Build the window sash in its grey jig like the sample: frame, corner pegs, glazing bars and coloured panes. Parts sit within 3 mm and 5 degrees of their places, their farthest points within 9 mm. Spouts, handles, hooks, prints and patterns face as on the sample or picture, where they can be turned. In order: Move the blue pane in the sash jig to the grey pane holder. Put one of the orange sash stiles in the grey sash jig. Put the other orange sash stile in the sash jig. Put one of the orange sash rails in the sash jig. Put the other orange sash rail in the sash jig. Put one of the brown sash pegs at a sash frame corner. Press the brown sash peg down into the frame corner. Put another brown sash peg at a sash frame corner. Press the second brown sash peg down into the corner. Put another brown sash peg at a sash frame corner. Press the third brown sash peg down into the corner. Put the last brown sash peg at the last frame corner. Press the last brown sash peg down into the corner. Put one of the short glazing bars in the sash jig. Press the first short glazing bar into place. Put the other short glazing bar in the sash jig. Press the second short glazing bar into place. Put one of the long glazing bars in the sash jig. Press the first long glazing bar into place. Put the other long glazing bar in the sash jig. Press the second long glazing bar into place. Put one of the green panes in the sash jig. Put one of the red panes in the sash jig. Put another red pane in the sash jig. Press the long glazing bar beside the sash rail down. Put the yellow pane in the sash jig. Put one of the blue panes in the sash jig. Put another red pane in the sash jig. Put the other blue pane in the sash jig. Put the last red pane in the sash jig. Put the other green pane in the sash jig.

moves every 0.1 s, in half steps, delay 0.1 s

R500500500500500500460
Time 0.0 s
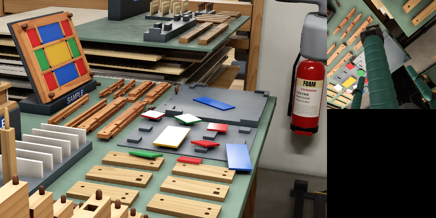C518 R513527650500600499530500595128e558447612

R502506494500498500460
R507514486500496500460
R517528470500492500460
R525544451500488500466
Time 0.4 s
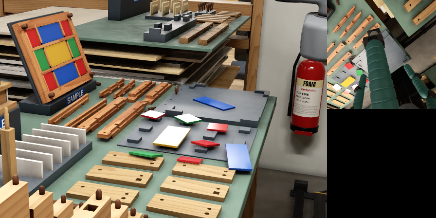C518 R515530647501600499527500596109e559446610

R531556439500484500500
R533562433500482500500
R537566430498480499500
R538566431498480499500
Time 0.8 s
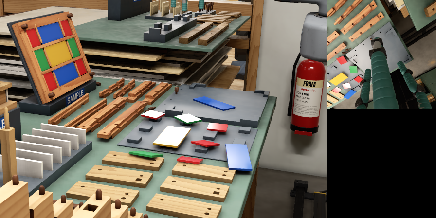C518 R522544632500600500513500599083e564442602

R538566431498482499500
R537564430500482500500
R537566430500480500500
R537566430498480499500
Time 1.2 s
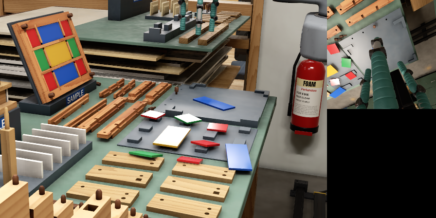C518 R530559617500600500499500600083e564441597

R532554443498484499500
R519534462498490499500
R513524475498492499500e495506515
R512522479500494500500e504510527
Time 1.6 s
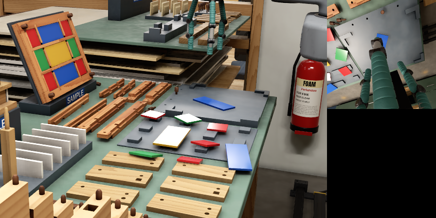C518 R535568607501600499489501599083e561442597

R515520482500494500500e506510521
R513520479498494499500e501510511
R510520476498494499500e498512506
R508516482
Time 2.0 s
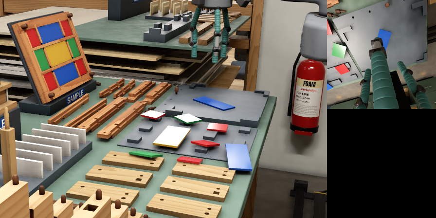C518 R538573603501600500485500599083e560445599

R504506493497498501500
hold
hold
hold
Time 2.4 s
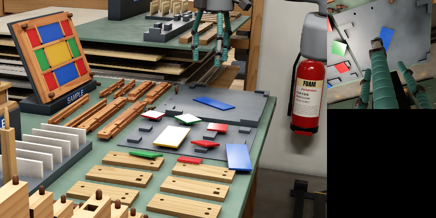C518 R538573602501600499484501599083e560445599

R500508500e500508500
R500522500e500522500
R500536500e500536500
R500548500e496544501
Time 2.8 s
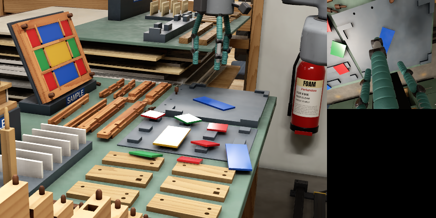C518 R538578602501600499484502599083e560449600

R500552500e491550501
R500548500e496546501
R500544500e500544500
R500544500e500544500
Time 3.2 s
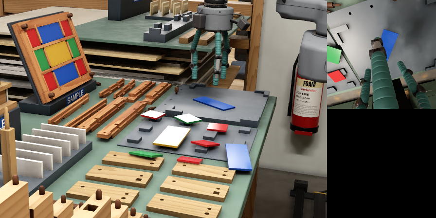C518 R538589602501600499484501599083e559460600

R500542500e502544501
R500542500e503542499
R500534500e510538497
R500520500e514526496
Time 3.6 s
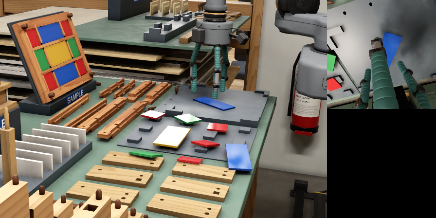C518 R538598602501600499484502599083e559469600

Re508512501
hold
hold
hold
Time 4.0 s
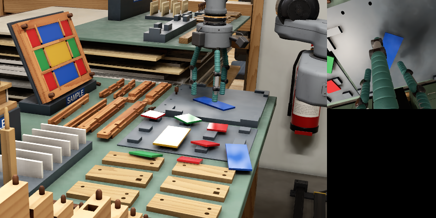C518 R538599602501600499484501599083e561470600

hold
R504510499
R506520500502500501500
R504524501
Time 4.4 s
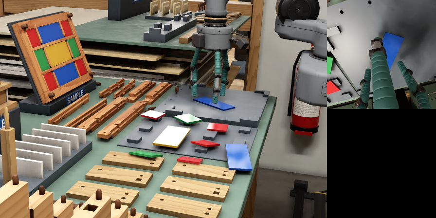C518 R539601602501600499484501599083e559471600

R504522501
R502512501
R500504500
hold
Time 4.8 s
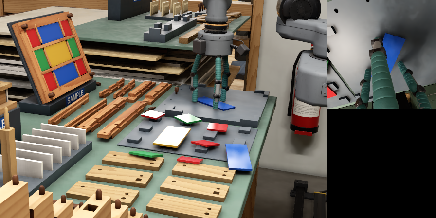C518 R539604602501600499484501599083e556473600

R500500500501498498460
R500500500501498498460
R500500500500500500460
R500500500500500500460
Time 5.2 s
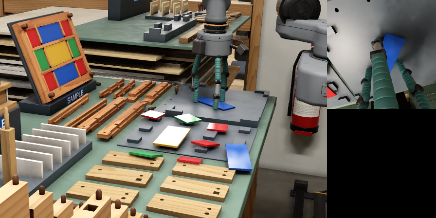C518 R539604602501600500483500599070e556473600

R500500500500500500460
R500500500500500500490
R500500500500500500490
R500500500500500500490
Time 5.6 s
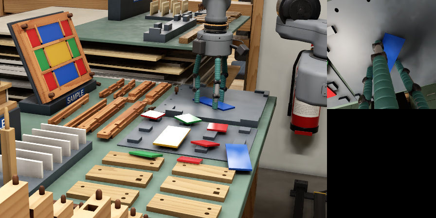C518 R539604602501600500483500599068e556473600

R500498500
R500488500e523494501
R499474497500502500500e540486499
R493464489499504502500e544484494
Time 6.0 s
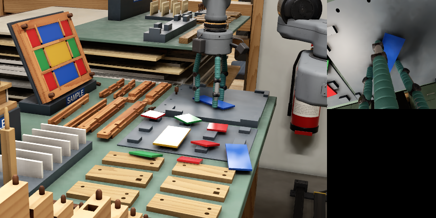C518 R539601602501600500484500599068e560472600

R484462480500508500500e536484489
R467474459498516499500e509496480
R452490441498524499500e481506470
R444500430500528500500
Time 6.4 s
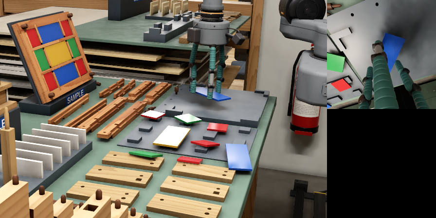C518 R533595593501600500496500600068e563471595

R441500425500528500500
R441500425499530502500
R441500425499530502500
R441500425499530502500
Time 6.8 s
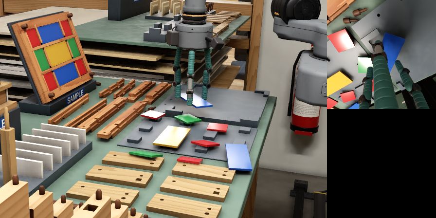C518 R520595577501600500518500598068e553473585

R439500424499530502500
R439500426497530501500
R441500425497530501500
R441500425500530500500
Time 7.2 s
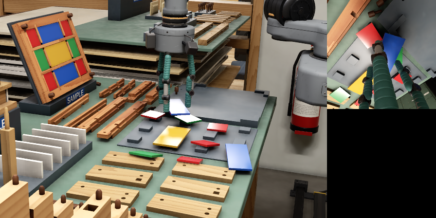C518 R507595561501600499541500591068e543477574

R439500424500530500500
R441500425499528502500
R442500427499528502500
R442500427499528502500
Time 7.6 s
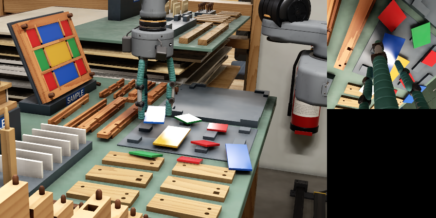C518 R494595544502600500560499580068e534483562

R446502431499528502500
R457510447501522503500
R469520462499514502500
R483526482499508502500
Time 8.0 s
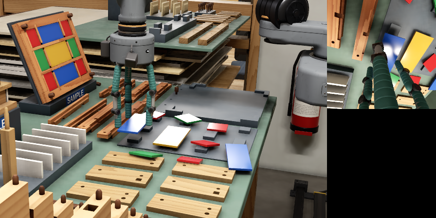C518 R484598532502600500573499568068e526490553

R493526496
R500516500
R502506501
hold
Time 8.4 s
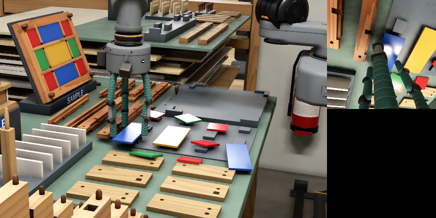C518 R483602531501600500574500567068e525492552

hold
R502506501
R506514502502500501500
R504514501
R502508501500500500510
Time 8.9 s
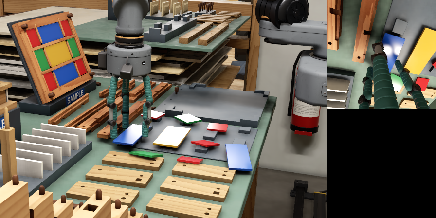C518 R484603531501600500574499567068e525492551

R499502502500500500509
hold
hold
hold
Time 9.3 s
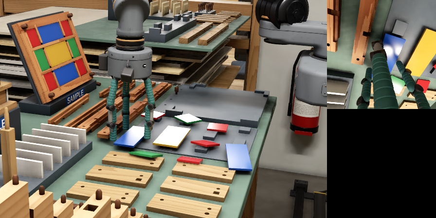C518 R484604532501600501574499567077e525493551

R500488500
R499472502
R502456511500496500500
R506448525500492500500
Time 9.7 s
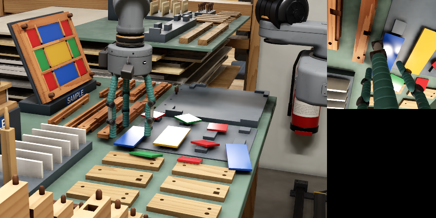C518 R484600532500600501574499568077e527489553

R510460552500486500500
R513478574501480498480
R514492587501474498500
R516498594500472500500
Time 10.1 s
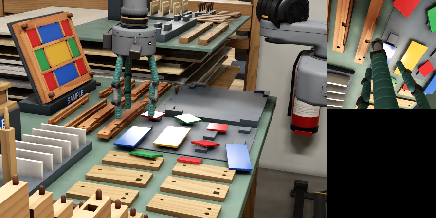C518 R486592545500600501564499577074e531484563

R518500595500472500500
R518500597501472498500
R516500596501472498500
R516502596500472500500
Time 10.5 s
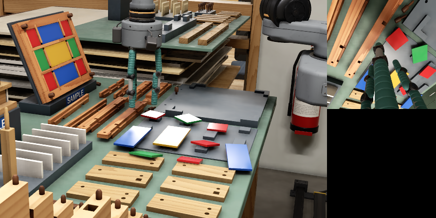C518 R490592566501600500546500589057e535481577

R518502595500472500500
R518500595501472498500
R516500596501472498500
R516500596500472500500
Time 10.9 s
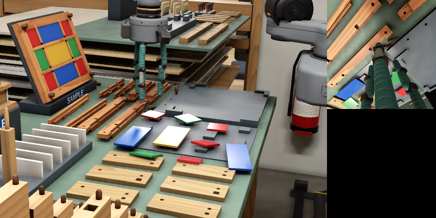C518 R494592587501600499526500597057e539480590

R516500594502472501500
R516498594502472501500
R516500594500472500500
R518500597500472500500
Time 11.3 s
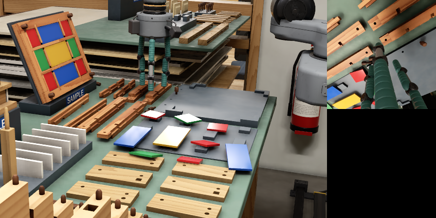C518 R497592607501600499505501600057e543481602

R517500599502472501500
R515502592503474499500
R513512574501478498500
R508522556500482500500
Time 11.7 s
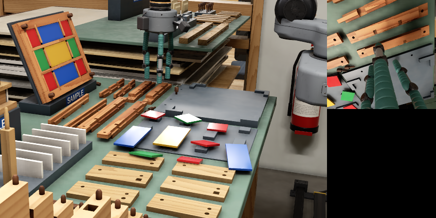C518 R501593628501600499485501599057e545484614

R504528531
R502526511502496501500
R499516502
hold
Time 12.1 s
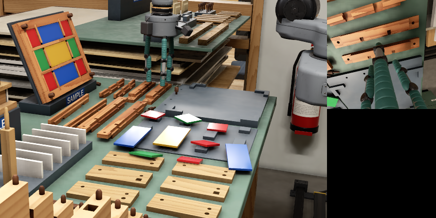C518 R502598634501600499478501598057e544487617

R500500500
hold
R500502500
R501510498
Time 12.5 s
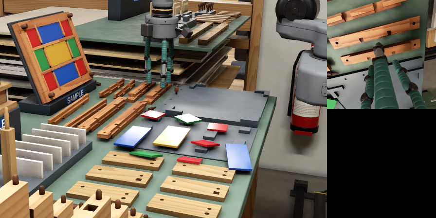C518 R502599634501600500478501598057e544487617

R503520497
R503526499
R500528500
R500524500
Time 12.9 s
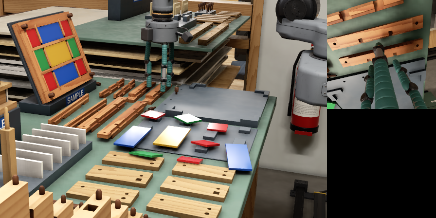C518 R502603634501600500478501598057e542489618

R500520500500500500460
R500510500500500500460
R500502500500500500460
R500500500500500500460
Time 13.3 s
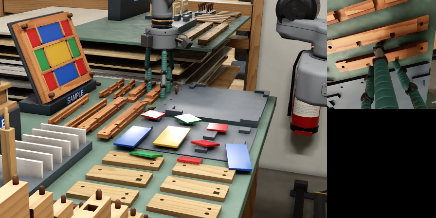C518 R502607634501600500478501598050e541491618

R500500500500500500460
R500500500500500500490
R500500500500500500490
R500500500500500500490
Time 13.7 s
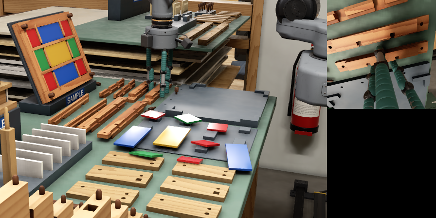C518 R502607634501600500478501598041e541491618

R500498500
R500488500
R500472500
R504450499500504500500
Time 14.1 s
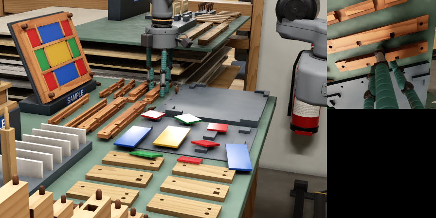C518 R502605634501600500478501598041e542489618

R511436499500508500500
R527448503500520500500
R543470504498536499500
R555488506498548499500
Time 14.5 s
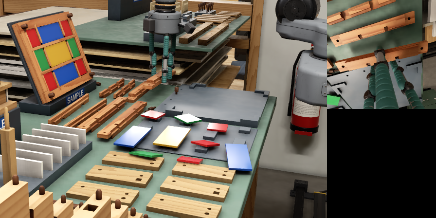C518 R506593634500600500489500599041e549482616

R566496506500554500500e548480508
R570500505500556500500
R570498505500556500500
R568500506499556497500
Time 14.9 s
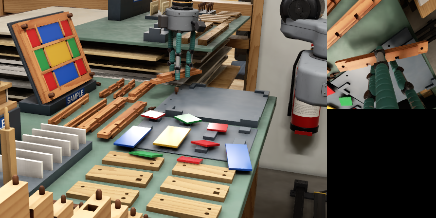C518 R520592635500600500530500595041e560476617

R566500506499556497500
R568500506500558500500
R568500504500556500500
R568500504499556497500
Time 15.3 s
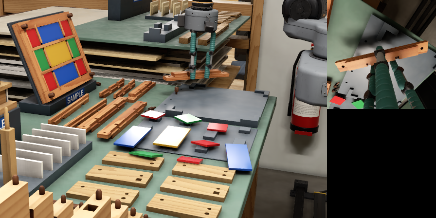C518 R535592636500600500567500574041e569472618

R566500506499556497500
R566500506501556498500
R566502506501552498500
R550516502501540498500
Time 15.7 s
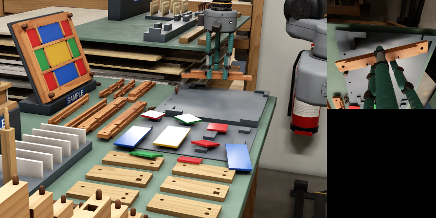C518 R550592638500600500592500540041e578469618

R533530503500528500500
R516534501500516500500
R506530500
R500516500
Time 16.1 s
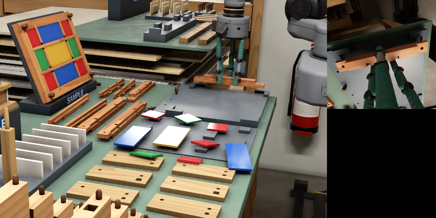C518 R556599638500600500598500522041e576472622

R500504500
hold
hold
R501504503
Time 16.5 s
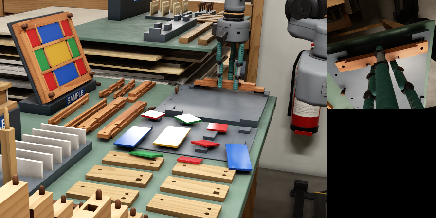C518 R556600638500600500598500522041e575472623

R501508504
R501508504
R499508502e502508505
R500508500e504508506
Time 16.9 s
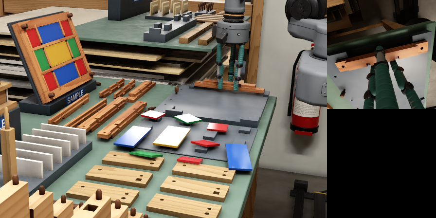C518 R556602639501600500598500522041e574474624

R501506498e501508504
Re501502503
R500500500
hold
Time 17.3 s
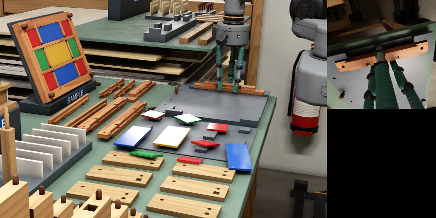C518 R556603639500600500598500522041e575474625

R500500500
hold
R501502503
R501504504
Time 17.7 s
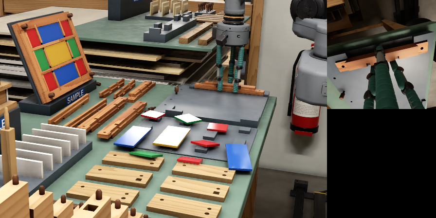C518 R556603639500600500598500522041e575474625

R501504504
R499504502500500500512
hold
R500502500
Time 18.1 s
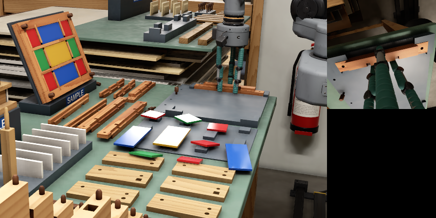C518 R556604639501600500597500522045e574475626

hold
R500498500
R500484500
R500470500
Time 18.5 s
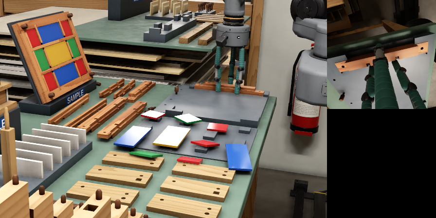C518 R556602639500600500598500522053e575474625

R494456500500494500500
R484450499500488500505
R465464498500476500500
R443484500498462499500
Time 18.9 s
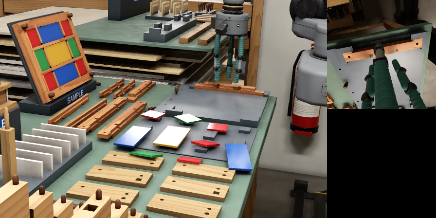C518 R553593639500600500595500532058e579470620

R427498498498454499500
R420502498500448500500
R421500496500446500500
R421500496500446500500
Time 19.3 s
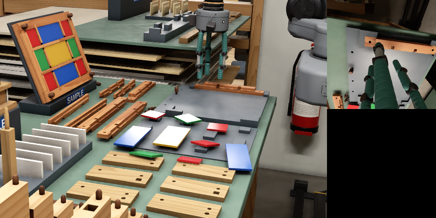C518 R536593639501600499576500565058e569474620

R418500497502446501500
R418500499501446503500
R420500498499448502500
R420500498500448500500
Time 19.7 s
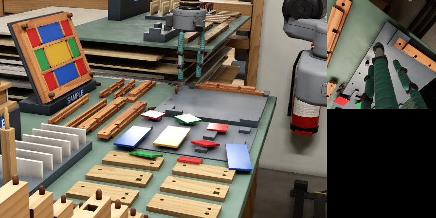C518 R520593638501600499548500588058e560478619

R418500499502446501500
R418500497499446502500
R420500498499446502500
R422502499501448503500
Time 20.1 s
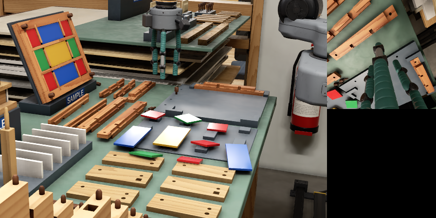C518 R501593638502600499505501600058e545487619

R433510498501456503500
R448518499500464500500
R470526502500480500500
R487528502501492503500
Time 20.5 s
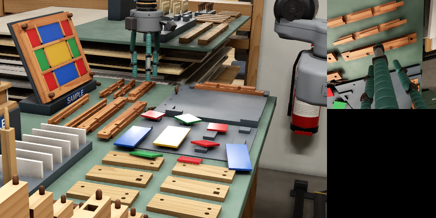C518 R489596637502600499478502598058e536495618

R497518501
hold
hold
hold
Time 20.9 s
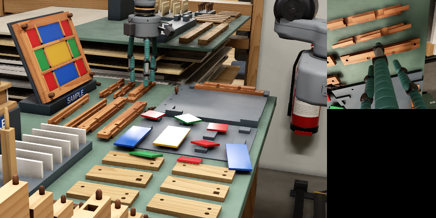C518 R489599637501600499477501597058e536495618

R500510500
R501520498
R501526498
R500528500500498500500
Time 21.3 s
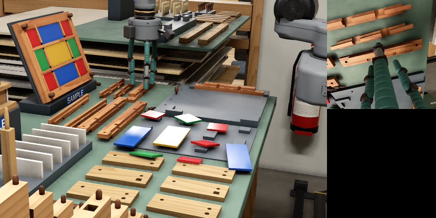C518 R489602637501600499478501597058e535497619

R500524500
R500518500500500500460
R500512500500500500460
R500504500500500500460
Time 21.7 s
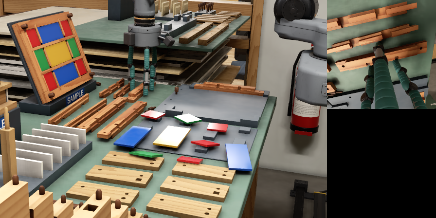C518 R489607637501600499477501597051e534500619

R500500500500500500460
R500498500500500500460
R500500500500500500490
R500500500500500500490
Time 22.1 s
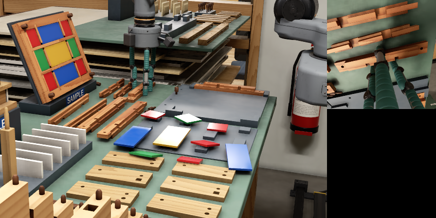C518 R489607637501600499477501597041e534500619

R500500500500500500490
R500496500
R500484500
R501470498
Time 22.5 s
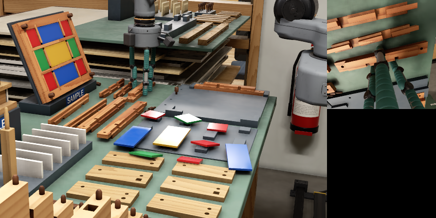C518 R489605637501600499477501597041e534499619

R504450495500498500500
R510434491500492500500
R523444476500480500500
R535466459500468500500
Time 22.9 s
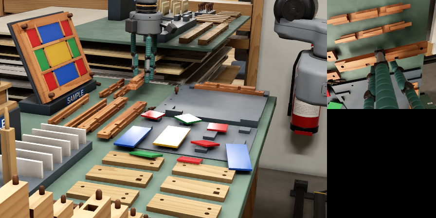C518 R491593635500600500470500595041e539490616

R546486446498460499500
R552496440499454497500
R556500437499452497500e539472473
R553500438499452497500
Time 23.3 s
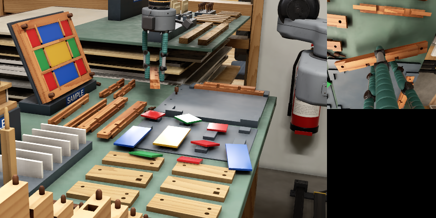C518 R502592622501600500440500580041e548482610

R555500438498452499500
R556500437498450499500
R556498437499452497500
R555498438499452497500
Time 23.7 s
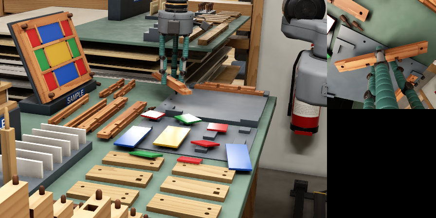C518 R514592608501600500414500552041e556476603

R554500436499452497500
R554500436498452499500
R555500438498452499500
R555500438499452497500
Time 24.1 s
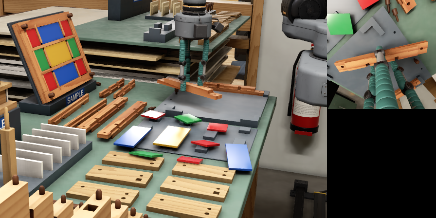C518 R525592596500600500402500521041e562473598

R553500438499452497500
R550504441499454497500
R539520454498464499500e509506480
R527534471498476499500e494518485
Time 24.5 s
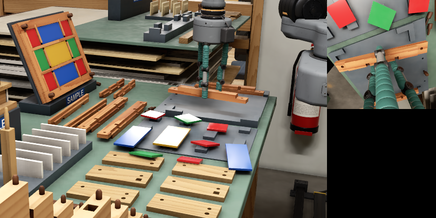C518 R537593582501600501401501483041e568470591

R513538486498488499500
R502532494
R501520498
hold
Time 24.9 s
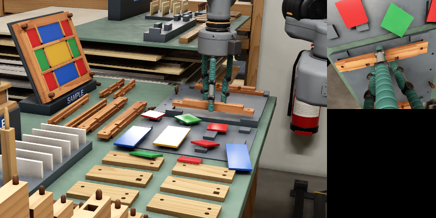C518 R538600580502600500402502478041e564474588

hold
hold
R499502502
R499506502500498500500
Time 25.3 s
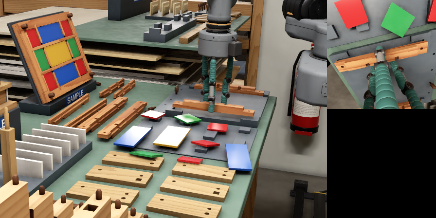C518 R539600580501600500402501478041e564474588

R499508502
R499508502
R500508500
R500506500
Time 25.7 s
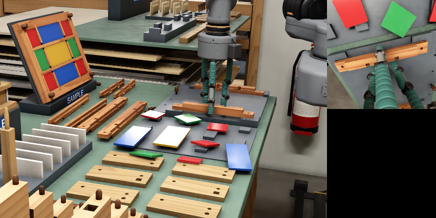C518 R538602580501600500403501478041e562475588

R500504500
hold
hold
R499502497
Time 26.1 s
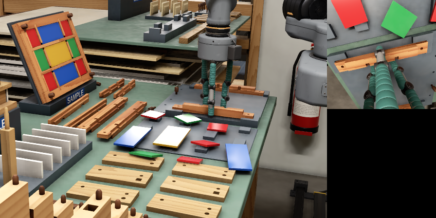C518 R539603580501600500403501477041e562475588

R498504495
R499504497
R498504499502500501512
hold
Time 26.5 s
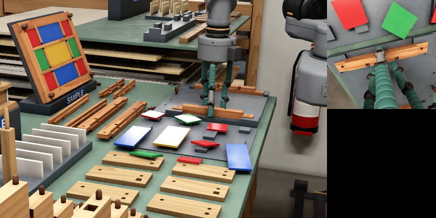C518 R538604580501600501403501478042e561476587

hold
hold
R502498501
R502488501
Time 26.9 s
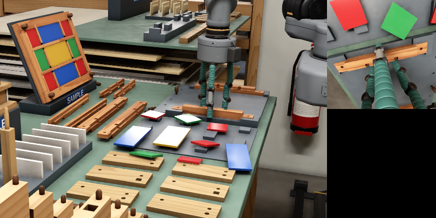C518 R538604580501600501403501478053e561476587

R500474500
R496458499498504499500
R489452496500510500500
R472466490500522500500
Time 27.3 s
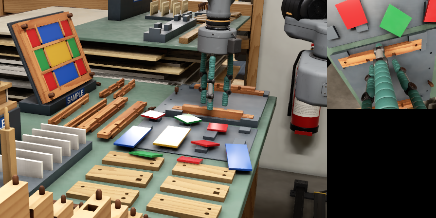C518 R537595580501600500402501481053e567471589

R452486486500534500500
R438498483501546498500
R432500481501552498500
R431502480500554500500
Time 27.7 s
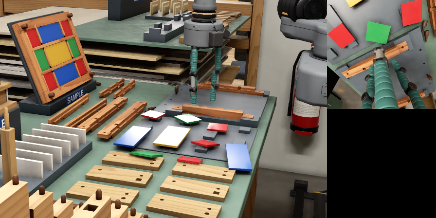C518 R525593576502600500401502513053e559473587

R429500480501556503500
R429500480501554503500
R431500480499554502500
R430500482499554502500
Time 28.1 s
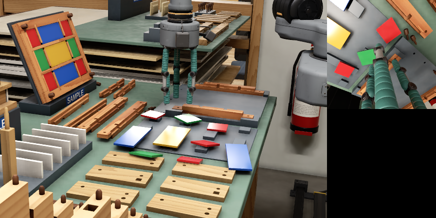C518 R510594572502600500415502553053e549478583

R430500482501554503500
R429500480502554501500
R431500480500554500500
R431500480499554502500
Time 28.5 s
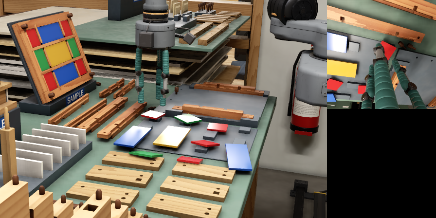C518 R494593567502600500444501583053e538483579

R432502481501552503500
R443508482501544503500e467534486
R456516487499534502500e473532493
R474522495499520502500
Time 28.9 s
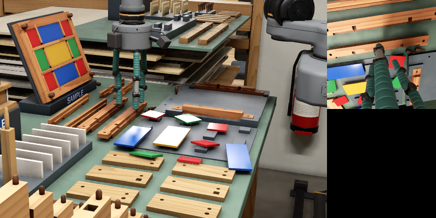C518 R482595564502600500475501597053e529490576

R488524498499508502500
R497516497
R500506500
hold
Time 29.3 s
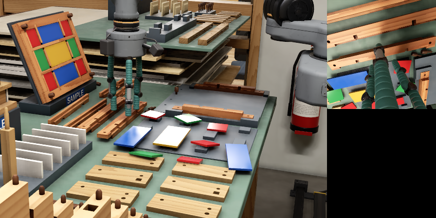C518 R480599564501600500478501598053e528493575

hold
R503508499
R503520499
R503526499
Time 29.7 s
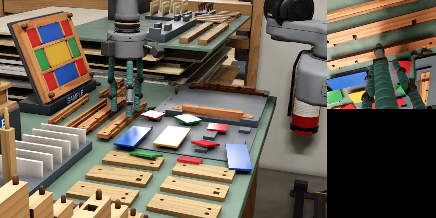C518 R481601564501600500478501598053e527494575

R502526501
R500524500
R500520500
hold
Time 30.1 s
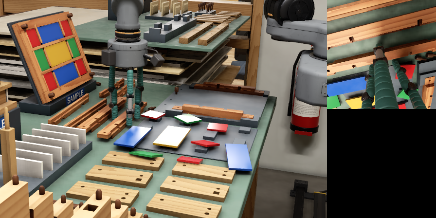C518 R481606563501600500478501598053e526496575

R500502500
R500500500500500500460
R500500500500500500460
R500500500500500500460
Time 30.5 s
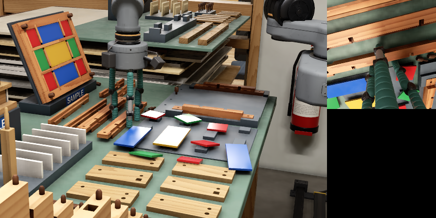C518 R481607563501600500478501598045e525497575

R500500500500500500460
R500500500500500500490
R500500500500500500490
R500498500500500500490
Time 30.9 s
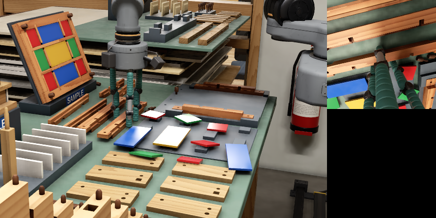C518 R481607563501600500478501597041e526496575

R500488500
R499472502
R502450505
R509438510
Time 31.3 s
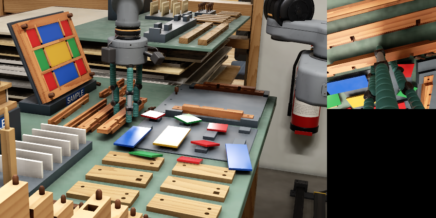C518 R481600564501600500478501598041e528493576

R525446525
R539464545
R553484562
R563496574
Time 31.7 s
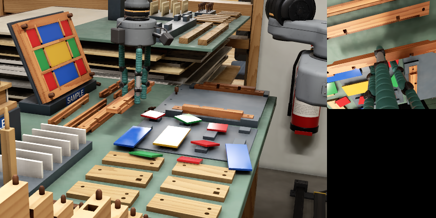C518 R489592573501600500478500597041e537485582

R566500578
R568500578
R568500578
R566498578
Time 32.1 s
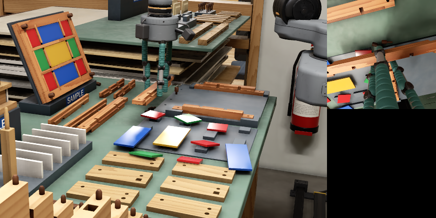C518 R504592590501600499478501597041e548479593

R568498578
R567500576
R567500576
R560502571
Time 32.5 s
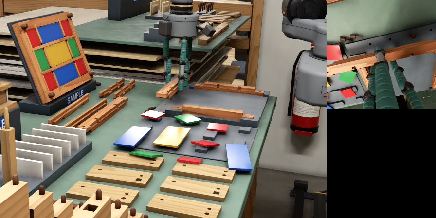C518 R518592607501600499478501597041e559475604

R547516554
R531530538
R514534520
R506528506
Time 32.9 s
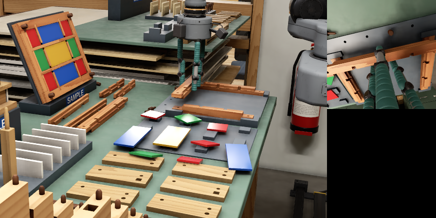C518 R526597616501600499478501597041e561477609

R502516501
hold
hold
hold
R500502500
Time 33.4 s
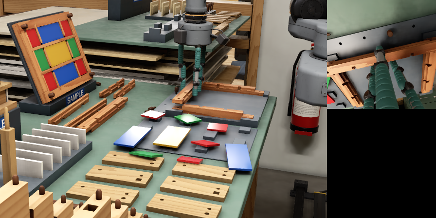C518 R526599616501600499478501597041e560478609

R500506500
R500508500
R500508500499500502500e503508503
R500510500e505508504
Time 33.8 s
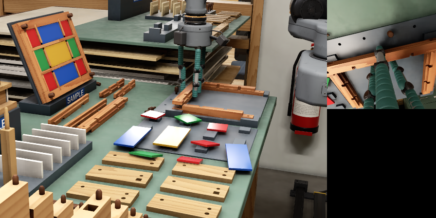C518 R526601616501600499478501597041e559479610

R500508500
R500506500
hold
hold
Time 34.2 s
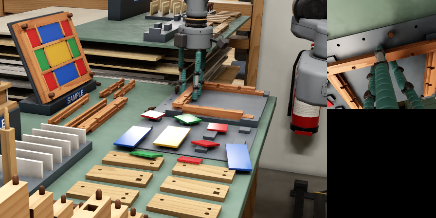C518 R526603616501600499478501597041e559480610

hold
R500502500
R500504500
R500504500
R500504500500500500512
hold
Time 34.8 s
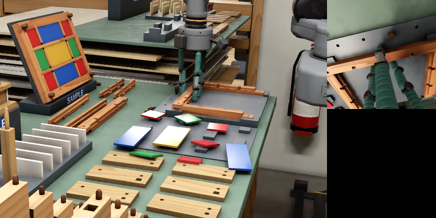C518 R526603616501600499478501597041e558480610

hold
hold
R500498500
R500488500
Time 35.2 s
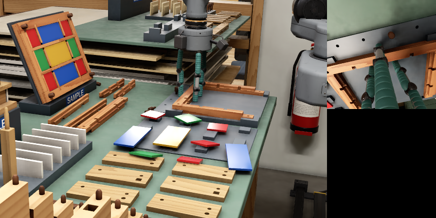C518 R526604616501600499478501597053e558481610

R501474498
R496458494
R486448491
R466460476
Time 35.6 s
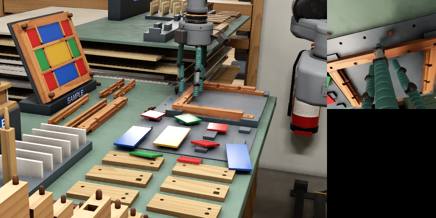C518 R525596615500600499478501598053e563476609

R445480462501500498497
R428496450
R418500442
R416500437
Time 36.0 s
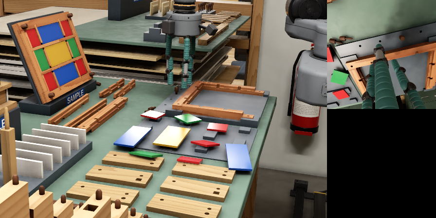C518 R513592606501600499478501597050e553478602

R415500439
R415500439
R415500439
R413500439
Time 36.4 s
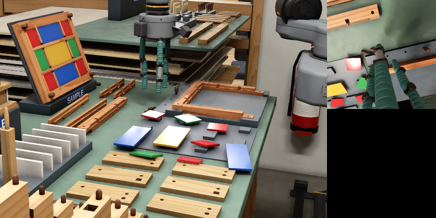C518 R494592593502600499478501598050e539484593

R415502439
R415502439
R418502442
R432510451
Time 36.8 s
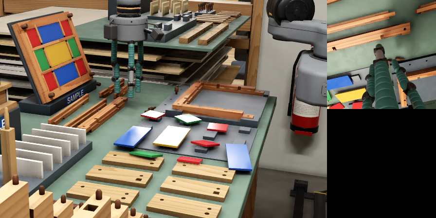C518 R476592580502600499478501598050e525493583

R450522466
R472528482
R487526494
R496516499
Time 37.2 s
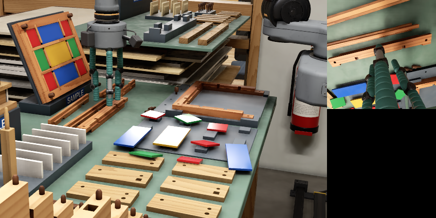C518 R467597573502600500478501598050e519500579

hold
hold
hold
R502510501
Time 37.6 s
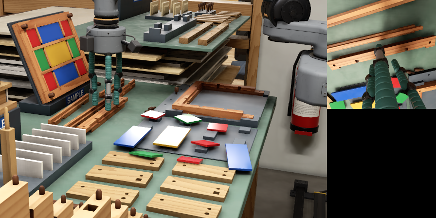C518 R466599573501600500478501598050e519500579

R502520501500498500500
R502526501
R500526500
R500524500
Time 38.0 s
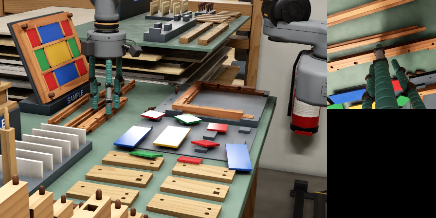C518 R467603573501600500477501597050e518502579

R500520500500500500460
R500512500500500500460
R500502500500500500460
R500498500500500500460
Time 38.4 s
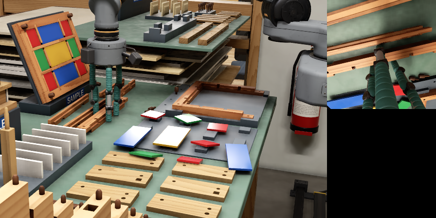C518 R467607573501600500477501597042e517504579

R500500500499500502490
R500500500499500502490
R500496500500500500490
R500486500
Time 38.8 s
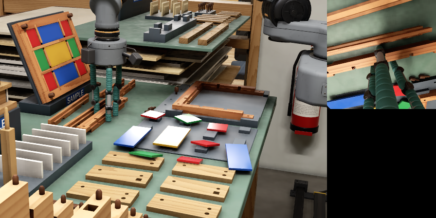C518 R467606573501600500477501597041e518503579

R500472500
R504450501500504500500
R511434504500510500500
R527444507501522498500
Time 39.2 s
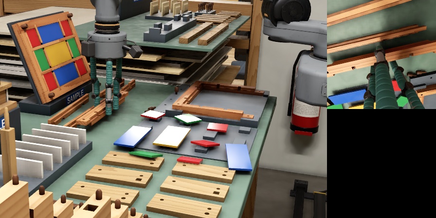C518 R467598573500600499479501598041e521497580

R540466512501536498500e537466515
R554486514500546500500
R563496519498554499500
R566498518498558499500
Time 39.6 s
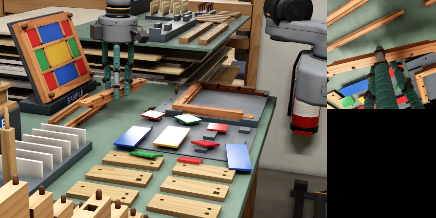C518 R477592576500600500508500600041e530489583

R566500518498558499500
R566500518501558498500
R566500518501558498500
R566500518498558499500
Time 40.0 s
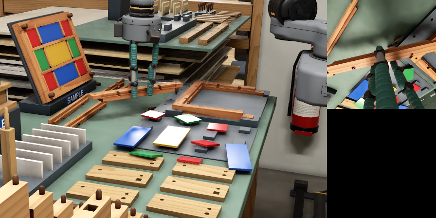C518 R491592580500600500550500586041e540482587

R565500520498558499500
R565498520499558497500
R566500518501558498500
R566500518501558498500
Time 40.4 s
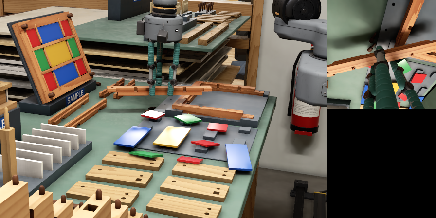C518 R506592585499600499583501556041e550477591

R566500518501558498500
R566500518498558499500e547488518
R565500520498556499500
R565498520501556498500
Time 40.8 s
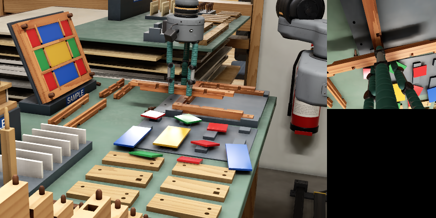C518 R520592589499600500599501516041e561473594

R566500518501558498500
R566500518501558498500
R568500519498558499500
R565500520498558499500e553496518
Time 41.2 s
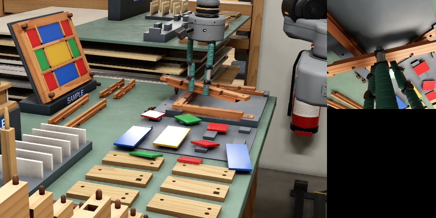C518 R534592593499600501596501472041e571469597

R565500520499558497500e563502519
R568498519499558497500
R566498518500558500500
R564500518501558498500
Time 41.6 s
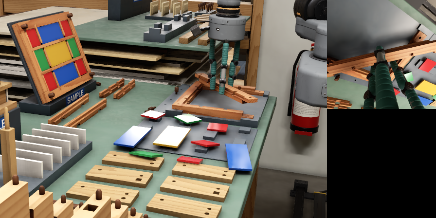C518 R549592597499600500575501434041e584468600

R564500518499558497500
R564500518499558497500
R562504517501554498500e577514497
R548516514500540500500
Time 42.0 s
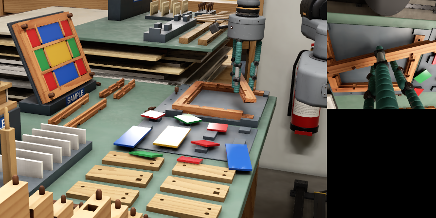C518 R563592601500600501540500408041e595468601

R542532508500534500500
R520536503499518502500
R501530503498506499500
R499518502
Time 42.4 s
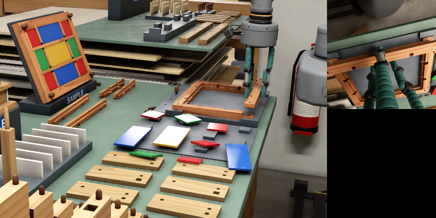C518 R569598603500600501522501402041e595472601

hold
hold
hold
R502502501
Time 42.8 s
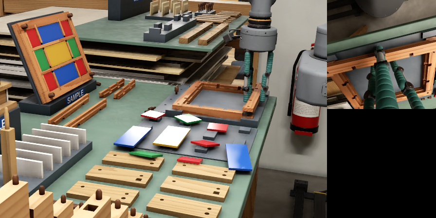C518 R569600603500600500521500402041e595472601

R502506501500498500500
R500508500
R500508500
R500508500
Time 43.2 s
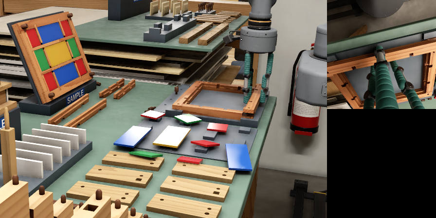C518 R569601603500600500522500403041e593473601

R501510498
R500506500
hold
hold
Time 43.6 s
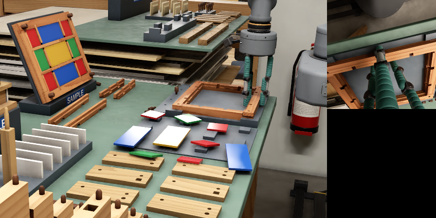C518 R569603603500600500522500403041e592474601

hold
R500502500
R498504499
R498504499
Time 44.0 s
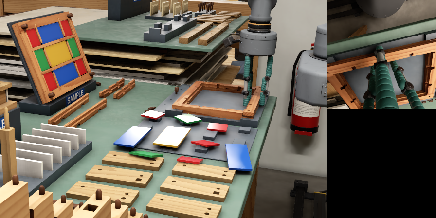C518 R569603603500600500522500403041e592474601

R500504500500500500512
hold
hold
hold
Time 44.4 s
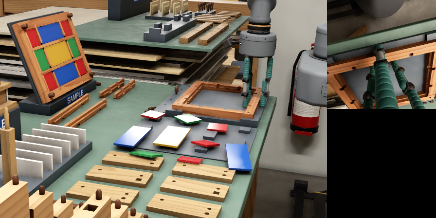C518 R569604603500600500522500403053e591475601

hold
R500490500
R500476500
R495460502
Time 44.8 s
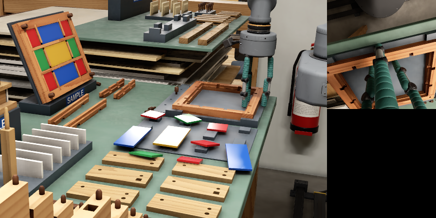C518 R569602603500600500522500403053e594473601

R487450506
R468462514501496498500
R445482524501492498475
R425496534500490500500
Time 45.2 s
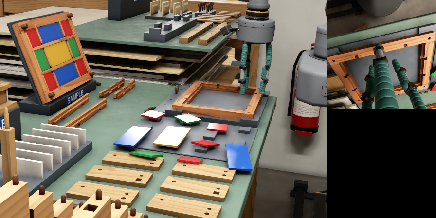C518 R566594604500600500523500403053e597470602

R414498540500488500500
R409498543502486501500
R408500540502486501500
R408502540502488501500
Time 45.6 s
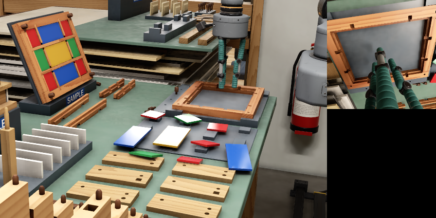C518 R546593614501600500533500406028e582475608

R407500542501488503500
R410500541501488503500
R414500540502488501500
R427504534502488501500e450534517
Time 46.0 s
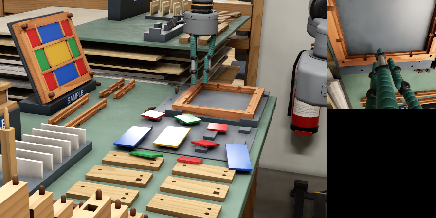C518 R526593622501600500542499409028e567481613

R440508526501492503500
R467514516501496503500
R485520507501498503500
R495514502
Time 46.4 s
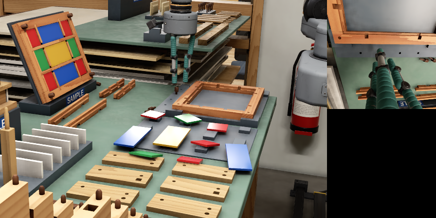C518 R516595627502600500546499411028e561486616

hold
hold
hold
R501510498
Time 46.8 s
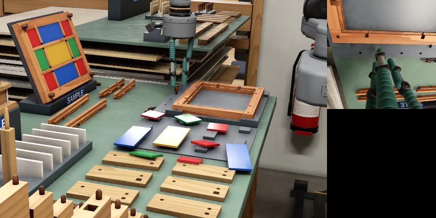C518 R515596628501600500547500412028e560487616

R501522498
R501526498
R502524501
R500514500
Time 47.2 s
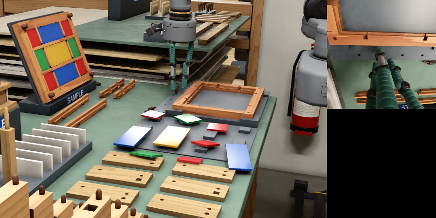C518 R515601627501600500547500412028e559489616

hold
hold
R500500500500500500472
hold
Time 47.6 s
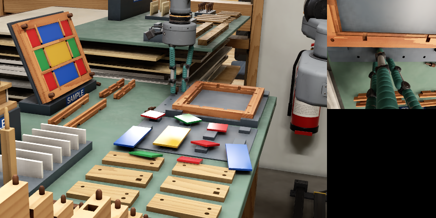C518 R515602627501600500547500412027e558490616

hold
hold
hold
hold
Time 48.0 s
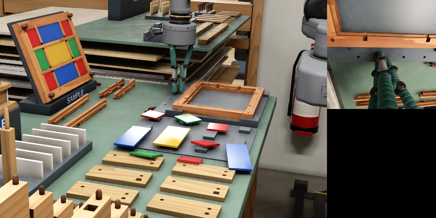C518 R515602627501600500547500412011e558490616

hold
hold
R500498500
R500488500
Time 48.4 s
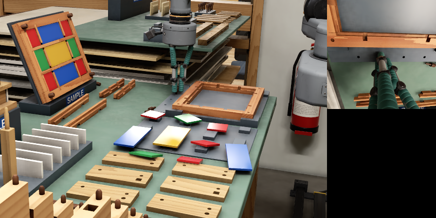C518 R515602627501600500547500412011e558490616

R502474501
R507458504
R513446513
R529456531
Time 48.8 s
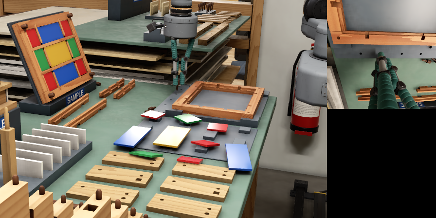C518 R516593629500600500547500412011e563485616

R545476549
R556490564
R563498568
R554502559
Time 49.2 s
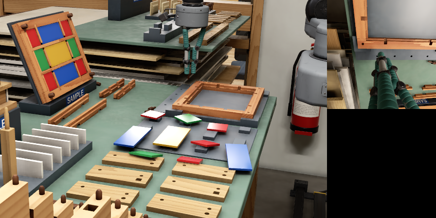C518 R528590641500600500547500412011e572482622

R542504544
R524510527
R511516512
R503512503
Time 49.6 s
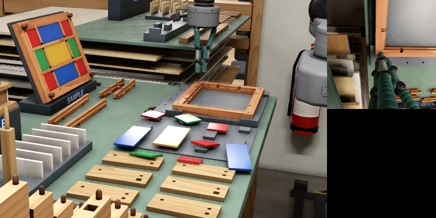C518 R534592648501600500547500412011e575482626

R500504500
hold
hold
R498504499502500501500
R499508497501500503500
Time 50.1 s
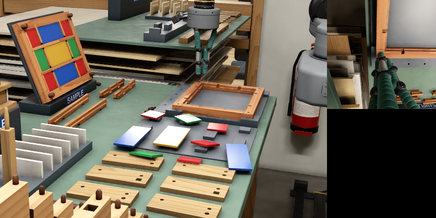C518 R534593648500600500547500412011e575482625

R501510498501500503500
R502510501
R499512502
R500514500
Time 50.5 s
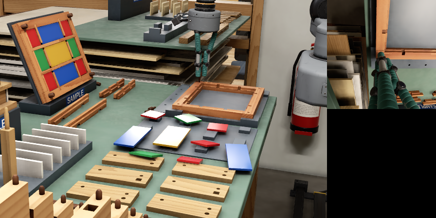C518 R534595648499600501547501412011e575483626

R500516500
R500520500
R498518499
hold
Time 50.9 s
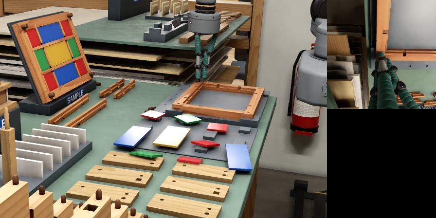C518 R534596648499600501547502412011e574484626

hold
hold
R500504500500500500510
R500500500500500500509
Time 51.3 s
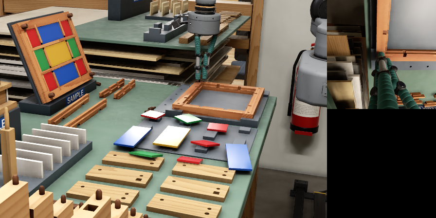C518 R534597648499600501547502412013e574484626

hold
R500494500
R500486500e512496496
R498478499
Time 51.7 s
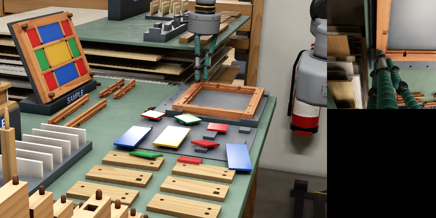C518 R534595648499600502547502412020e575483625

R500476500498500499500
R500482500499498497480
R499496502499498497500
R500510500
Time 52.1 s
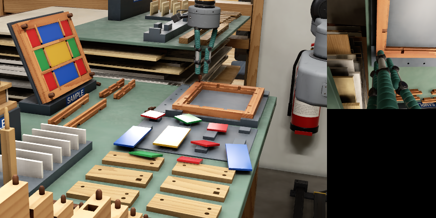C518 R534592648500600501547500412013e576482625

R500518500
R500520500
R501520498
R501526498
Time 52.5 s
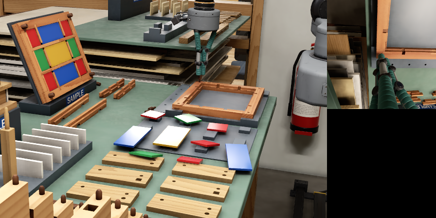C518 R534594648500600501547501412002e575483626

R501530498
R503530499
R503524499
hold
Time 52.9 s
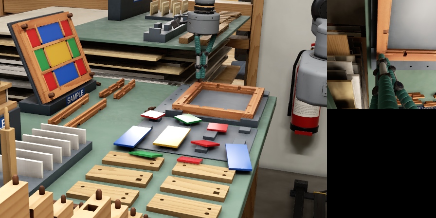C518 R534596648499600501547501412002e574484626

hold
R501516498
R501510498
R501504498
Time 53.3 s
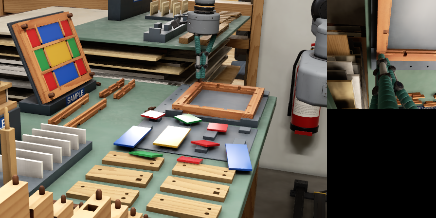C518 R534596648500600501547501412002e574484626

R501498498
R501492498
R500488500
R500492500
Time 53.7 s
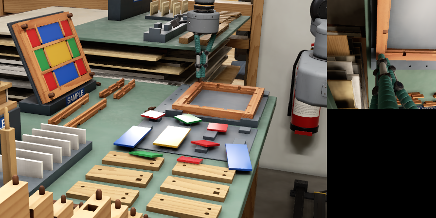C518 R534595648500600500547500412002e575484626

hold
R500500500
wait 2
R499500497 B500499500
R498500493 B500496500
R496500486 B500493500
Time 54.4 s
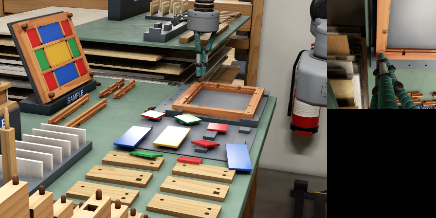C518 R534594648500600501547500412002e575483626

R496502482 B500491500
R493502478 B500489500
R491500476 B500487500
R492500474 B500486500
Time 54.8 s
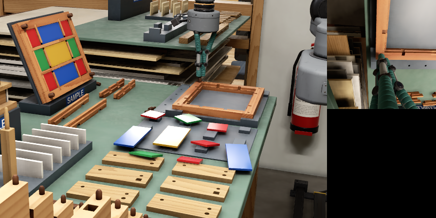C518 R534595647500600501547500412002e575483628

R493500472 B500485500
R491500470 B500485500
R491500471 B500486500
R492500474 B500487500
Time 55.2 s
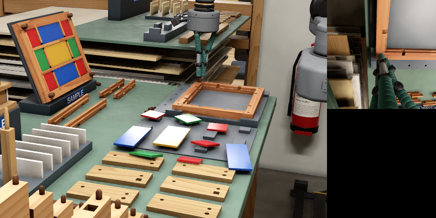C518 R534595648500600501548501412002e576482631

R493500477 B500488500
R494500481 B500490500
R494500485 B500492500
R496500488 B500494500
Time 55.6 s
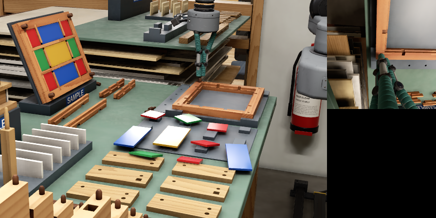C518 R534594648500600501547500412002e576481633

hold
hold
hold
hold
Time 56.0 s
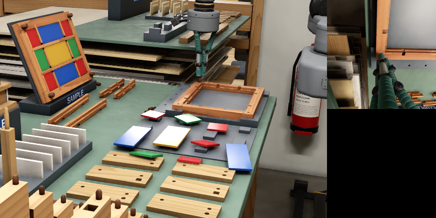C518 R534594648500600501548500412002e576481634

hold
R500488500500498500500
R496476501500494500500
R489476501501480503500
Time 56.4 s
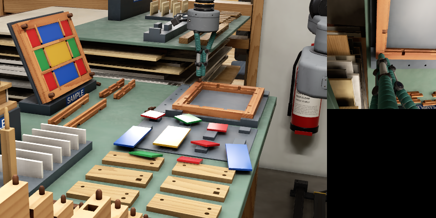C518 R534593648500600501548500413002e577480633

R480484502504466506525
R470492502506452506500
R463496502508440507500
R461500503511436506500
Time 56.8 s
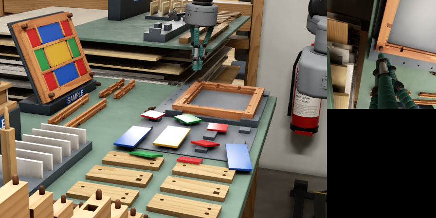C518 R529590648496600503572505431010e576479632

R463500502511434506500
R463500502513434506500
R461498503514434507500
R461498503515436505500
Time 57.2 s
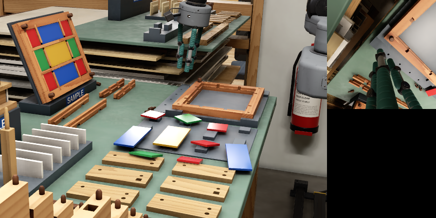C518 R521590649489599507594512469027e575480631

R461500503516436503500
R461500503516436501500
R461500502518436502500
R463500502520438503500
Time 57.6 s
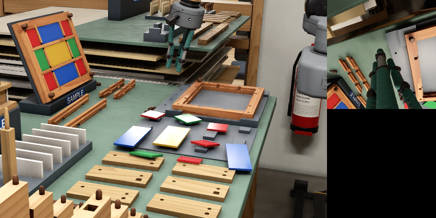C518 R512589649481597512596515525027e571481629

R463498502521438501500
R461498503521438501500e491512497
R461500503523438500500
R463500504525438500500
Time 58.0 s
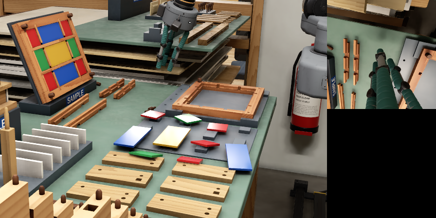C518 R503589650474595517573508568027e568483628

R461498502526438498500
R463500502527440496500
R461498503527440496500
R461498502528440497500
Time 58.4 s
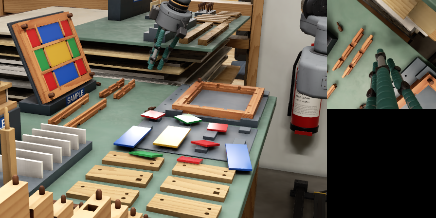C518 R495589651467592521533490594027e564484627

R463500502531442496500
R461500502532442494500
R461498502532442494500
R463498502532442494500
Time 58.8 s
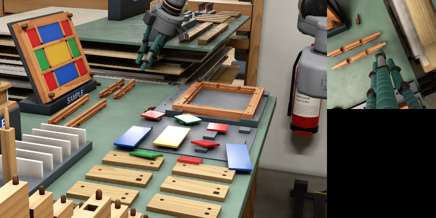C518 R486589651460588525489468594027e561486626

R463498504534444493500
R463500504536446493500
R461500502536446493500
R463498502537446491500
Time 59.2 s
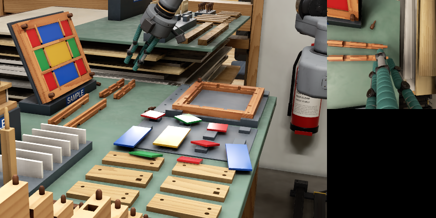C518 R478589652453584529450448569027e557489625

R461498502539446490500
R461500502539448490500
R461498502539450490500
R463498504542450489500
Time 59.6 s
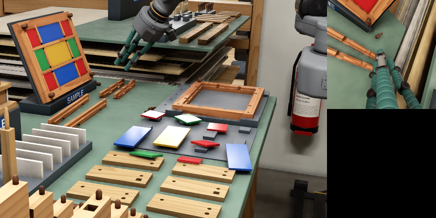C518 R470589653447579532425439526027e553493624

R463498504544450490500
R461500503544450488500
R463500502542454487500
R465508503540458488500
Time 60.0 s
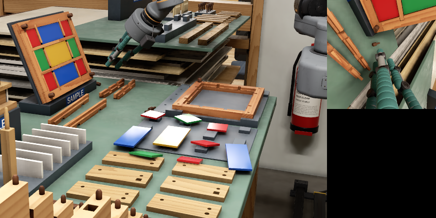C518 R461589653442573536419447476027e549497623

R470522502537462490500
R478544501528472493500
R487560502516484495500
R496554501507494498500
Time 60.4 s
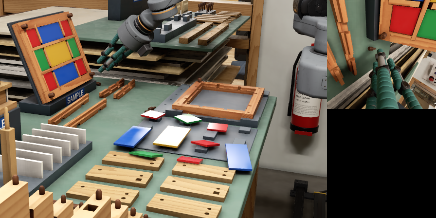C518 R455595654438568538425463445027e545507623

R500538500
R502518501
hold
R500502500
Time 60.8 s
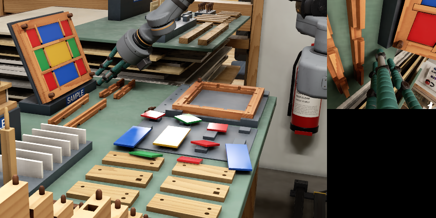C518 R455602654438568539426464444027e545512623

hold
hold
hold
R497502503500496500500
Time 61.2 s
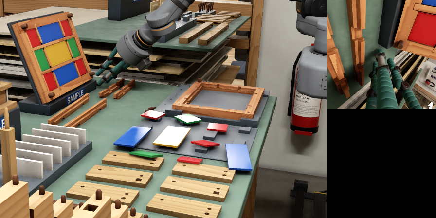C518 R455602654438568539426464444027e545512623

R492504506500494500500
R487508508500490500500
R482510509500488500500
R486512510500492500500
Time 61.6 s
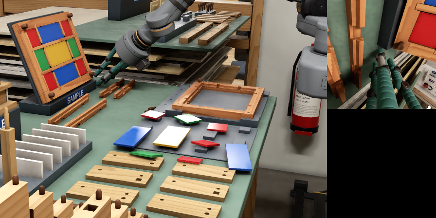C518 R452604656435568535429464439027e544515626

R487512506
R490510505
R492510504500500500473
hold
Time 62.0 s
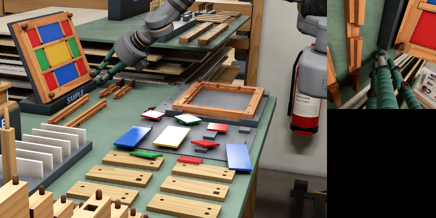C518 R451604656435568533431464438027e544516627

R494510504
hold
hold
hold
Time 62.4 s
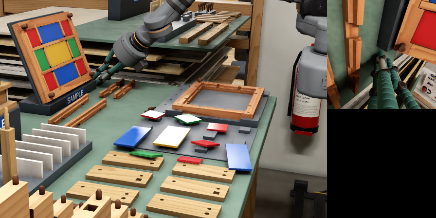C518 R450605656435568533431464438015e543516627

hold
hold
hold
hold
R499490502
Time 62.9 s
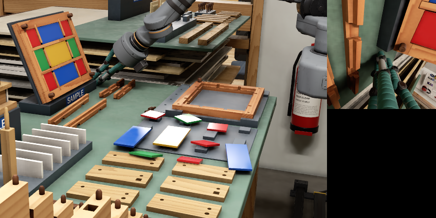C518 R450605656434568533431464438015e543516627

R500474500
R503446497497504501500
R506428494493508502500
R513438486487520502500
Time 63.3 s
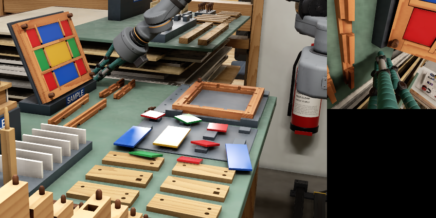C518 R451597656435568533430462440015e545507626

R519460477478530503500
R524480468473540505500
R529494464468546508500
R532502462468550508500
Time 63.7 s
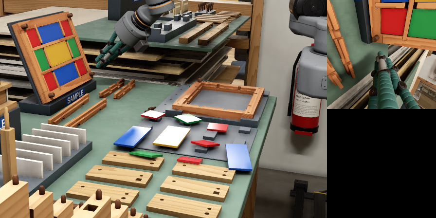C518 R455589651440571536420450466015e545497620

R531502464470550509500
R532502462471552509500
R532500462473552510500
R531502464475550511500
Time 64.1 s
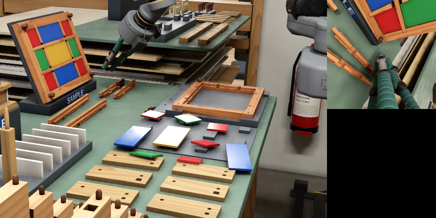C518 R462589642449576541420441510015e545495613

R529502464475550512500
R531502464476554513500
R531502464478552514500
R529502464478552514500
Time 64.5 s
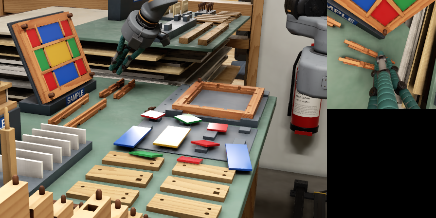C518 R469590634458579545439439550015e546494607

R531500464480554514500
R529500464483554513500e503508473
R529500464485552514500
R531502464486554516500
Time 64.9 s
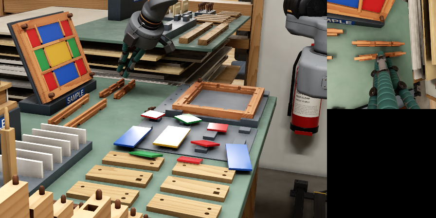C518 R475590627467581548467442575015e547494603

R531502464488554517500
R531502464488554517500
R531500464490554518500
R531500464492556518500
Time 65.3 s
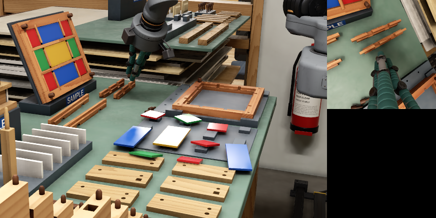C518 R483590618477583552514450586015e547496595

R529500464494556519500
R529500464495554520500
R531500464497554520500
R531500464497554522500
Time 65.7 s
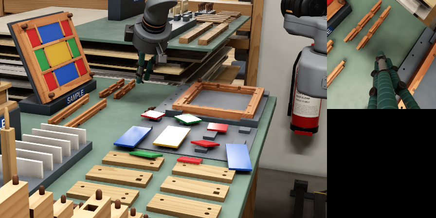C518 R490590610487582556555459573015e545498589

R532500462499554523500
R531500464501554522500
R531500464503554522500
R529500464503554522500
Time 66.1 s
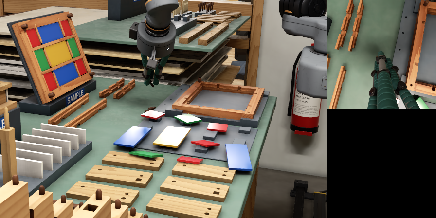C518 R497590602497581559585472544015e545501583

R531500464505554523500
R531500464507554523500
R531500464509552524500
R531500464511552525500
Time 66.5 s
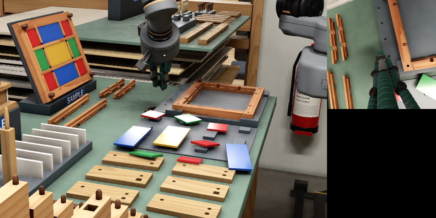C518 R504590594507579561599488504015e543504576

R531500464512552525500
R531500464512550525500
R529500465513548524500
R524504472511538518500
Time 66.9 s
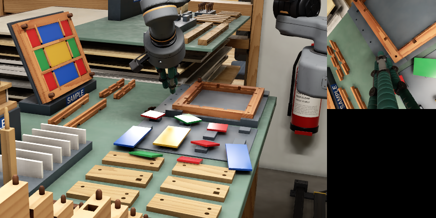C518 R511589585516575564594509466015e541509570

R517510481510528514500e496526486
R510518489506516508500e498528493
R503524497
R500516500
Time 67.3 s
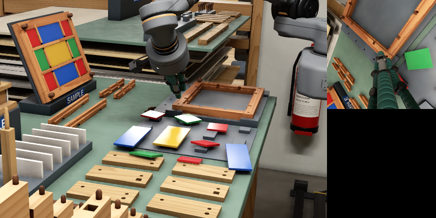C518 R514592582521573565585520451015e541514567

R500506500499500502500
hold
hold
R500502500502500518500
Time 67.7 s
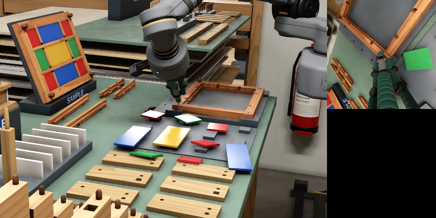C518 R514594582520573565585520451015e541514567

R502504501505500534500
R506504500505500527500
R503508499
R497514501
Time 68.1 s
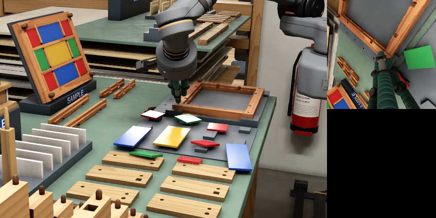C518 R515595582507573568580537452015e548514567

R499514502
R502512501
R501514503
R499514502
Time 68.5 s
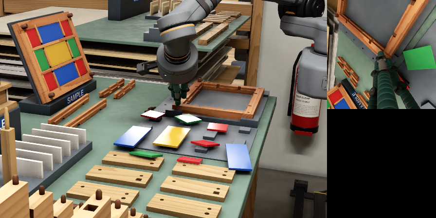C518 R515596582507573568580537452015e548515567

hold
hold
hold
R500504500496500499510
R500500500496500499509
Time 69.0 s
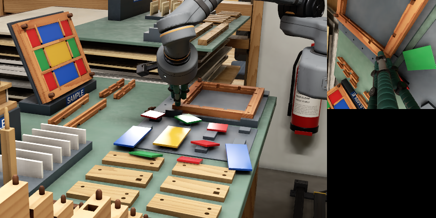C518 R515596582508573568580537452015e548515567

R500498500
R501494498
R499488491
R498478487
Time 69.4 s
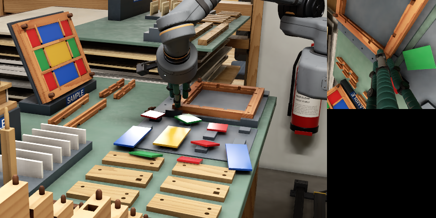C518 R515596582508574567580536451024e548514567

R498474487498500499500
R499478491494500500476
R500488500485500501500
R501498509476500502500
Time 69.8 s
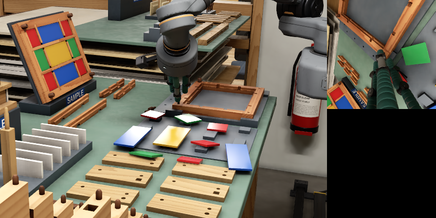C518 R514591579508576564580534450017e549510569

R502500511471500505500
R503500510469500504500
R501500509467500504500
R499500508465500503500
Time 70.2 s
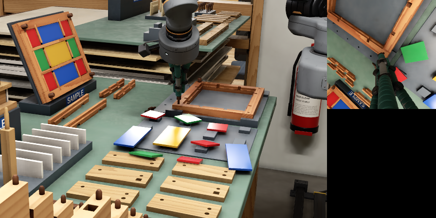C518 R515591581505588547579525444002e557504581

R501500511465500503500e536484557
R503500510467502504500e537488553
R501500509466502505500e535482552
R501500511466500505500
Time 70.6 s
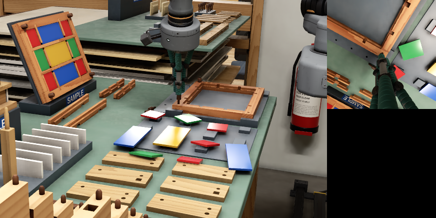C518 R515591583503597523578512439002e564500593

R501498509471500505500
R501500509476500502500
R501508504485500501500
R499516502
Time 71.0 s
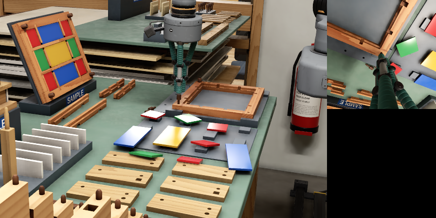C518 R515591585500600503578502438002e569498600

R500518500498500499500
R500518500
R500524500500500500500
R502532501
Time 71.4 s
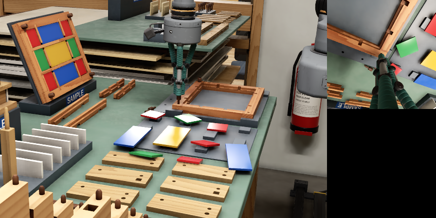C518 R515593585500600501578501438002e568499600

R502534501
R502534501
hold
hold
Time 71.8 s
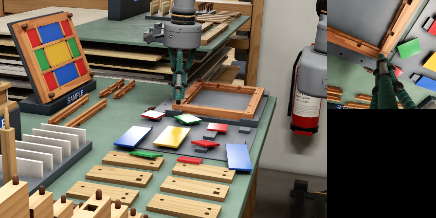C518 R515596585499600501578501438002e568500600

R502516501
R502510501
R502498501
R501486503
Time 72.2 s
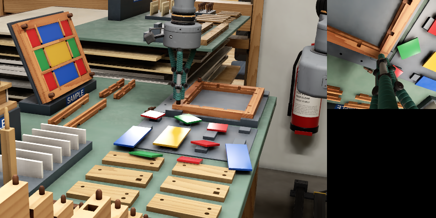C518 R515596585500600501578501438002e568500600

R495474502500498500500
R487472502500492500514
R465484505501482498500
R442496508501474498500
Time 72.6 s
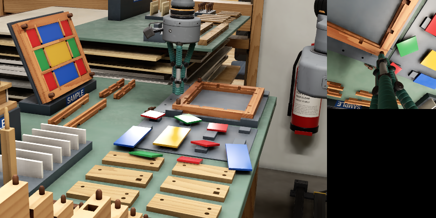C518 R513591586500600501581501441005e565498601

R427504509500468500500
R425508508500464500500
R439520506500470500500
R454534505500478500500
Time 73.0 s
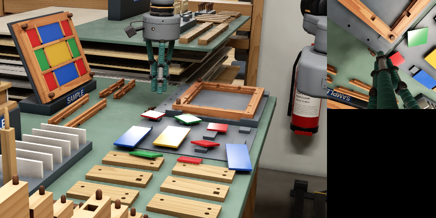C518 R498592587501600500593499463016e551504602

R475538504499488502500
R491530501
R500516500
Re504510499
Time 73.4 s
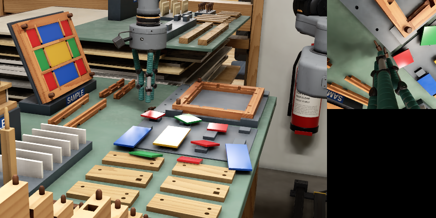C518 R493600588501600500595499470016e547508602

hold
hold
R502508501500494500500
R503518499500490500500
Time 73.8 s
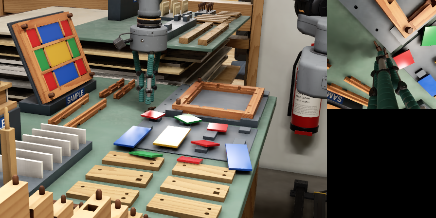C518 R493600588500600500595500470016e548509602

R503522499500490500500
R502520501500490500500
R497514503
R492506506
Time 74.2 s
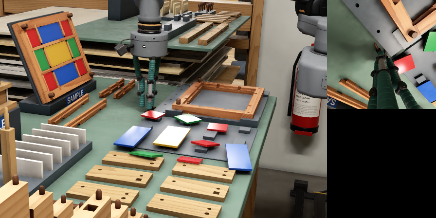C518 R494604588501600500597499478016e547511602

R489502509
R488504511
R488504511
R488502511
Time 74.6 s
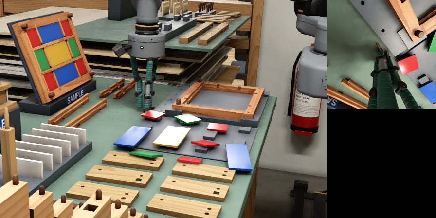C518 R491604590501600500598499478016e545512603

R488504511
R489502509
R495490502
R503478499
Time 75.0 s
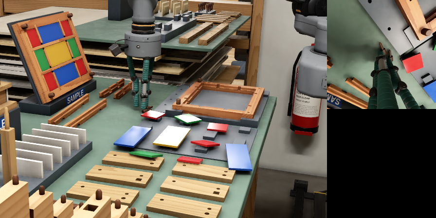C518 R489604592501600500598499478016e544512604

R506470496
R508472494
R504482495
hold
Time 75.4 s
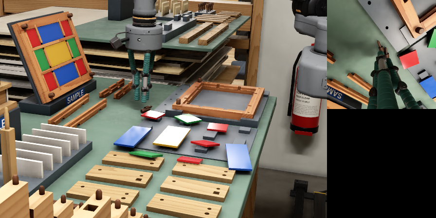C518 R490598591500600500597500478016e546508603

R500500500
hold
R500498500
R500486500
R500474500
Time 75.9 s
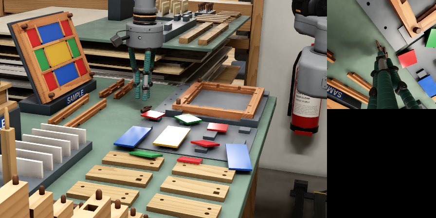C518 R490598591501600500597499478016e546508603

R500468500
R500470500
R499482502
hold
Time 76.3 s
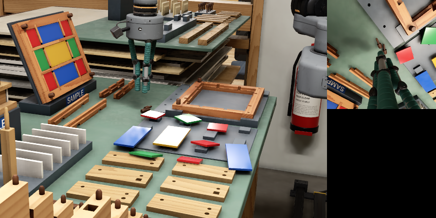C518 R490591591500600500597500478016e546504603

R500500500
hold
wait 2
B500504500
B500516500
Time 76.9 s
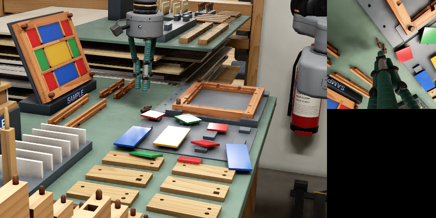C518 R490591591501600500597499478016e546504603

B500532500
B500545500
B500551500
B500550500
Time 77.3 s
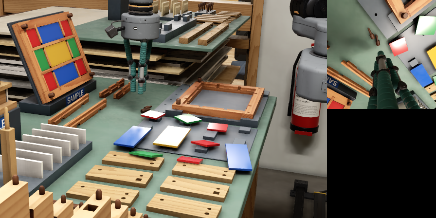C518 R486591576501600500597499478016e541504586

B500544500
B500530500
B500514500
hold
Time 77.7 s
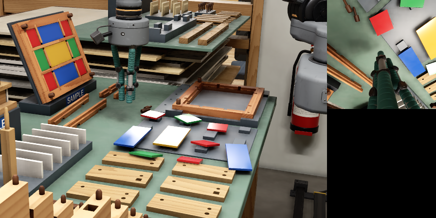C518 R481591559501600501597499478016e537504572

hold
hold
hold
hold
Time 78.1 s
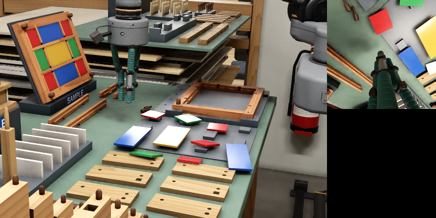C518 R481591561501600500597499478016e537504573

hold
R501500504503492499509
R502502507504482493500
R504504512508468488500
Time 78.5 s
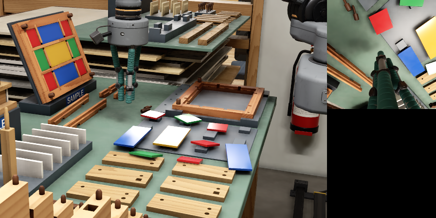C518 R481591561502600501598499482017e535504573

R506508519510454482500
R507508523512446479500
R509506524510442476500
R509506524508442475500
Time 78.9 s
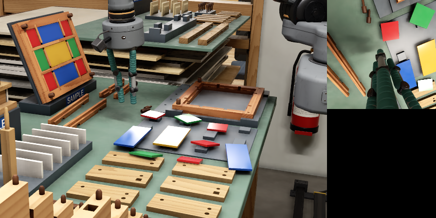C518 R482592565513599511598485516025e527505570

R508506526507442473500
R506508525504442470500
R507508523502444469500
R509506524501444466500
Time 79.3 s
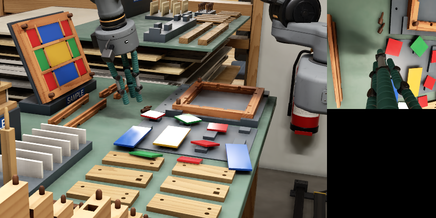C518 R484594571527594523576465555025e519507565

R509504524500444464500
R507506523498446463500
R507506523496448463500
R508506526495450460500
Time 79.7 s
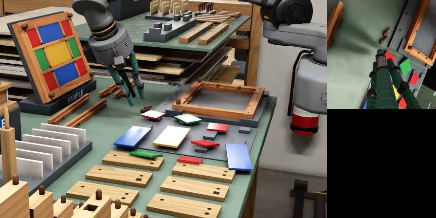C518 R486595576539585535536451579025e510511560

R507504523493452459500
R507504523490452456500
R507506523490456456500
R506514521490464463500
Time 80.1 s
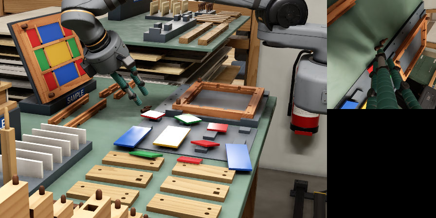C518 R487596581550574545490454588025e503519555

R503520516491472470500
R503526510496482482500
R501528503498492493500
R499518502
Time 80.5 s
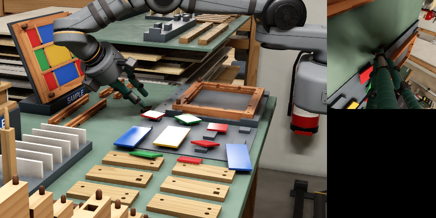C518 R488601584555567550467463587025e500527552

R499506502500498500500
hold
hold
R503506503
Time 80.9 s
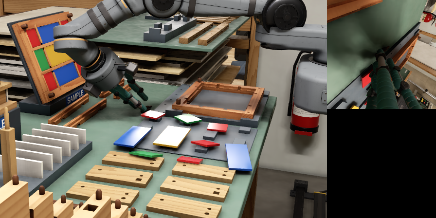C518 R488602584555566551466463586025e500527552

R506514506499498502500
R511516510
R511514510500498500500
R507508504
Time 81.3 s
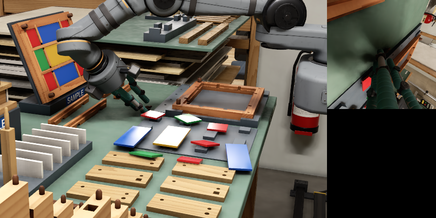C518 R490605586554567551465462586025e501526554

R503506503500500500490
R503506503498500499490
R503506503498500499476
R501502503500500500500
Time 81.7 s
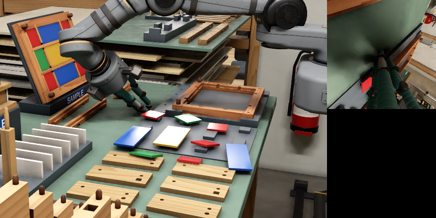C518 R490605586554567551465463586016e501526554

hold
hold
hold
R499488502
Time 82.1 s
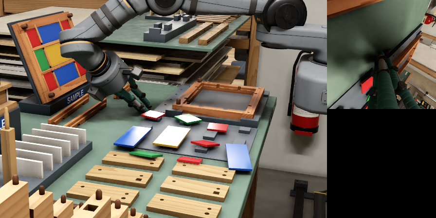C518 R490605586554567551465463586015e501526554

R499470502
R502442501
R508424503498500499500
R518428508493500502500e528434524
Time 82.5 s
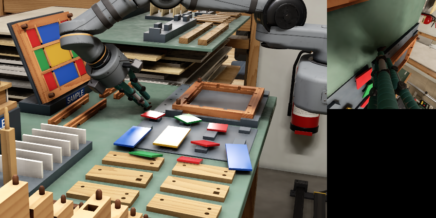C518 R490596587553568551465463586015e503516555

R529444514488498504500
R544468526481498506500
R554488529474498508500
R559498531471498511500
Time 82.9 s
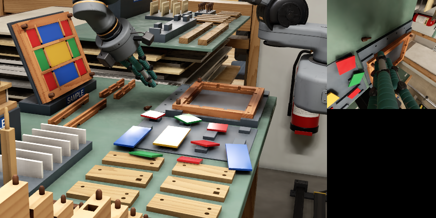C518 R498586591549575544464471589015e515500566

R561502531471498511500
R561502531471496511500
R559502531470496513500
R559500531472496514500
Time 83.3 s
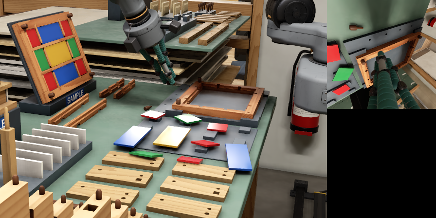C518 R511587598540587528463488592015e532487580

R559500533473496512500
R557500532473494512500
R557500532472494514500
R561500531474494514500
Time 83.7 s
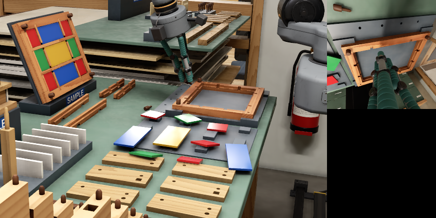C518 R522587604531594513460501592015e545480589

R560500533474494514500
R559500533474494514500
R559500533474494514500
R560500533474494514500
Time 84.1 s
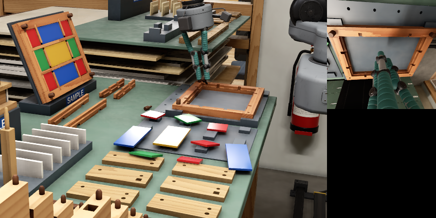C518 R537587612519598492454516587015e566475603

R559498533475494517500
R559500533475494517500
R559500533476494515500
R559500533476494515500
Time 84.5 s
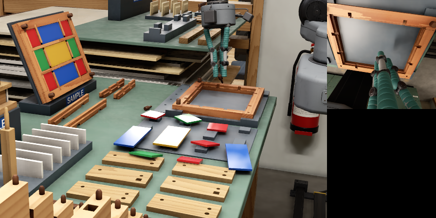C518 R550587619507596474448526581015e580475614

R560500533475492517500
R561498531476492519500
R559498531477494518500
R561500531477494518500
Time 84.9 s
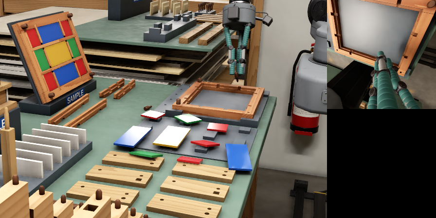C518 R563586626496590456440532573015e592479625

R559500533476494519500
R559500533478494520500
R555502530479494518500
R542516521485496514500
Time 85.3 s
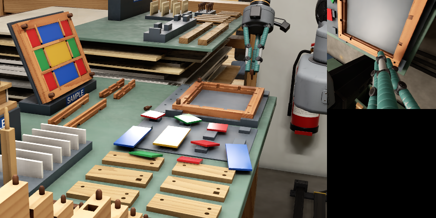C518 R576586633485579441432535565015e603488638

R528530516490498509500
R514534507494498504500
R506530502
R500518500
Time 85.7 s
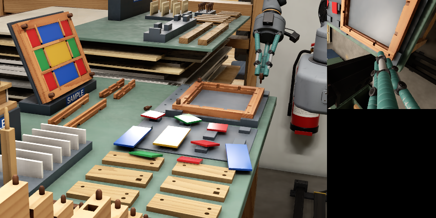C518 R581592636481573435429535561015e606495645

hold
hold
R498502506499500502500
R497506508497500503500
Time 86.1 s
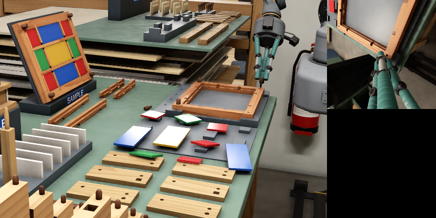C518 R581594636481574435429535561015e606496645

R498508506
R499510502
R500510500
R500512500
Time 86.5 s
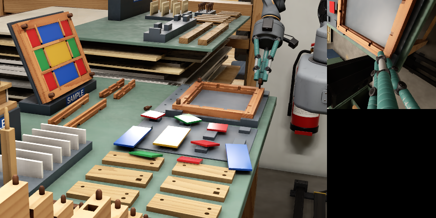C518 R581595637480572434428535560015e606498647

R500514500
R501514498
R499512497
hold
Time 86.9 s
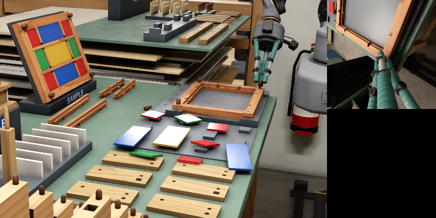C518 R581596637479572434429535560015e606499648

hold
R500506500503500499510
R501502503503500499509
hold
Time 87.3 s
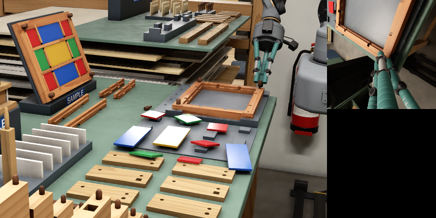C518 R581597637480572434429535561019e606499647

R501494503
R502488507
R504482512
R504476512
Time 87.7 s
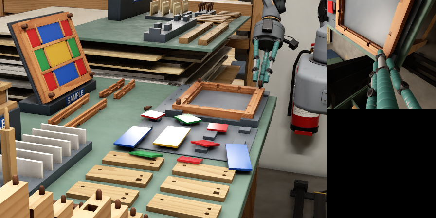C518 R581596638480573435429535561024e606498647

R501474509503500499476
R499484502510500497500
R498496495517500493500
R498500493524500491500
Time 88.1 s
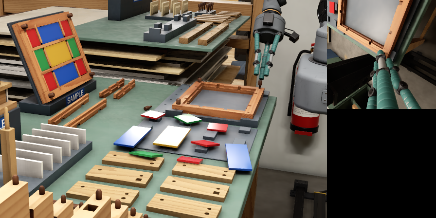C518 R582591639481577438429533563012e606492643

R497500490528500493500e502452446
R497500490528500493500
R499498491528500493500
R496498492529500491500
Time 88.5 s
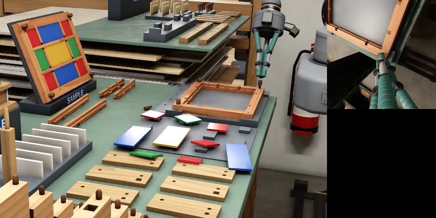C518 R581591637486589456431524568002e606481631

R496500492529498491500
R498500493529498491500
R498498493529500491500
R497498490527500490500
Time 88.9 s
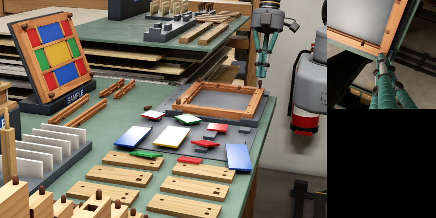C518 R581591636493597476432513572002e604473618

R497498490527500490500
R496498492523498493500
R498500495518498496500
R499508497510500495500
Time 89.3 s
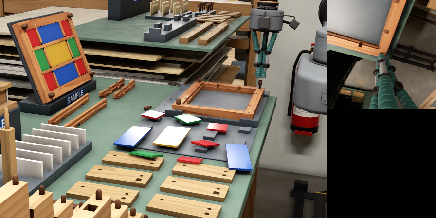C518 R580591634499600495432503573002e603469609

R499516497
R498520499500500500500
R500518500
R502520501
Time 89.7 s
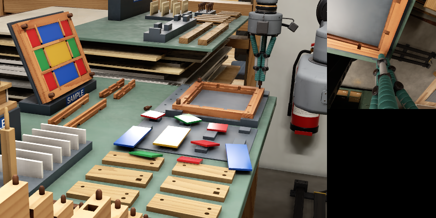C518 R580593634501600499432501573002e600470610

R502528501
R500530500
R501526498
R501522498
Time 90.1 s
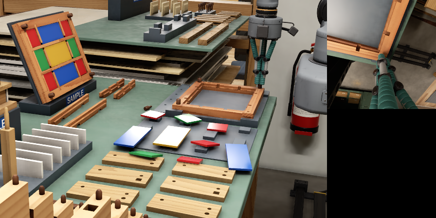C518 R580596634500600499432501573002e599471612

hold
hold
R501516498
R501510498
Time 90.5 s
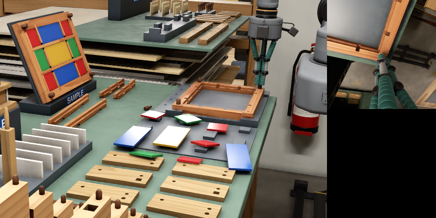C518 R580596634500600499432500573002e599471612

R501498498
R501484498
R495468496503500499500
R486462493504500499525
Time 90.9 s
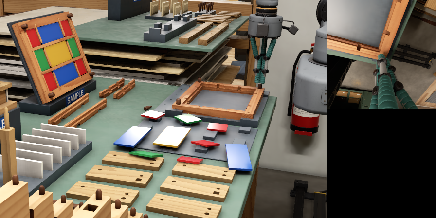C518 R579593633501600500432501573002e601469609

R464476481508500496500e494490468
R442492472513500494500e472500469
R428500465517500493500e453504469
R423500461519502494500
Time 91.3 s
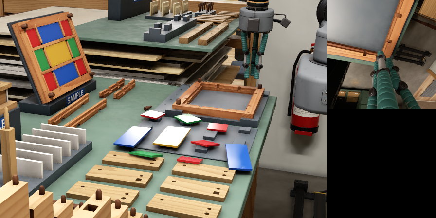C518 R569590628505599509432496573027e595469602

R419500458521502494500
R419500458521500494500
R421500458519500494500
R423500461518502496500
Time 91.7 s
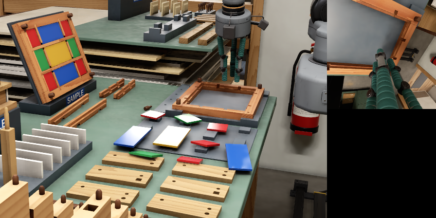C518 R551589619510596525431488572027e579471594

R421502460521502494500
R421500460521500494500
R421500460521500494500
R421500460521500494500
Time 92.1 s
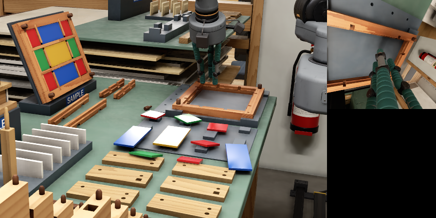C518 R534589610514591540431480570027e561476584

R420500462521500494500
R422500463521500494500
R421498460521500494500
R419498460521498494500
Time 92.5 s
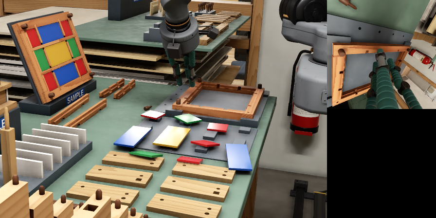C518 R516589602519582553431473567027e542485572

R421500460521498494500
R421502460523498493500
R426508464521500494500
R433520467518498496500
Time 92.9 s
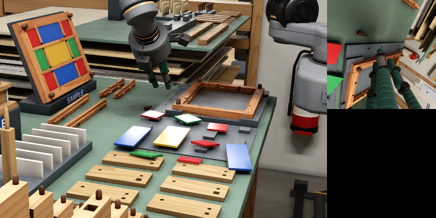C518 R499589593523572565429467562027e524497558

R453542477513498498500
R470560488509498499500
R487556495
R496538501
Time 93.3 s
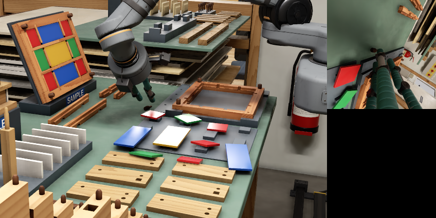C518 R492599589525566571428464559027e515508552

R500518500
hold
hold
hold
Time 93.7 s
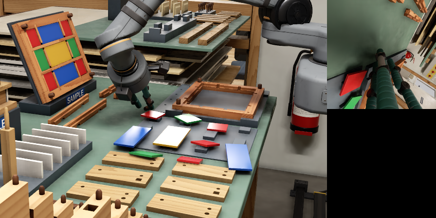C518 R491602589524567571428463559027e514511551

R502506507
R504512514501500503500
R505514516
R506514515500500500473
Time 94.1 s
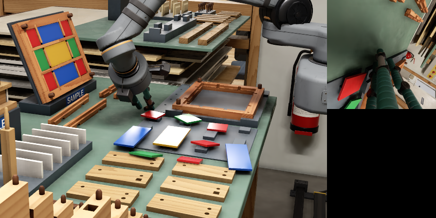C518 R492604592523566571428462558027e514512552

R503508510
hold
hold
hold
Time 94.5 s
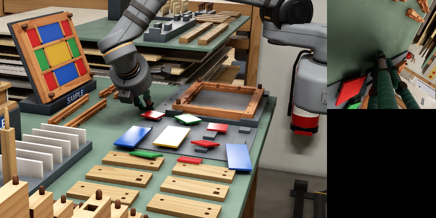C518 R492605593523567571428462559017e514513553

hold
hold
hold
R500500500
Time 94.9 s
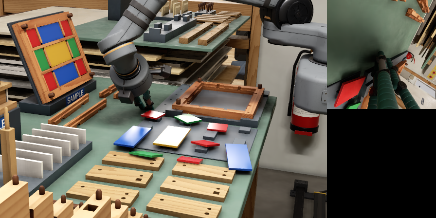C518 R492605593523566571428462559014e514513553

R500488500
R500470500
R502444501499502502500
R504424499501504504500
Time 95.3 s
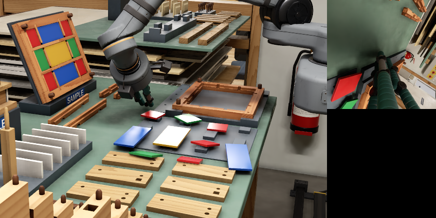C518 R493599593523567571429462559014e516507554

R515428494504512512500
R527444490508522520500
R539468486511532531500
R548486485512540540500e537486502
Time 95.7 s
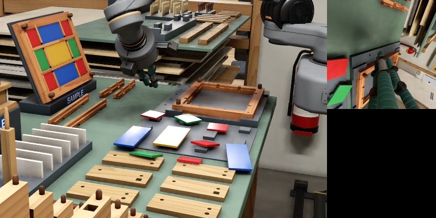C518 R498586591523568570445449567014e523497554

R551496481513542542500
R551500481512544544500
R551502481512544544500
R553502482510546544500
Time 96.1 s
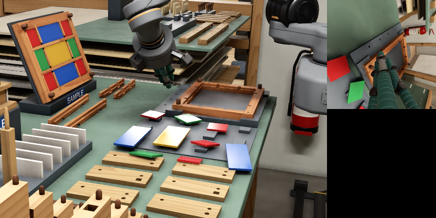C518 R509586587522568570488431571014e532495554

R553500480510546544500
R551500480510546544500
R551500481512546544500
R551500481512544544500
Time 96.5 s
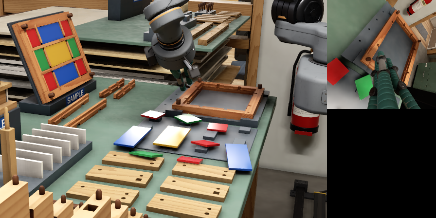C518 R520586582522569569536429560014e540492553

R553500482510544544500
R553500480510546544500
R551500481511548542500e540502499
R551500481511548542500e542498500
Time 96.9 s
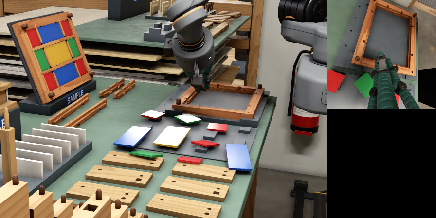C518 R532586578521570568574443535014e550491552

R551502481510546544500
R551502480510546544500
R551500480511546542500
R553500482511546542500e532484492
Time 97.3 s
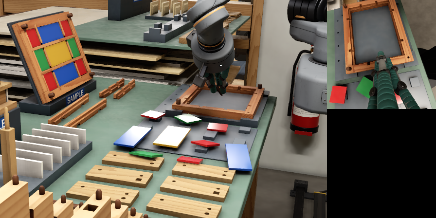C518 R543586574520572567596471502014e559490551

R551500481511546542500e525478489
R549500481511546542500e520480486
R549500481510546539500e523486489
R548502483510544539500
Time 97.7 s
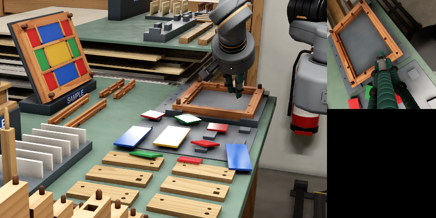C518 R554586570520572566595503468014e564486548

R538516488507536530500
R527530490504526520500
R512534496502514511500
R505530498
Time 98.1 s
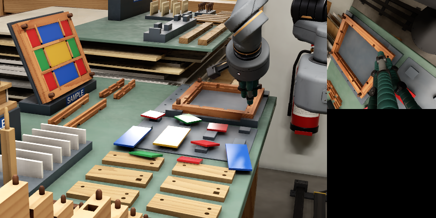C518 R560591568520573566585521451014e567489545

R503518499
hold
hold
hold
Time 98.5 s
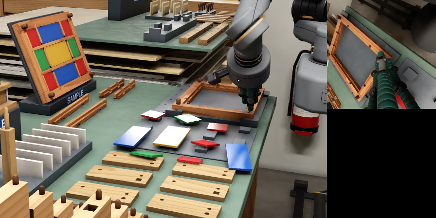C518 R561594568520573565584521451014e567490544

hold
R498500499501500509500
R496502499502500518500
R498506499501500515500
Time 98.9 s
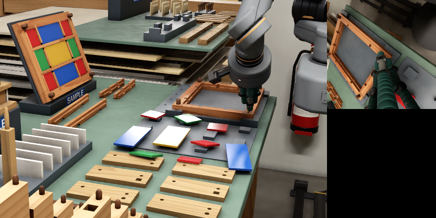C518 R560594568515574566583527451014e569489544

R500508500
R497510501e504508501
R497512501501500498500e502512501
R497514501
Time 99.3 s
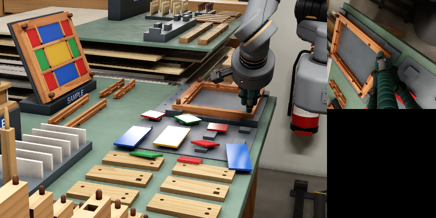C518 R560595568513573567582529451014e570491543

R497514501498500499500
hold
hold
hold
R500504500497500501510
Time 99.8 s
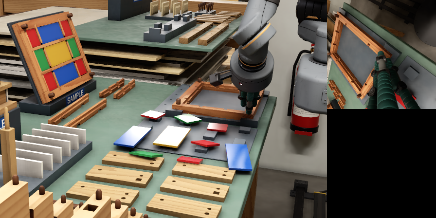C518 R560596568514573567582529451015e569492543

R501500498497500501509
hold
R501496498
R498488493
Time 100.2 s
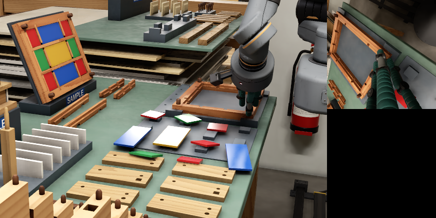C518 R560596568513574566582529451024e570491543

R498478487
R498474487497500501500e501478504
R498478493493500502476e502472513
R498488499486500504500
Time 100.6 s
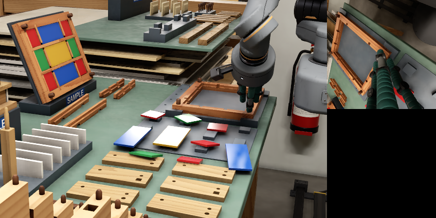C518 R560591565513575565582529451024e571486545

R502496505477500505500
R503500510471500505500
R502502511468500506500
R501502509468500506500
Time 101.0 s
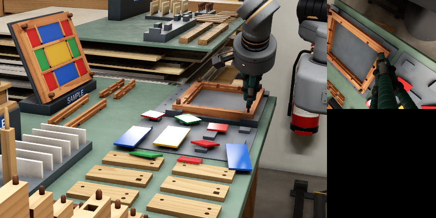C518 R560591567510586550581522446002e578478557

R501500509468500506500
R501500509468500506500
R501500509468500506500
R501498509468500506500
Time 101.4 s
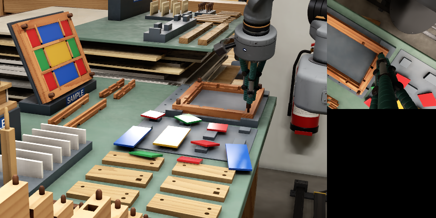C518 R560591569505596528580512442002e587472569

R501498511470500507500
R501498511472500507500
R501500509477500507500
R501508504486500504500
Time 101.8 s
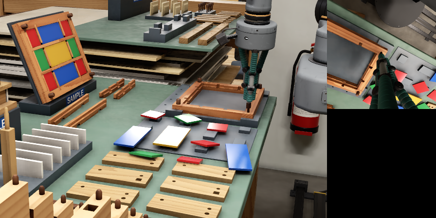C518 R561591570501600508580504440002e592469577

R499516502494500500500
R500520500
R500518500
R502522501
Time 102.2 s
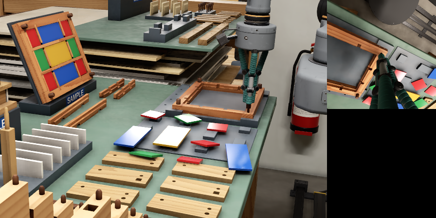C518 R561593571500600501580501440002e591470579

R502528501
R500530500
R500528500
R499522502
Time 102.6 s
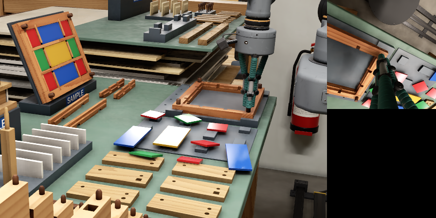C518 R561596571500600501580501440002e589471578

hold
hold
R499516502
R499510502
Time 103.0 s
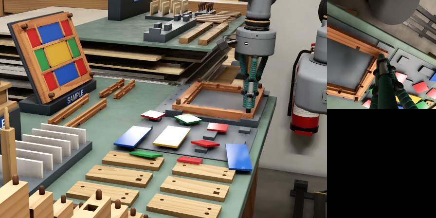C518 R561596571499600501580501440002e589471578

R499496502
R499482502
R494468504
R485466512500504500540
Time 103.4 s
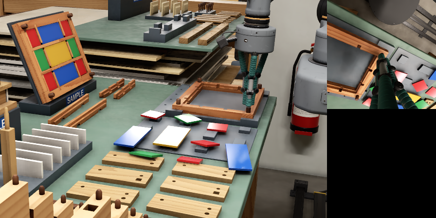C518 R560593571500600501580501440002e592469579

R462478529500508500540
R438492546500512500540
R424500556500516500539
R417502563502518501500
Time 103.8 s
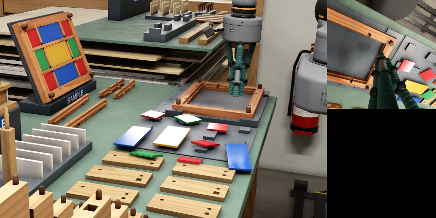C518 R548590580500600500574500433021e587470584

R417500564502518501500
R416500566502520501500
R416502566502520501500
R414502566502518501500
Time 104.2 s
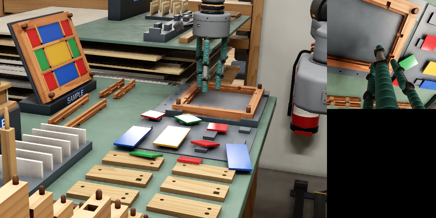C518 R530590595501600500564499423044e573476591

R414500566502518501500e445538532
R414500566502518501500e443536531
R416500566501518503500e442536533
R412502565501518503500
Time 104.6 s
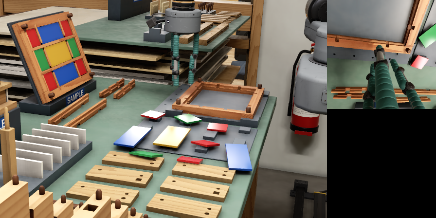C518 R512590609501600499553499415044e560484599

R414502566502518501500
R415500564502518501500
R414500566504518501500
R414502566504520501500
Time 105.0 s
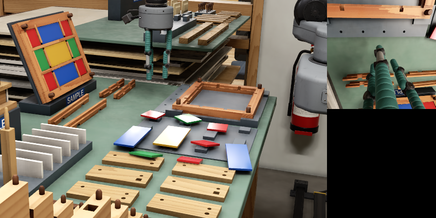C518 R493590623502600499540499409044e544494606

R415502564501518503500
R417506563501516503500
R434522551502514501500
R452538534504510501500
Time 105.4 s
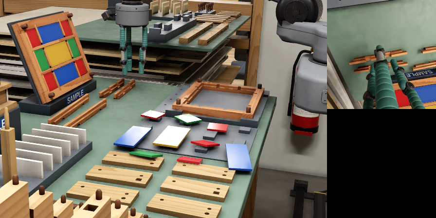C518 R478591635502600499529498404044e531504611

R472540520504506501500
R489532509
R497518503
hold
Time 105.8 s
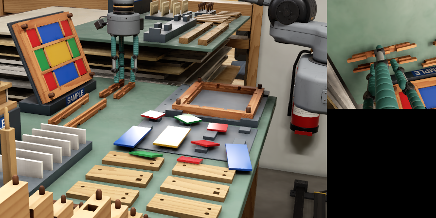C518 R473599639502600500525499403044e524516612

R498502499
hold
R498502499
R500510500499500502500
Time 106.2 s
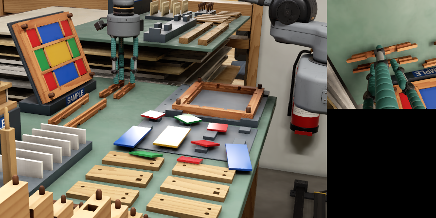C518 R473599639501600500526500403044e524516612

R498520499
R499528497
R498528499
R500526500
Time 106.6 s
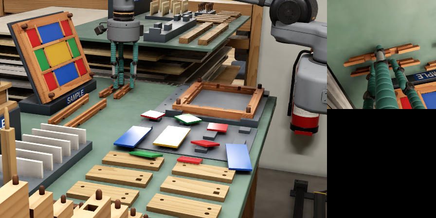C518 R473604638501600500526500403044e524518612

R500520500500500500460
R500510500500500500460
R500502500500500500460
R500500500500500500461
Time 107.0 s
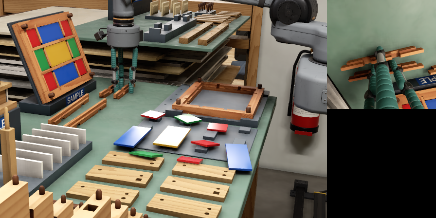C518 R473607638501600500526500403031e524520613

R500500500
hold
hold
hold
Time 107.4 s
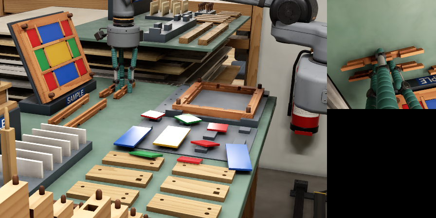C518 R473607638501600500526500403028e524520613

R500498500
R500488500
R500472500
R503446499500498500500
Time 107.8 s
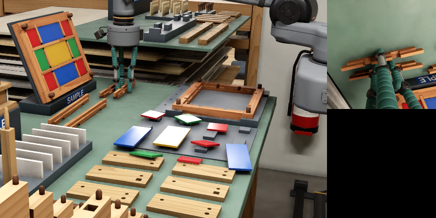C518 R473604638501600500526500403028e524518612

R510428495500494500500
R524434485500486500500e532446494
R541452474500476500500
R555474464498466499500
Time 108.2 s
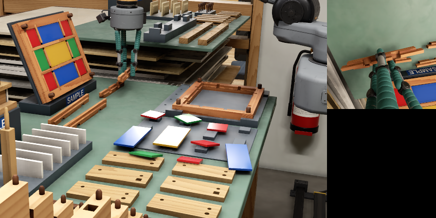C518 R477591635500600501536501407028e531506611

R566490455499458497500
R572500451499456497500
R571500452498456499500
R571500452498458499500
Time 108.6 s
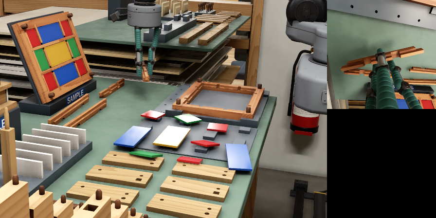C518 R492589625500600501564501423028e544493607

R569500452499458497500
R569500452499456497500
R569500454499456497500e556472479
R571500454499456497500
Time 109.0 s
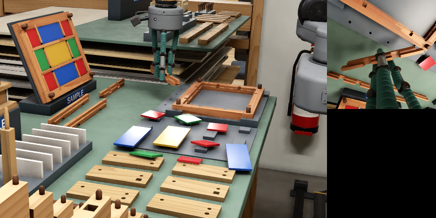C518 R508590615500600501586501449028e557485601

R571500454498458499500
R569500452498456499500
R571500452499456497500
R571500454499456497500
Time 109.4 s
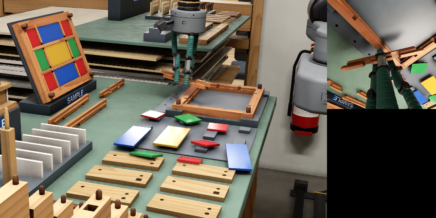C518 R523590605499600501598501481028e569478596

R568500456499458497500
R566502455499458497500
R561508457498462499500
R549526468498470499500
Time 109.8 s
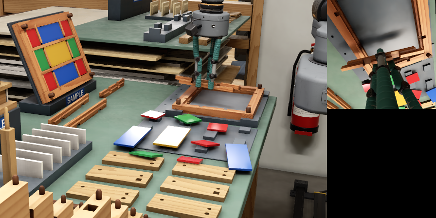C518 R538590595499600501599500512028e579474591

R531540479499482497500
R514542490499490497500
R503532497
R503516499
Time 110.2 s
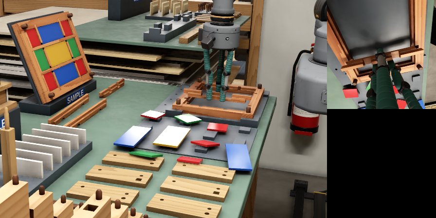C518 R542599592501600500598499522028e576476590

hold
R500500500
hold
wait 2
R500504500
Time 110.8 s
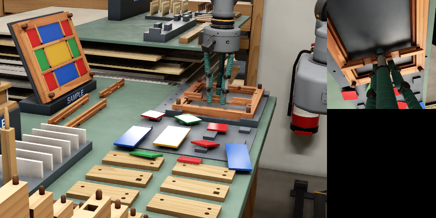C518 R542599592500600500598500521028e576477590

R500508500500498500500
R500510500e503508499
R502510501
R503508499
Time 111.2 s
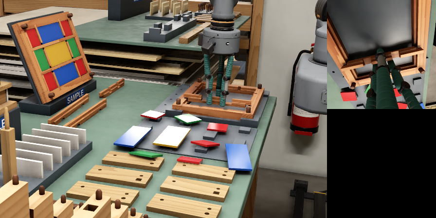C518 R542601592500600500598500522028e575478590

R500510500
R498512499
R500512500
hold
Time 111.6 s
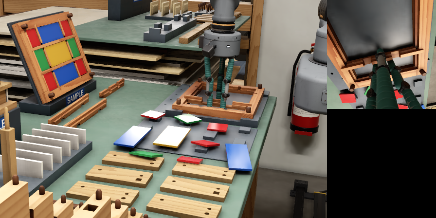C518 R542603592500600500598500522028e574479590

hold
hold
hold
R500500500500500500512
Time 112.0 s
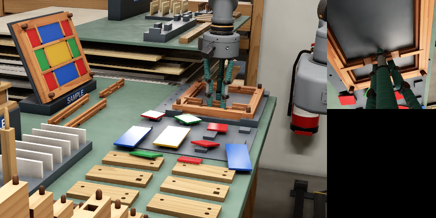C518 R542603592501600500598499522028e574479590

hold
R497498501500500500500
R500496500
R500488500
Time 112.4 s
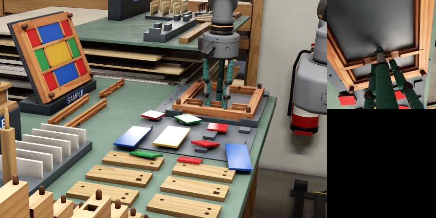C518 R542603592501600500598499522040e574479590

R500478500
R502470501
R507468498500504500540
R516478495500514500540
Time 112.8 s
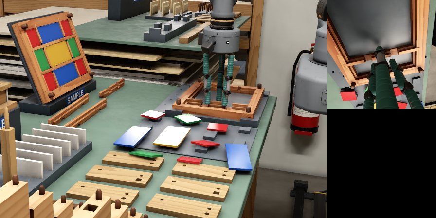C518 R542598592501600500598499522040e578476590

R530492493501524503540
R544498490501536503540
R558500486501544504540
R558500486501544504538
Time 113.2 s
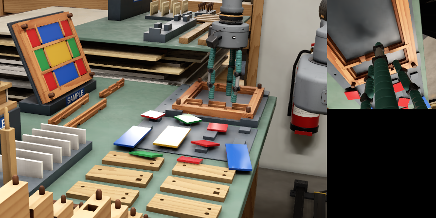C518 R550596590499600501600501500068e586473588

R553500488499540504500
R539504490499532502500
R525510494499522502500
R512516496
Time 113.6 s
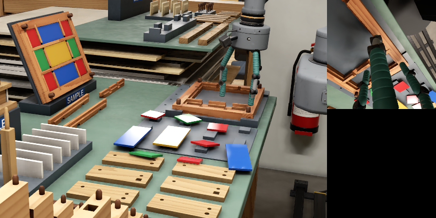C518 R560596588496600502596504473101e593471585

R504522499
R502522501499500497500
R500518500499500496500
R500516500499500496500
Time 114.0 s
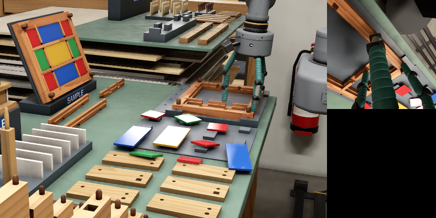C518 R561600587497600501595503470102e590473586

R500522500498500495500
R503524499498500493500
R504526499
R507526498499500497500
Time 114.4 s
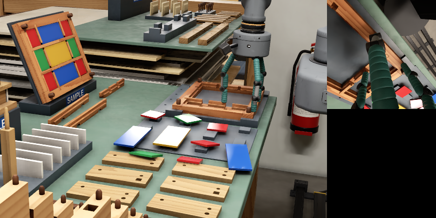C518 R561601587501600500596500471104e587474586

R507524498499500497506
hold
hold
hold
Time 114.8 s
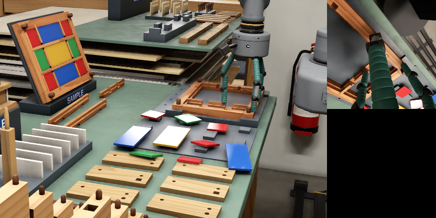C518 R561601587501600500596499471103e587474586

hold
R504516499500500500510
R502506501
R500492500
R500474500
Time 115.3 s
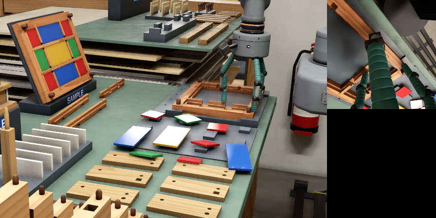C518 R561600587501600500596499471114e588474586

R497456501500498500500
R490446505500494500492
R469460517500482500500
R448478529500468500460
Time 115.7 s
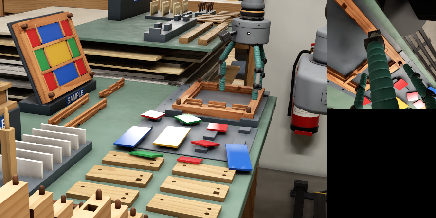C518 R559590589500600500597500477107e594469587

R433494536502458501460
R427500541502454501460
R424500542501452503460
R422500543501452503462
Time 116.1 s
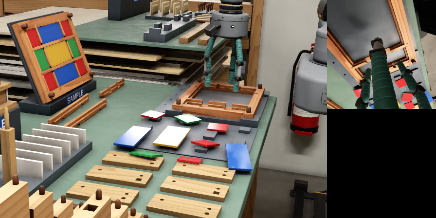C518 R543589597500600500599500510072e584472592

R422500543503452503500e450528523
R424500542503454503500
R426500542503452503500
R424500542503452503500
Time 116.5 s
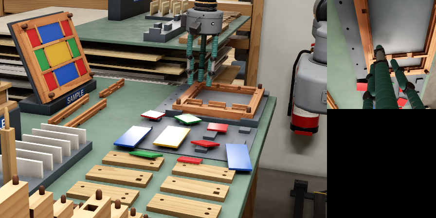C518 R526589607498600500589501545044e572477597

R423502541504452501500
R424500542504452501500
R424500542503452503500
R424500544503452503500
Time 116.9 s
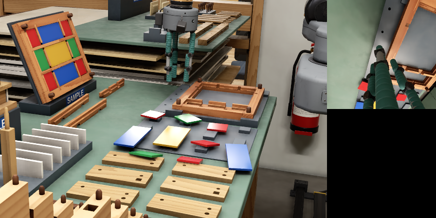C518 R509589616498600500567501574044e559483602

R424500542503452503500
R423500541503452503500
R424500542504454501500
R422502543504452501500
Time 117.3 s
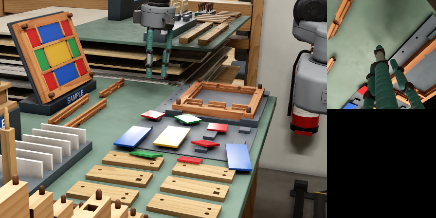C518 R493589625497600500537501593044e546491607

R422502543505450504500
R424500542505452504500
R424500544506452502500
R424506542504454501500
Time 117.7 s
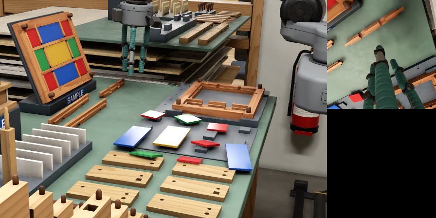C518 R476589634496600501500499600044e532503610

R438522534504462501500
R457536526503474503500
R475538517503486503500
R489534509504494501500
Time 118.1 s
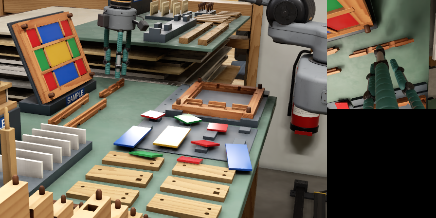C518 R467596640495600500479499598044e522517612

R495520502
hold
hold
hold
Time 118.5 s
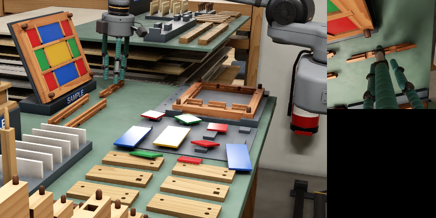C518 R466598640495600501478497598043e522518611

hold
R500510500
R500522500
R498528499
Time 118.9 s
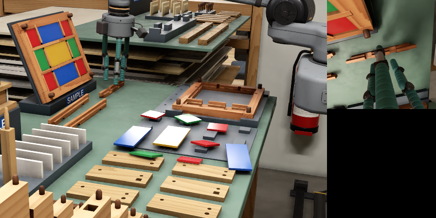C518 R466601640495600502479497598044e522519612

R496528501
R497526501
R499520502499500502460
R499510502499500502460
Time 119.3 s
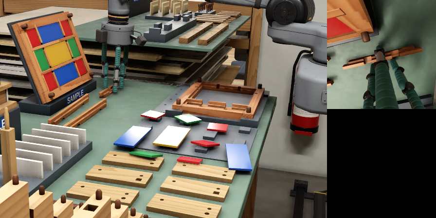C518 R465606640494600501479498598042e521522612

R500504500500500500460
R499500497500500500465
hold
hold
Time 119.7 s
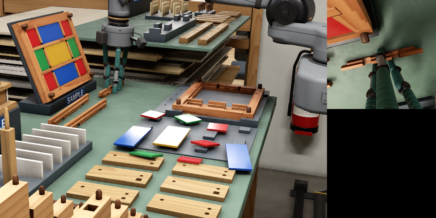C518 R465607640494600501479498598029e521522612

hold
hold
R500498500
R500486500
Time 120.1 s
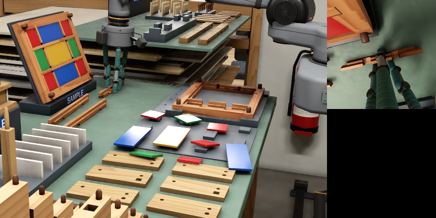C518 R465606640494600501479498598028e521522612

R500470500
R504444499500502500500
R511424498501506498500
R532432494499516497500e530446500
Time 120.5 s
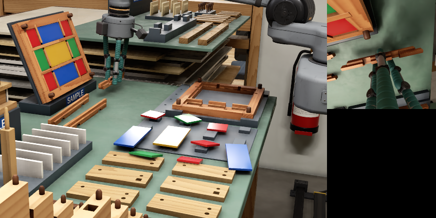C518 R466595640494600502481497598028e523515611

R552452490498526499500
R573474489498536499500
R583490486498542499500
R586500483497544497500
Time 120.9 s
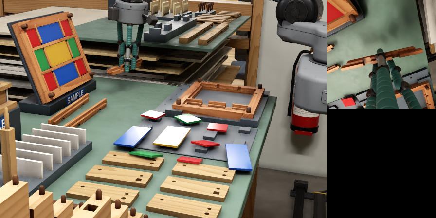C518 R480588638495600503506497600028e537500611

R589502482497546497500
R588500484497546497500
R588500484497544497500e565466497
R588500484497544497500
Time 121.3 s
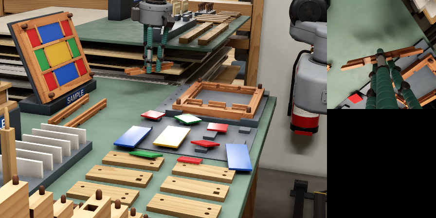C518 R500589634497600504539498592028e552490610

R586500485496544499500
R586500483496546499500
R588500484497546497500
R588500484497546497500
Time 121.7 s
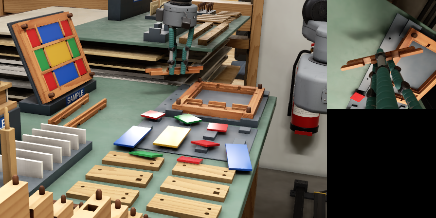C518 R519589631499600503568499573028e565482608

R586500485496546499500
R586500485498544499500
R586500485498544499500
R584502484496544499500
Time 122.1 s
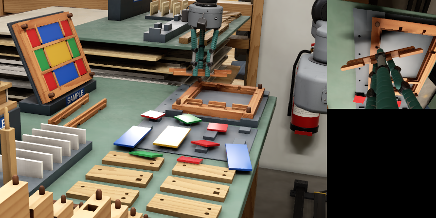C518 R537589627499600502589500546028e579476606

R581508485496542499500e553488493
R563526488499532497500e533504496
R541542491499520497500
R518544496498510499500
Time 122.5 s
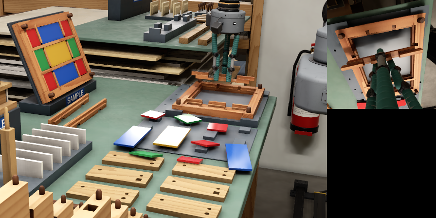C518 R551594624500600501597499523028e586476605

R504536499
R502518501
hold
R500500500
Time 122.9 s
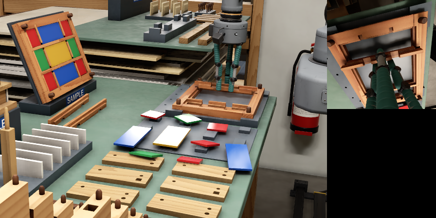C518 R552599624500600501598500522028e585478607

hold
hold
hold
R503504499
R503508499498500499500
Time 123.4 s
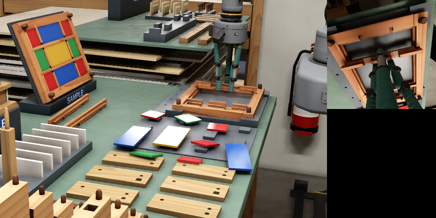C518 R552599624500600501598500522028e584478607

R503510499
R500508500
R500508500
R500510500
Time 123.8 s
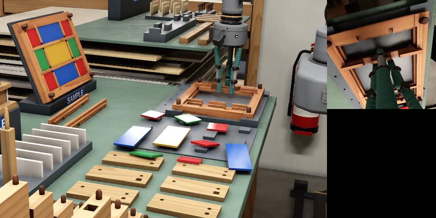C518 R552601624500600500598500522028e583479608

R500512500
R500512500
R500510500
hold
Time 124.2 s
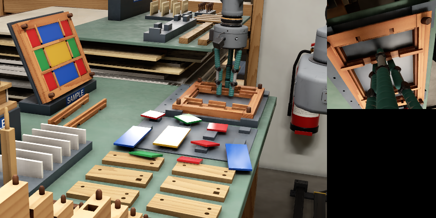C518 R553603624500600500598500522028e583480608

hold
hold
hold
R500498500499500497512
R500498500498500495500
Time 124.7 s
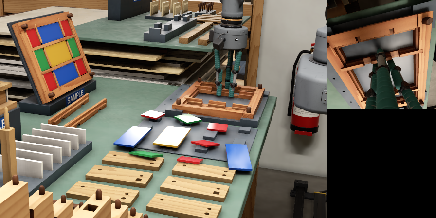C518 R553603624500600500598500522028e582481608

hold
R500496500
R500484500
R500472500
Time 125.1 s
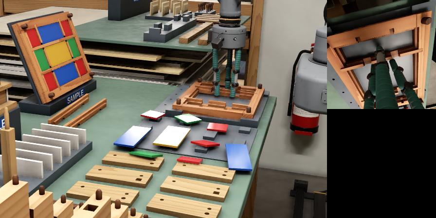C518 R552602624502600499598498522040e582480608

R505470498500504500500
R514474496500512500540
R532486492501526503540
R548494489501538504540
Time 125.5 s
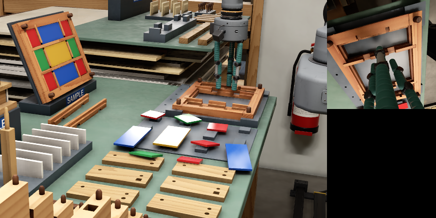C518 R555596624502600499599499515043e588476606

R562498485500548506540
R565500484500550506540
R555504487501542504539
R539506492501530503500
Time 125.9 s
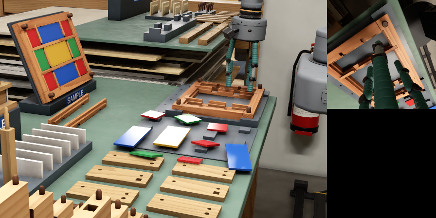C518 R568596620497600500598503480076e599473603

R518514496499516502500
R507524498
R502524501499500497500
R500520500499500496500
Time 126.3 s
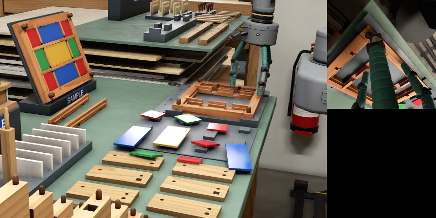C518 R571599620495600501595505470101e599473603

R500516500499498496500
R500520500498500495500
R503522499498500495500
R504522499498500495500
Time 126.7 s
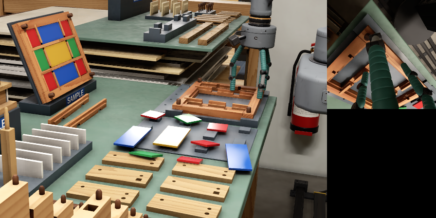C518 R571601620500600500595500470103e595475605

hold
hold
R503512499498500499503
R501504498500500500500
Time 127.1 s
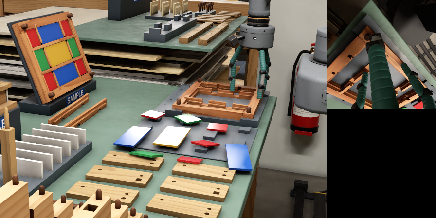C518 R571601620501600500595499470103e595475605

R501492498500500500503
R500476500
R498456499499498502500
R491446497499494502500
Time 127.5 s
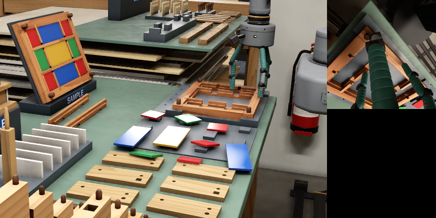C518 R572597620500600500596500470106e599472602

R472458488500486500500
R450476481501476498460
R431492472499466497460
R422498469500460500460
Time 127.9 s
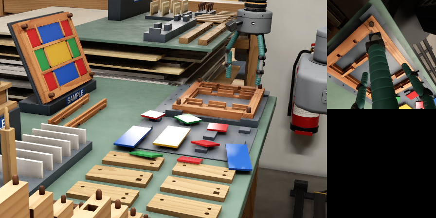C518 R564589617500600500599500483099e596470599

R419500466500458500460
R419500466500458500460
R421502466500460500466
R418500468499460502500
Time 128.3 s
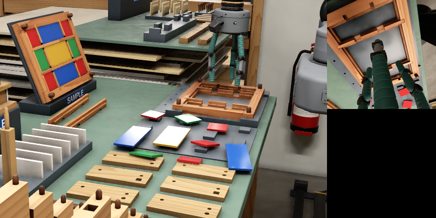C518 R546589609501600500599499515065e583472597

R418500468499458502500
R421500466499458502500
R421500466499460502500
R418500468500460500500
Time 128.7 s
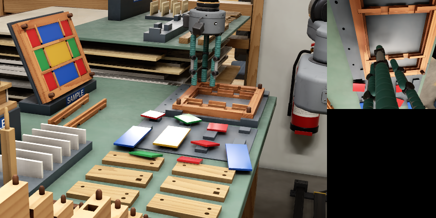C518 R529589602501600499589500545044e570476595

R418500468500458500500
R416500467501458503500
R419500466501460503500
R421500466499460502500
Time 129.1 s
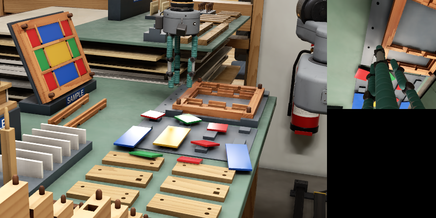C518 R510589595501600500571500571044e555480591

R420502468500460500500
R418500468500458500500
R419500466501458503500
R419500466501458503500
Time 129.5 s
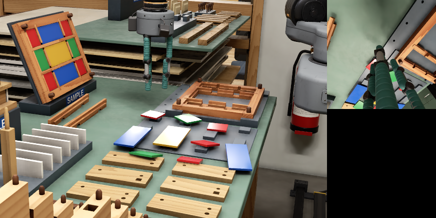C518 R493589587502600499545500589044e542486586

R418500468499458502500
R416500467499458502500
R418500468501460503500
R421500466501460503500
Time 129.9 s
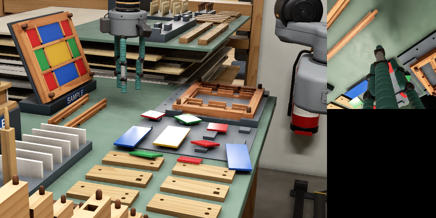C518 R475589580501600499515500599044e527494580

R420502468502460501500
R424508470500462500500
R439526475499468502500
R459540484501478503500
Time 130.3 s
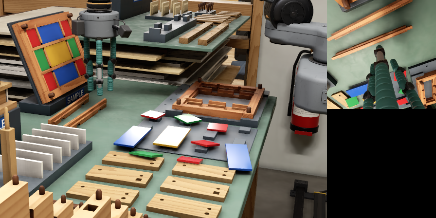C518 R460590574502600499489501599044e516502575

R477540494501488503500
R490532499
R498518499
R500506500
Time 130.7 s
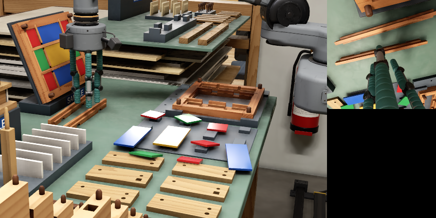C518 R454598572502600500478500598044e510510572

hold
hold
R502510501
R503520499
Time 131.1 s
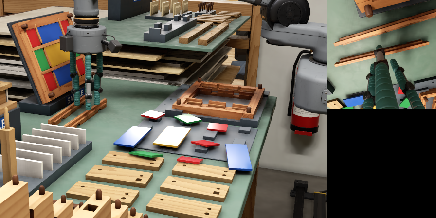C518 R454599572501600500478500598044e511510572

R501528498
R498528499
R499526502
R499520502
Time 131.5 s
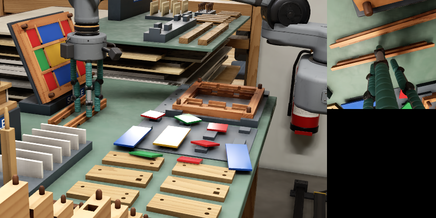C518 R454605571501600500478500598044e510513572

R500510500
hold
R500500500
R500500500500500500460
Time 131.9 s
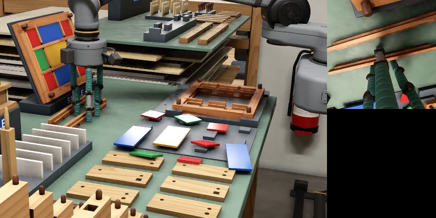C518 R454607571501600500478500598044e510514572

R500500500500500500460
R500500500500500500460
R500500500500500500462
hold
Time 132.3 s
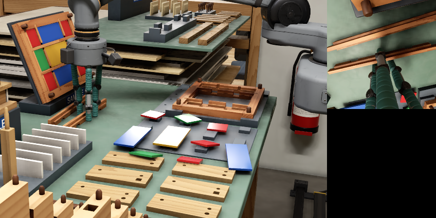C518 R454607571501600500478500598029e510514572

hold
hold
hold
R500498500
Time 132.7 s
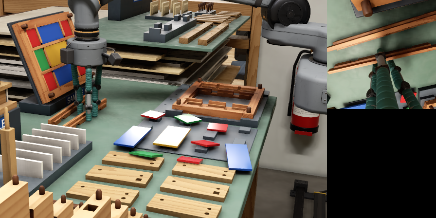C518 R454607571501600500478500598028e510514572

R500486500e506498502
R502470501
R506444502
R513426505
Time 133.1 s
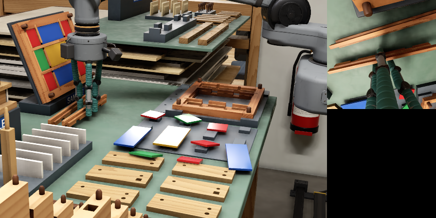C518 R455600572501600500478500598028e511510573

R536432512
R561452521
R583474528
R598490534
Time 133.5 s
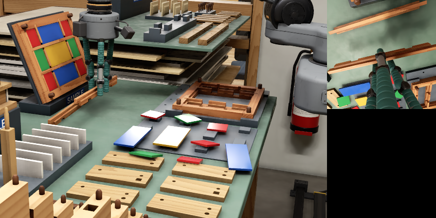C518 R466589576500600501478499598028e523497577

R603500533
R603500533
R604500536499500497500e581466534
R604500536e580468532
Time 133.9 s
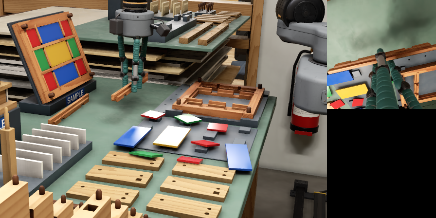C518 R489589583500600500478500598028e541486584

R604500536
R603500533
R602500535
R602500535
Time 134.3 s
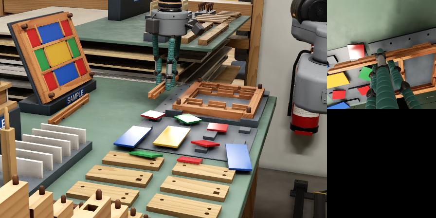C518 R512589591500600500478500598028e559479590

R602500535
R602500535
R602500535
R602500535
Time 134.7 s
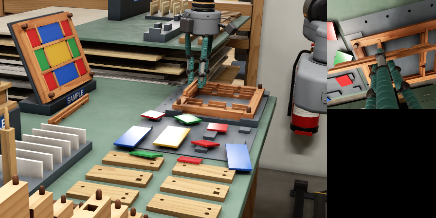C518 R534589599500600500478500598028e576473593

R598502534
R595508532
R572526525
R547544516500500500500e506516515
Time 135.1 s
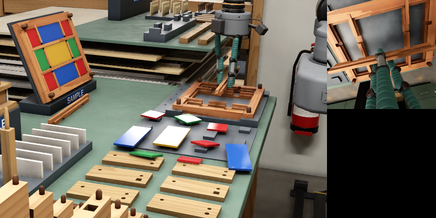C518 R554591605500600499478501598028e588470596

R523546508e490522511
R508534503
R500516500
R498504499
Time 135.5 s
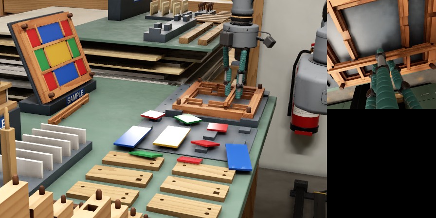C518 R557599607500600499478501598028e585474598

hold
hold
R500504500
R500506500
R500508500
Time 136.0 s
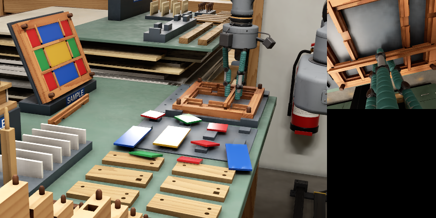C518 R557600606500600499478501598028e584474598

R501508498
R501510498
R500514500
R500518500
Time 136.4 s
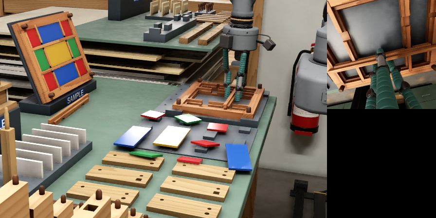C518 R557600606499600499478500598028e584475598

R500520500
hold
hold
hold
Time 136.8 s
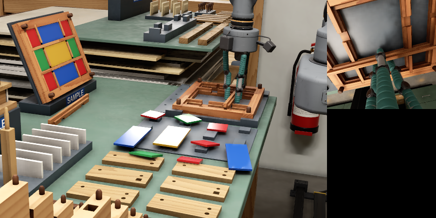C518 R557602606499600500478500598028e583475599

R500508500
R501502498500498500500
R501506498503498497500
R501510498508498494500
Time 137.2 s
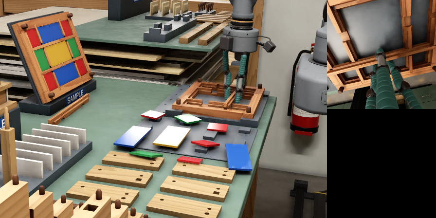C518 R557602606500600501478499597028e583475598

R498508499506500496500
hold
hold
hold
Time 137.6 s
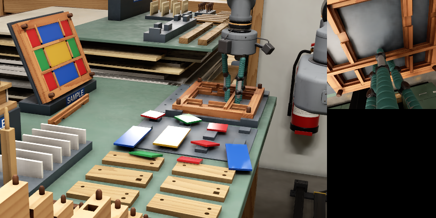C518 R557603606502600504478497597028e581476597

R500500500500500500513
hold
hold
R500498500
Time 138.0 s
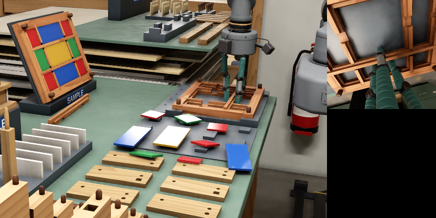C518 R557603606502600504478497597039e581476597

R500488500
R500476500
R501468504500502500500
R502470511500506500540
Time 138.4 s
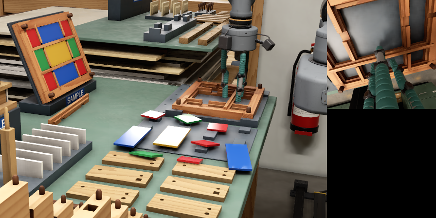C518 R557598607502600504478497598041e585473596

R509482530497516501540
R513494549496526501540
R518500565495534502540
R521502575495540502540
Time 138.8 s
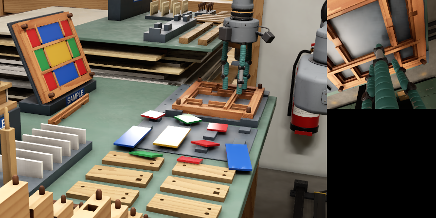C518 R559596616501600500496500600060e589473602

R522500579495542502540
R519500574496540501532
R514504558496532499500
R510508539498522499500
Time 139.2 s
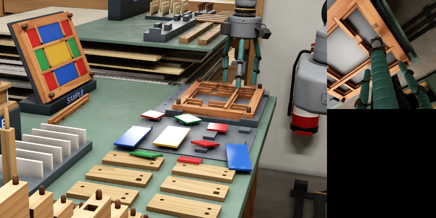C518 R563596631500600495525505597096e592475612

R504516518500510500500
R502522505502504501500
R499522502
R500520500503500499500
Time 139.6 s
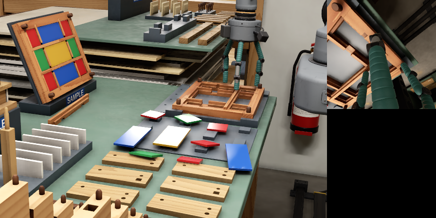C518 R564600634499600495530505595101e591478615

R500516500503500497500
R500520500503498497500
R501524503503498497500
R501526504503500497500
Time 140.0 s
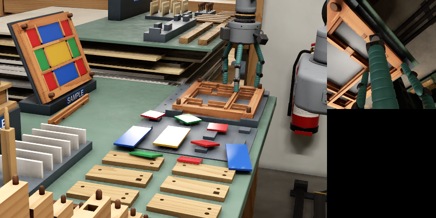C518 R564601634500600499530501595103e589478614

hold
R502526505499500497507
hold
hold
hold
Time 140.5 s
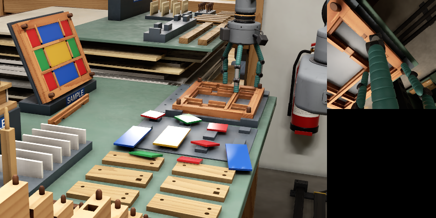C518 R564601634501600500530500595103e589478614

hold
R501516503499500497510
R500508500500500500500
R500490500
R500472500
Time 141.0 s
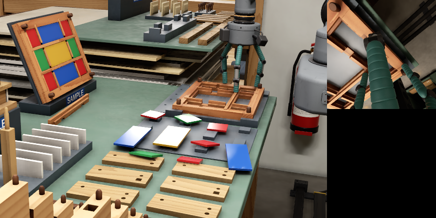C518 R564601634501600499530500595112e590477613

R496456499
R489446496500498500492
R465456484500494500500
R439476473500492500460
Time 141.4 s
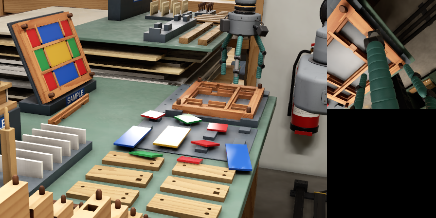C518 R562591633500600500529500596113e592473608

R417492465500488500460
R405500461499486502460e448512486
R402500458501488503460
R403500456501488503460
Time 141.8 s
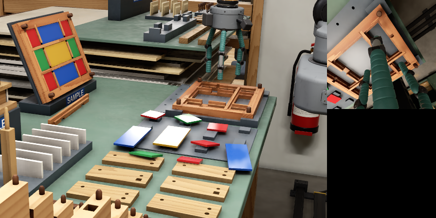C518 R544589626500600500520500598081e581475605

R399502457499486502467
R400502459499486502500
R402500460501486504500
R402500458501486504500
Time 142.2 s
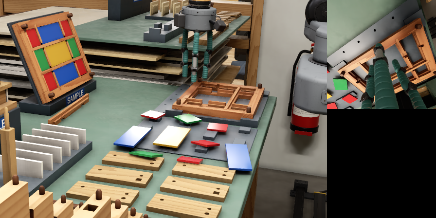C518 R522589616499600500510500599045e565479601

R400500457501486504500
R400500457501488503500
R402500460501488503500
R402500460502486505500
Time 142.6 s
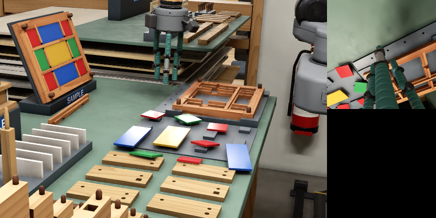C518 R500589607498600500501500600043e549484596

R402500458502486505500
R402500458501486503500
R400500457501488503500
R400500459502488505500
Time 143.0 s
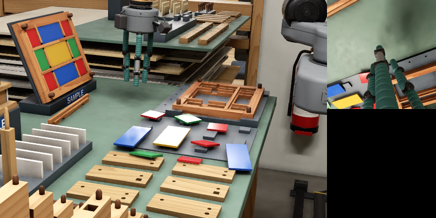C518 R482589599496600501491499600043e538489592

R402500460502486505500
R402500460503486503500
R402502460501486503500
R405508461501488503500
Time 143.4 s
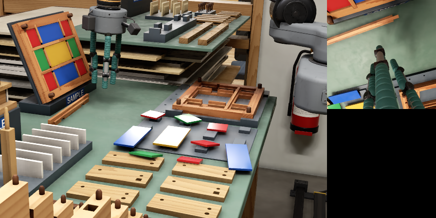C518 R457589589495600501480498598043e516503582

R426524470502490505500
R446538477502492505500
R469540492
R486534497
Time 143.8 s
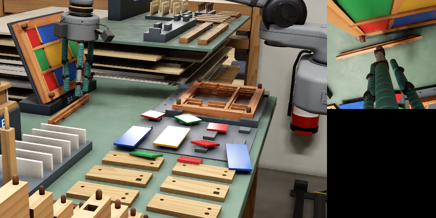C518 R443595582493600502474497596043e506516575

R496518501
hold
hold
hold
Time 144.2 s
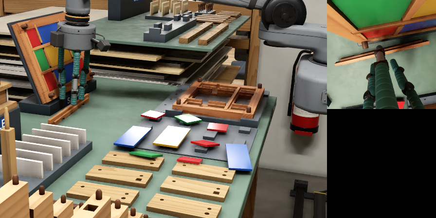C518 R442598582493600502474496596043e506517575

R499500502
hold
R500506500
R500516500
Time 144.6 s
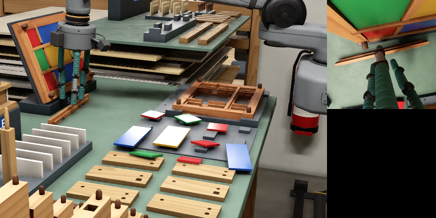C518 R442599582492600502474496596043e506517576

R497524501
R497528501
R498528499
R498522499
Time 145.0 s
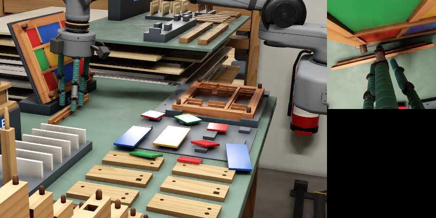C518 R442605583493600502474496596043e505520576

R498516499
hold
hold
R499500502500498500460
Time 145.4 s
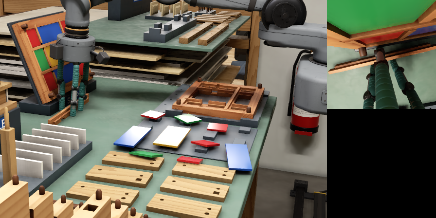C518 R442607582493600502474496596043e505522576

R499500502500498500460
R500500500500500500460
R500500500500500500461
hold
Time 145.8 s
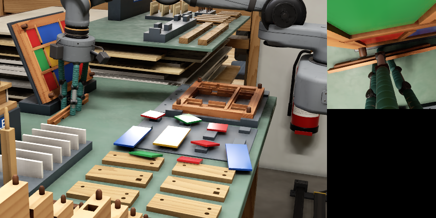C518 R442607583493600502473496596029e505522576

hold
hold
hold
R500498500
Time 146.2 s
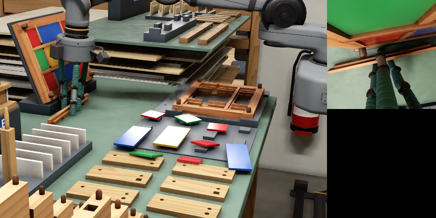C518 R442607583493600502473496596028e505522576

R500486500
R502472501
R506448500e509474503
R512428502
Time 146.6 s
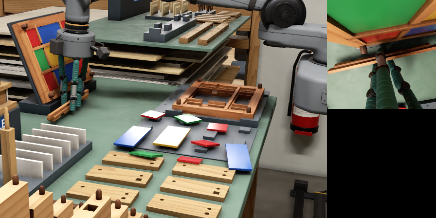C518 R442602583492600502473496596028e505520576

R531430508
R554450514499502497500
R579474523
R596490529499502497500
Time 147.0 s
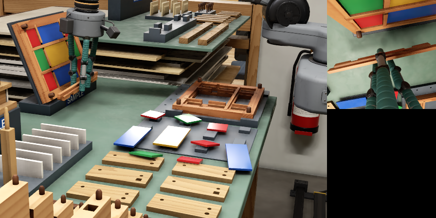C518 R453589586492600502474496596028e516504581

R602498529497502497500
R602498529498502495500
R600500528
R602502529499502496500
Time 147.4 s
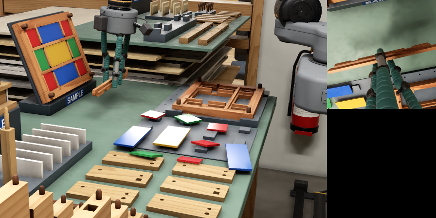C518 R475589592494600502475497597028e534491588

R602500529498502495500e573468527
R602500531498502495500
R600500530
R600500528499502496500
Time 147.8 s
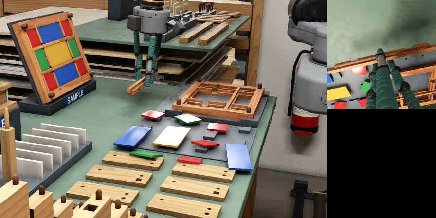C518 R497589599495600501476498597028e551484593

R600500528
R600500530499502496500
R602500531498502495500
R600502530498502495500
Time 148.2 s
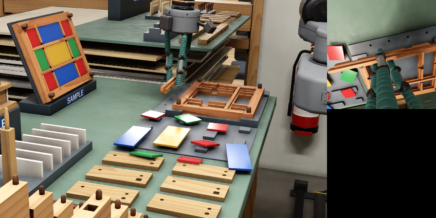C518 R519589605497600500477499597028e566477596

R596504529
R588508526499502496500
R568526519
R544542513
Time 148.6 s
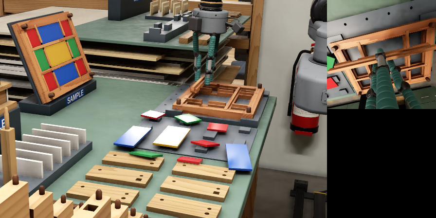C518 R536590610499600500478500598028e576474599

R521542507
R506532502
R501518498
hold
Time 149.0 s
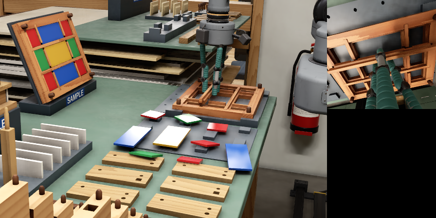C518 R540599612500600500478500598028e575477601

R500500500
hold
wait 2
R500504500501500498500e503508499
R500508500e498510499
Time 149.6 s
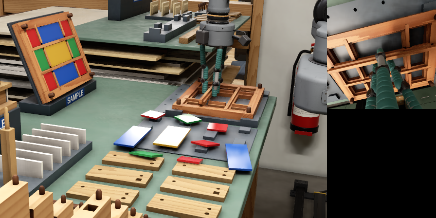C518 R540599612500600500478500598028e575478601

R501508498
R501508498498500499500
R500510500
R500512500
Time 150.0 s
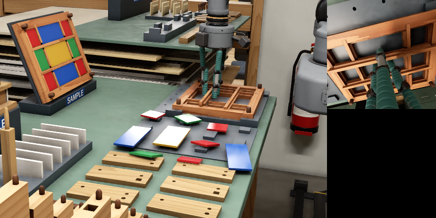C518 R541600611501600499478501598028e574479601

R500514500
R498512499
R498508499500500500500
hold
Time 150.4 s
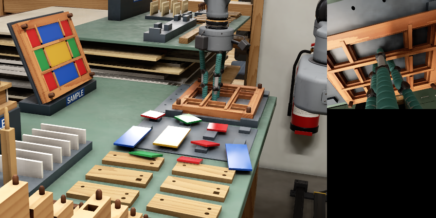C518 R541603611501600500478500598028e572480602

hold
R499500502498500499512
R499498502
hold
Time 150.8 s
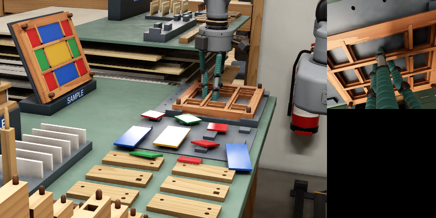C518 R541603611501600499478501598030e573480602

R500498500
R501486498
R500476500
R502470505500502500500
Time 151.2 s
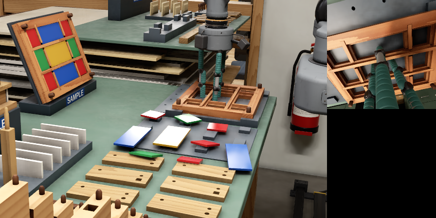C518 R541601611501600499478501598040e573479602

R504472512500506500540
R507482528498516499540
R513494549498526499540
R515500567497536501540
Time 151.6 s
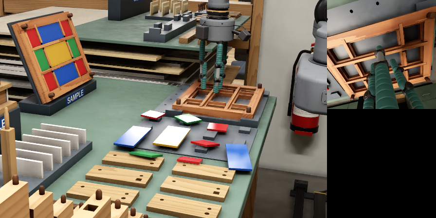C518 R542596614501600499484501599045e577477602

R519500574497540501540
R520500577498540499539
R520502570498538499500
R515504556498532499500
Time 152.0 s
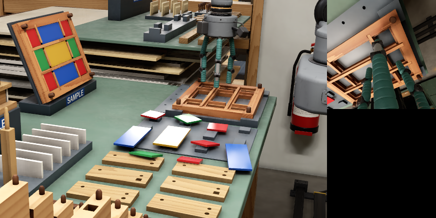C518 R546596632500600496516504599084e581479613

R509508537500522500500
R504516518
R502522507
R500522500503500499500
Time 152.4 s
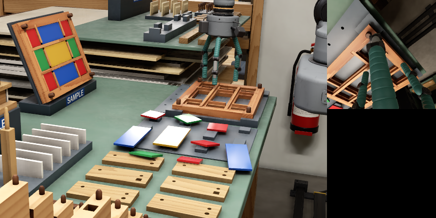C518 R548598639499600495530505595101e580482617

R500518500
R498516499503500499500
R500522500503500497500
R500520500503500497500
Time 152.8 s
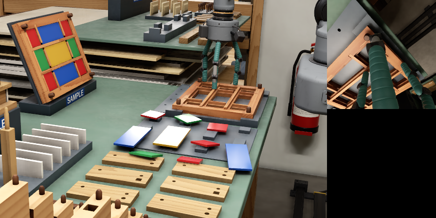C518 R548601639500600498530502595102e579482617

R501520503503498497500
hold
hold
hold
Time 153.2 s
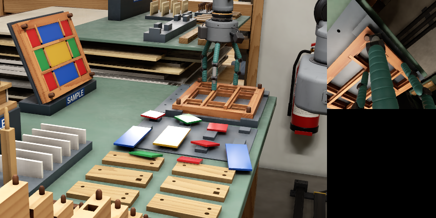C518 R548601639501600500530500595102e578482617

R502512501501498498503
R500504500500498500500
R500490500
R501472498
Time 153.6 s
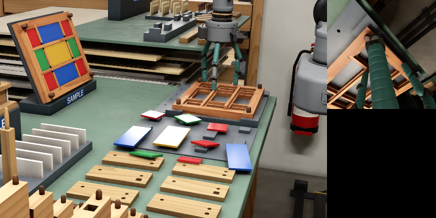C518 R548600639501600499530500595106e579482616

R498454493500500500500
R494446485
R484460461500502500500
R475480432500504500466e497484461
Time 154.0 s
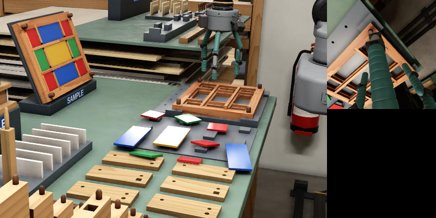C518 R546590635500600499530500595106e582476611

R466494408500506500500e488492454
R463498399500508500500
R462500396498508499500
R459502397498506499500
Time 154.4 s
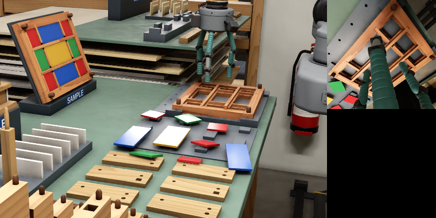C518 R538589614501600500535499593082e578474600

R460502395498506499500
R462500394497506501500
R462500396497506501500
R461500398498508499500
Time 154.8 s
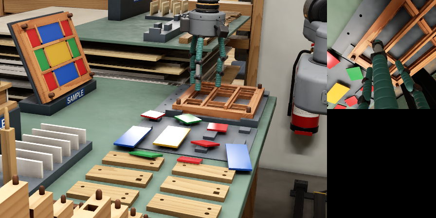C518 R530589591501600500540500592072e571473589

R461500398498508499500
R462504400499506502500
R471520418499504502500
R478536442497504501500
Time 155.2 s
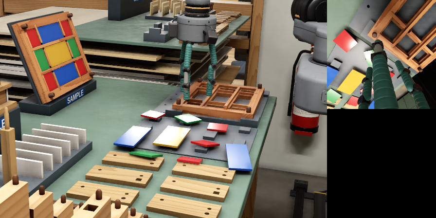C518 R522591570501600501544499590072e563475579

R487540470e477530481
R496534488
R503518499
hold
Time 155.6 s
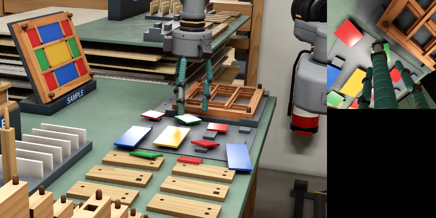C518 R521598566501600500545500589072e558480576

R499502502
R499500502500500500500
hold
R500500500
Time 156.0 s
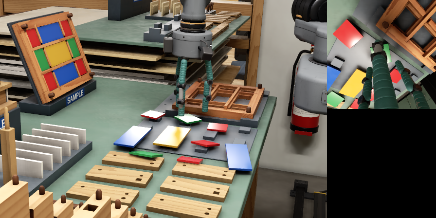C518 R520598566500600500545500589072e558480576

R500502500
R500510500
R500520500
R500522500500498500500
R500520500
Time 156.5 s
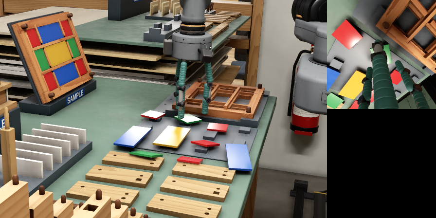C518 R520601566501600500545500589072e557482576

R500514500
hold
hold
R502498501500500500460
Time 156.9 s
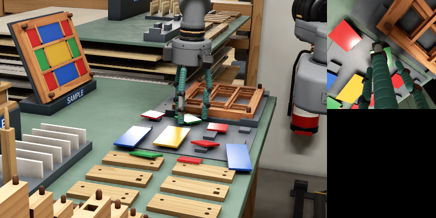C518 R520604566500600500545500590072e556483575

R502500501500500500460
R500500500500500500460
R500500500500500500460
R500500500500500500460
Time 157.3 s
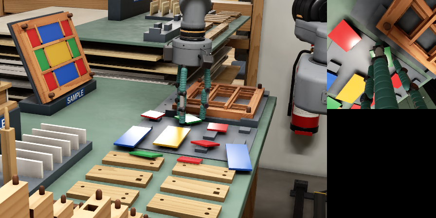C518 R521603566500600500545500590058e556483575

R500500500500500500490
R500500500500500500490
R500500500500500500490
R500498500
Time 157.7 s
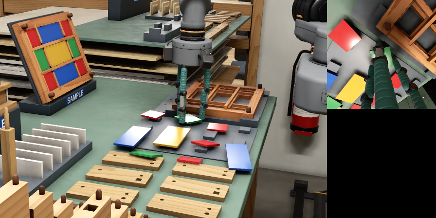C518 R521603566500600500545500590057e556483576

R500486500
R500470500
R505448510500498500500
R513436524500494500500
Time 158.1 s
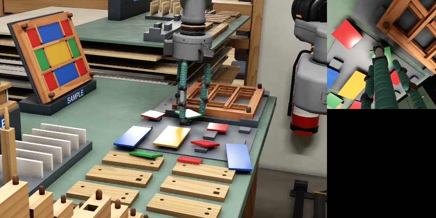C518 R521597567500600500544500590057e560479577

R524450548500486500500
R536472569501478498500
R543488584501476498500
R547498592501474498500
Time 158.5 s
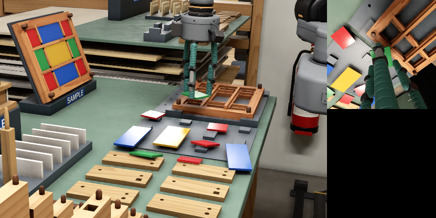C518 R528589581500600499531501595057e570473585

R549502593501474498500
R547500592502474501500
R546500594502472501500
R548500595503472499500
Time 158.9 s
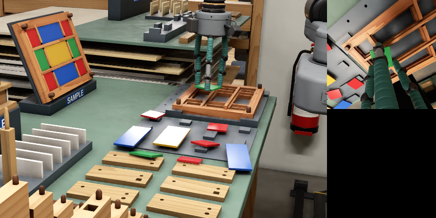C518 R538589601500600499511501599057e578472595

R549500593503472499500
R549500593503472499500
R547500592501474498500
R544504589501474498500
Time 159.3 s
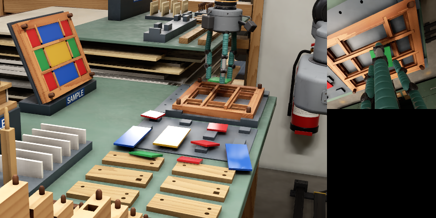C518 R549589621501600498490502599057e585472604

R534518569502478501500
R522532548502486501500e507522530
R512536525503492499500
R504532508
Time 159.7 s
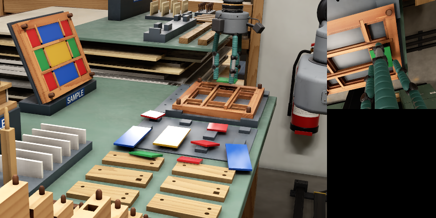C518 R555595633501600499478502598057e586477611

R498518499
hold
R500500500
hold
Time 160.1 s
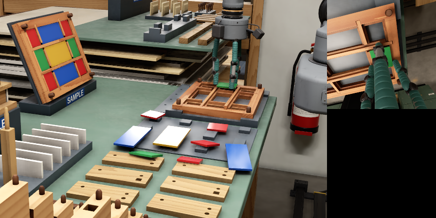C518 R555597633501600499478501598057e585478612

hold
R500502500
R500506500
R500508500
R500506500500500500510
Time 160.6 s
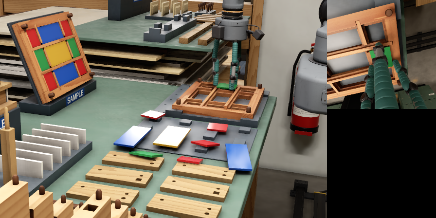C518 R554599633501600499478501598057e584478612

R500504500
hold
hold
R500498500
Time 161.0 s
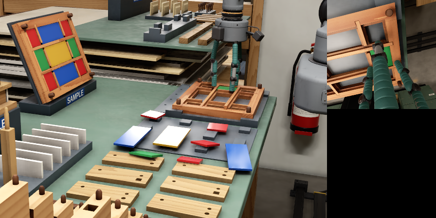C518 R554599633501600499478501598067e584479612

R500488500
R501474498
R499462491
R496456480500500500505
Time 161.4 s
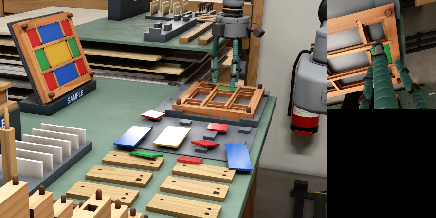C518 R554594632501600499478501598067e587476610

R492470455500498500500
R488488430
R484496412500498500500
R481498402498498499500
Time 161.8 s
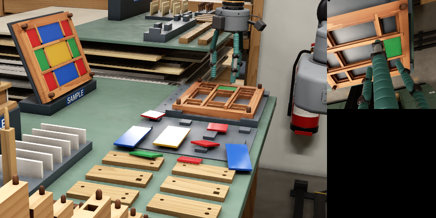C518 R552590618501600500477500597072e588471601

R482500399498496499500
R482502399
R482500399497498501500
R482500399497498501500
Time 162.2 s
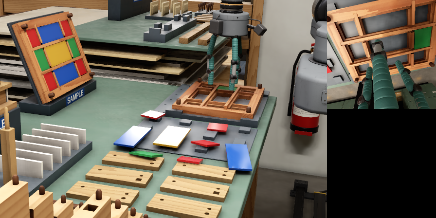C518 R548590596501600500475500597072e584469591

R482500399498496499500e485502457
R482500399
R482500399498498499500
R480500398497498501500
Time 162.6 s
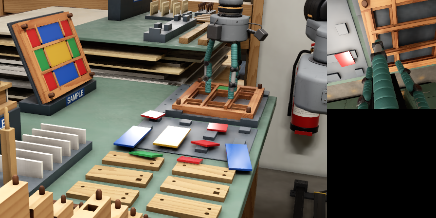C518 R544589574501600501473499596072e580470582

R481502401497496501500
R483506408
R485522425
R488538447496498499500
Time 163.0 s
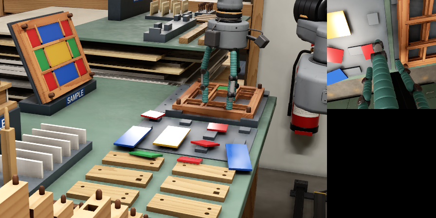C518 R540592554500600501471499596072e573472571

R494538475
R497530490
R501516498
hold
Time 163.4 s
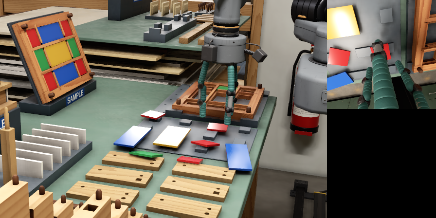C518 R540598551501600500471500596072e568476567

hold
hold
R499510502
R499520502
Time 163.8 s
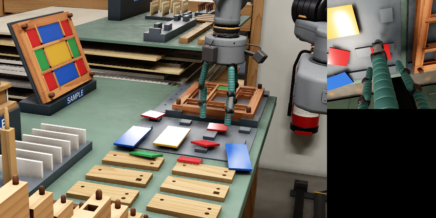C518 R540599551501600500470501596072e568476567

R500524500
R500522500
R500514500
hold
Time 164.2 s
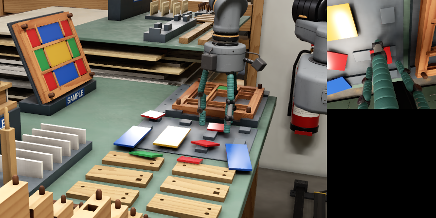C518 R540604551501600500470501596072e565478566

hold
R500500500502500501460
R502500501502500501460
R500500500500500500460
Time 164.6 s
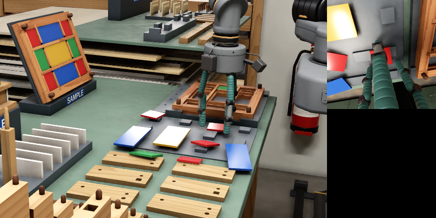C518 R540604551501600500470500596064e565478566

R500500500500500500460
R500500500500500500460
R500500500500500500490
R500500500500500500490
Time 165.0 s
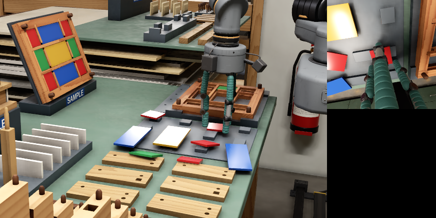C518 R540604551501600500470500596057e565478566

R500500500500500500490
R500498500
R500486500
R499472502
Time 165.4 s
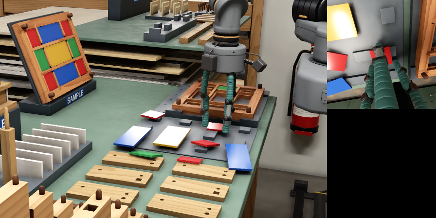C518 R540602551500600500470500596057e566478566

R501452511
R502438524
R502450549500502500500
R501470577
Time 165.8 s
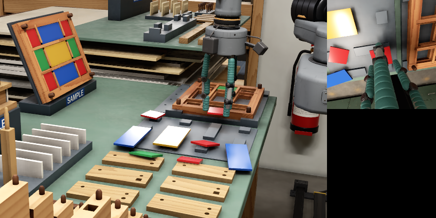C518 R540591556500600500471500596057e573471573

R501486596501504498500
R500496604e524500548
R502500606502502501500e520504547
R503500609502502501500
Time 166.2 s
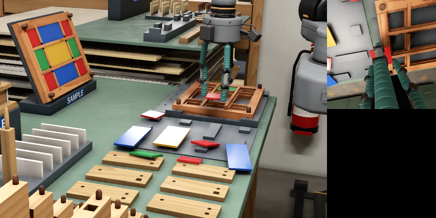C518 R540589578501600499473501596057e578471584

R501500608502504501500
R499502608
R502500606503504499500
R501500608
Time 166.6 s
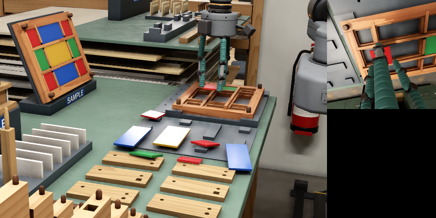C518 R541589601501600498475502597057e579472595

R499500608504502501500
R500502606504502501500
R500500606502504501500
R501504597
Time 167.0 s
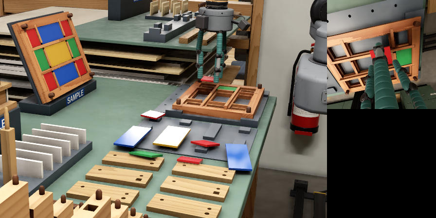C518 R541589625501600498477502597057e579475606

R501518578
R500532551
R498536525
R497532508502502501500
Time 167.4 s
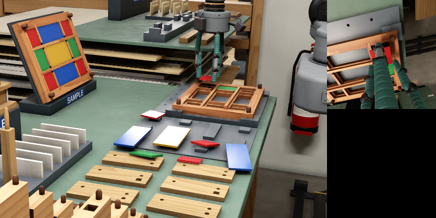C518 R541595637501600498477502597057e576480614

R500518500
hold
hold
hold
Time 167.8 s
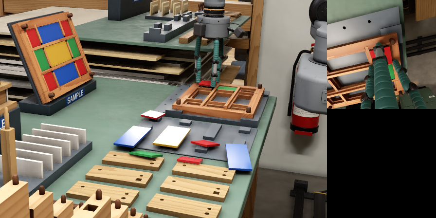C518 R541597637500600499478501598057e575481615

R500504500
R500506500
R500506500
R500506500500500500510
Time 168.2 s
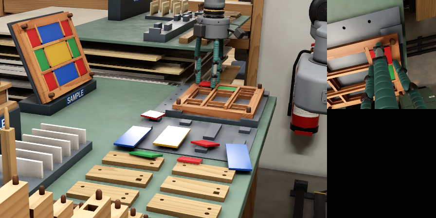C518 R541598637500600499478501598057e575482615

hold
hold
hold
R500498500
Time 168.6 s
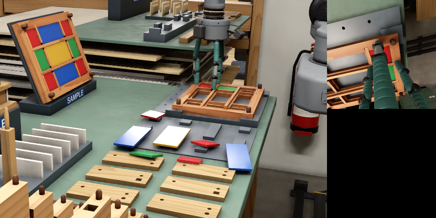C518 R541599637500600499478501598067e574482615

R500486500
R499472497e517488489
R493460489500498500500e517486482
R485456476500496500504
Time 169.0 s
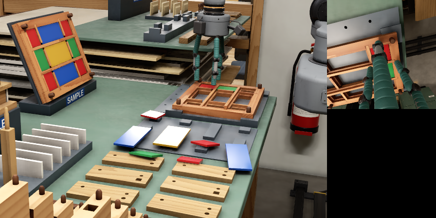C518 R540593636500600499478501597067e577480613

R468472451500494500500
R454490429501492498500
R444498417501490498500
R439500412500488500500
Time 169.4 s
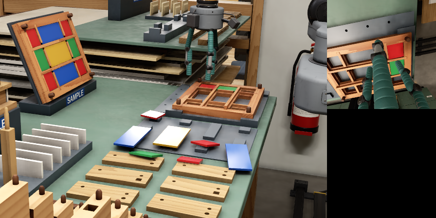C518 R531589622501600500472500596071e572477605

R440502410500488500500
R440500410498490499500
R438500409497490501500
R440500410499488502500
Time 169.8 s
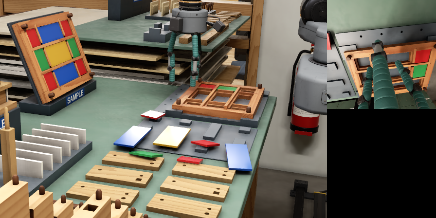C518 R518590603501600500464501593071e562478595

R440500410500488500500
R440500410500490500500
R439502412500490500500e459520454
R442504415497488501500
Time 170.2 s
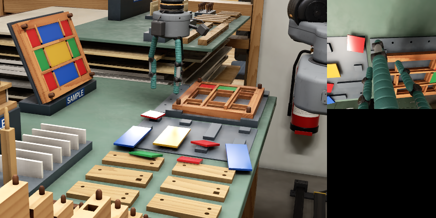C518 R504590583501600501456500590071e552481585

R454520429497490501500
R466538450499494502500
R481542475
R492532491
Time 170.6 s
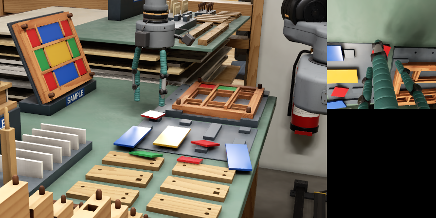C518 R497596571501600501452500588071e543486578

R500516500
R500506500
hold
hold
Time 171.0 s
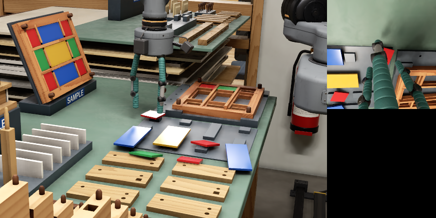C518 R497599571501600500452500588071e542488578

hold
hold
hold
R499500502
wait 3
R502508501
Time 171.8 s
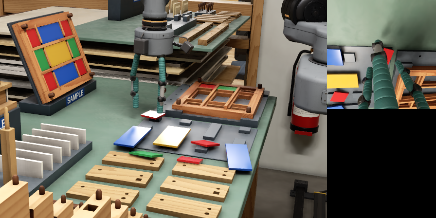C518 R497599571501600500452500588071e542488578

R502518501
R500524500
R500522500
R500512500
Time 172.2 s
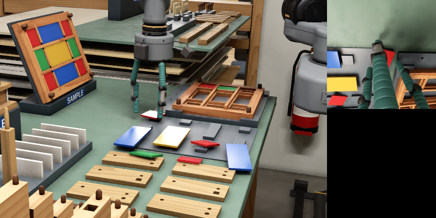C518 R497603571501600500452500588071e540490578

hold
hold
R500500500500498500460
R500500500500498500460
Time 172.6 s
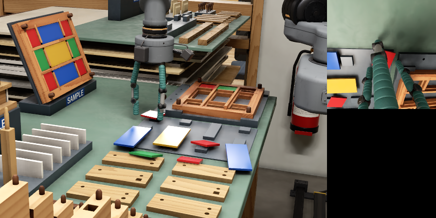C518 R497603571501600500452500587069e540490578

R500500500500500500460
R498500499500500500460
R498500499500500500490
R500500500500500500490
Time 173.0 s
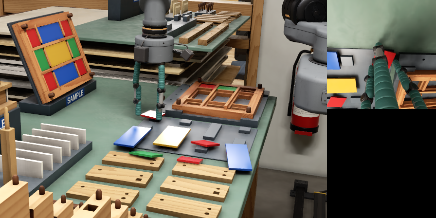C518 R497603571501600500451500587057e540490578

R500500500500500500490
hold
R500498500
R500486500
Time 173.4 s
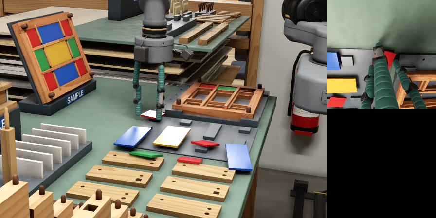C518 R497603571501600500451500587057e540490578

R502470501
R510448508
R521434518500498500500
R545448535500496500500
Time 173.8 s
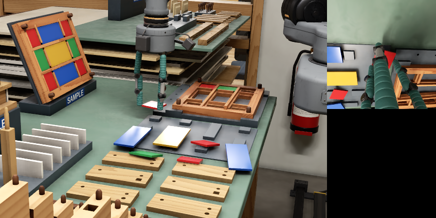C518 R499593573500600500451500587057e546483579

R567470550501494498500
R580488561499492497500
R586498565499492497500
R587500566501492498500
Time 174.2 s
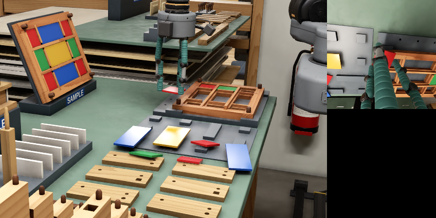C518 R515589586500600499446501584057e560477587

R589500568501492498500
R587500568501492498500
R587500568501492498500
R587500568501492498500
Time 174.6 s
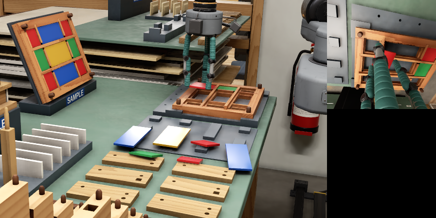C518 R535589600500600499441501581057e575472594

R589500568501492498500
R589500568501492498500
R587500568501492498500
R586500565501492498500e562498523
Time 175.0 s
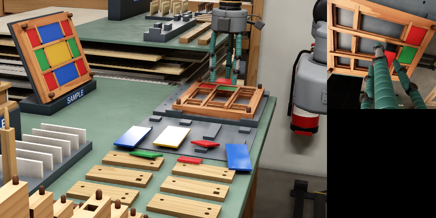C518 R554589615500600499436501577057e589470600

R582504562503492499500
R565518550502494501500
R543534536
R521538518501498498500
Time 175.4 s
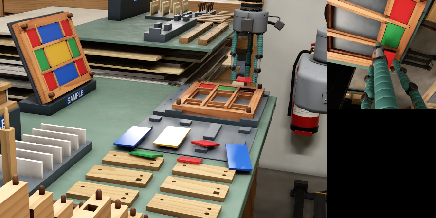C518 R568593626500600499433501574057e597472606

R506532506
R502518501
hold
hold
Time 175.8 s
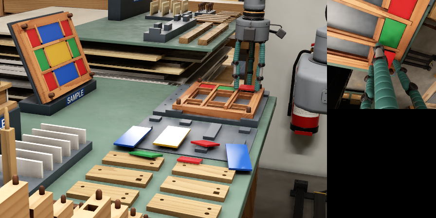C518 R569597627501600499432501573057e595474608

hold
R499504502
R499508502
R500508500
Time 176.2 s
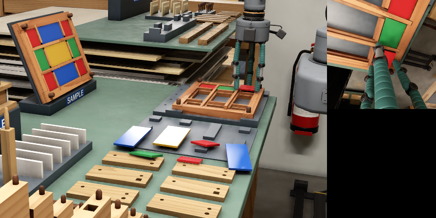C518 R569598627501600499432501573057e594474609

R500506500500500500510
hold
hold
hold
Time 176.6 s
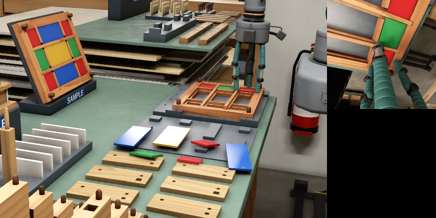C518 R569599627500600499432501573066e594474609

R498500499
R500490500
R500482500500502500534
R497484503500516500500
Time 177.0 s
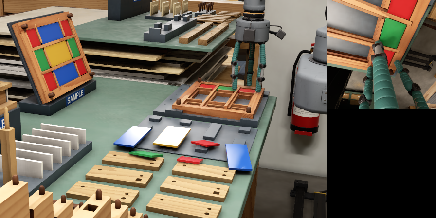C518 R569597627501600499432501574070e595473608

R494492506498530499500
R490498511498548499500
R488500515498562499500
R488500517498570499500
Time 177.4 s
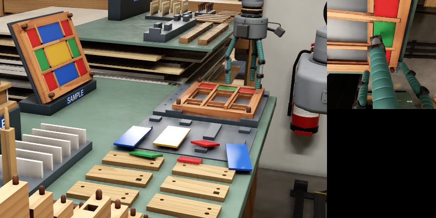C518 R567596629501600498462502592101e594474609

R488500517496572499500
R488500515496570499500
R488500515498564499500
R490502511498550499500e499510508
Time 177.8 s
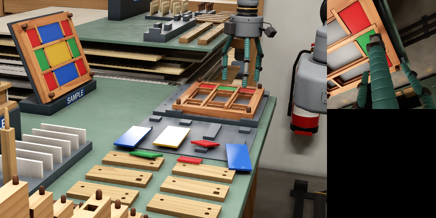C518 R565596633500600495514505599101e592475613

R493506508500534500500
R499516504500518500500
R499524502
R497522501
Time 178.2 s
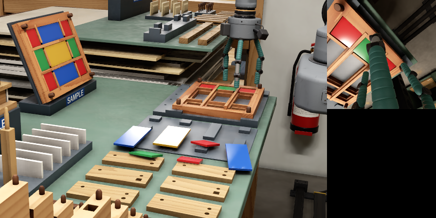C518 R564599634500600495530505595101e591477615

R500518500503500499500
R501516498505500498500
R503520499
R502522501503498497500
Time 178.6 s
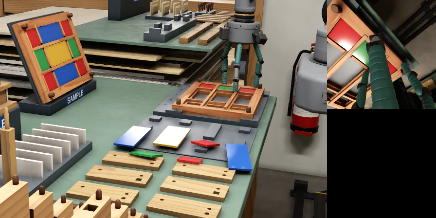C518 R564601634500600498530502595102e589478615

R502522501504498495500
R502522501503498497500
hold
hold
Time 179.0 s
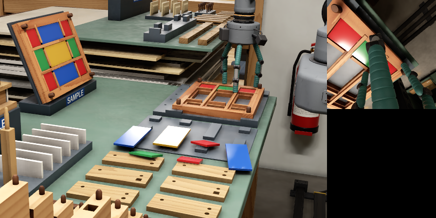C518 R564601634501600499530500595103e589478614

R502514501501498498503
R503504499
R503492499500498500500
R503476499
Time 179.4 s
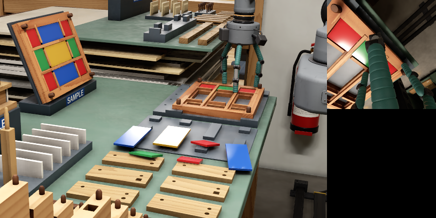C518 R564600634501600499530500595106e589477613

R501456496
R495448490
R484458471500496500500
R472476446498492499490
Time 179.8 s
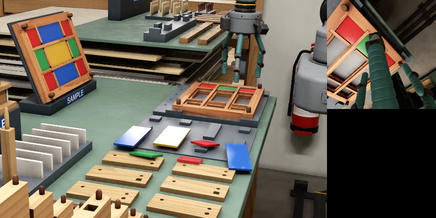C518 R563591631500600500528500596106e593472608

R460490425499488497500
R456498413501488498500
R453500408500486500500
R454500406497486501500
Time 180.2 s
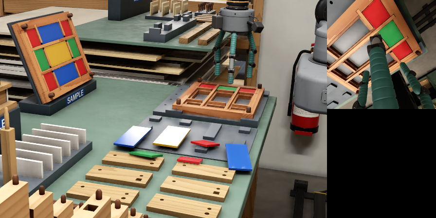C518 R553589613501600500519499598096e588470599

R453500408497486501500
R455500409497486501500
R454502406498486499500e469506462
R453502408498488499500
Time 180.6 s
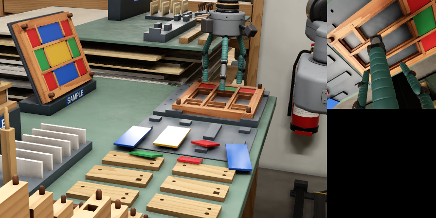C518 R543589593501600500509499600096e580470590

R453500408497488501500
R453500408497486501500
R453500408499486502500
R455500409500486500500
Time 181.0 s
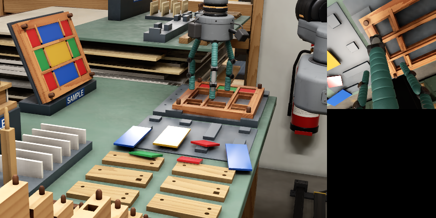C518 R533589573501600501499499600096e571471581

R455500409498486499500
R453500408497486501500
R453500408497488501500
R453502408497488501500
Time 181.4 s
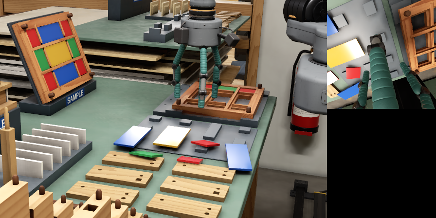C518 R523589552501600501489500599096e561474570

R455504410500486500500
R457510416500486500500
R466526433499490502500
R478542454499494502500
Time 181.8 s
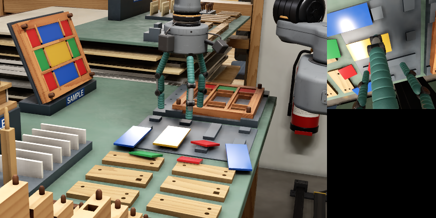C518 R514592535502600501480499598096e551479558

R489542477
R496532492
R500516500
hold
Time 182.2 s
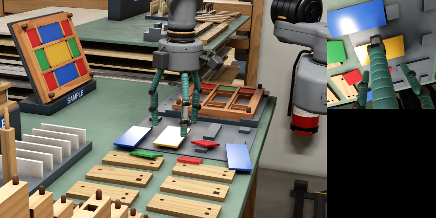C518 R512599531501600501479499598096e547483554

hold
hold
R500512500
R500522500498498499500e498516499
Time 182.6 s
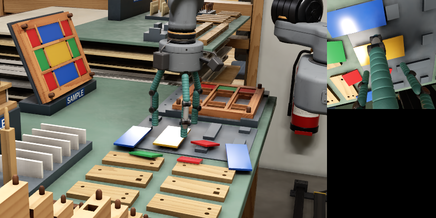C518 R513600532501600501479499598096e546484554

R500524500
R501520503
R500512500
hold
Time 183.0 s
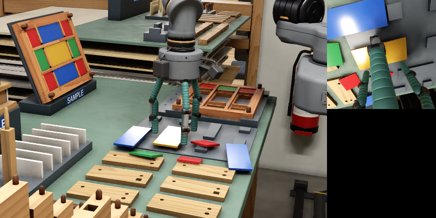C518 R513604532501600500478500598096e546487554

hold
R500500500500500500460
R500500500500500500460
R500500500500500500460
R500500500500500500460
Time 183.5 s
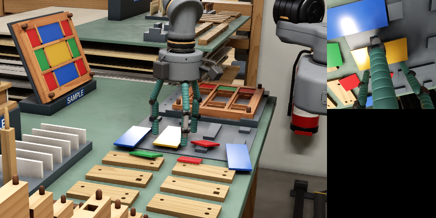C518 R513604532501600500478500598089e545487554

R500500500500500500460
R500500500500500500490
R500500500500500500490
R500500500500500500490
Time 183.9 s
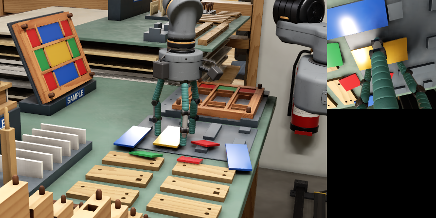C518 R513604532501600500478500598082e545487554

R500498500
R500486500
R499472502
R503450510
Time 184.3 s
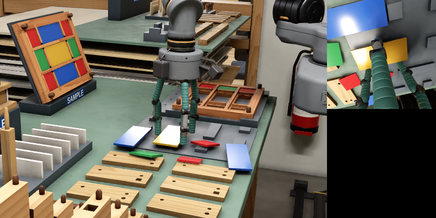C518 R513602532501600500478500598081e547485555

R512436521
R523446544
R534466567
R541484584
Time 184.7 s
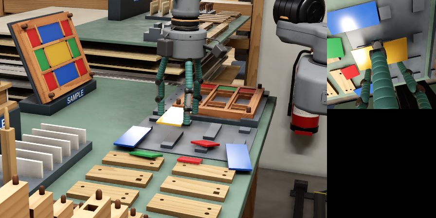C518 R516591539501600500478500598081e555477563

R545496591
R547502597
R547502597
R546500594
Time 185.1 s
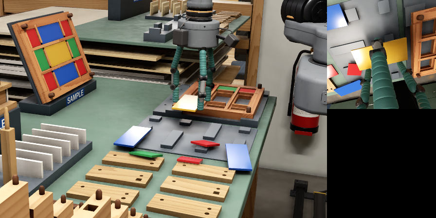C518 R526590559501600499478501597081e565473575

R546500594
R546500594
R546500594502502501500
R547500597
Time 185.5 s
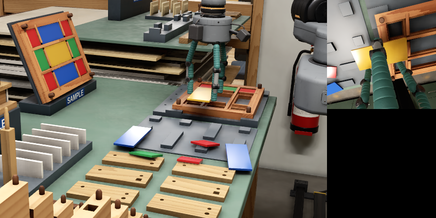C518 R536590579501600499478501598081e575470586

R547500597
R544500593
R542504586
R532520566
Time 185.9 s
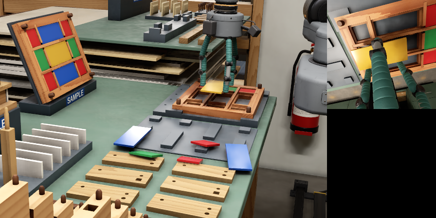C518 R546590600500600499478501598081e583470595

R522536546
R509538522e483522518
R502532507e489520509
R500516500e490512503
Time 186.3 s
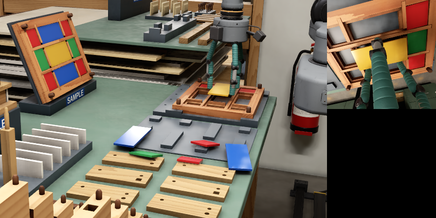C518 R550596609501600499479501598081e581473599

R500504500
hold
hold
R501502498
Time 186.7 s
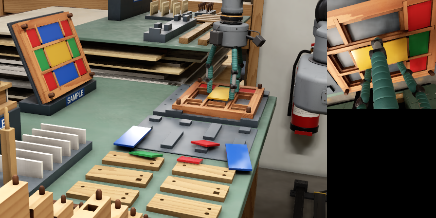C518 R550598609501600499478501598081e580474600

R501506498500498500500
R500508500
R500506500500500500510
R500504500500500500509
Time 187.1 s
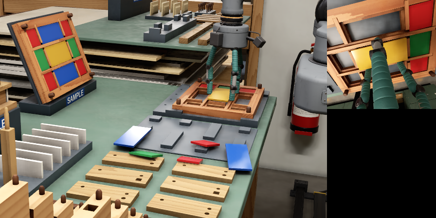C518 R550600608501600499478501597081e579475600

R500502500
hold
R500498500
R500486500
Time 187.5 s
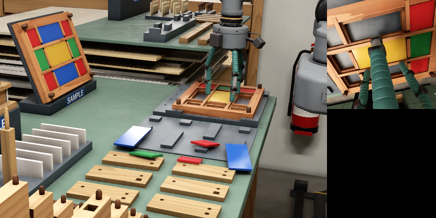C518 R550600609501600499477501597091e579475600

R500472500
R494460492
R484454480500500500492
R466466459
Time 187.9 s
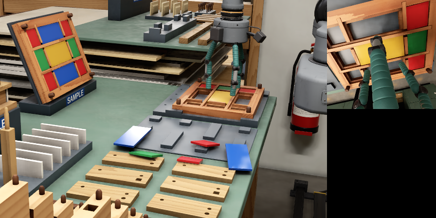C518 R550593607500600500478501597091e584471597

R451486439
R439498424
R436500417498502499500
R434500414
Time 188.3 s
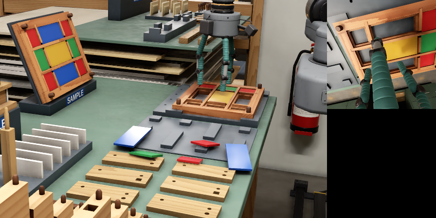C518 R539590593501600500478500598083e575471590

R436500415
R434500414
R434500416
R434500416
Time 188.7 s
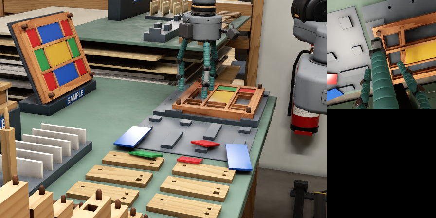C518 R526590577501600500479500598083e566473583

R434500416
R436500417e450528455
R436500417
R436500417499500502500
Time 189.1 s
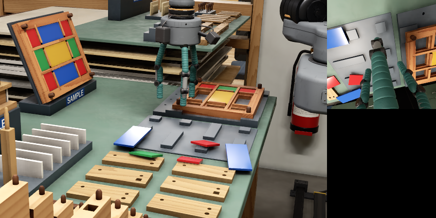C518 R510590556502600500479500598083e551479570

R432502415
R433502418
R438506422
R452522437
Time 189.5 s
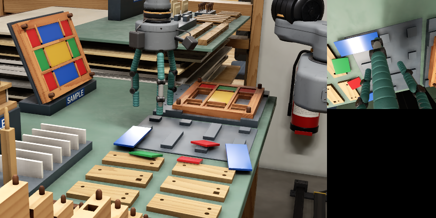C518 R495590538502600500479500598083e538485558

R466538457
R480540478
R492532493499500502500
R500518500
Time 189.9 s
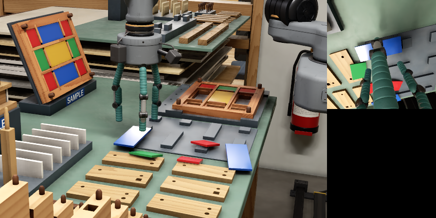C518 R489597530501600500479500598083e532491552

hold
hold
hold
R500510500
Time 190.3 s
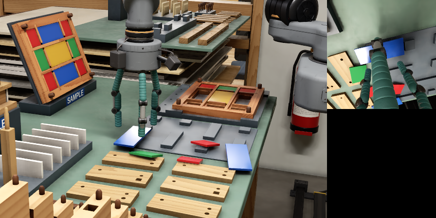C518 R489599530501600500479500598083e532492552

R499520497
R498524499502502501500
R500522500
hold
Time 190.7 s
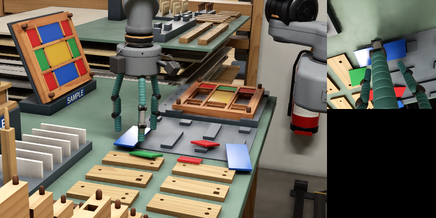C518 R489603530501600501480499598083e531494551

hold
R500500500
R500502500500498500460
R500500500500500500460
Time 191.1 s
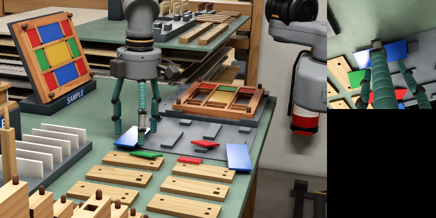C518 R489604530501600501480499598082e531494551

R500500500500500500460
R500500500500500500460
R500500500500500500490
R500500500500500500490
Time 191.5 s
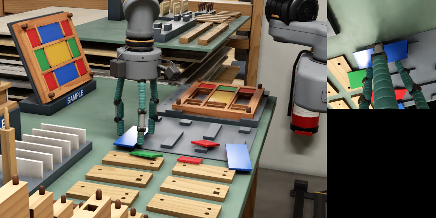C518 R489604530500600501479499598069e531494551

R500500500500500500490
hold
R500494500
R500482500
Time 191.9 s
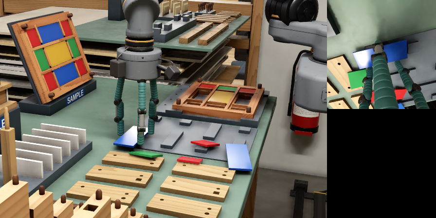C518 R489604530501600501479499598068e531494551

R502462505
R506442513
R517440531
R531456553
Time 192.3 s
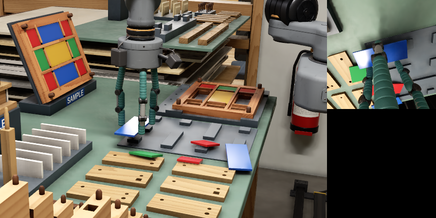C518 R490594532500600501479499598068e536487555

R541476571
R547490586
R549498591
R549500591e546482556
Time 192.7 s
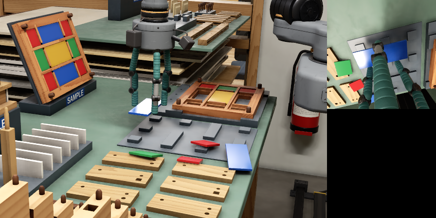C518 R499589548500600500479500598068e545480567

R551500591e548488557
R552500594501498498500
R553500592
R549502591
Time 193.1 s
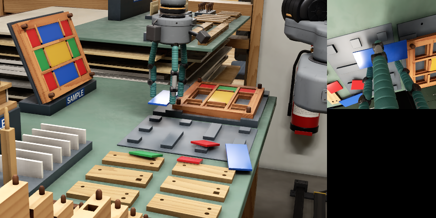C518 R510589568500600500478500598068e556477579

R549500591
R549500591
R549500591500500500500
R551500591
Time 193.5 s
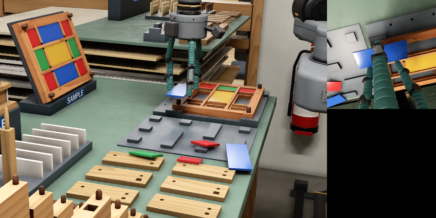C518 R520590586500600500478500598068e563475587

R550500589
R548500588
R540512575
R531528553
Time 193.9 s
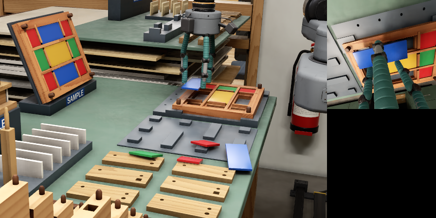C518 R532590608500600499478501598068e573474599

R517538531
R506534513
R501524503
hold
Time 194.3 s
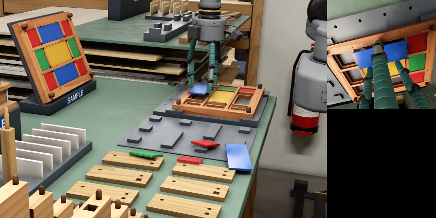C518 R535597613501600499478501598068e570477602

R500500500500500500500
hold
hold
R498504499
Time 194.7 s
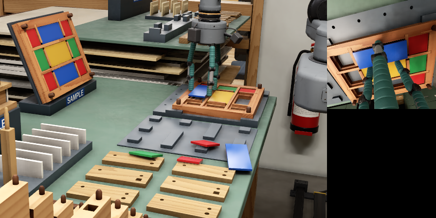C518 R535598613501600499478501598068e570477602

R499506497500498500500
R501506498
R500506500500500500510
R500504500500500500509
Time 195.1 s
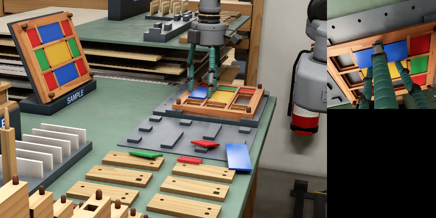C518 R535599613501600499478501597069e569478602

hold
hold
R500498500
R500486500
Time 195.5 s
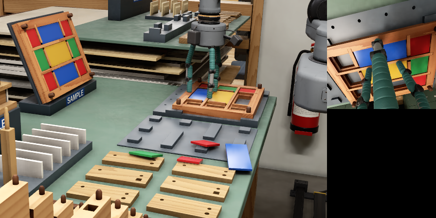C518 R535599613501600499477501597077e569478602

R501474498
R499468489498502499500
R498470474498506499494
R495482446497510501500e514490471
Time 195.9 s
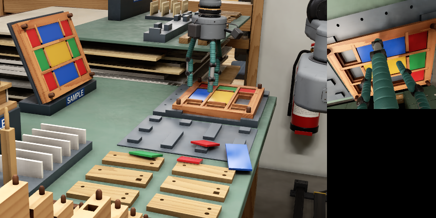C518 R535593610500600499479501598077e572475600

R496496420496512501500
R496500406493516502500
R493500396493518502500
R494500394493518502500
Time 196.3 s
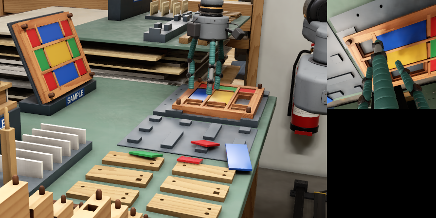C518 R534592591499600496491504599071e573473591

R494500394491518501500
R494500394491518501500
R493500396491518501500
R493500396491516501500
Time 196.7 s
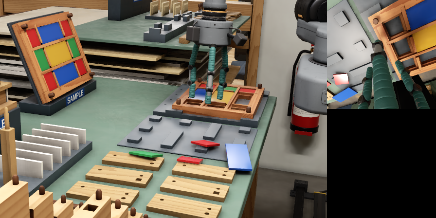C518 R532592568497600491505509599071e570472581

R494500394491516501500e498506457
R494498394491518501500e496508456
R496498395489518501500
R491500396489516501500
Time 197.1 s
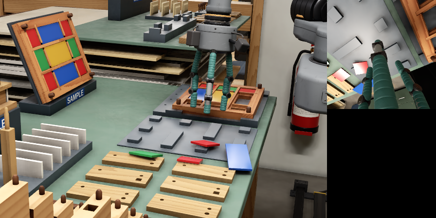C518 R531592545495599486518514597071e569473571

R490502399491516501500
R495512416492514499500
R496524437494510500500
R497530465496506501500
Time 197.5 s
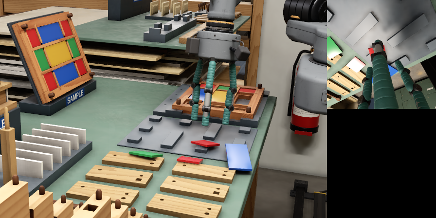C518 R530595526493598483528519594071e564476561

R498528487
R501518498
hold
hold
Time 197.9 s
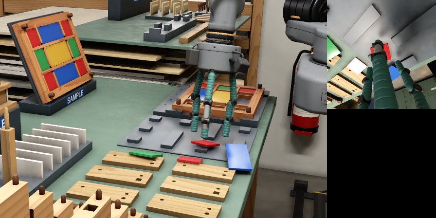C518 R530599525493598482529520594071e562478559

hold
R499508497498498499500
R498518495
R498524495498498499500
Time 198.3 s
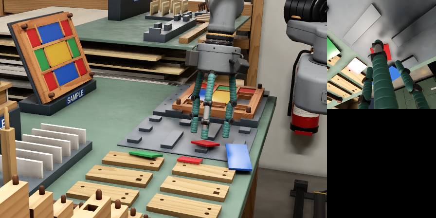C518 R530601524493598481528521594071e561480559

R497522497498498499500
R501514498
hold
R500500500
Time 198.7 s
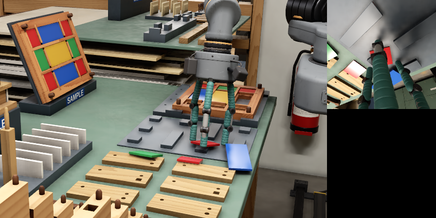C518 R530604523494598480527521594071e560482558

R499500502500500500460
R499500502500500500460
R500500500500500500460
R500500500500500500460
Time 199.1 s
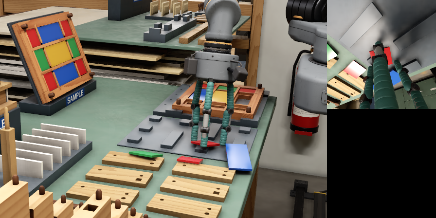C518 R530604524494598480527521594058e560482558

R500500500500500500490
R500500500500500500490
R500500500500500500490
hold
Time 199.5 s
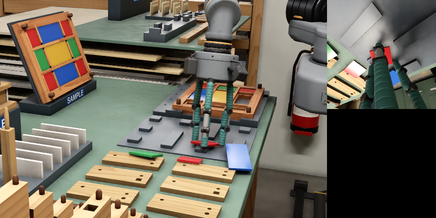C518 R530604524494598480527521594057e560482558

R500498500
R500492500
R500486500
R500482500
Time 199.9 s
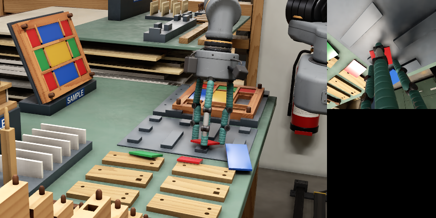C518 R530603524494598480527521594057e561481558

R501482498
hold
R500498500
hold
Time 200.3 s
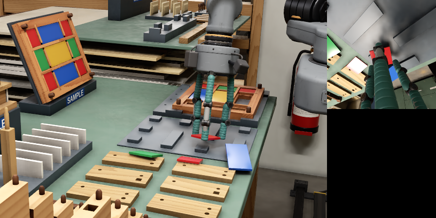C518 R530600523494598480527521594057e561479559

hold
R500488500
R499474502
R500456513500498500500
R499446527503494499500
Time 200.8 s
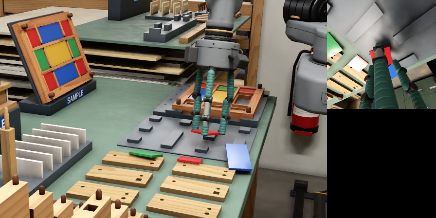C518 R530595525493598480526521594057e564476562

R497456552506488500500
R496474573508484501500
R496490587509482499500
R497500594511482499500
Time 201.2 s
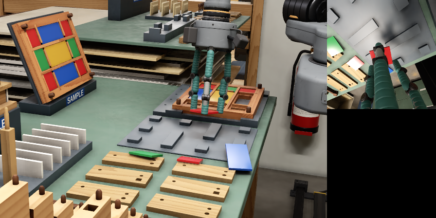C518 R529588539496599483516517597057e568472570

R495502595511480499500
R495502594511480499500
R497502596511480499500
R495502595511480499500
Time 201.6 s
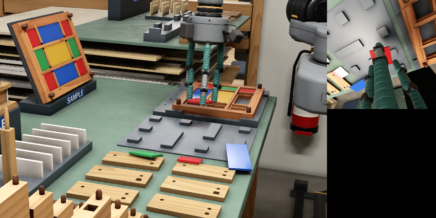C518 R528588560498599489501511599057e569471578

R494500597511480499500
R495500595511480499500
R496504592511480499500
R497510583511482499500
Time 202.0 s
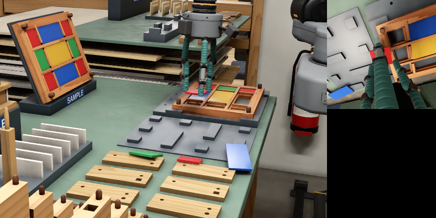C518 R527588581500600496485504599057e569472586

R496526560509488499500
R495542539504492499500e478524516
R496542518
R500532506
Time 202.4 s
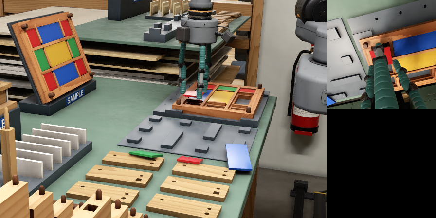C518 R526596590501600499478501598057e564476590

R500516500502500501500
hold
hold
hold
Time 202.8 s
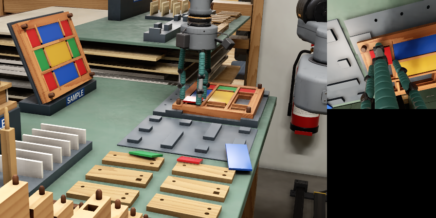C518 R526598591500600500478500598057e563477590

R500502500
R500504500
R500506500
R500506500500500500510
hold
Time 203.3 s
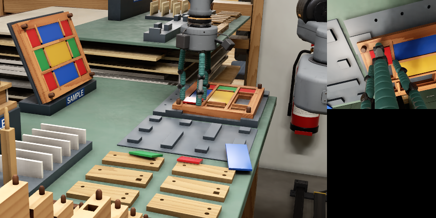C518 R526599591500600500478500598057e562478590

hold
hold
R500498500
R500486500
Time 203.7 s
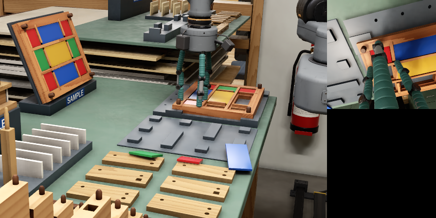C518 R526599591500600500478500598067e562478590

R501472498
R504460489
R507454475500498500516
R512468447501494498500
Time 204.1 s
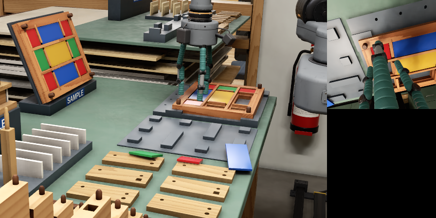C518 R527592589500600500478500598067e568473588

R518488422501492498500
R522498404502492501500
R524500398502492501500
R527500395501492498500
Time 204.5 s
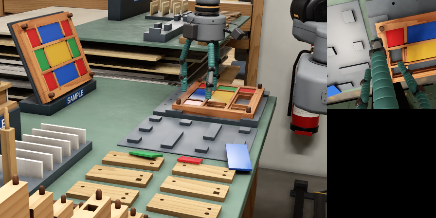C518 R531589571500600502473498596083e570471578

R525500396501492498500
R524500394500490500500
R525500395500490500500
R525500395501492498500e498512444
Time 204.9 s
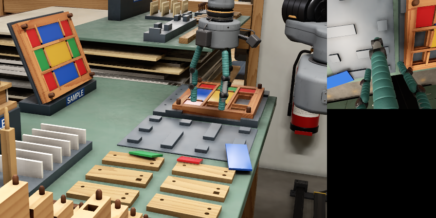C518 R536589548499600504466496594083e569470566

R525502395501492498500
R525500395500490500500
R523500396500490500500
R523502396501492498500
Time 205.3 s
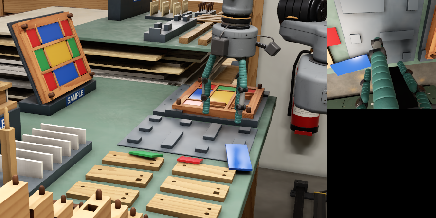C518 R542589526499600506460494591083e568473553

R523508402501492498500
R518524422498492499500
R512540445498494499500
R506542470
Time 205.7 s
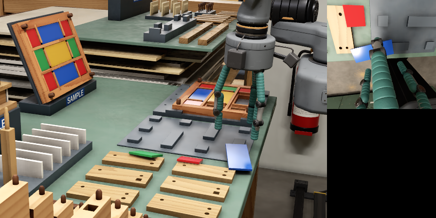C518 R547593507499600507455493589083e565479539

R502534488
R501518498
hold
hold
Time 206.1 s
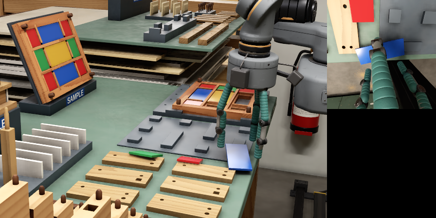C518 R547599504499600507454494589083e564481536

hold
R499510502498502499500
R499518502496504499500
R501522503
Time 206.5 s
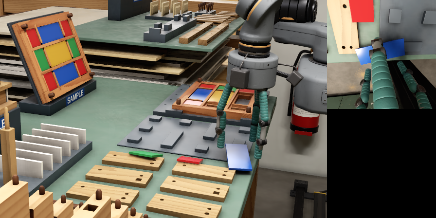C518 R547600504500600505455495589083e564482536

R501522503496502499500
R499514502
hold
hold
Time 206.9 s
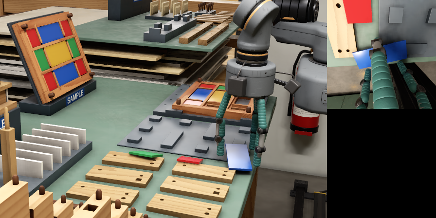C518 R547604505501600504456497590083e563483535

R501500498500500500460
R500500500500500500460
R500500500500500500460
R500500500500500500460
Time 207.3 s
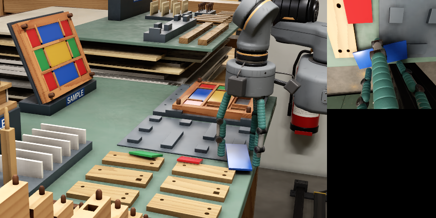C518 R547604504501600503456497590071e563483535

R500500500500500500460
R500500500500500500490
R500500500500500500490
R500500500500500500490
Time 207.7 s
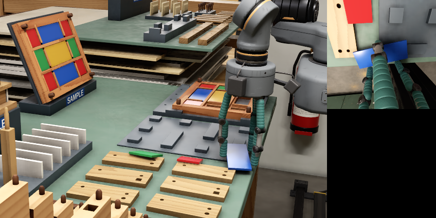C518 R547604504501600503456497590068e563483535

R500498500
R500486500
R499470502
R502450511
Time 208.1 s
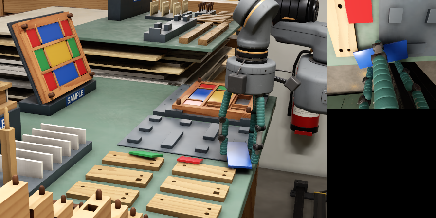C518 R547600505501600503456497590068e564481537

R506436525
R510446552500504500500
R513466579500506500500
R518486597501506498500
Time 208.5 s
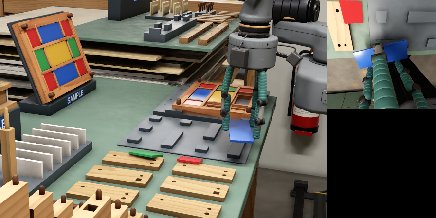C518 R549589515500600502458498591068e570473550

R519496606501508498500
R520500608500508500500
R521500606502506501500
R519500606502508501500
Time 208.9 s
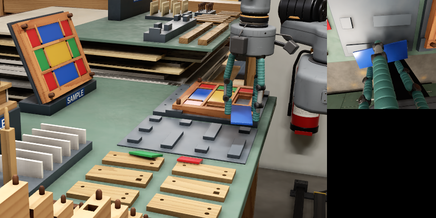C518 R553589539500600501463499593068e577468565

R519502606502508501500e544492557
R518502608500508500500e553498554
R520500608500508500500e555500548
R520498608502506501500e553502543
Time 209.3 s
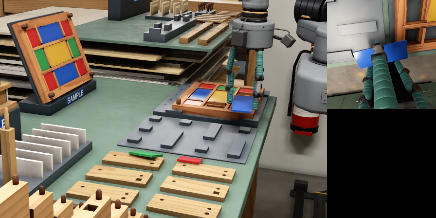C518 R558589562501600500469500595068e588467577

R518500608502506501500e548504538
R518500608502508501500e538504536
R517500610502508501500e527500539
R516502607503508499500e517504537
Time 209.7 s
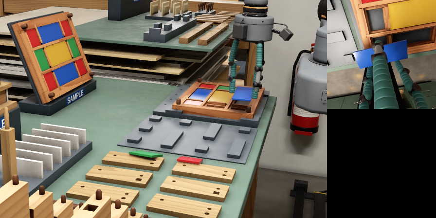C518 R562589585500600499474501596068e597467586

R516504601503508499500
R513520580
R507534555502502501500
R501538528
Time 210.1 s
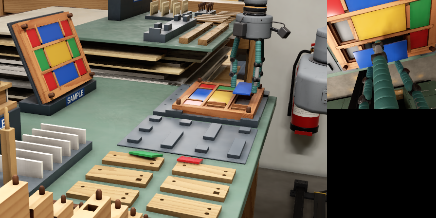C518 R565593603501600498477502597068e596470594

R499534510502502501500
R499520502
hold
hold
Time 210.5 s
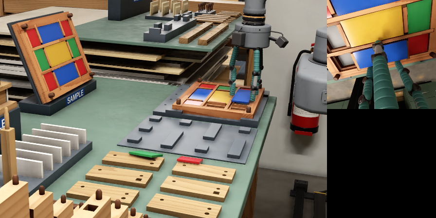C518 R565598604500600499478501598068e592472596

R499502497
R499506497
R499506497501500498500
R500506500501500498510
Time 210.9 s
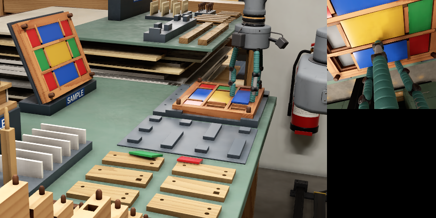C518 R565599604501600499478501598068e591473596

R500504500500500500509
R500500500
hold
R500498500
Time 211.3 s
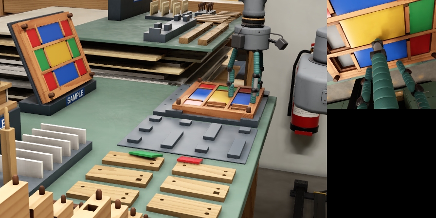C518 R565599604501600499478501598077e591473596

R500486500
R498472499
R495460490
R489454477498502499494
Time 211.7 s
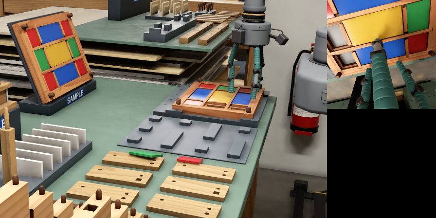C518 R565594603501600499478501598077e595470594

R478466452496506501500
R468486428495510502500
R460498412494514500500
R456500405491514501500
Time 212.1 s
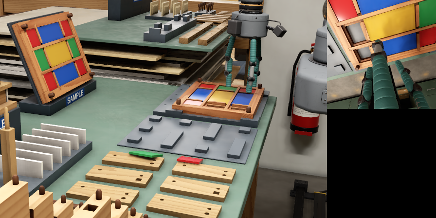C518 R558589589500600497485503599071e594468589

R455500402491514501500e473508468
R457500403491514501500
R455500402491514501500
R453500403491514501500
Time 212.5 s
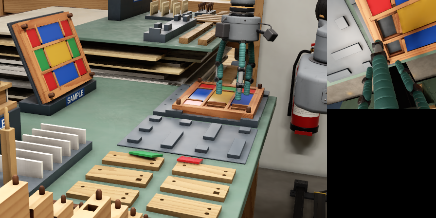C518 R549589568498600492496508600071e587470581

R455500404490514503500
R455500402490514503500
R457500403491514501500
R455500402491512501500
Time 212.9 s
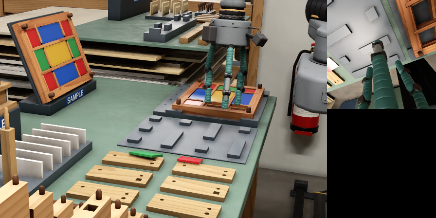C518 R539589547497599487507513599071e578473573

R453500402491514501500
R455500404491514501500
R455500402491514501500e468526457
R455500404491514501500
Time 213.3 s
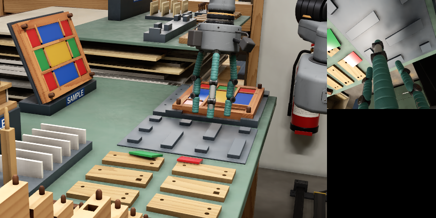C518 R529589526495598482517518597071e570477564

R456504405491512501500
R460514414491510501500
R468534434493508502500
R476552458495506502500
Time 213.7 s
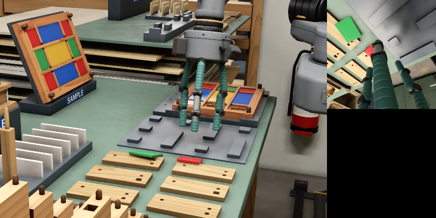C518 R521593507494597478525523594071e561484554

R487548481496504501500
R496536494497502501500
R499518502
R501506503
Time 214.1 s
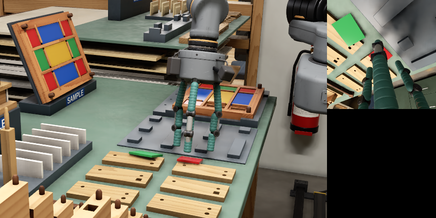C518 R520601504493597477526524593071e558489550

hold
hold
R499510497
R497520497498498499500
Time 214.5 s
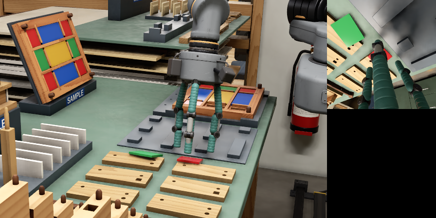C518 R520601504493597477526524593071e558489551

R496526494
R498522495
R499514496
hold
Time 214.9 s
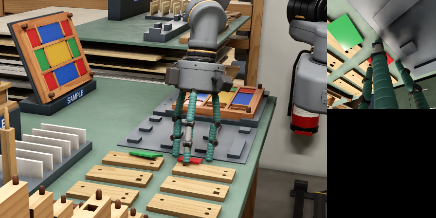C518 R519606504494597476526525593071e555492549

R499504497499500502460
R499504497497500501460
R501504498497500501460
R499506497499500502460
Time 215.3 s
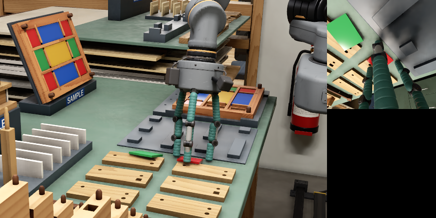C518 R520606504494597476526525593062e556492549

R495506496499500502460
R495506496499500502490
R497506497499500502490
R497506497499500502490
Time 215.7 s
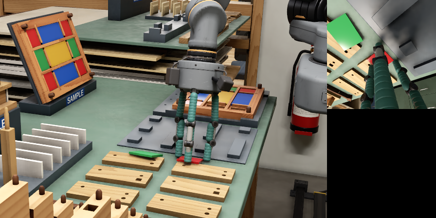C518 R519606504494597476526525593057e555492549

R497502497
R497494497
R499486497
R500480500
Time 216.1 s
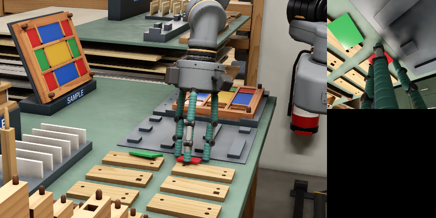C518 R519604503493597475525525593057e556491549

R500486500
R500494500
hold
hold
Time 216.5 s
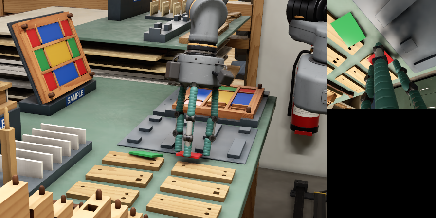C518 R519602503493597476525525593057e557490550

hold
R500486500
R501470503
R506450513
R512440527503500499500
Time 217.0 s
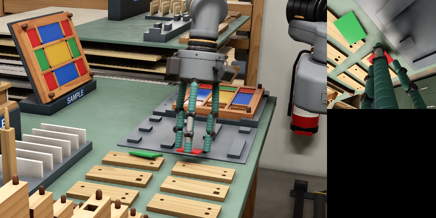C518 R519598504493597475525525593057e559486552

R522450552505500498500
R534472573508500496500e541472541
R542488588508500496500
R545498596510500497500
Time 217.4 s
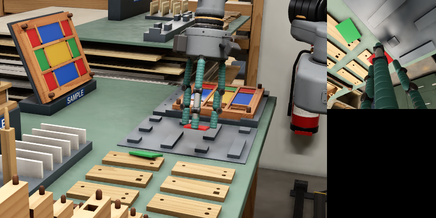C518 R525589516494598479526522594057e568479561

R545502596510500495500
R544502595510500495500
R545502598510500495500
R545502598510500495500
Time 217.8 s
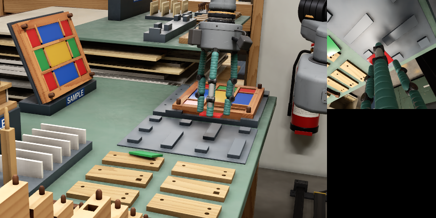C518 R535589537496599485526516595057e576474570

R545502598510502495500
R544502595511502498500
R545502598511500498500
R545500598510500497500
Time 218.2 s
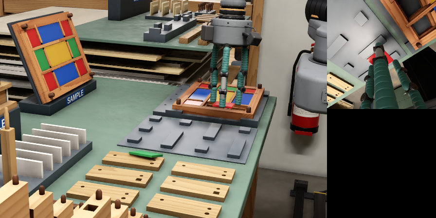C518 R545589559498600492527508596057e584470578

R544502595510500495500e536496529
R539506589510500495500
R531522570510500497500
R520538547
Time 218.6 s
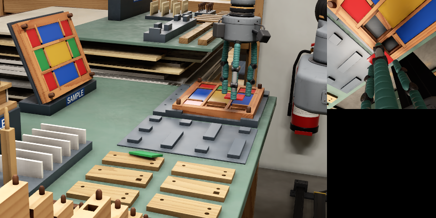C518 R554590578500600497527502596057e590470584

R511542525
R502532507
R500518500
hold
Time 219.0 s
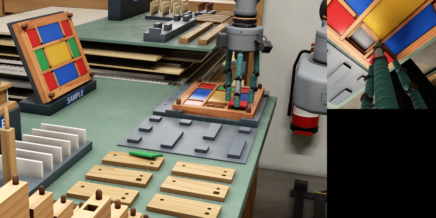C518 R556598583501600499527500596057e585473585

hold
hold
R500502500
R500504500
R500504500
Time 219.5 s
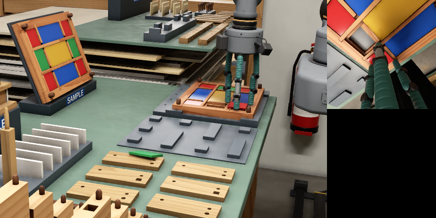C518 R556598583501600499527500596057e585473585

R500504500500500500510
R500504500500500500509
hold
hold
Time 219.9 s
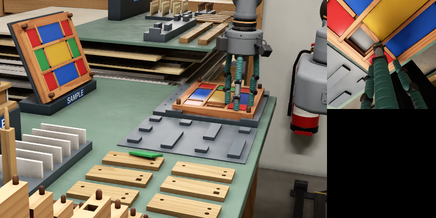C518 R556599583501600499527500596065e584474585

R500498500
R500486500
R501474498
R494460492
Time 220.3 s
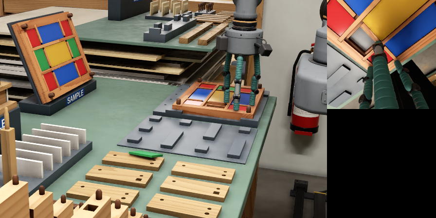C518 R556597583501600499527500596066e587472585

R485452482499498502506
R467466461496496501500
R450486441493494502500
R440498429493492502500
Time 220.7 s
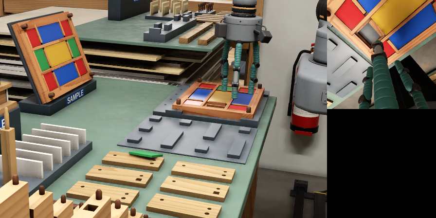C518 R551589577500600497525503597072e587470583

R436498421491492501500
R435498419490492503500
R431500417490492505500
R433500418490492505500e455522470
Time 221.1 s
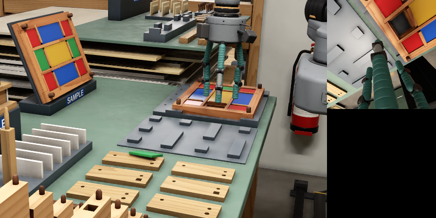C518 R537589560499600492519508598072e576473577

R434500420490492503500
R436500421490492505500
R432500420490492505500
R432498420490492505500
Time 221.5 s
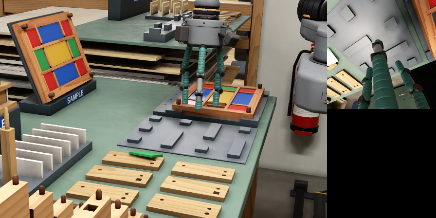C518 R522589542497599485513515598072e564478570

R434498420490494505500
R433500418491492508500
R434502420491492508500
R435504423492494506500
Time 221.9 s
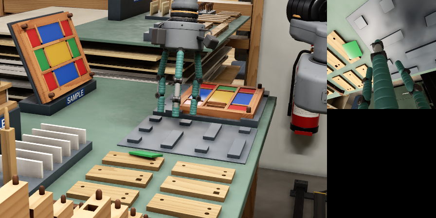C518 R508589524496598478506522597072e553484562

R440512429492494506500
R454534444492494504500e463544473
R470550464494496504500
R484548484
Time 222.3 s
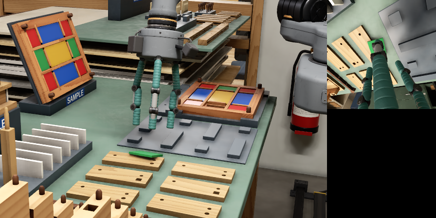C518 R497594510495596473502527596072e543493555

R493536496
R499518502
R499504502
hold
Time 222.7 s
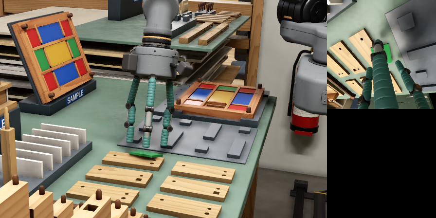C518 R495600508494596472501528596072e542495554

hold
R500510500499500497500
R499518496497500497500
R498522495497500497500
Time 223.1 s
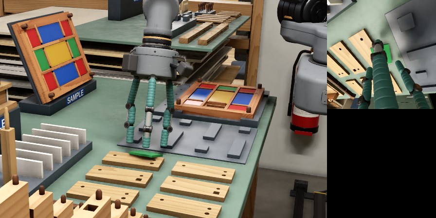C518 R495602508495596472501528596072e540497554

R498522495
R499514496
R499504497
R501502498500500500500
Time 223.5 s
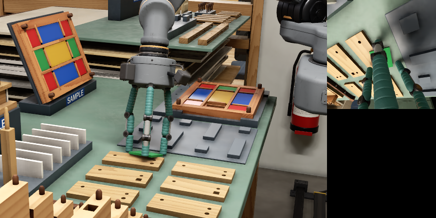C518 R495605507496596471501529596072e539499553

R500502500500500500460
R500502500500500500460
R500502500500500500460
R496502499499500502460
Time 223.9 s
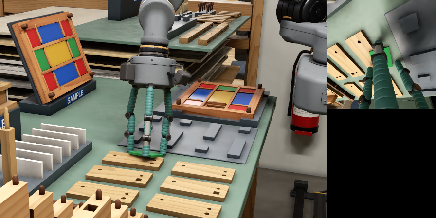C518 R495605507497596471501529596061e539499553

R497502497499500502460
R500502500500500500490
R500502500500500500490
R500502500500500500490
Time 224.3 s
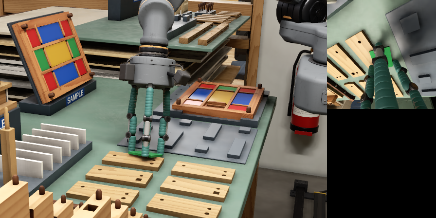C518 R495605507496596471501529596057e539499553

R500500500
R500494500
R500486500
R500482500
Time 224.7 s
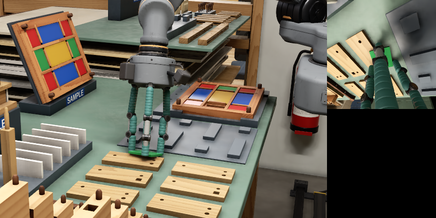C518 R495604507496596471501529596057e539498553

R500482500
R500488500
hold
hold
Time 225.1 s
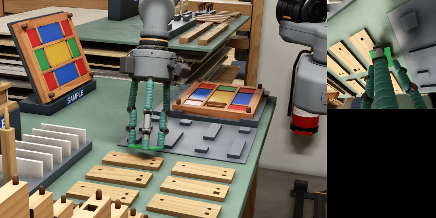C518 R495601507496596471501529596057e540497554

hold
R500486500
R502472505
R513458519502498501500
R523452537504496499500
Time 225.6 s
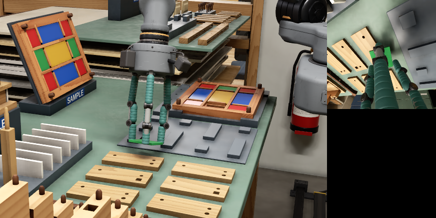C518 R496596509496596471501529596057e542493555

R536464561507494498500
R546484581509494499500
R552496590511492499500
R553500592511492498500
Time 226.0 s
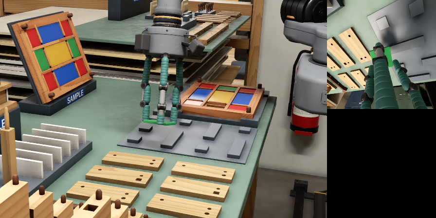C518 R505591525497597477496523597057e551485564

R554502590511492498500
R553502592511492498500
R555500593511492498500e545486536
R554500590511492498500
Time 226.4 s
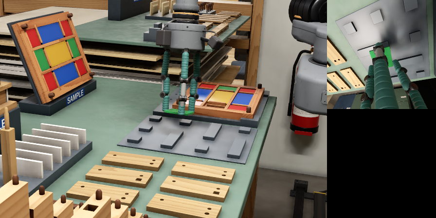C518 R516591545498599484490516598057e561480572

R554502590511492498500
R551502591511492498500
R553500592510492497500
R553500592510494497500
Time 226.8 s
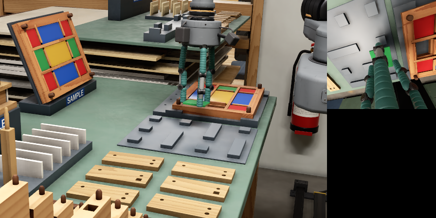C518 R528591565500600491484509598057e570476580

R552500590511494498500
R547504584511492498500
R539514566510494497500
R526526547507496498500
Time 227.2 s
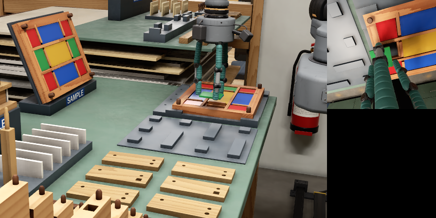C518 R539592583502600498480502598057e577474586

R512532525
R506530508
R499516502
hold
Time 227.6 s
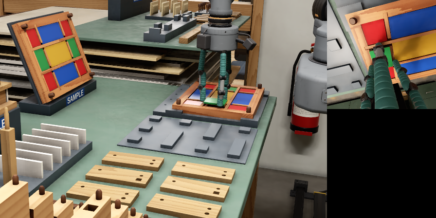C518 R541598586502600500479501598057e574476587

R500500500500500500500
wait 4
R498502499
R498506499
R500506500500500500510
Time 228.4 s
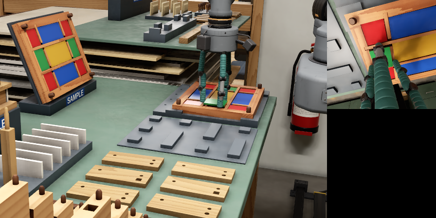C518 R540598586502600500479501598057e574477587

hold
hold
hold
hold
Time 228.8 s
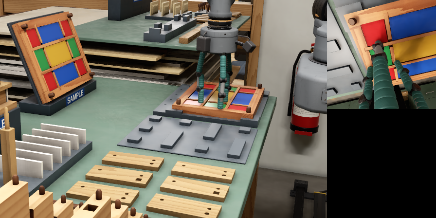C518 R540599586502600500479501598067e574477587

R500490500
R502476501
R506458500499504502500
R513444498500508500540
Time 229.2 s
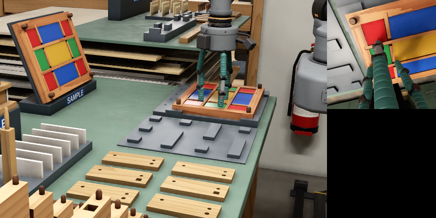C518 R541595586502600500479501598067e578474587

R528442497500518500540e562474498
R544446496500528500540
R557444494500534500540
R560444493500534500540
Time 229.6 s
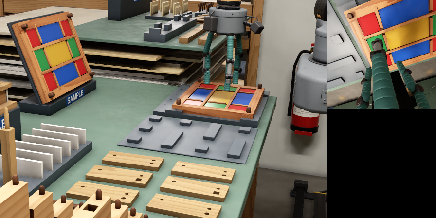C518 R546584586501600500492500600082e589469587

R553450495500532500534
R546458497499528497500
R533470496499520497500
R520482498501512498500
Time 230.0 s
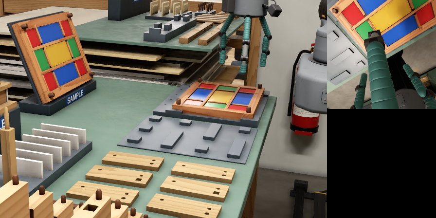C518 R559572585500600499518501598121e609464586

R509492499
hold
R500500500
hold
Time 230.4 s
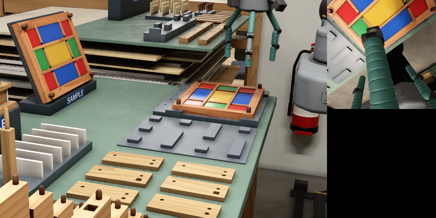C518 R561570584500600500521500598124e610464586

hold
hold
hold
hold
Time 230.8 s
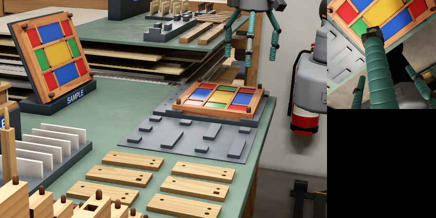C518 R561570584501600500521500598124e610464586

hold
hold
hold
hold
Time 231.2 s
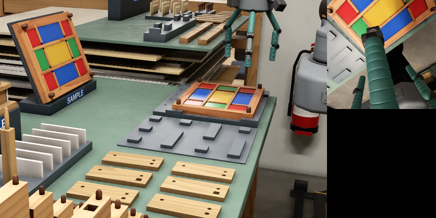C518 R561570584501600500521500598124e610464586

done
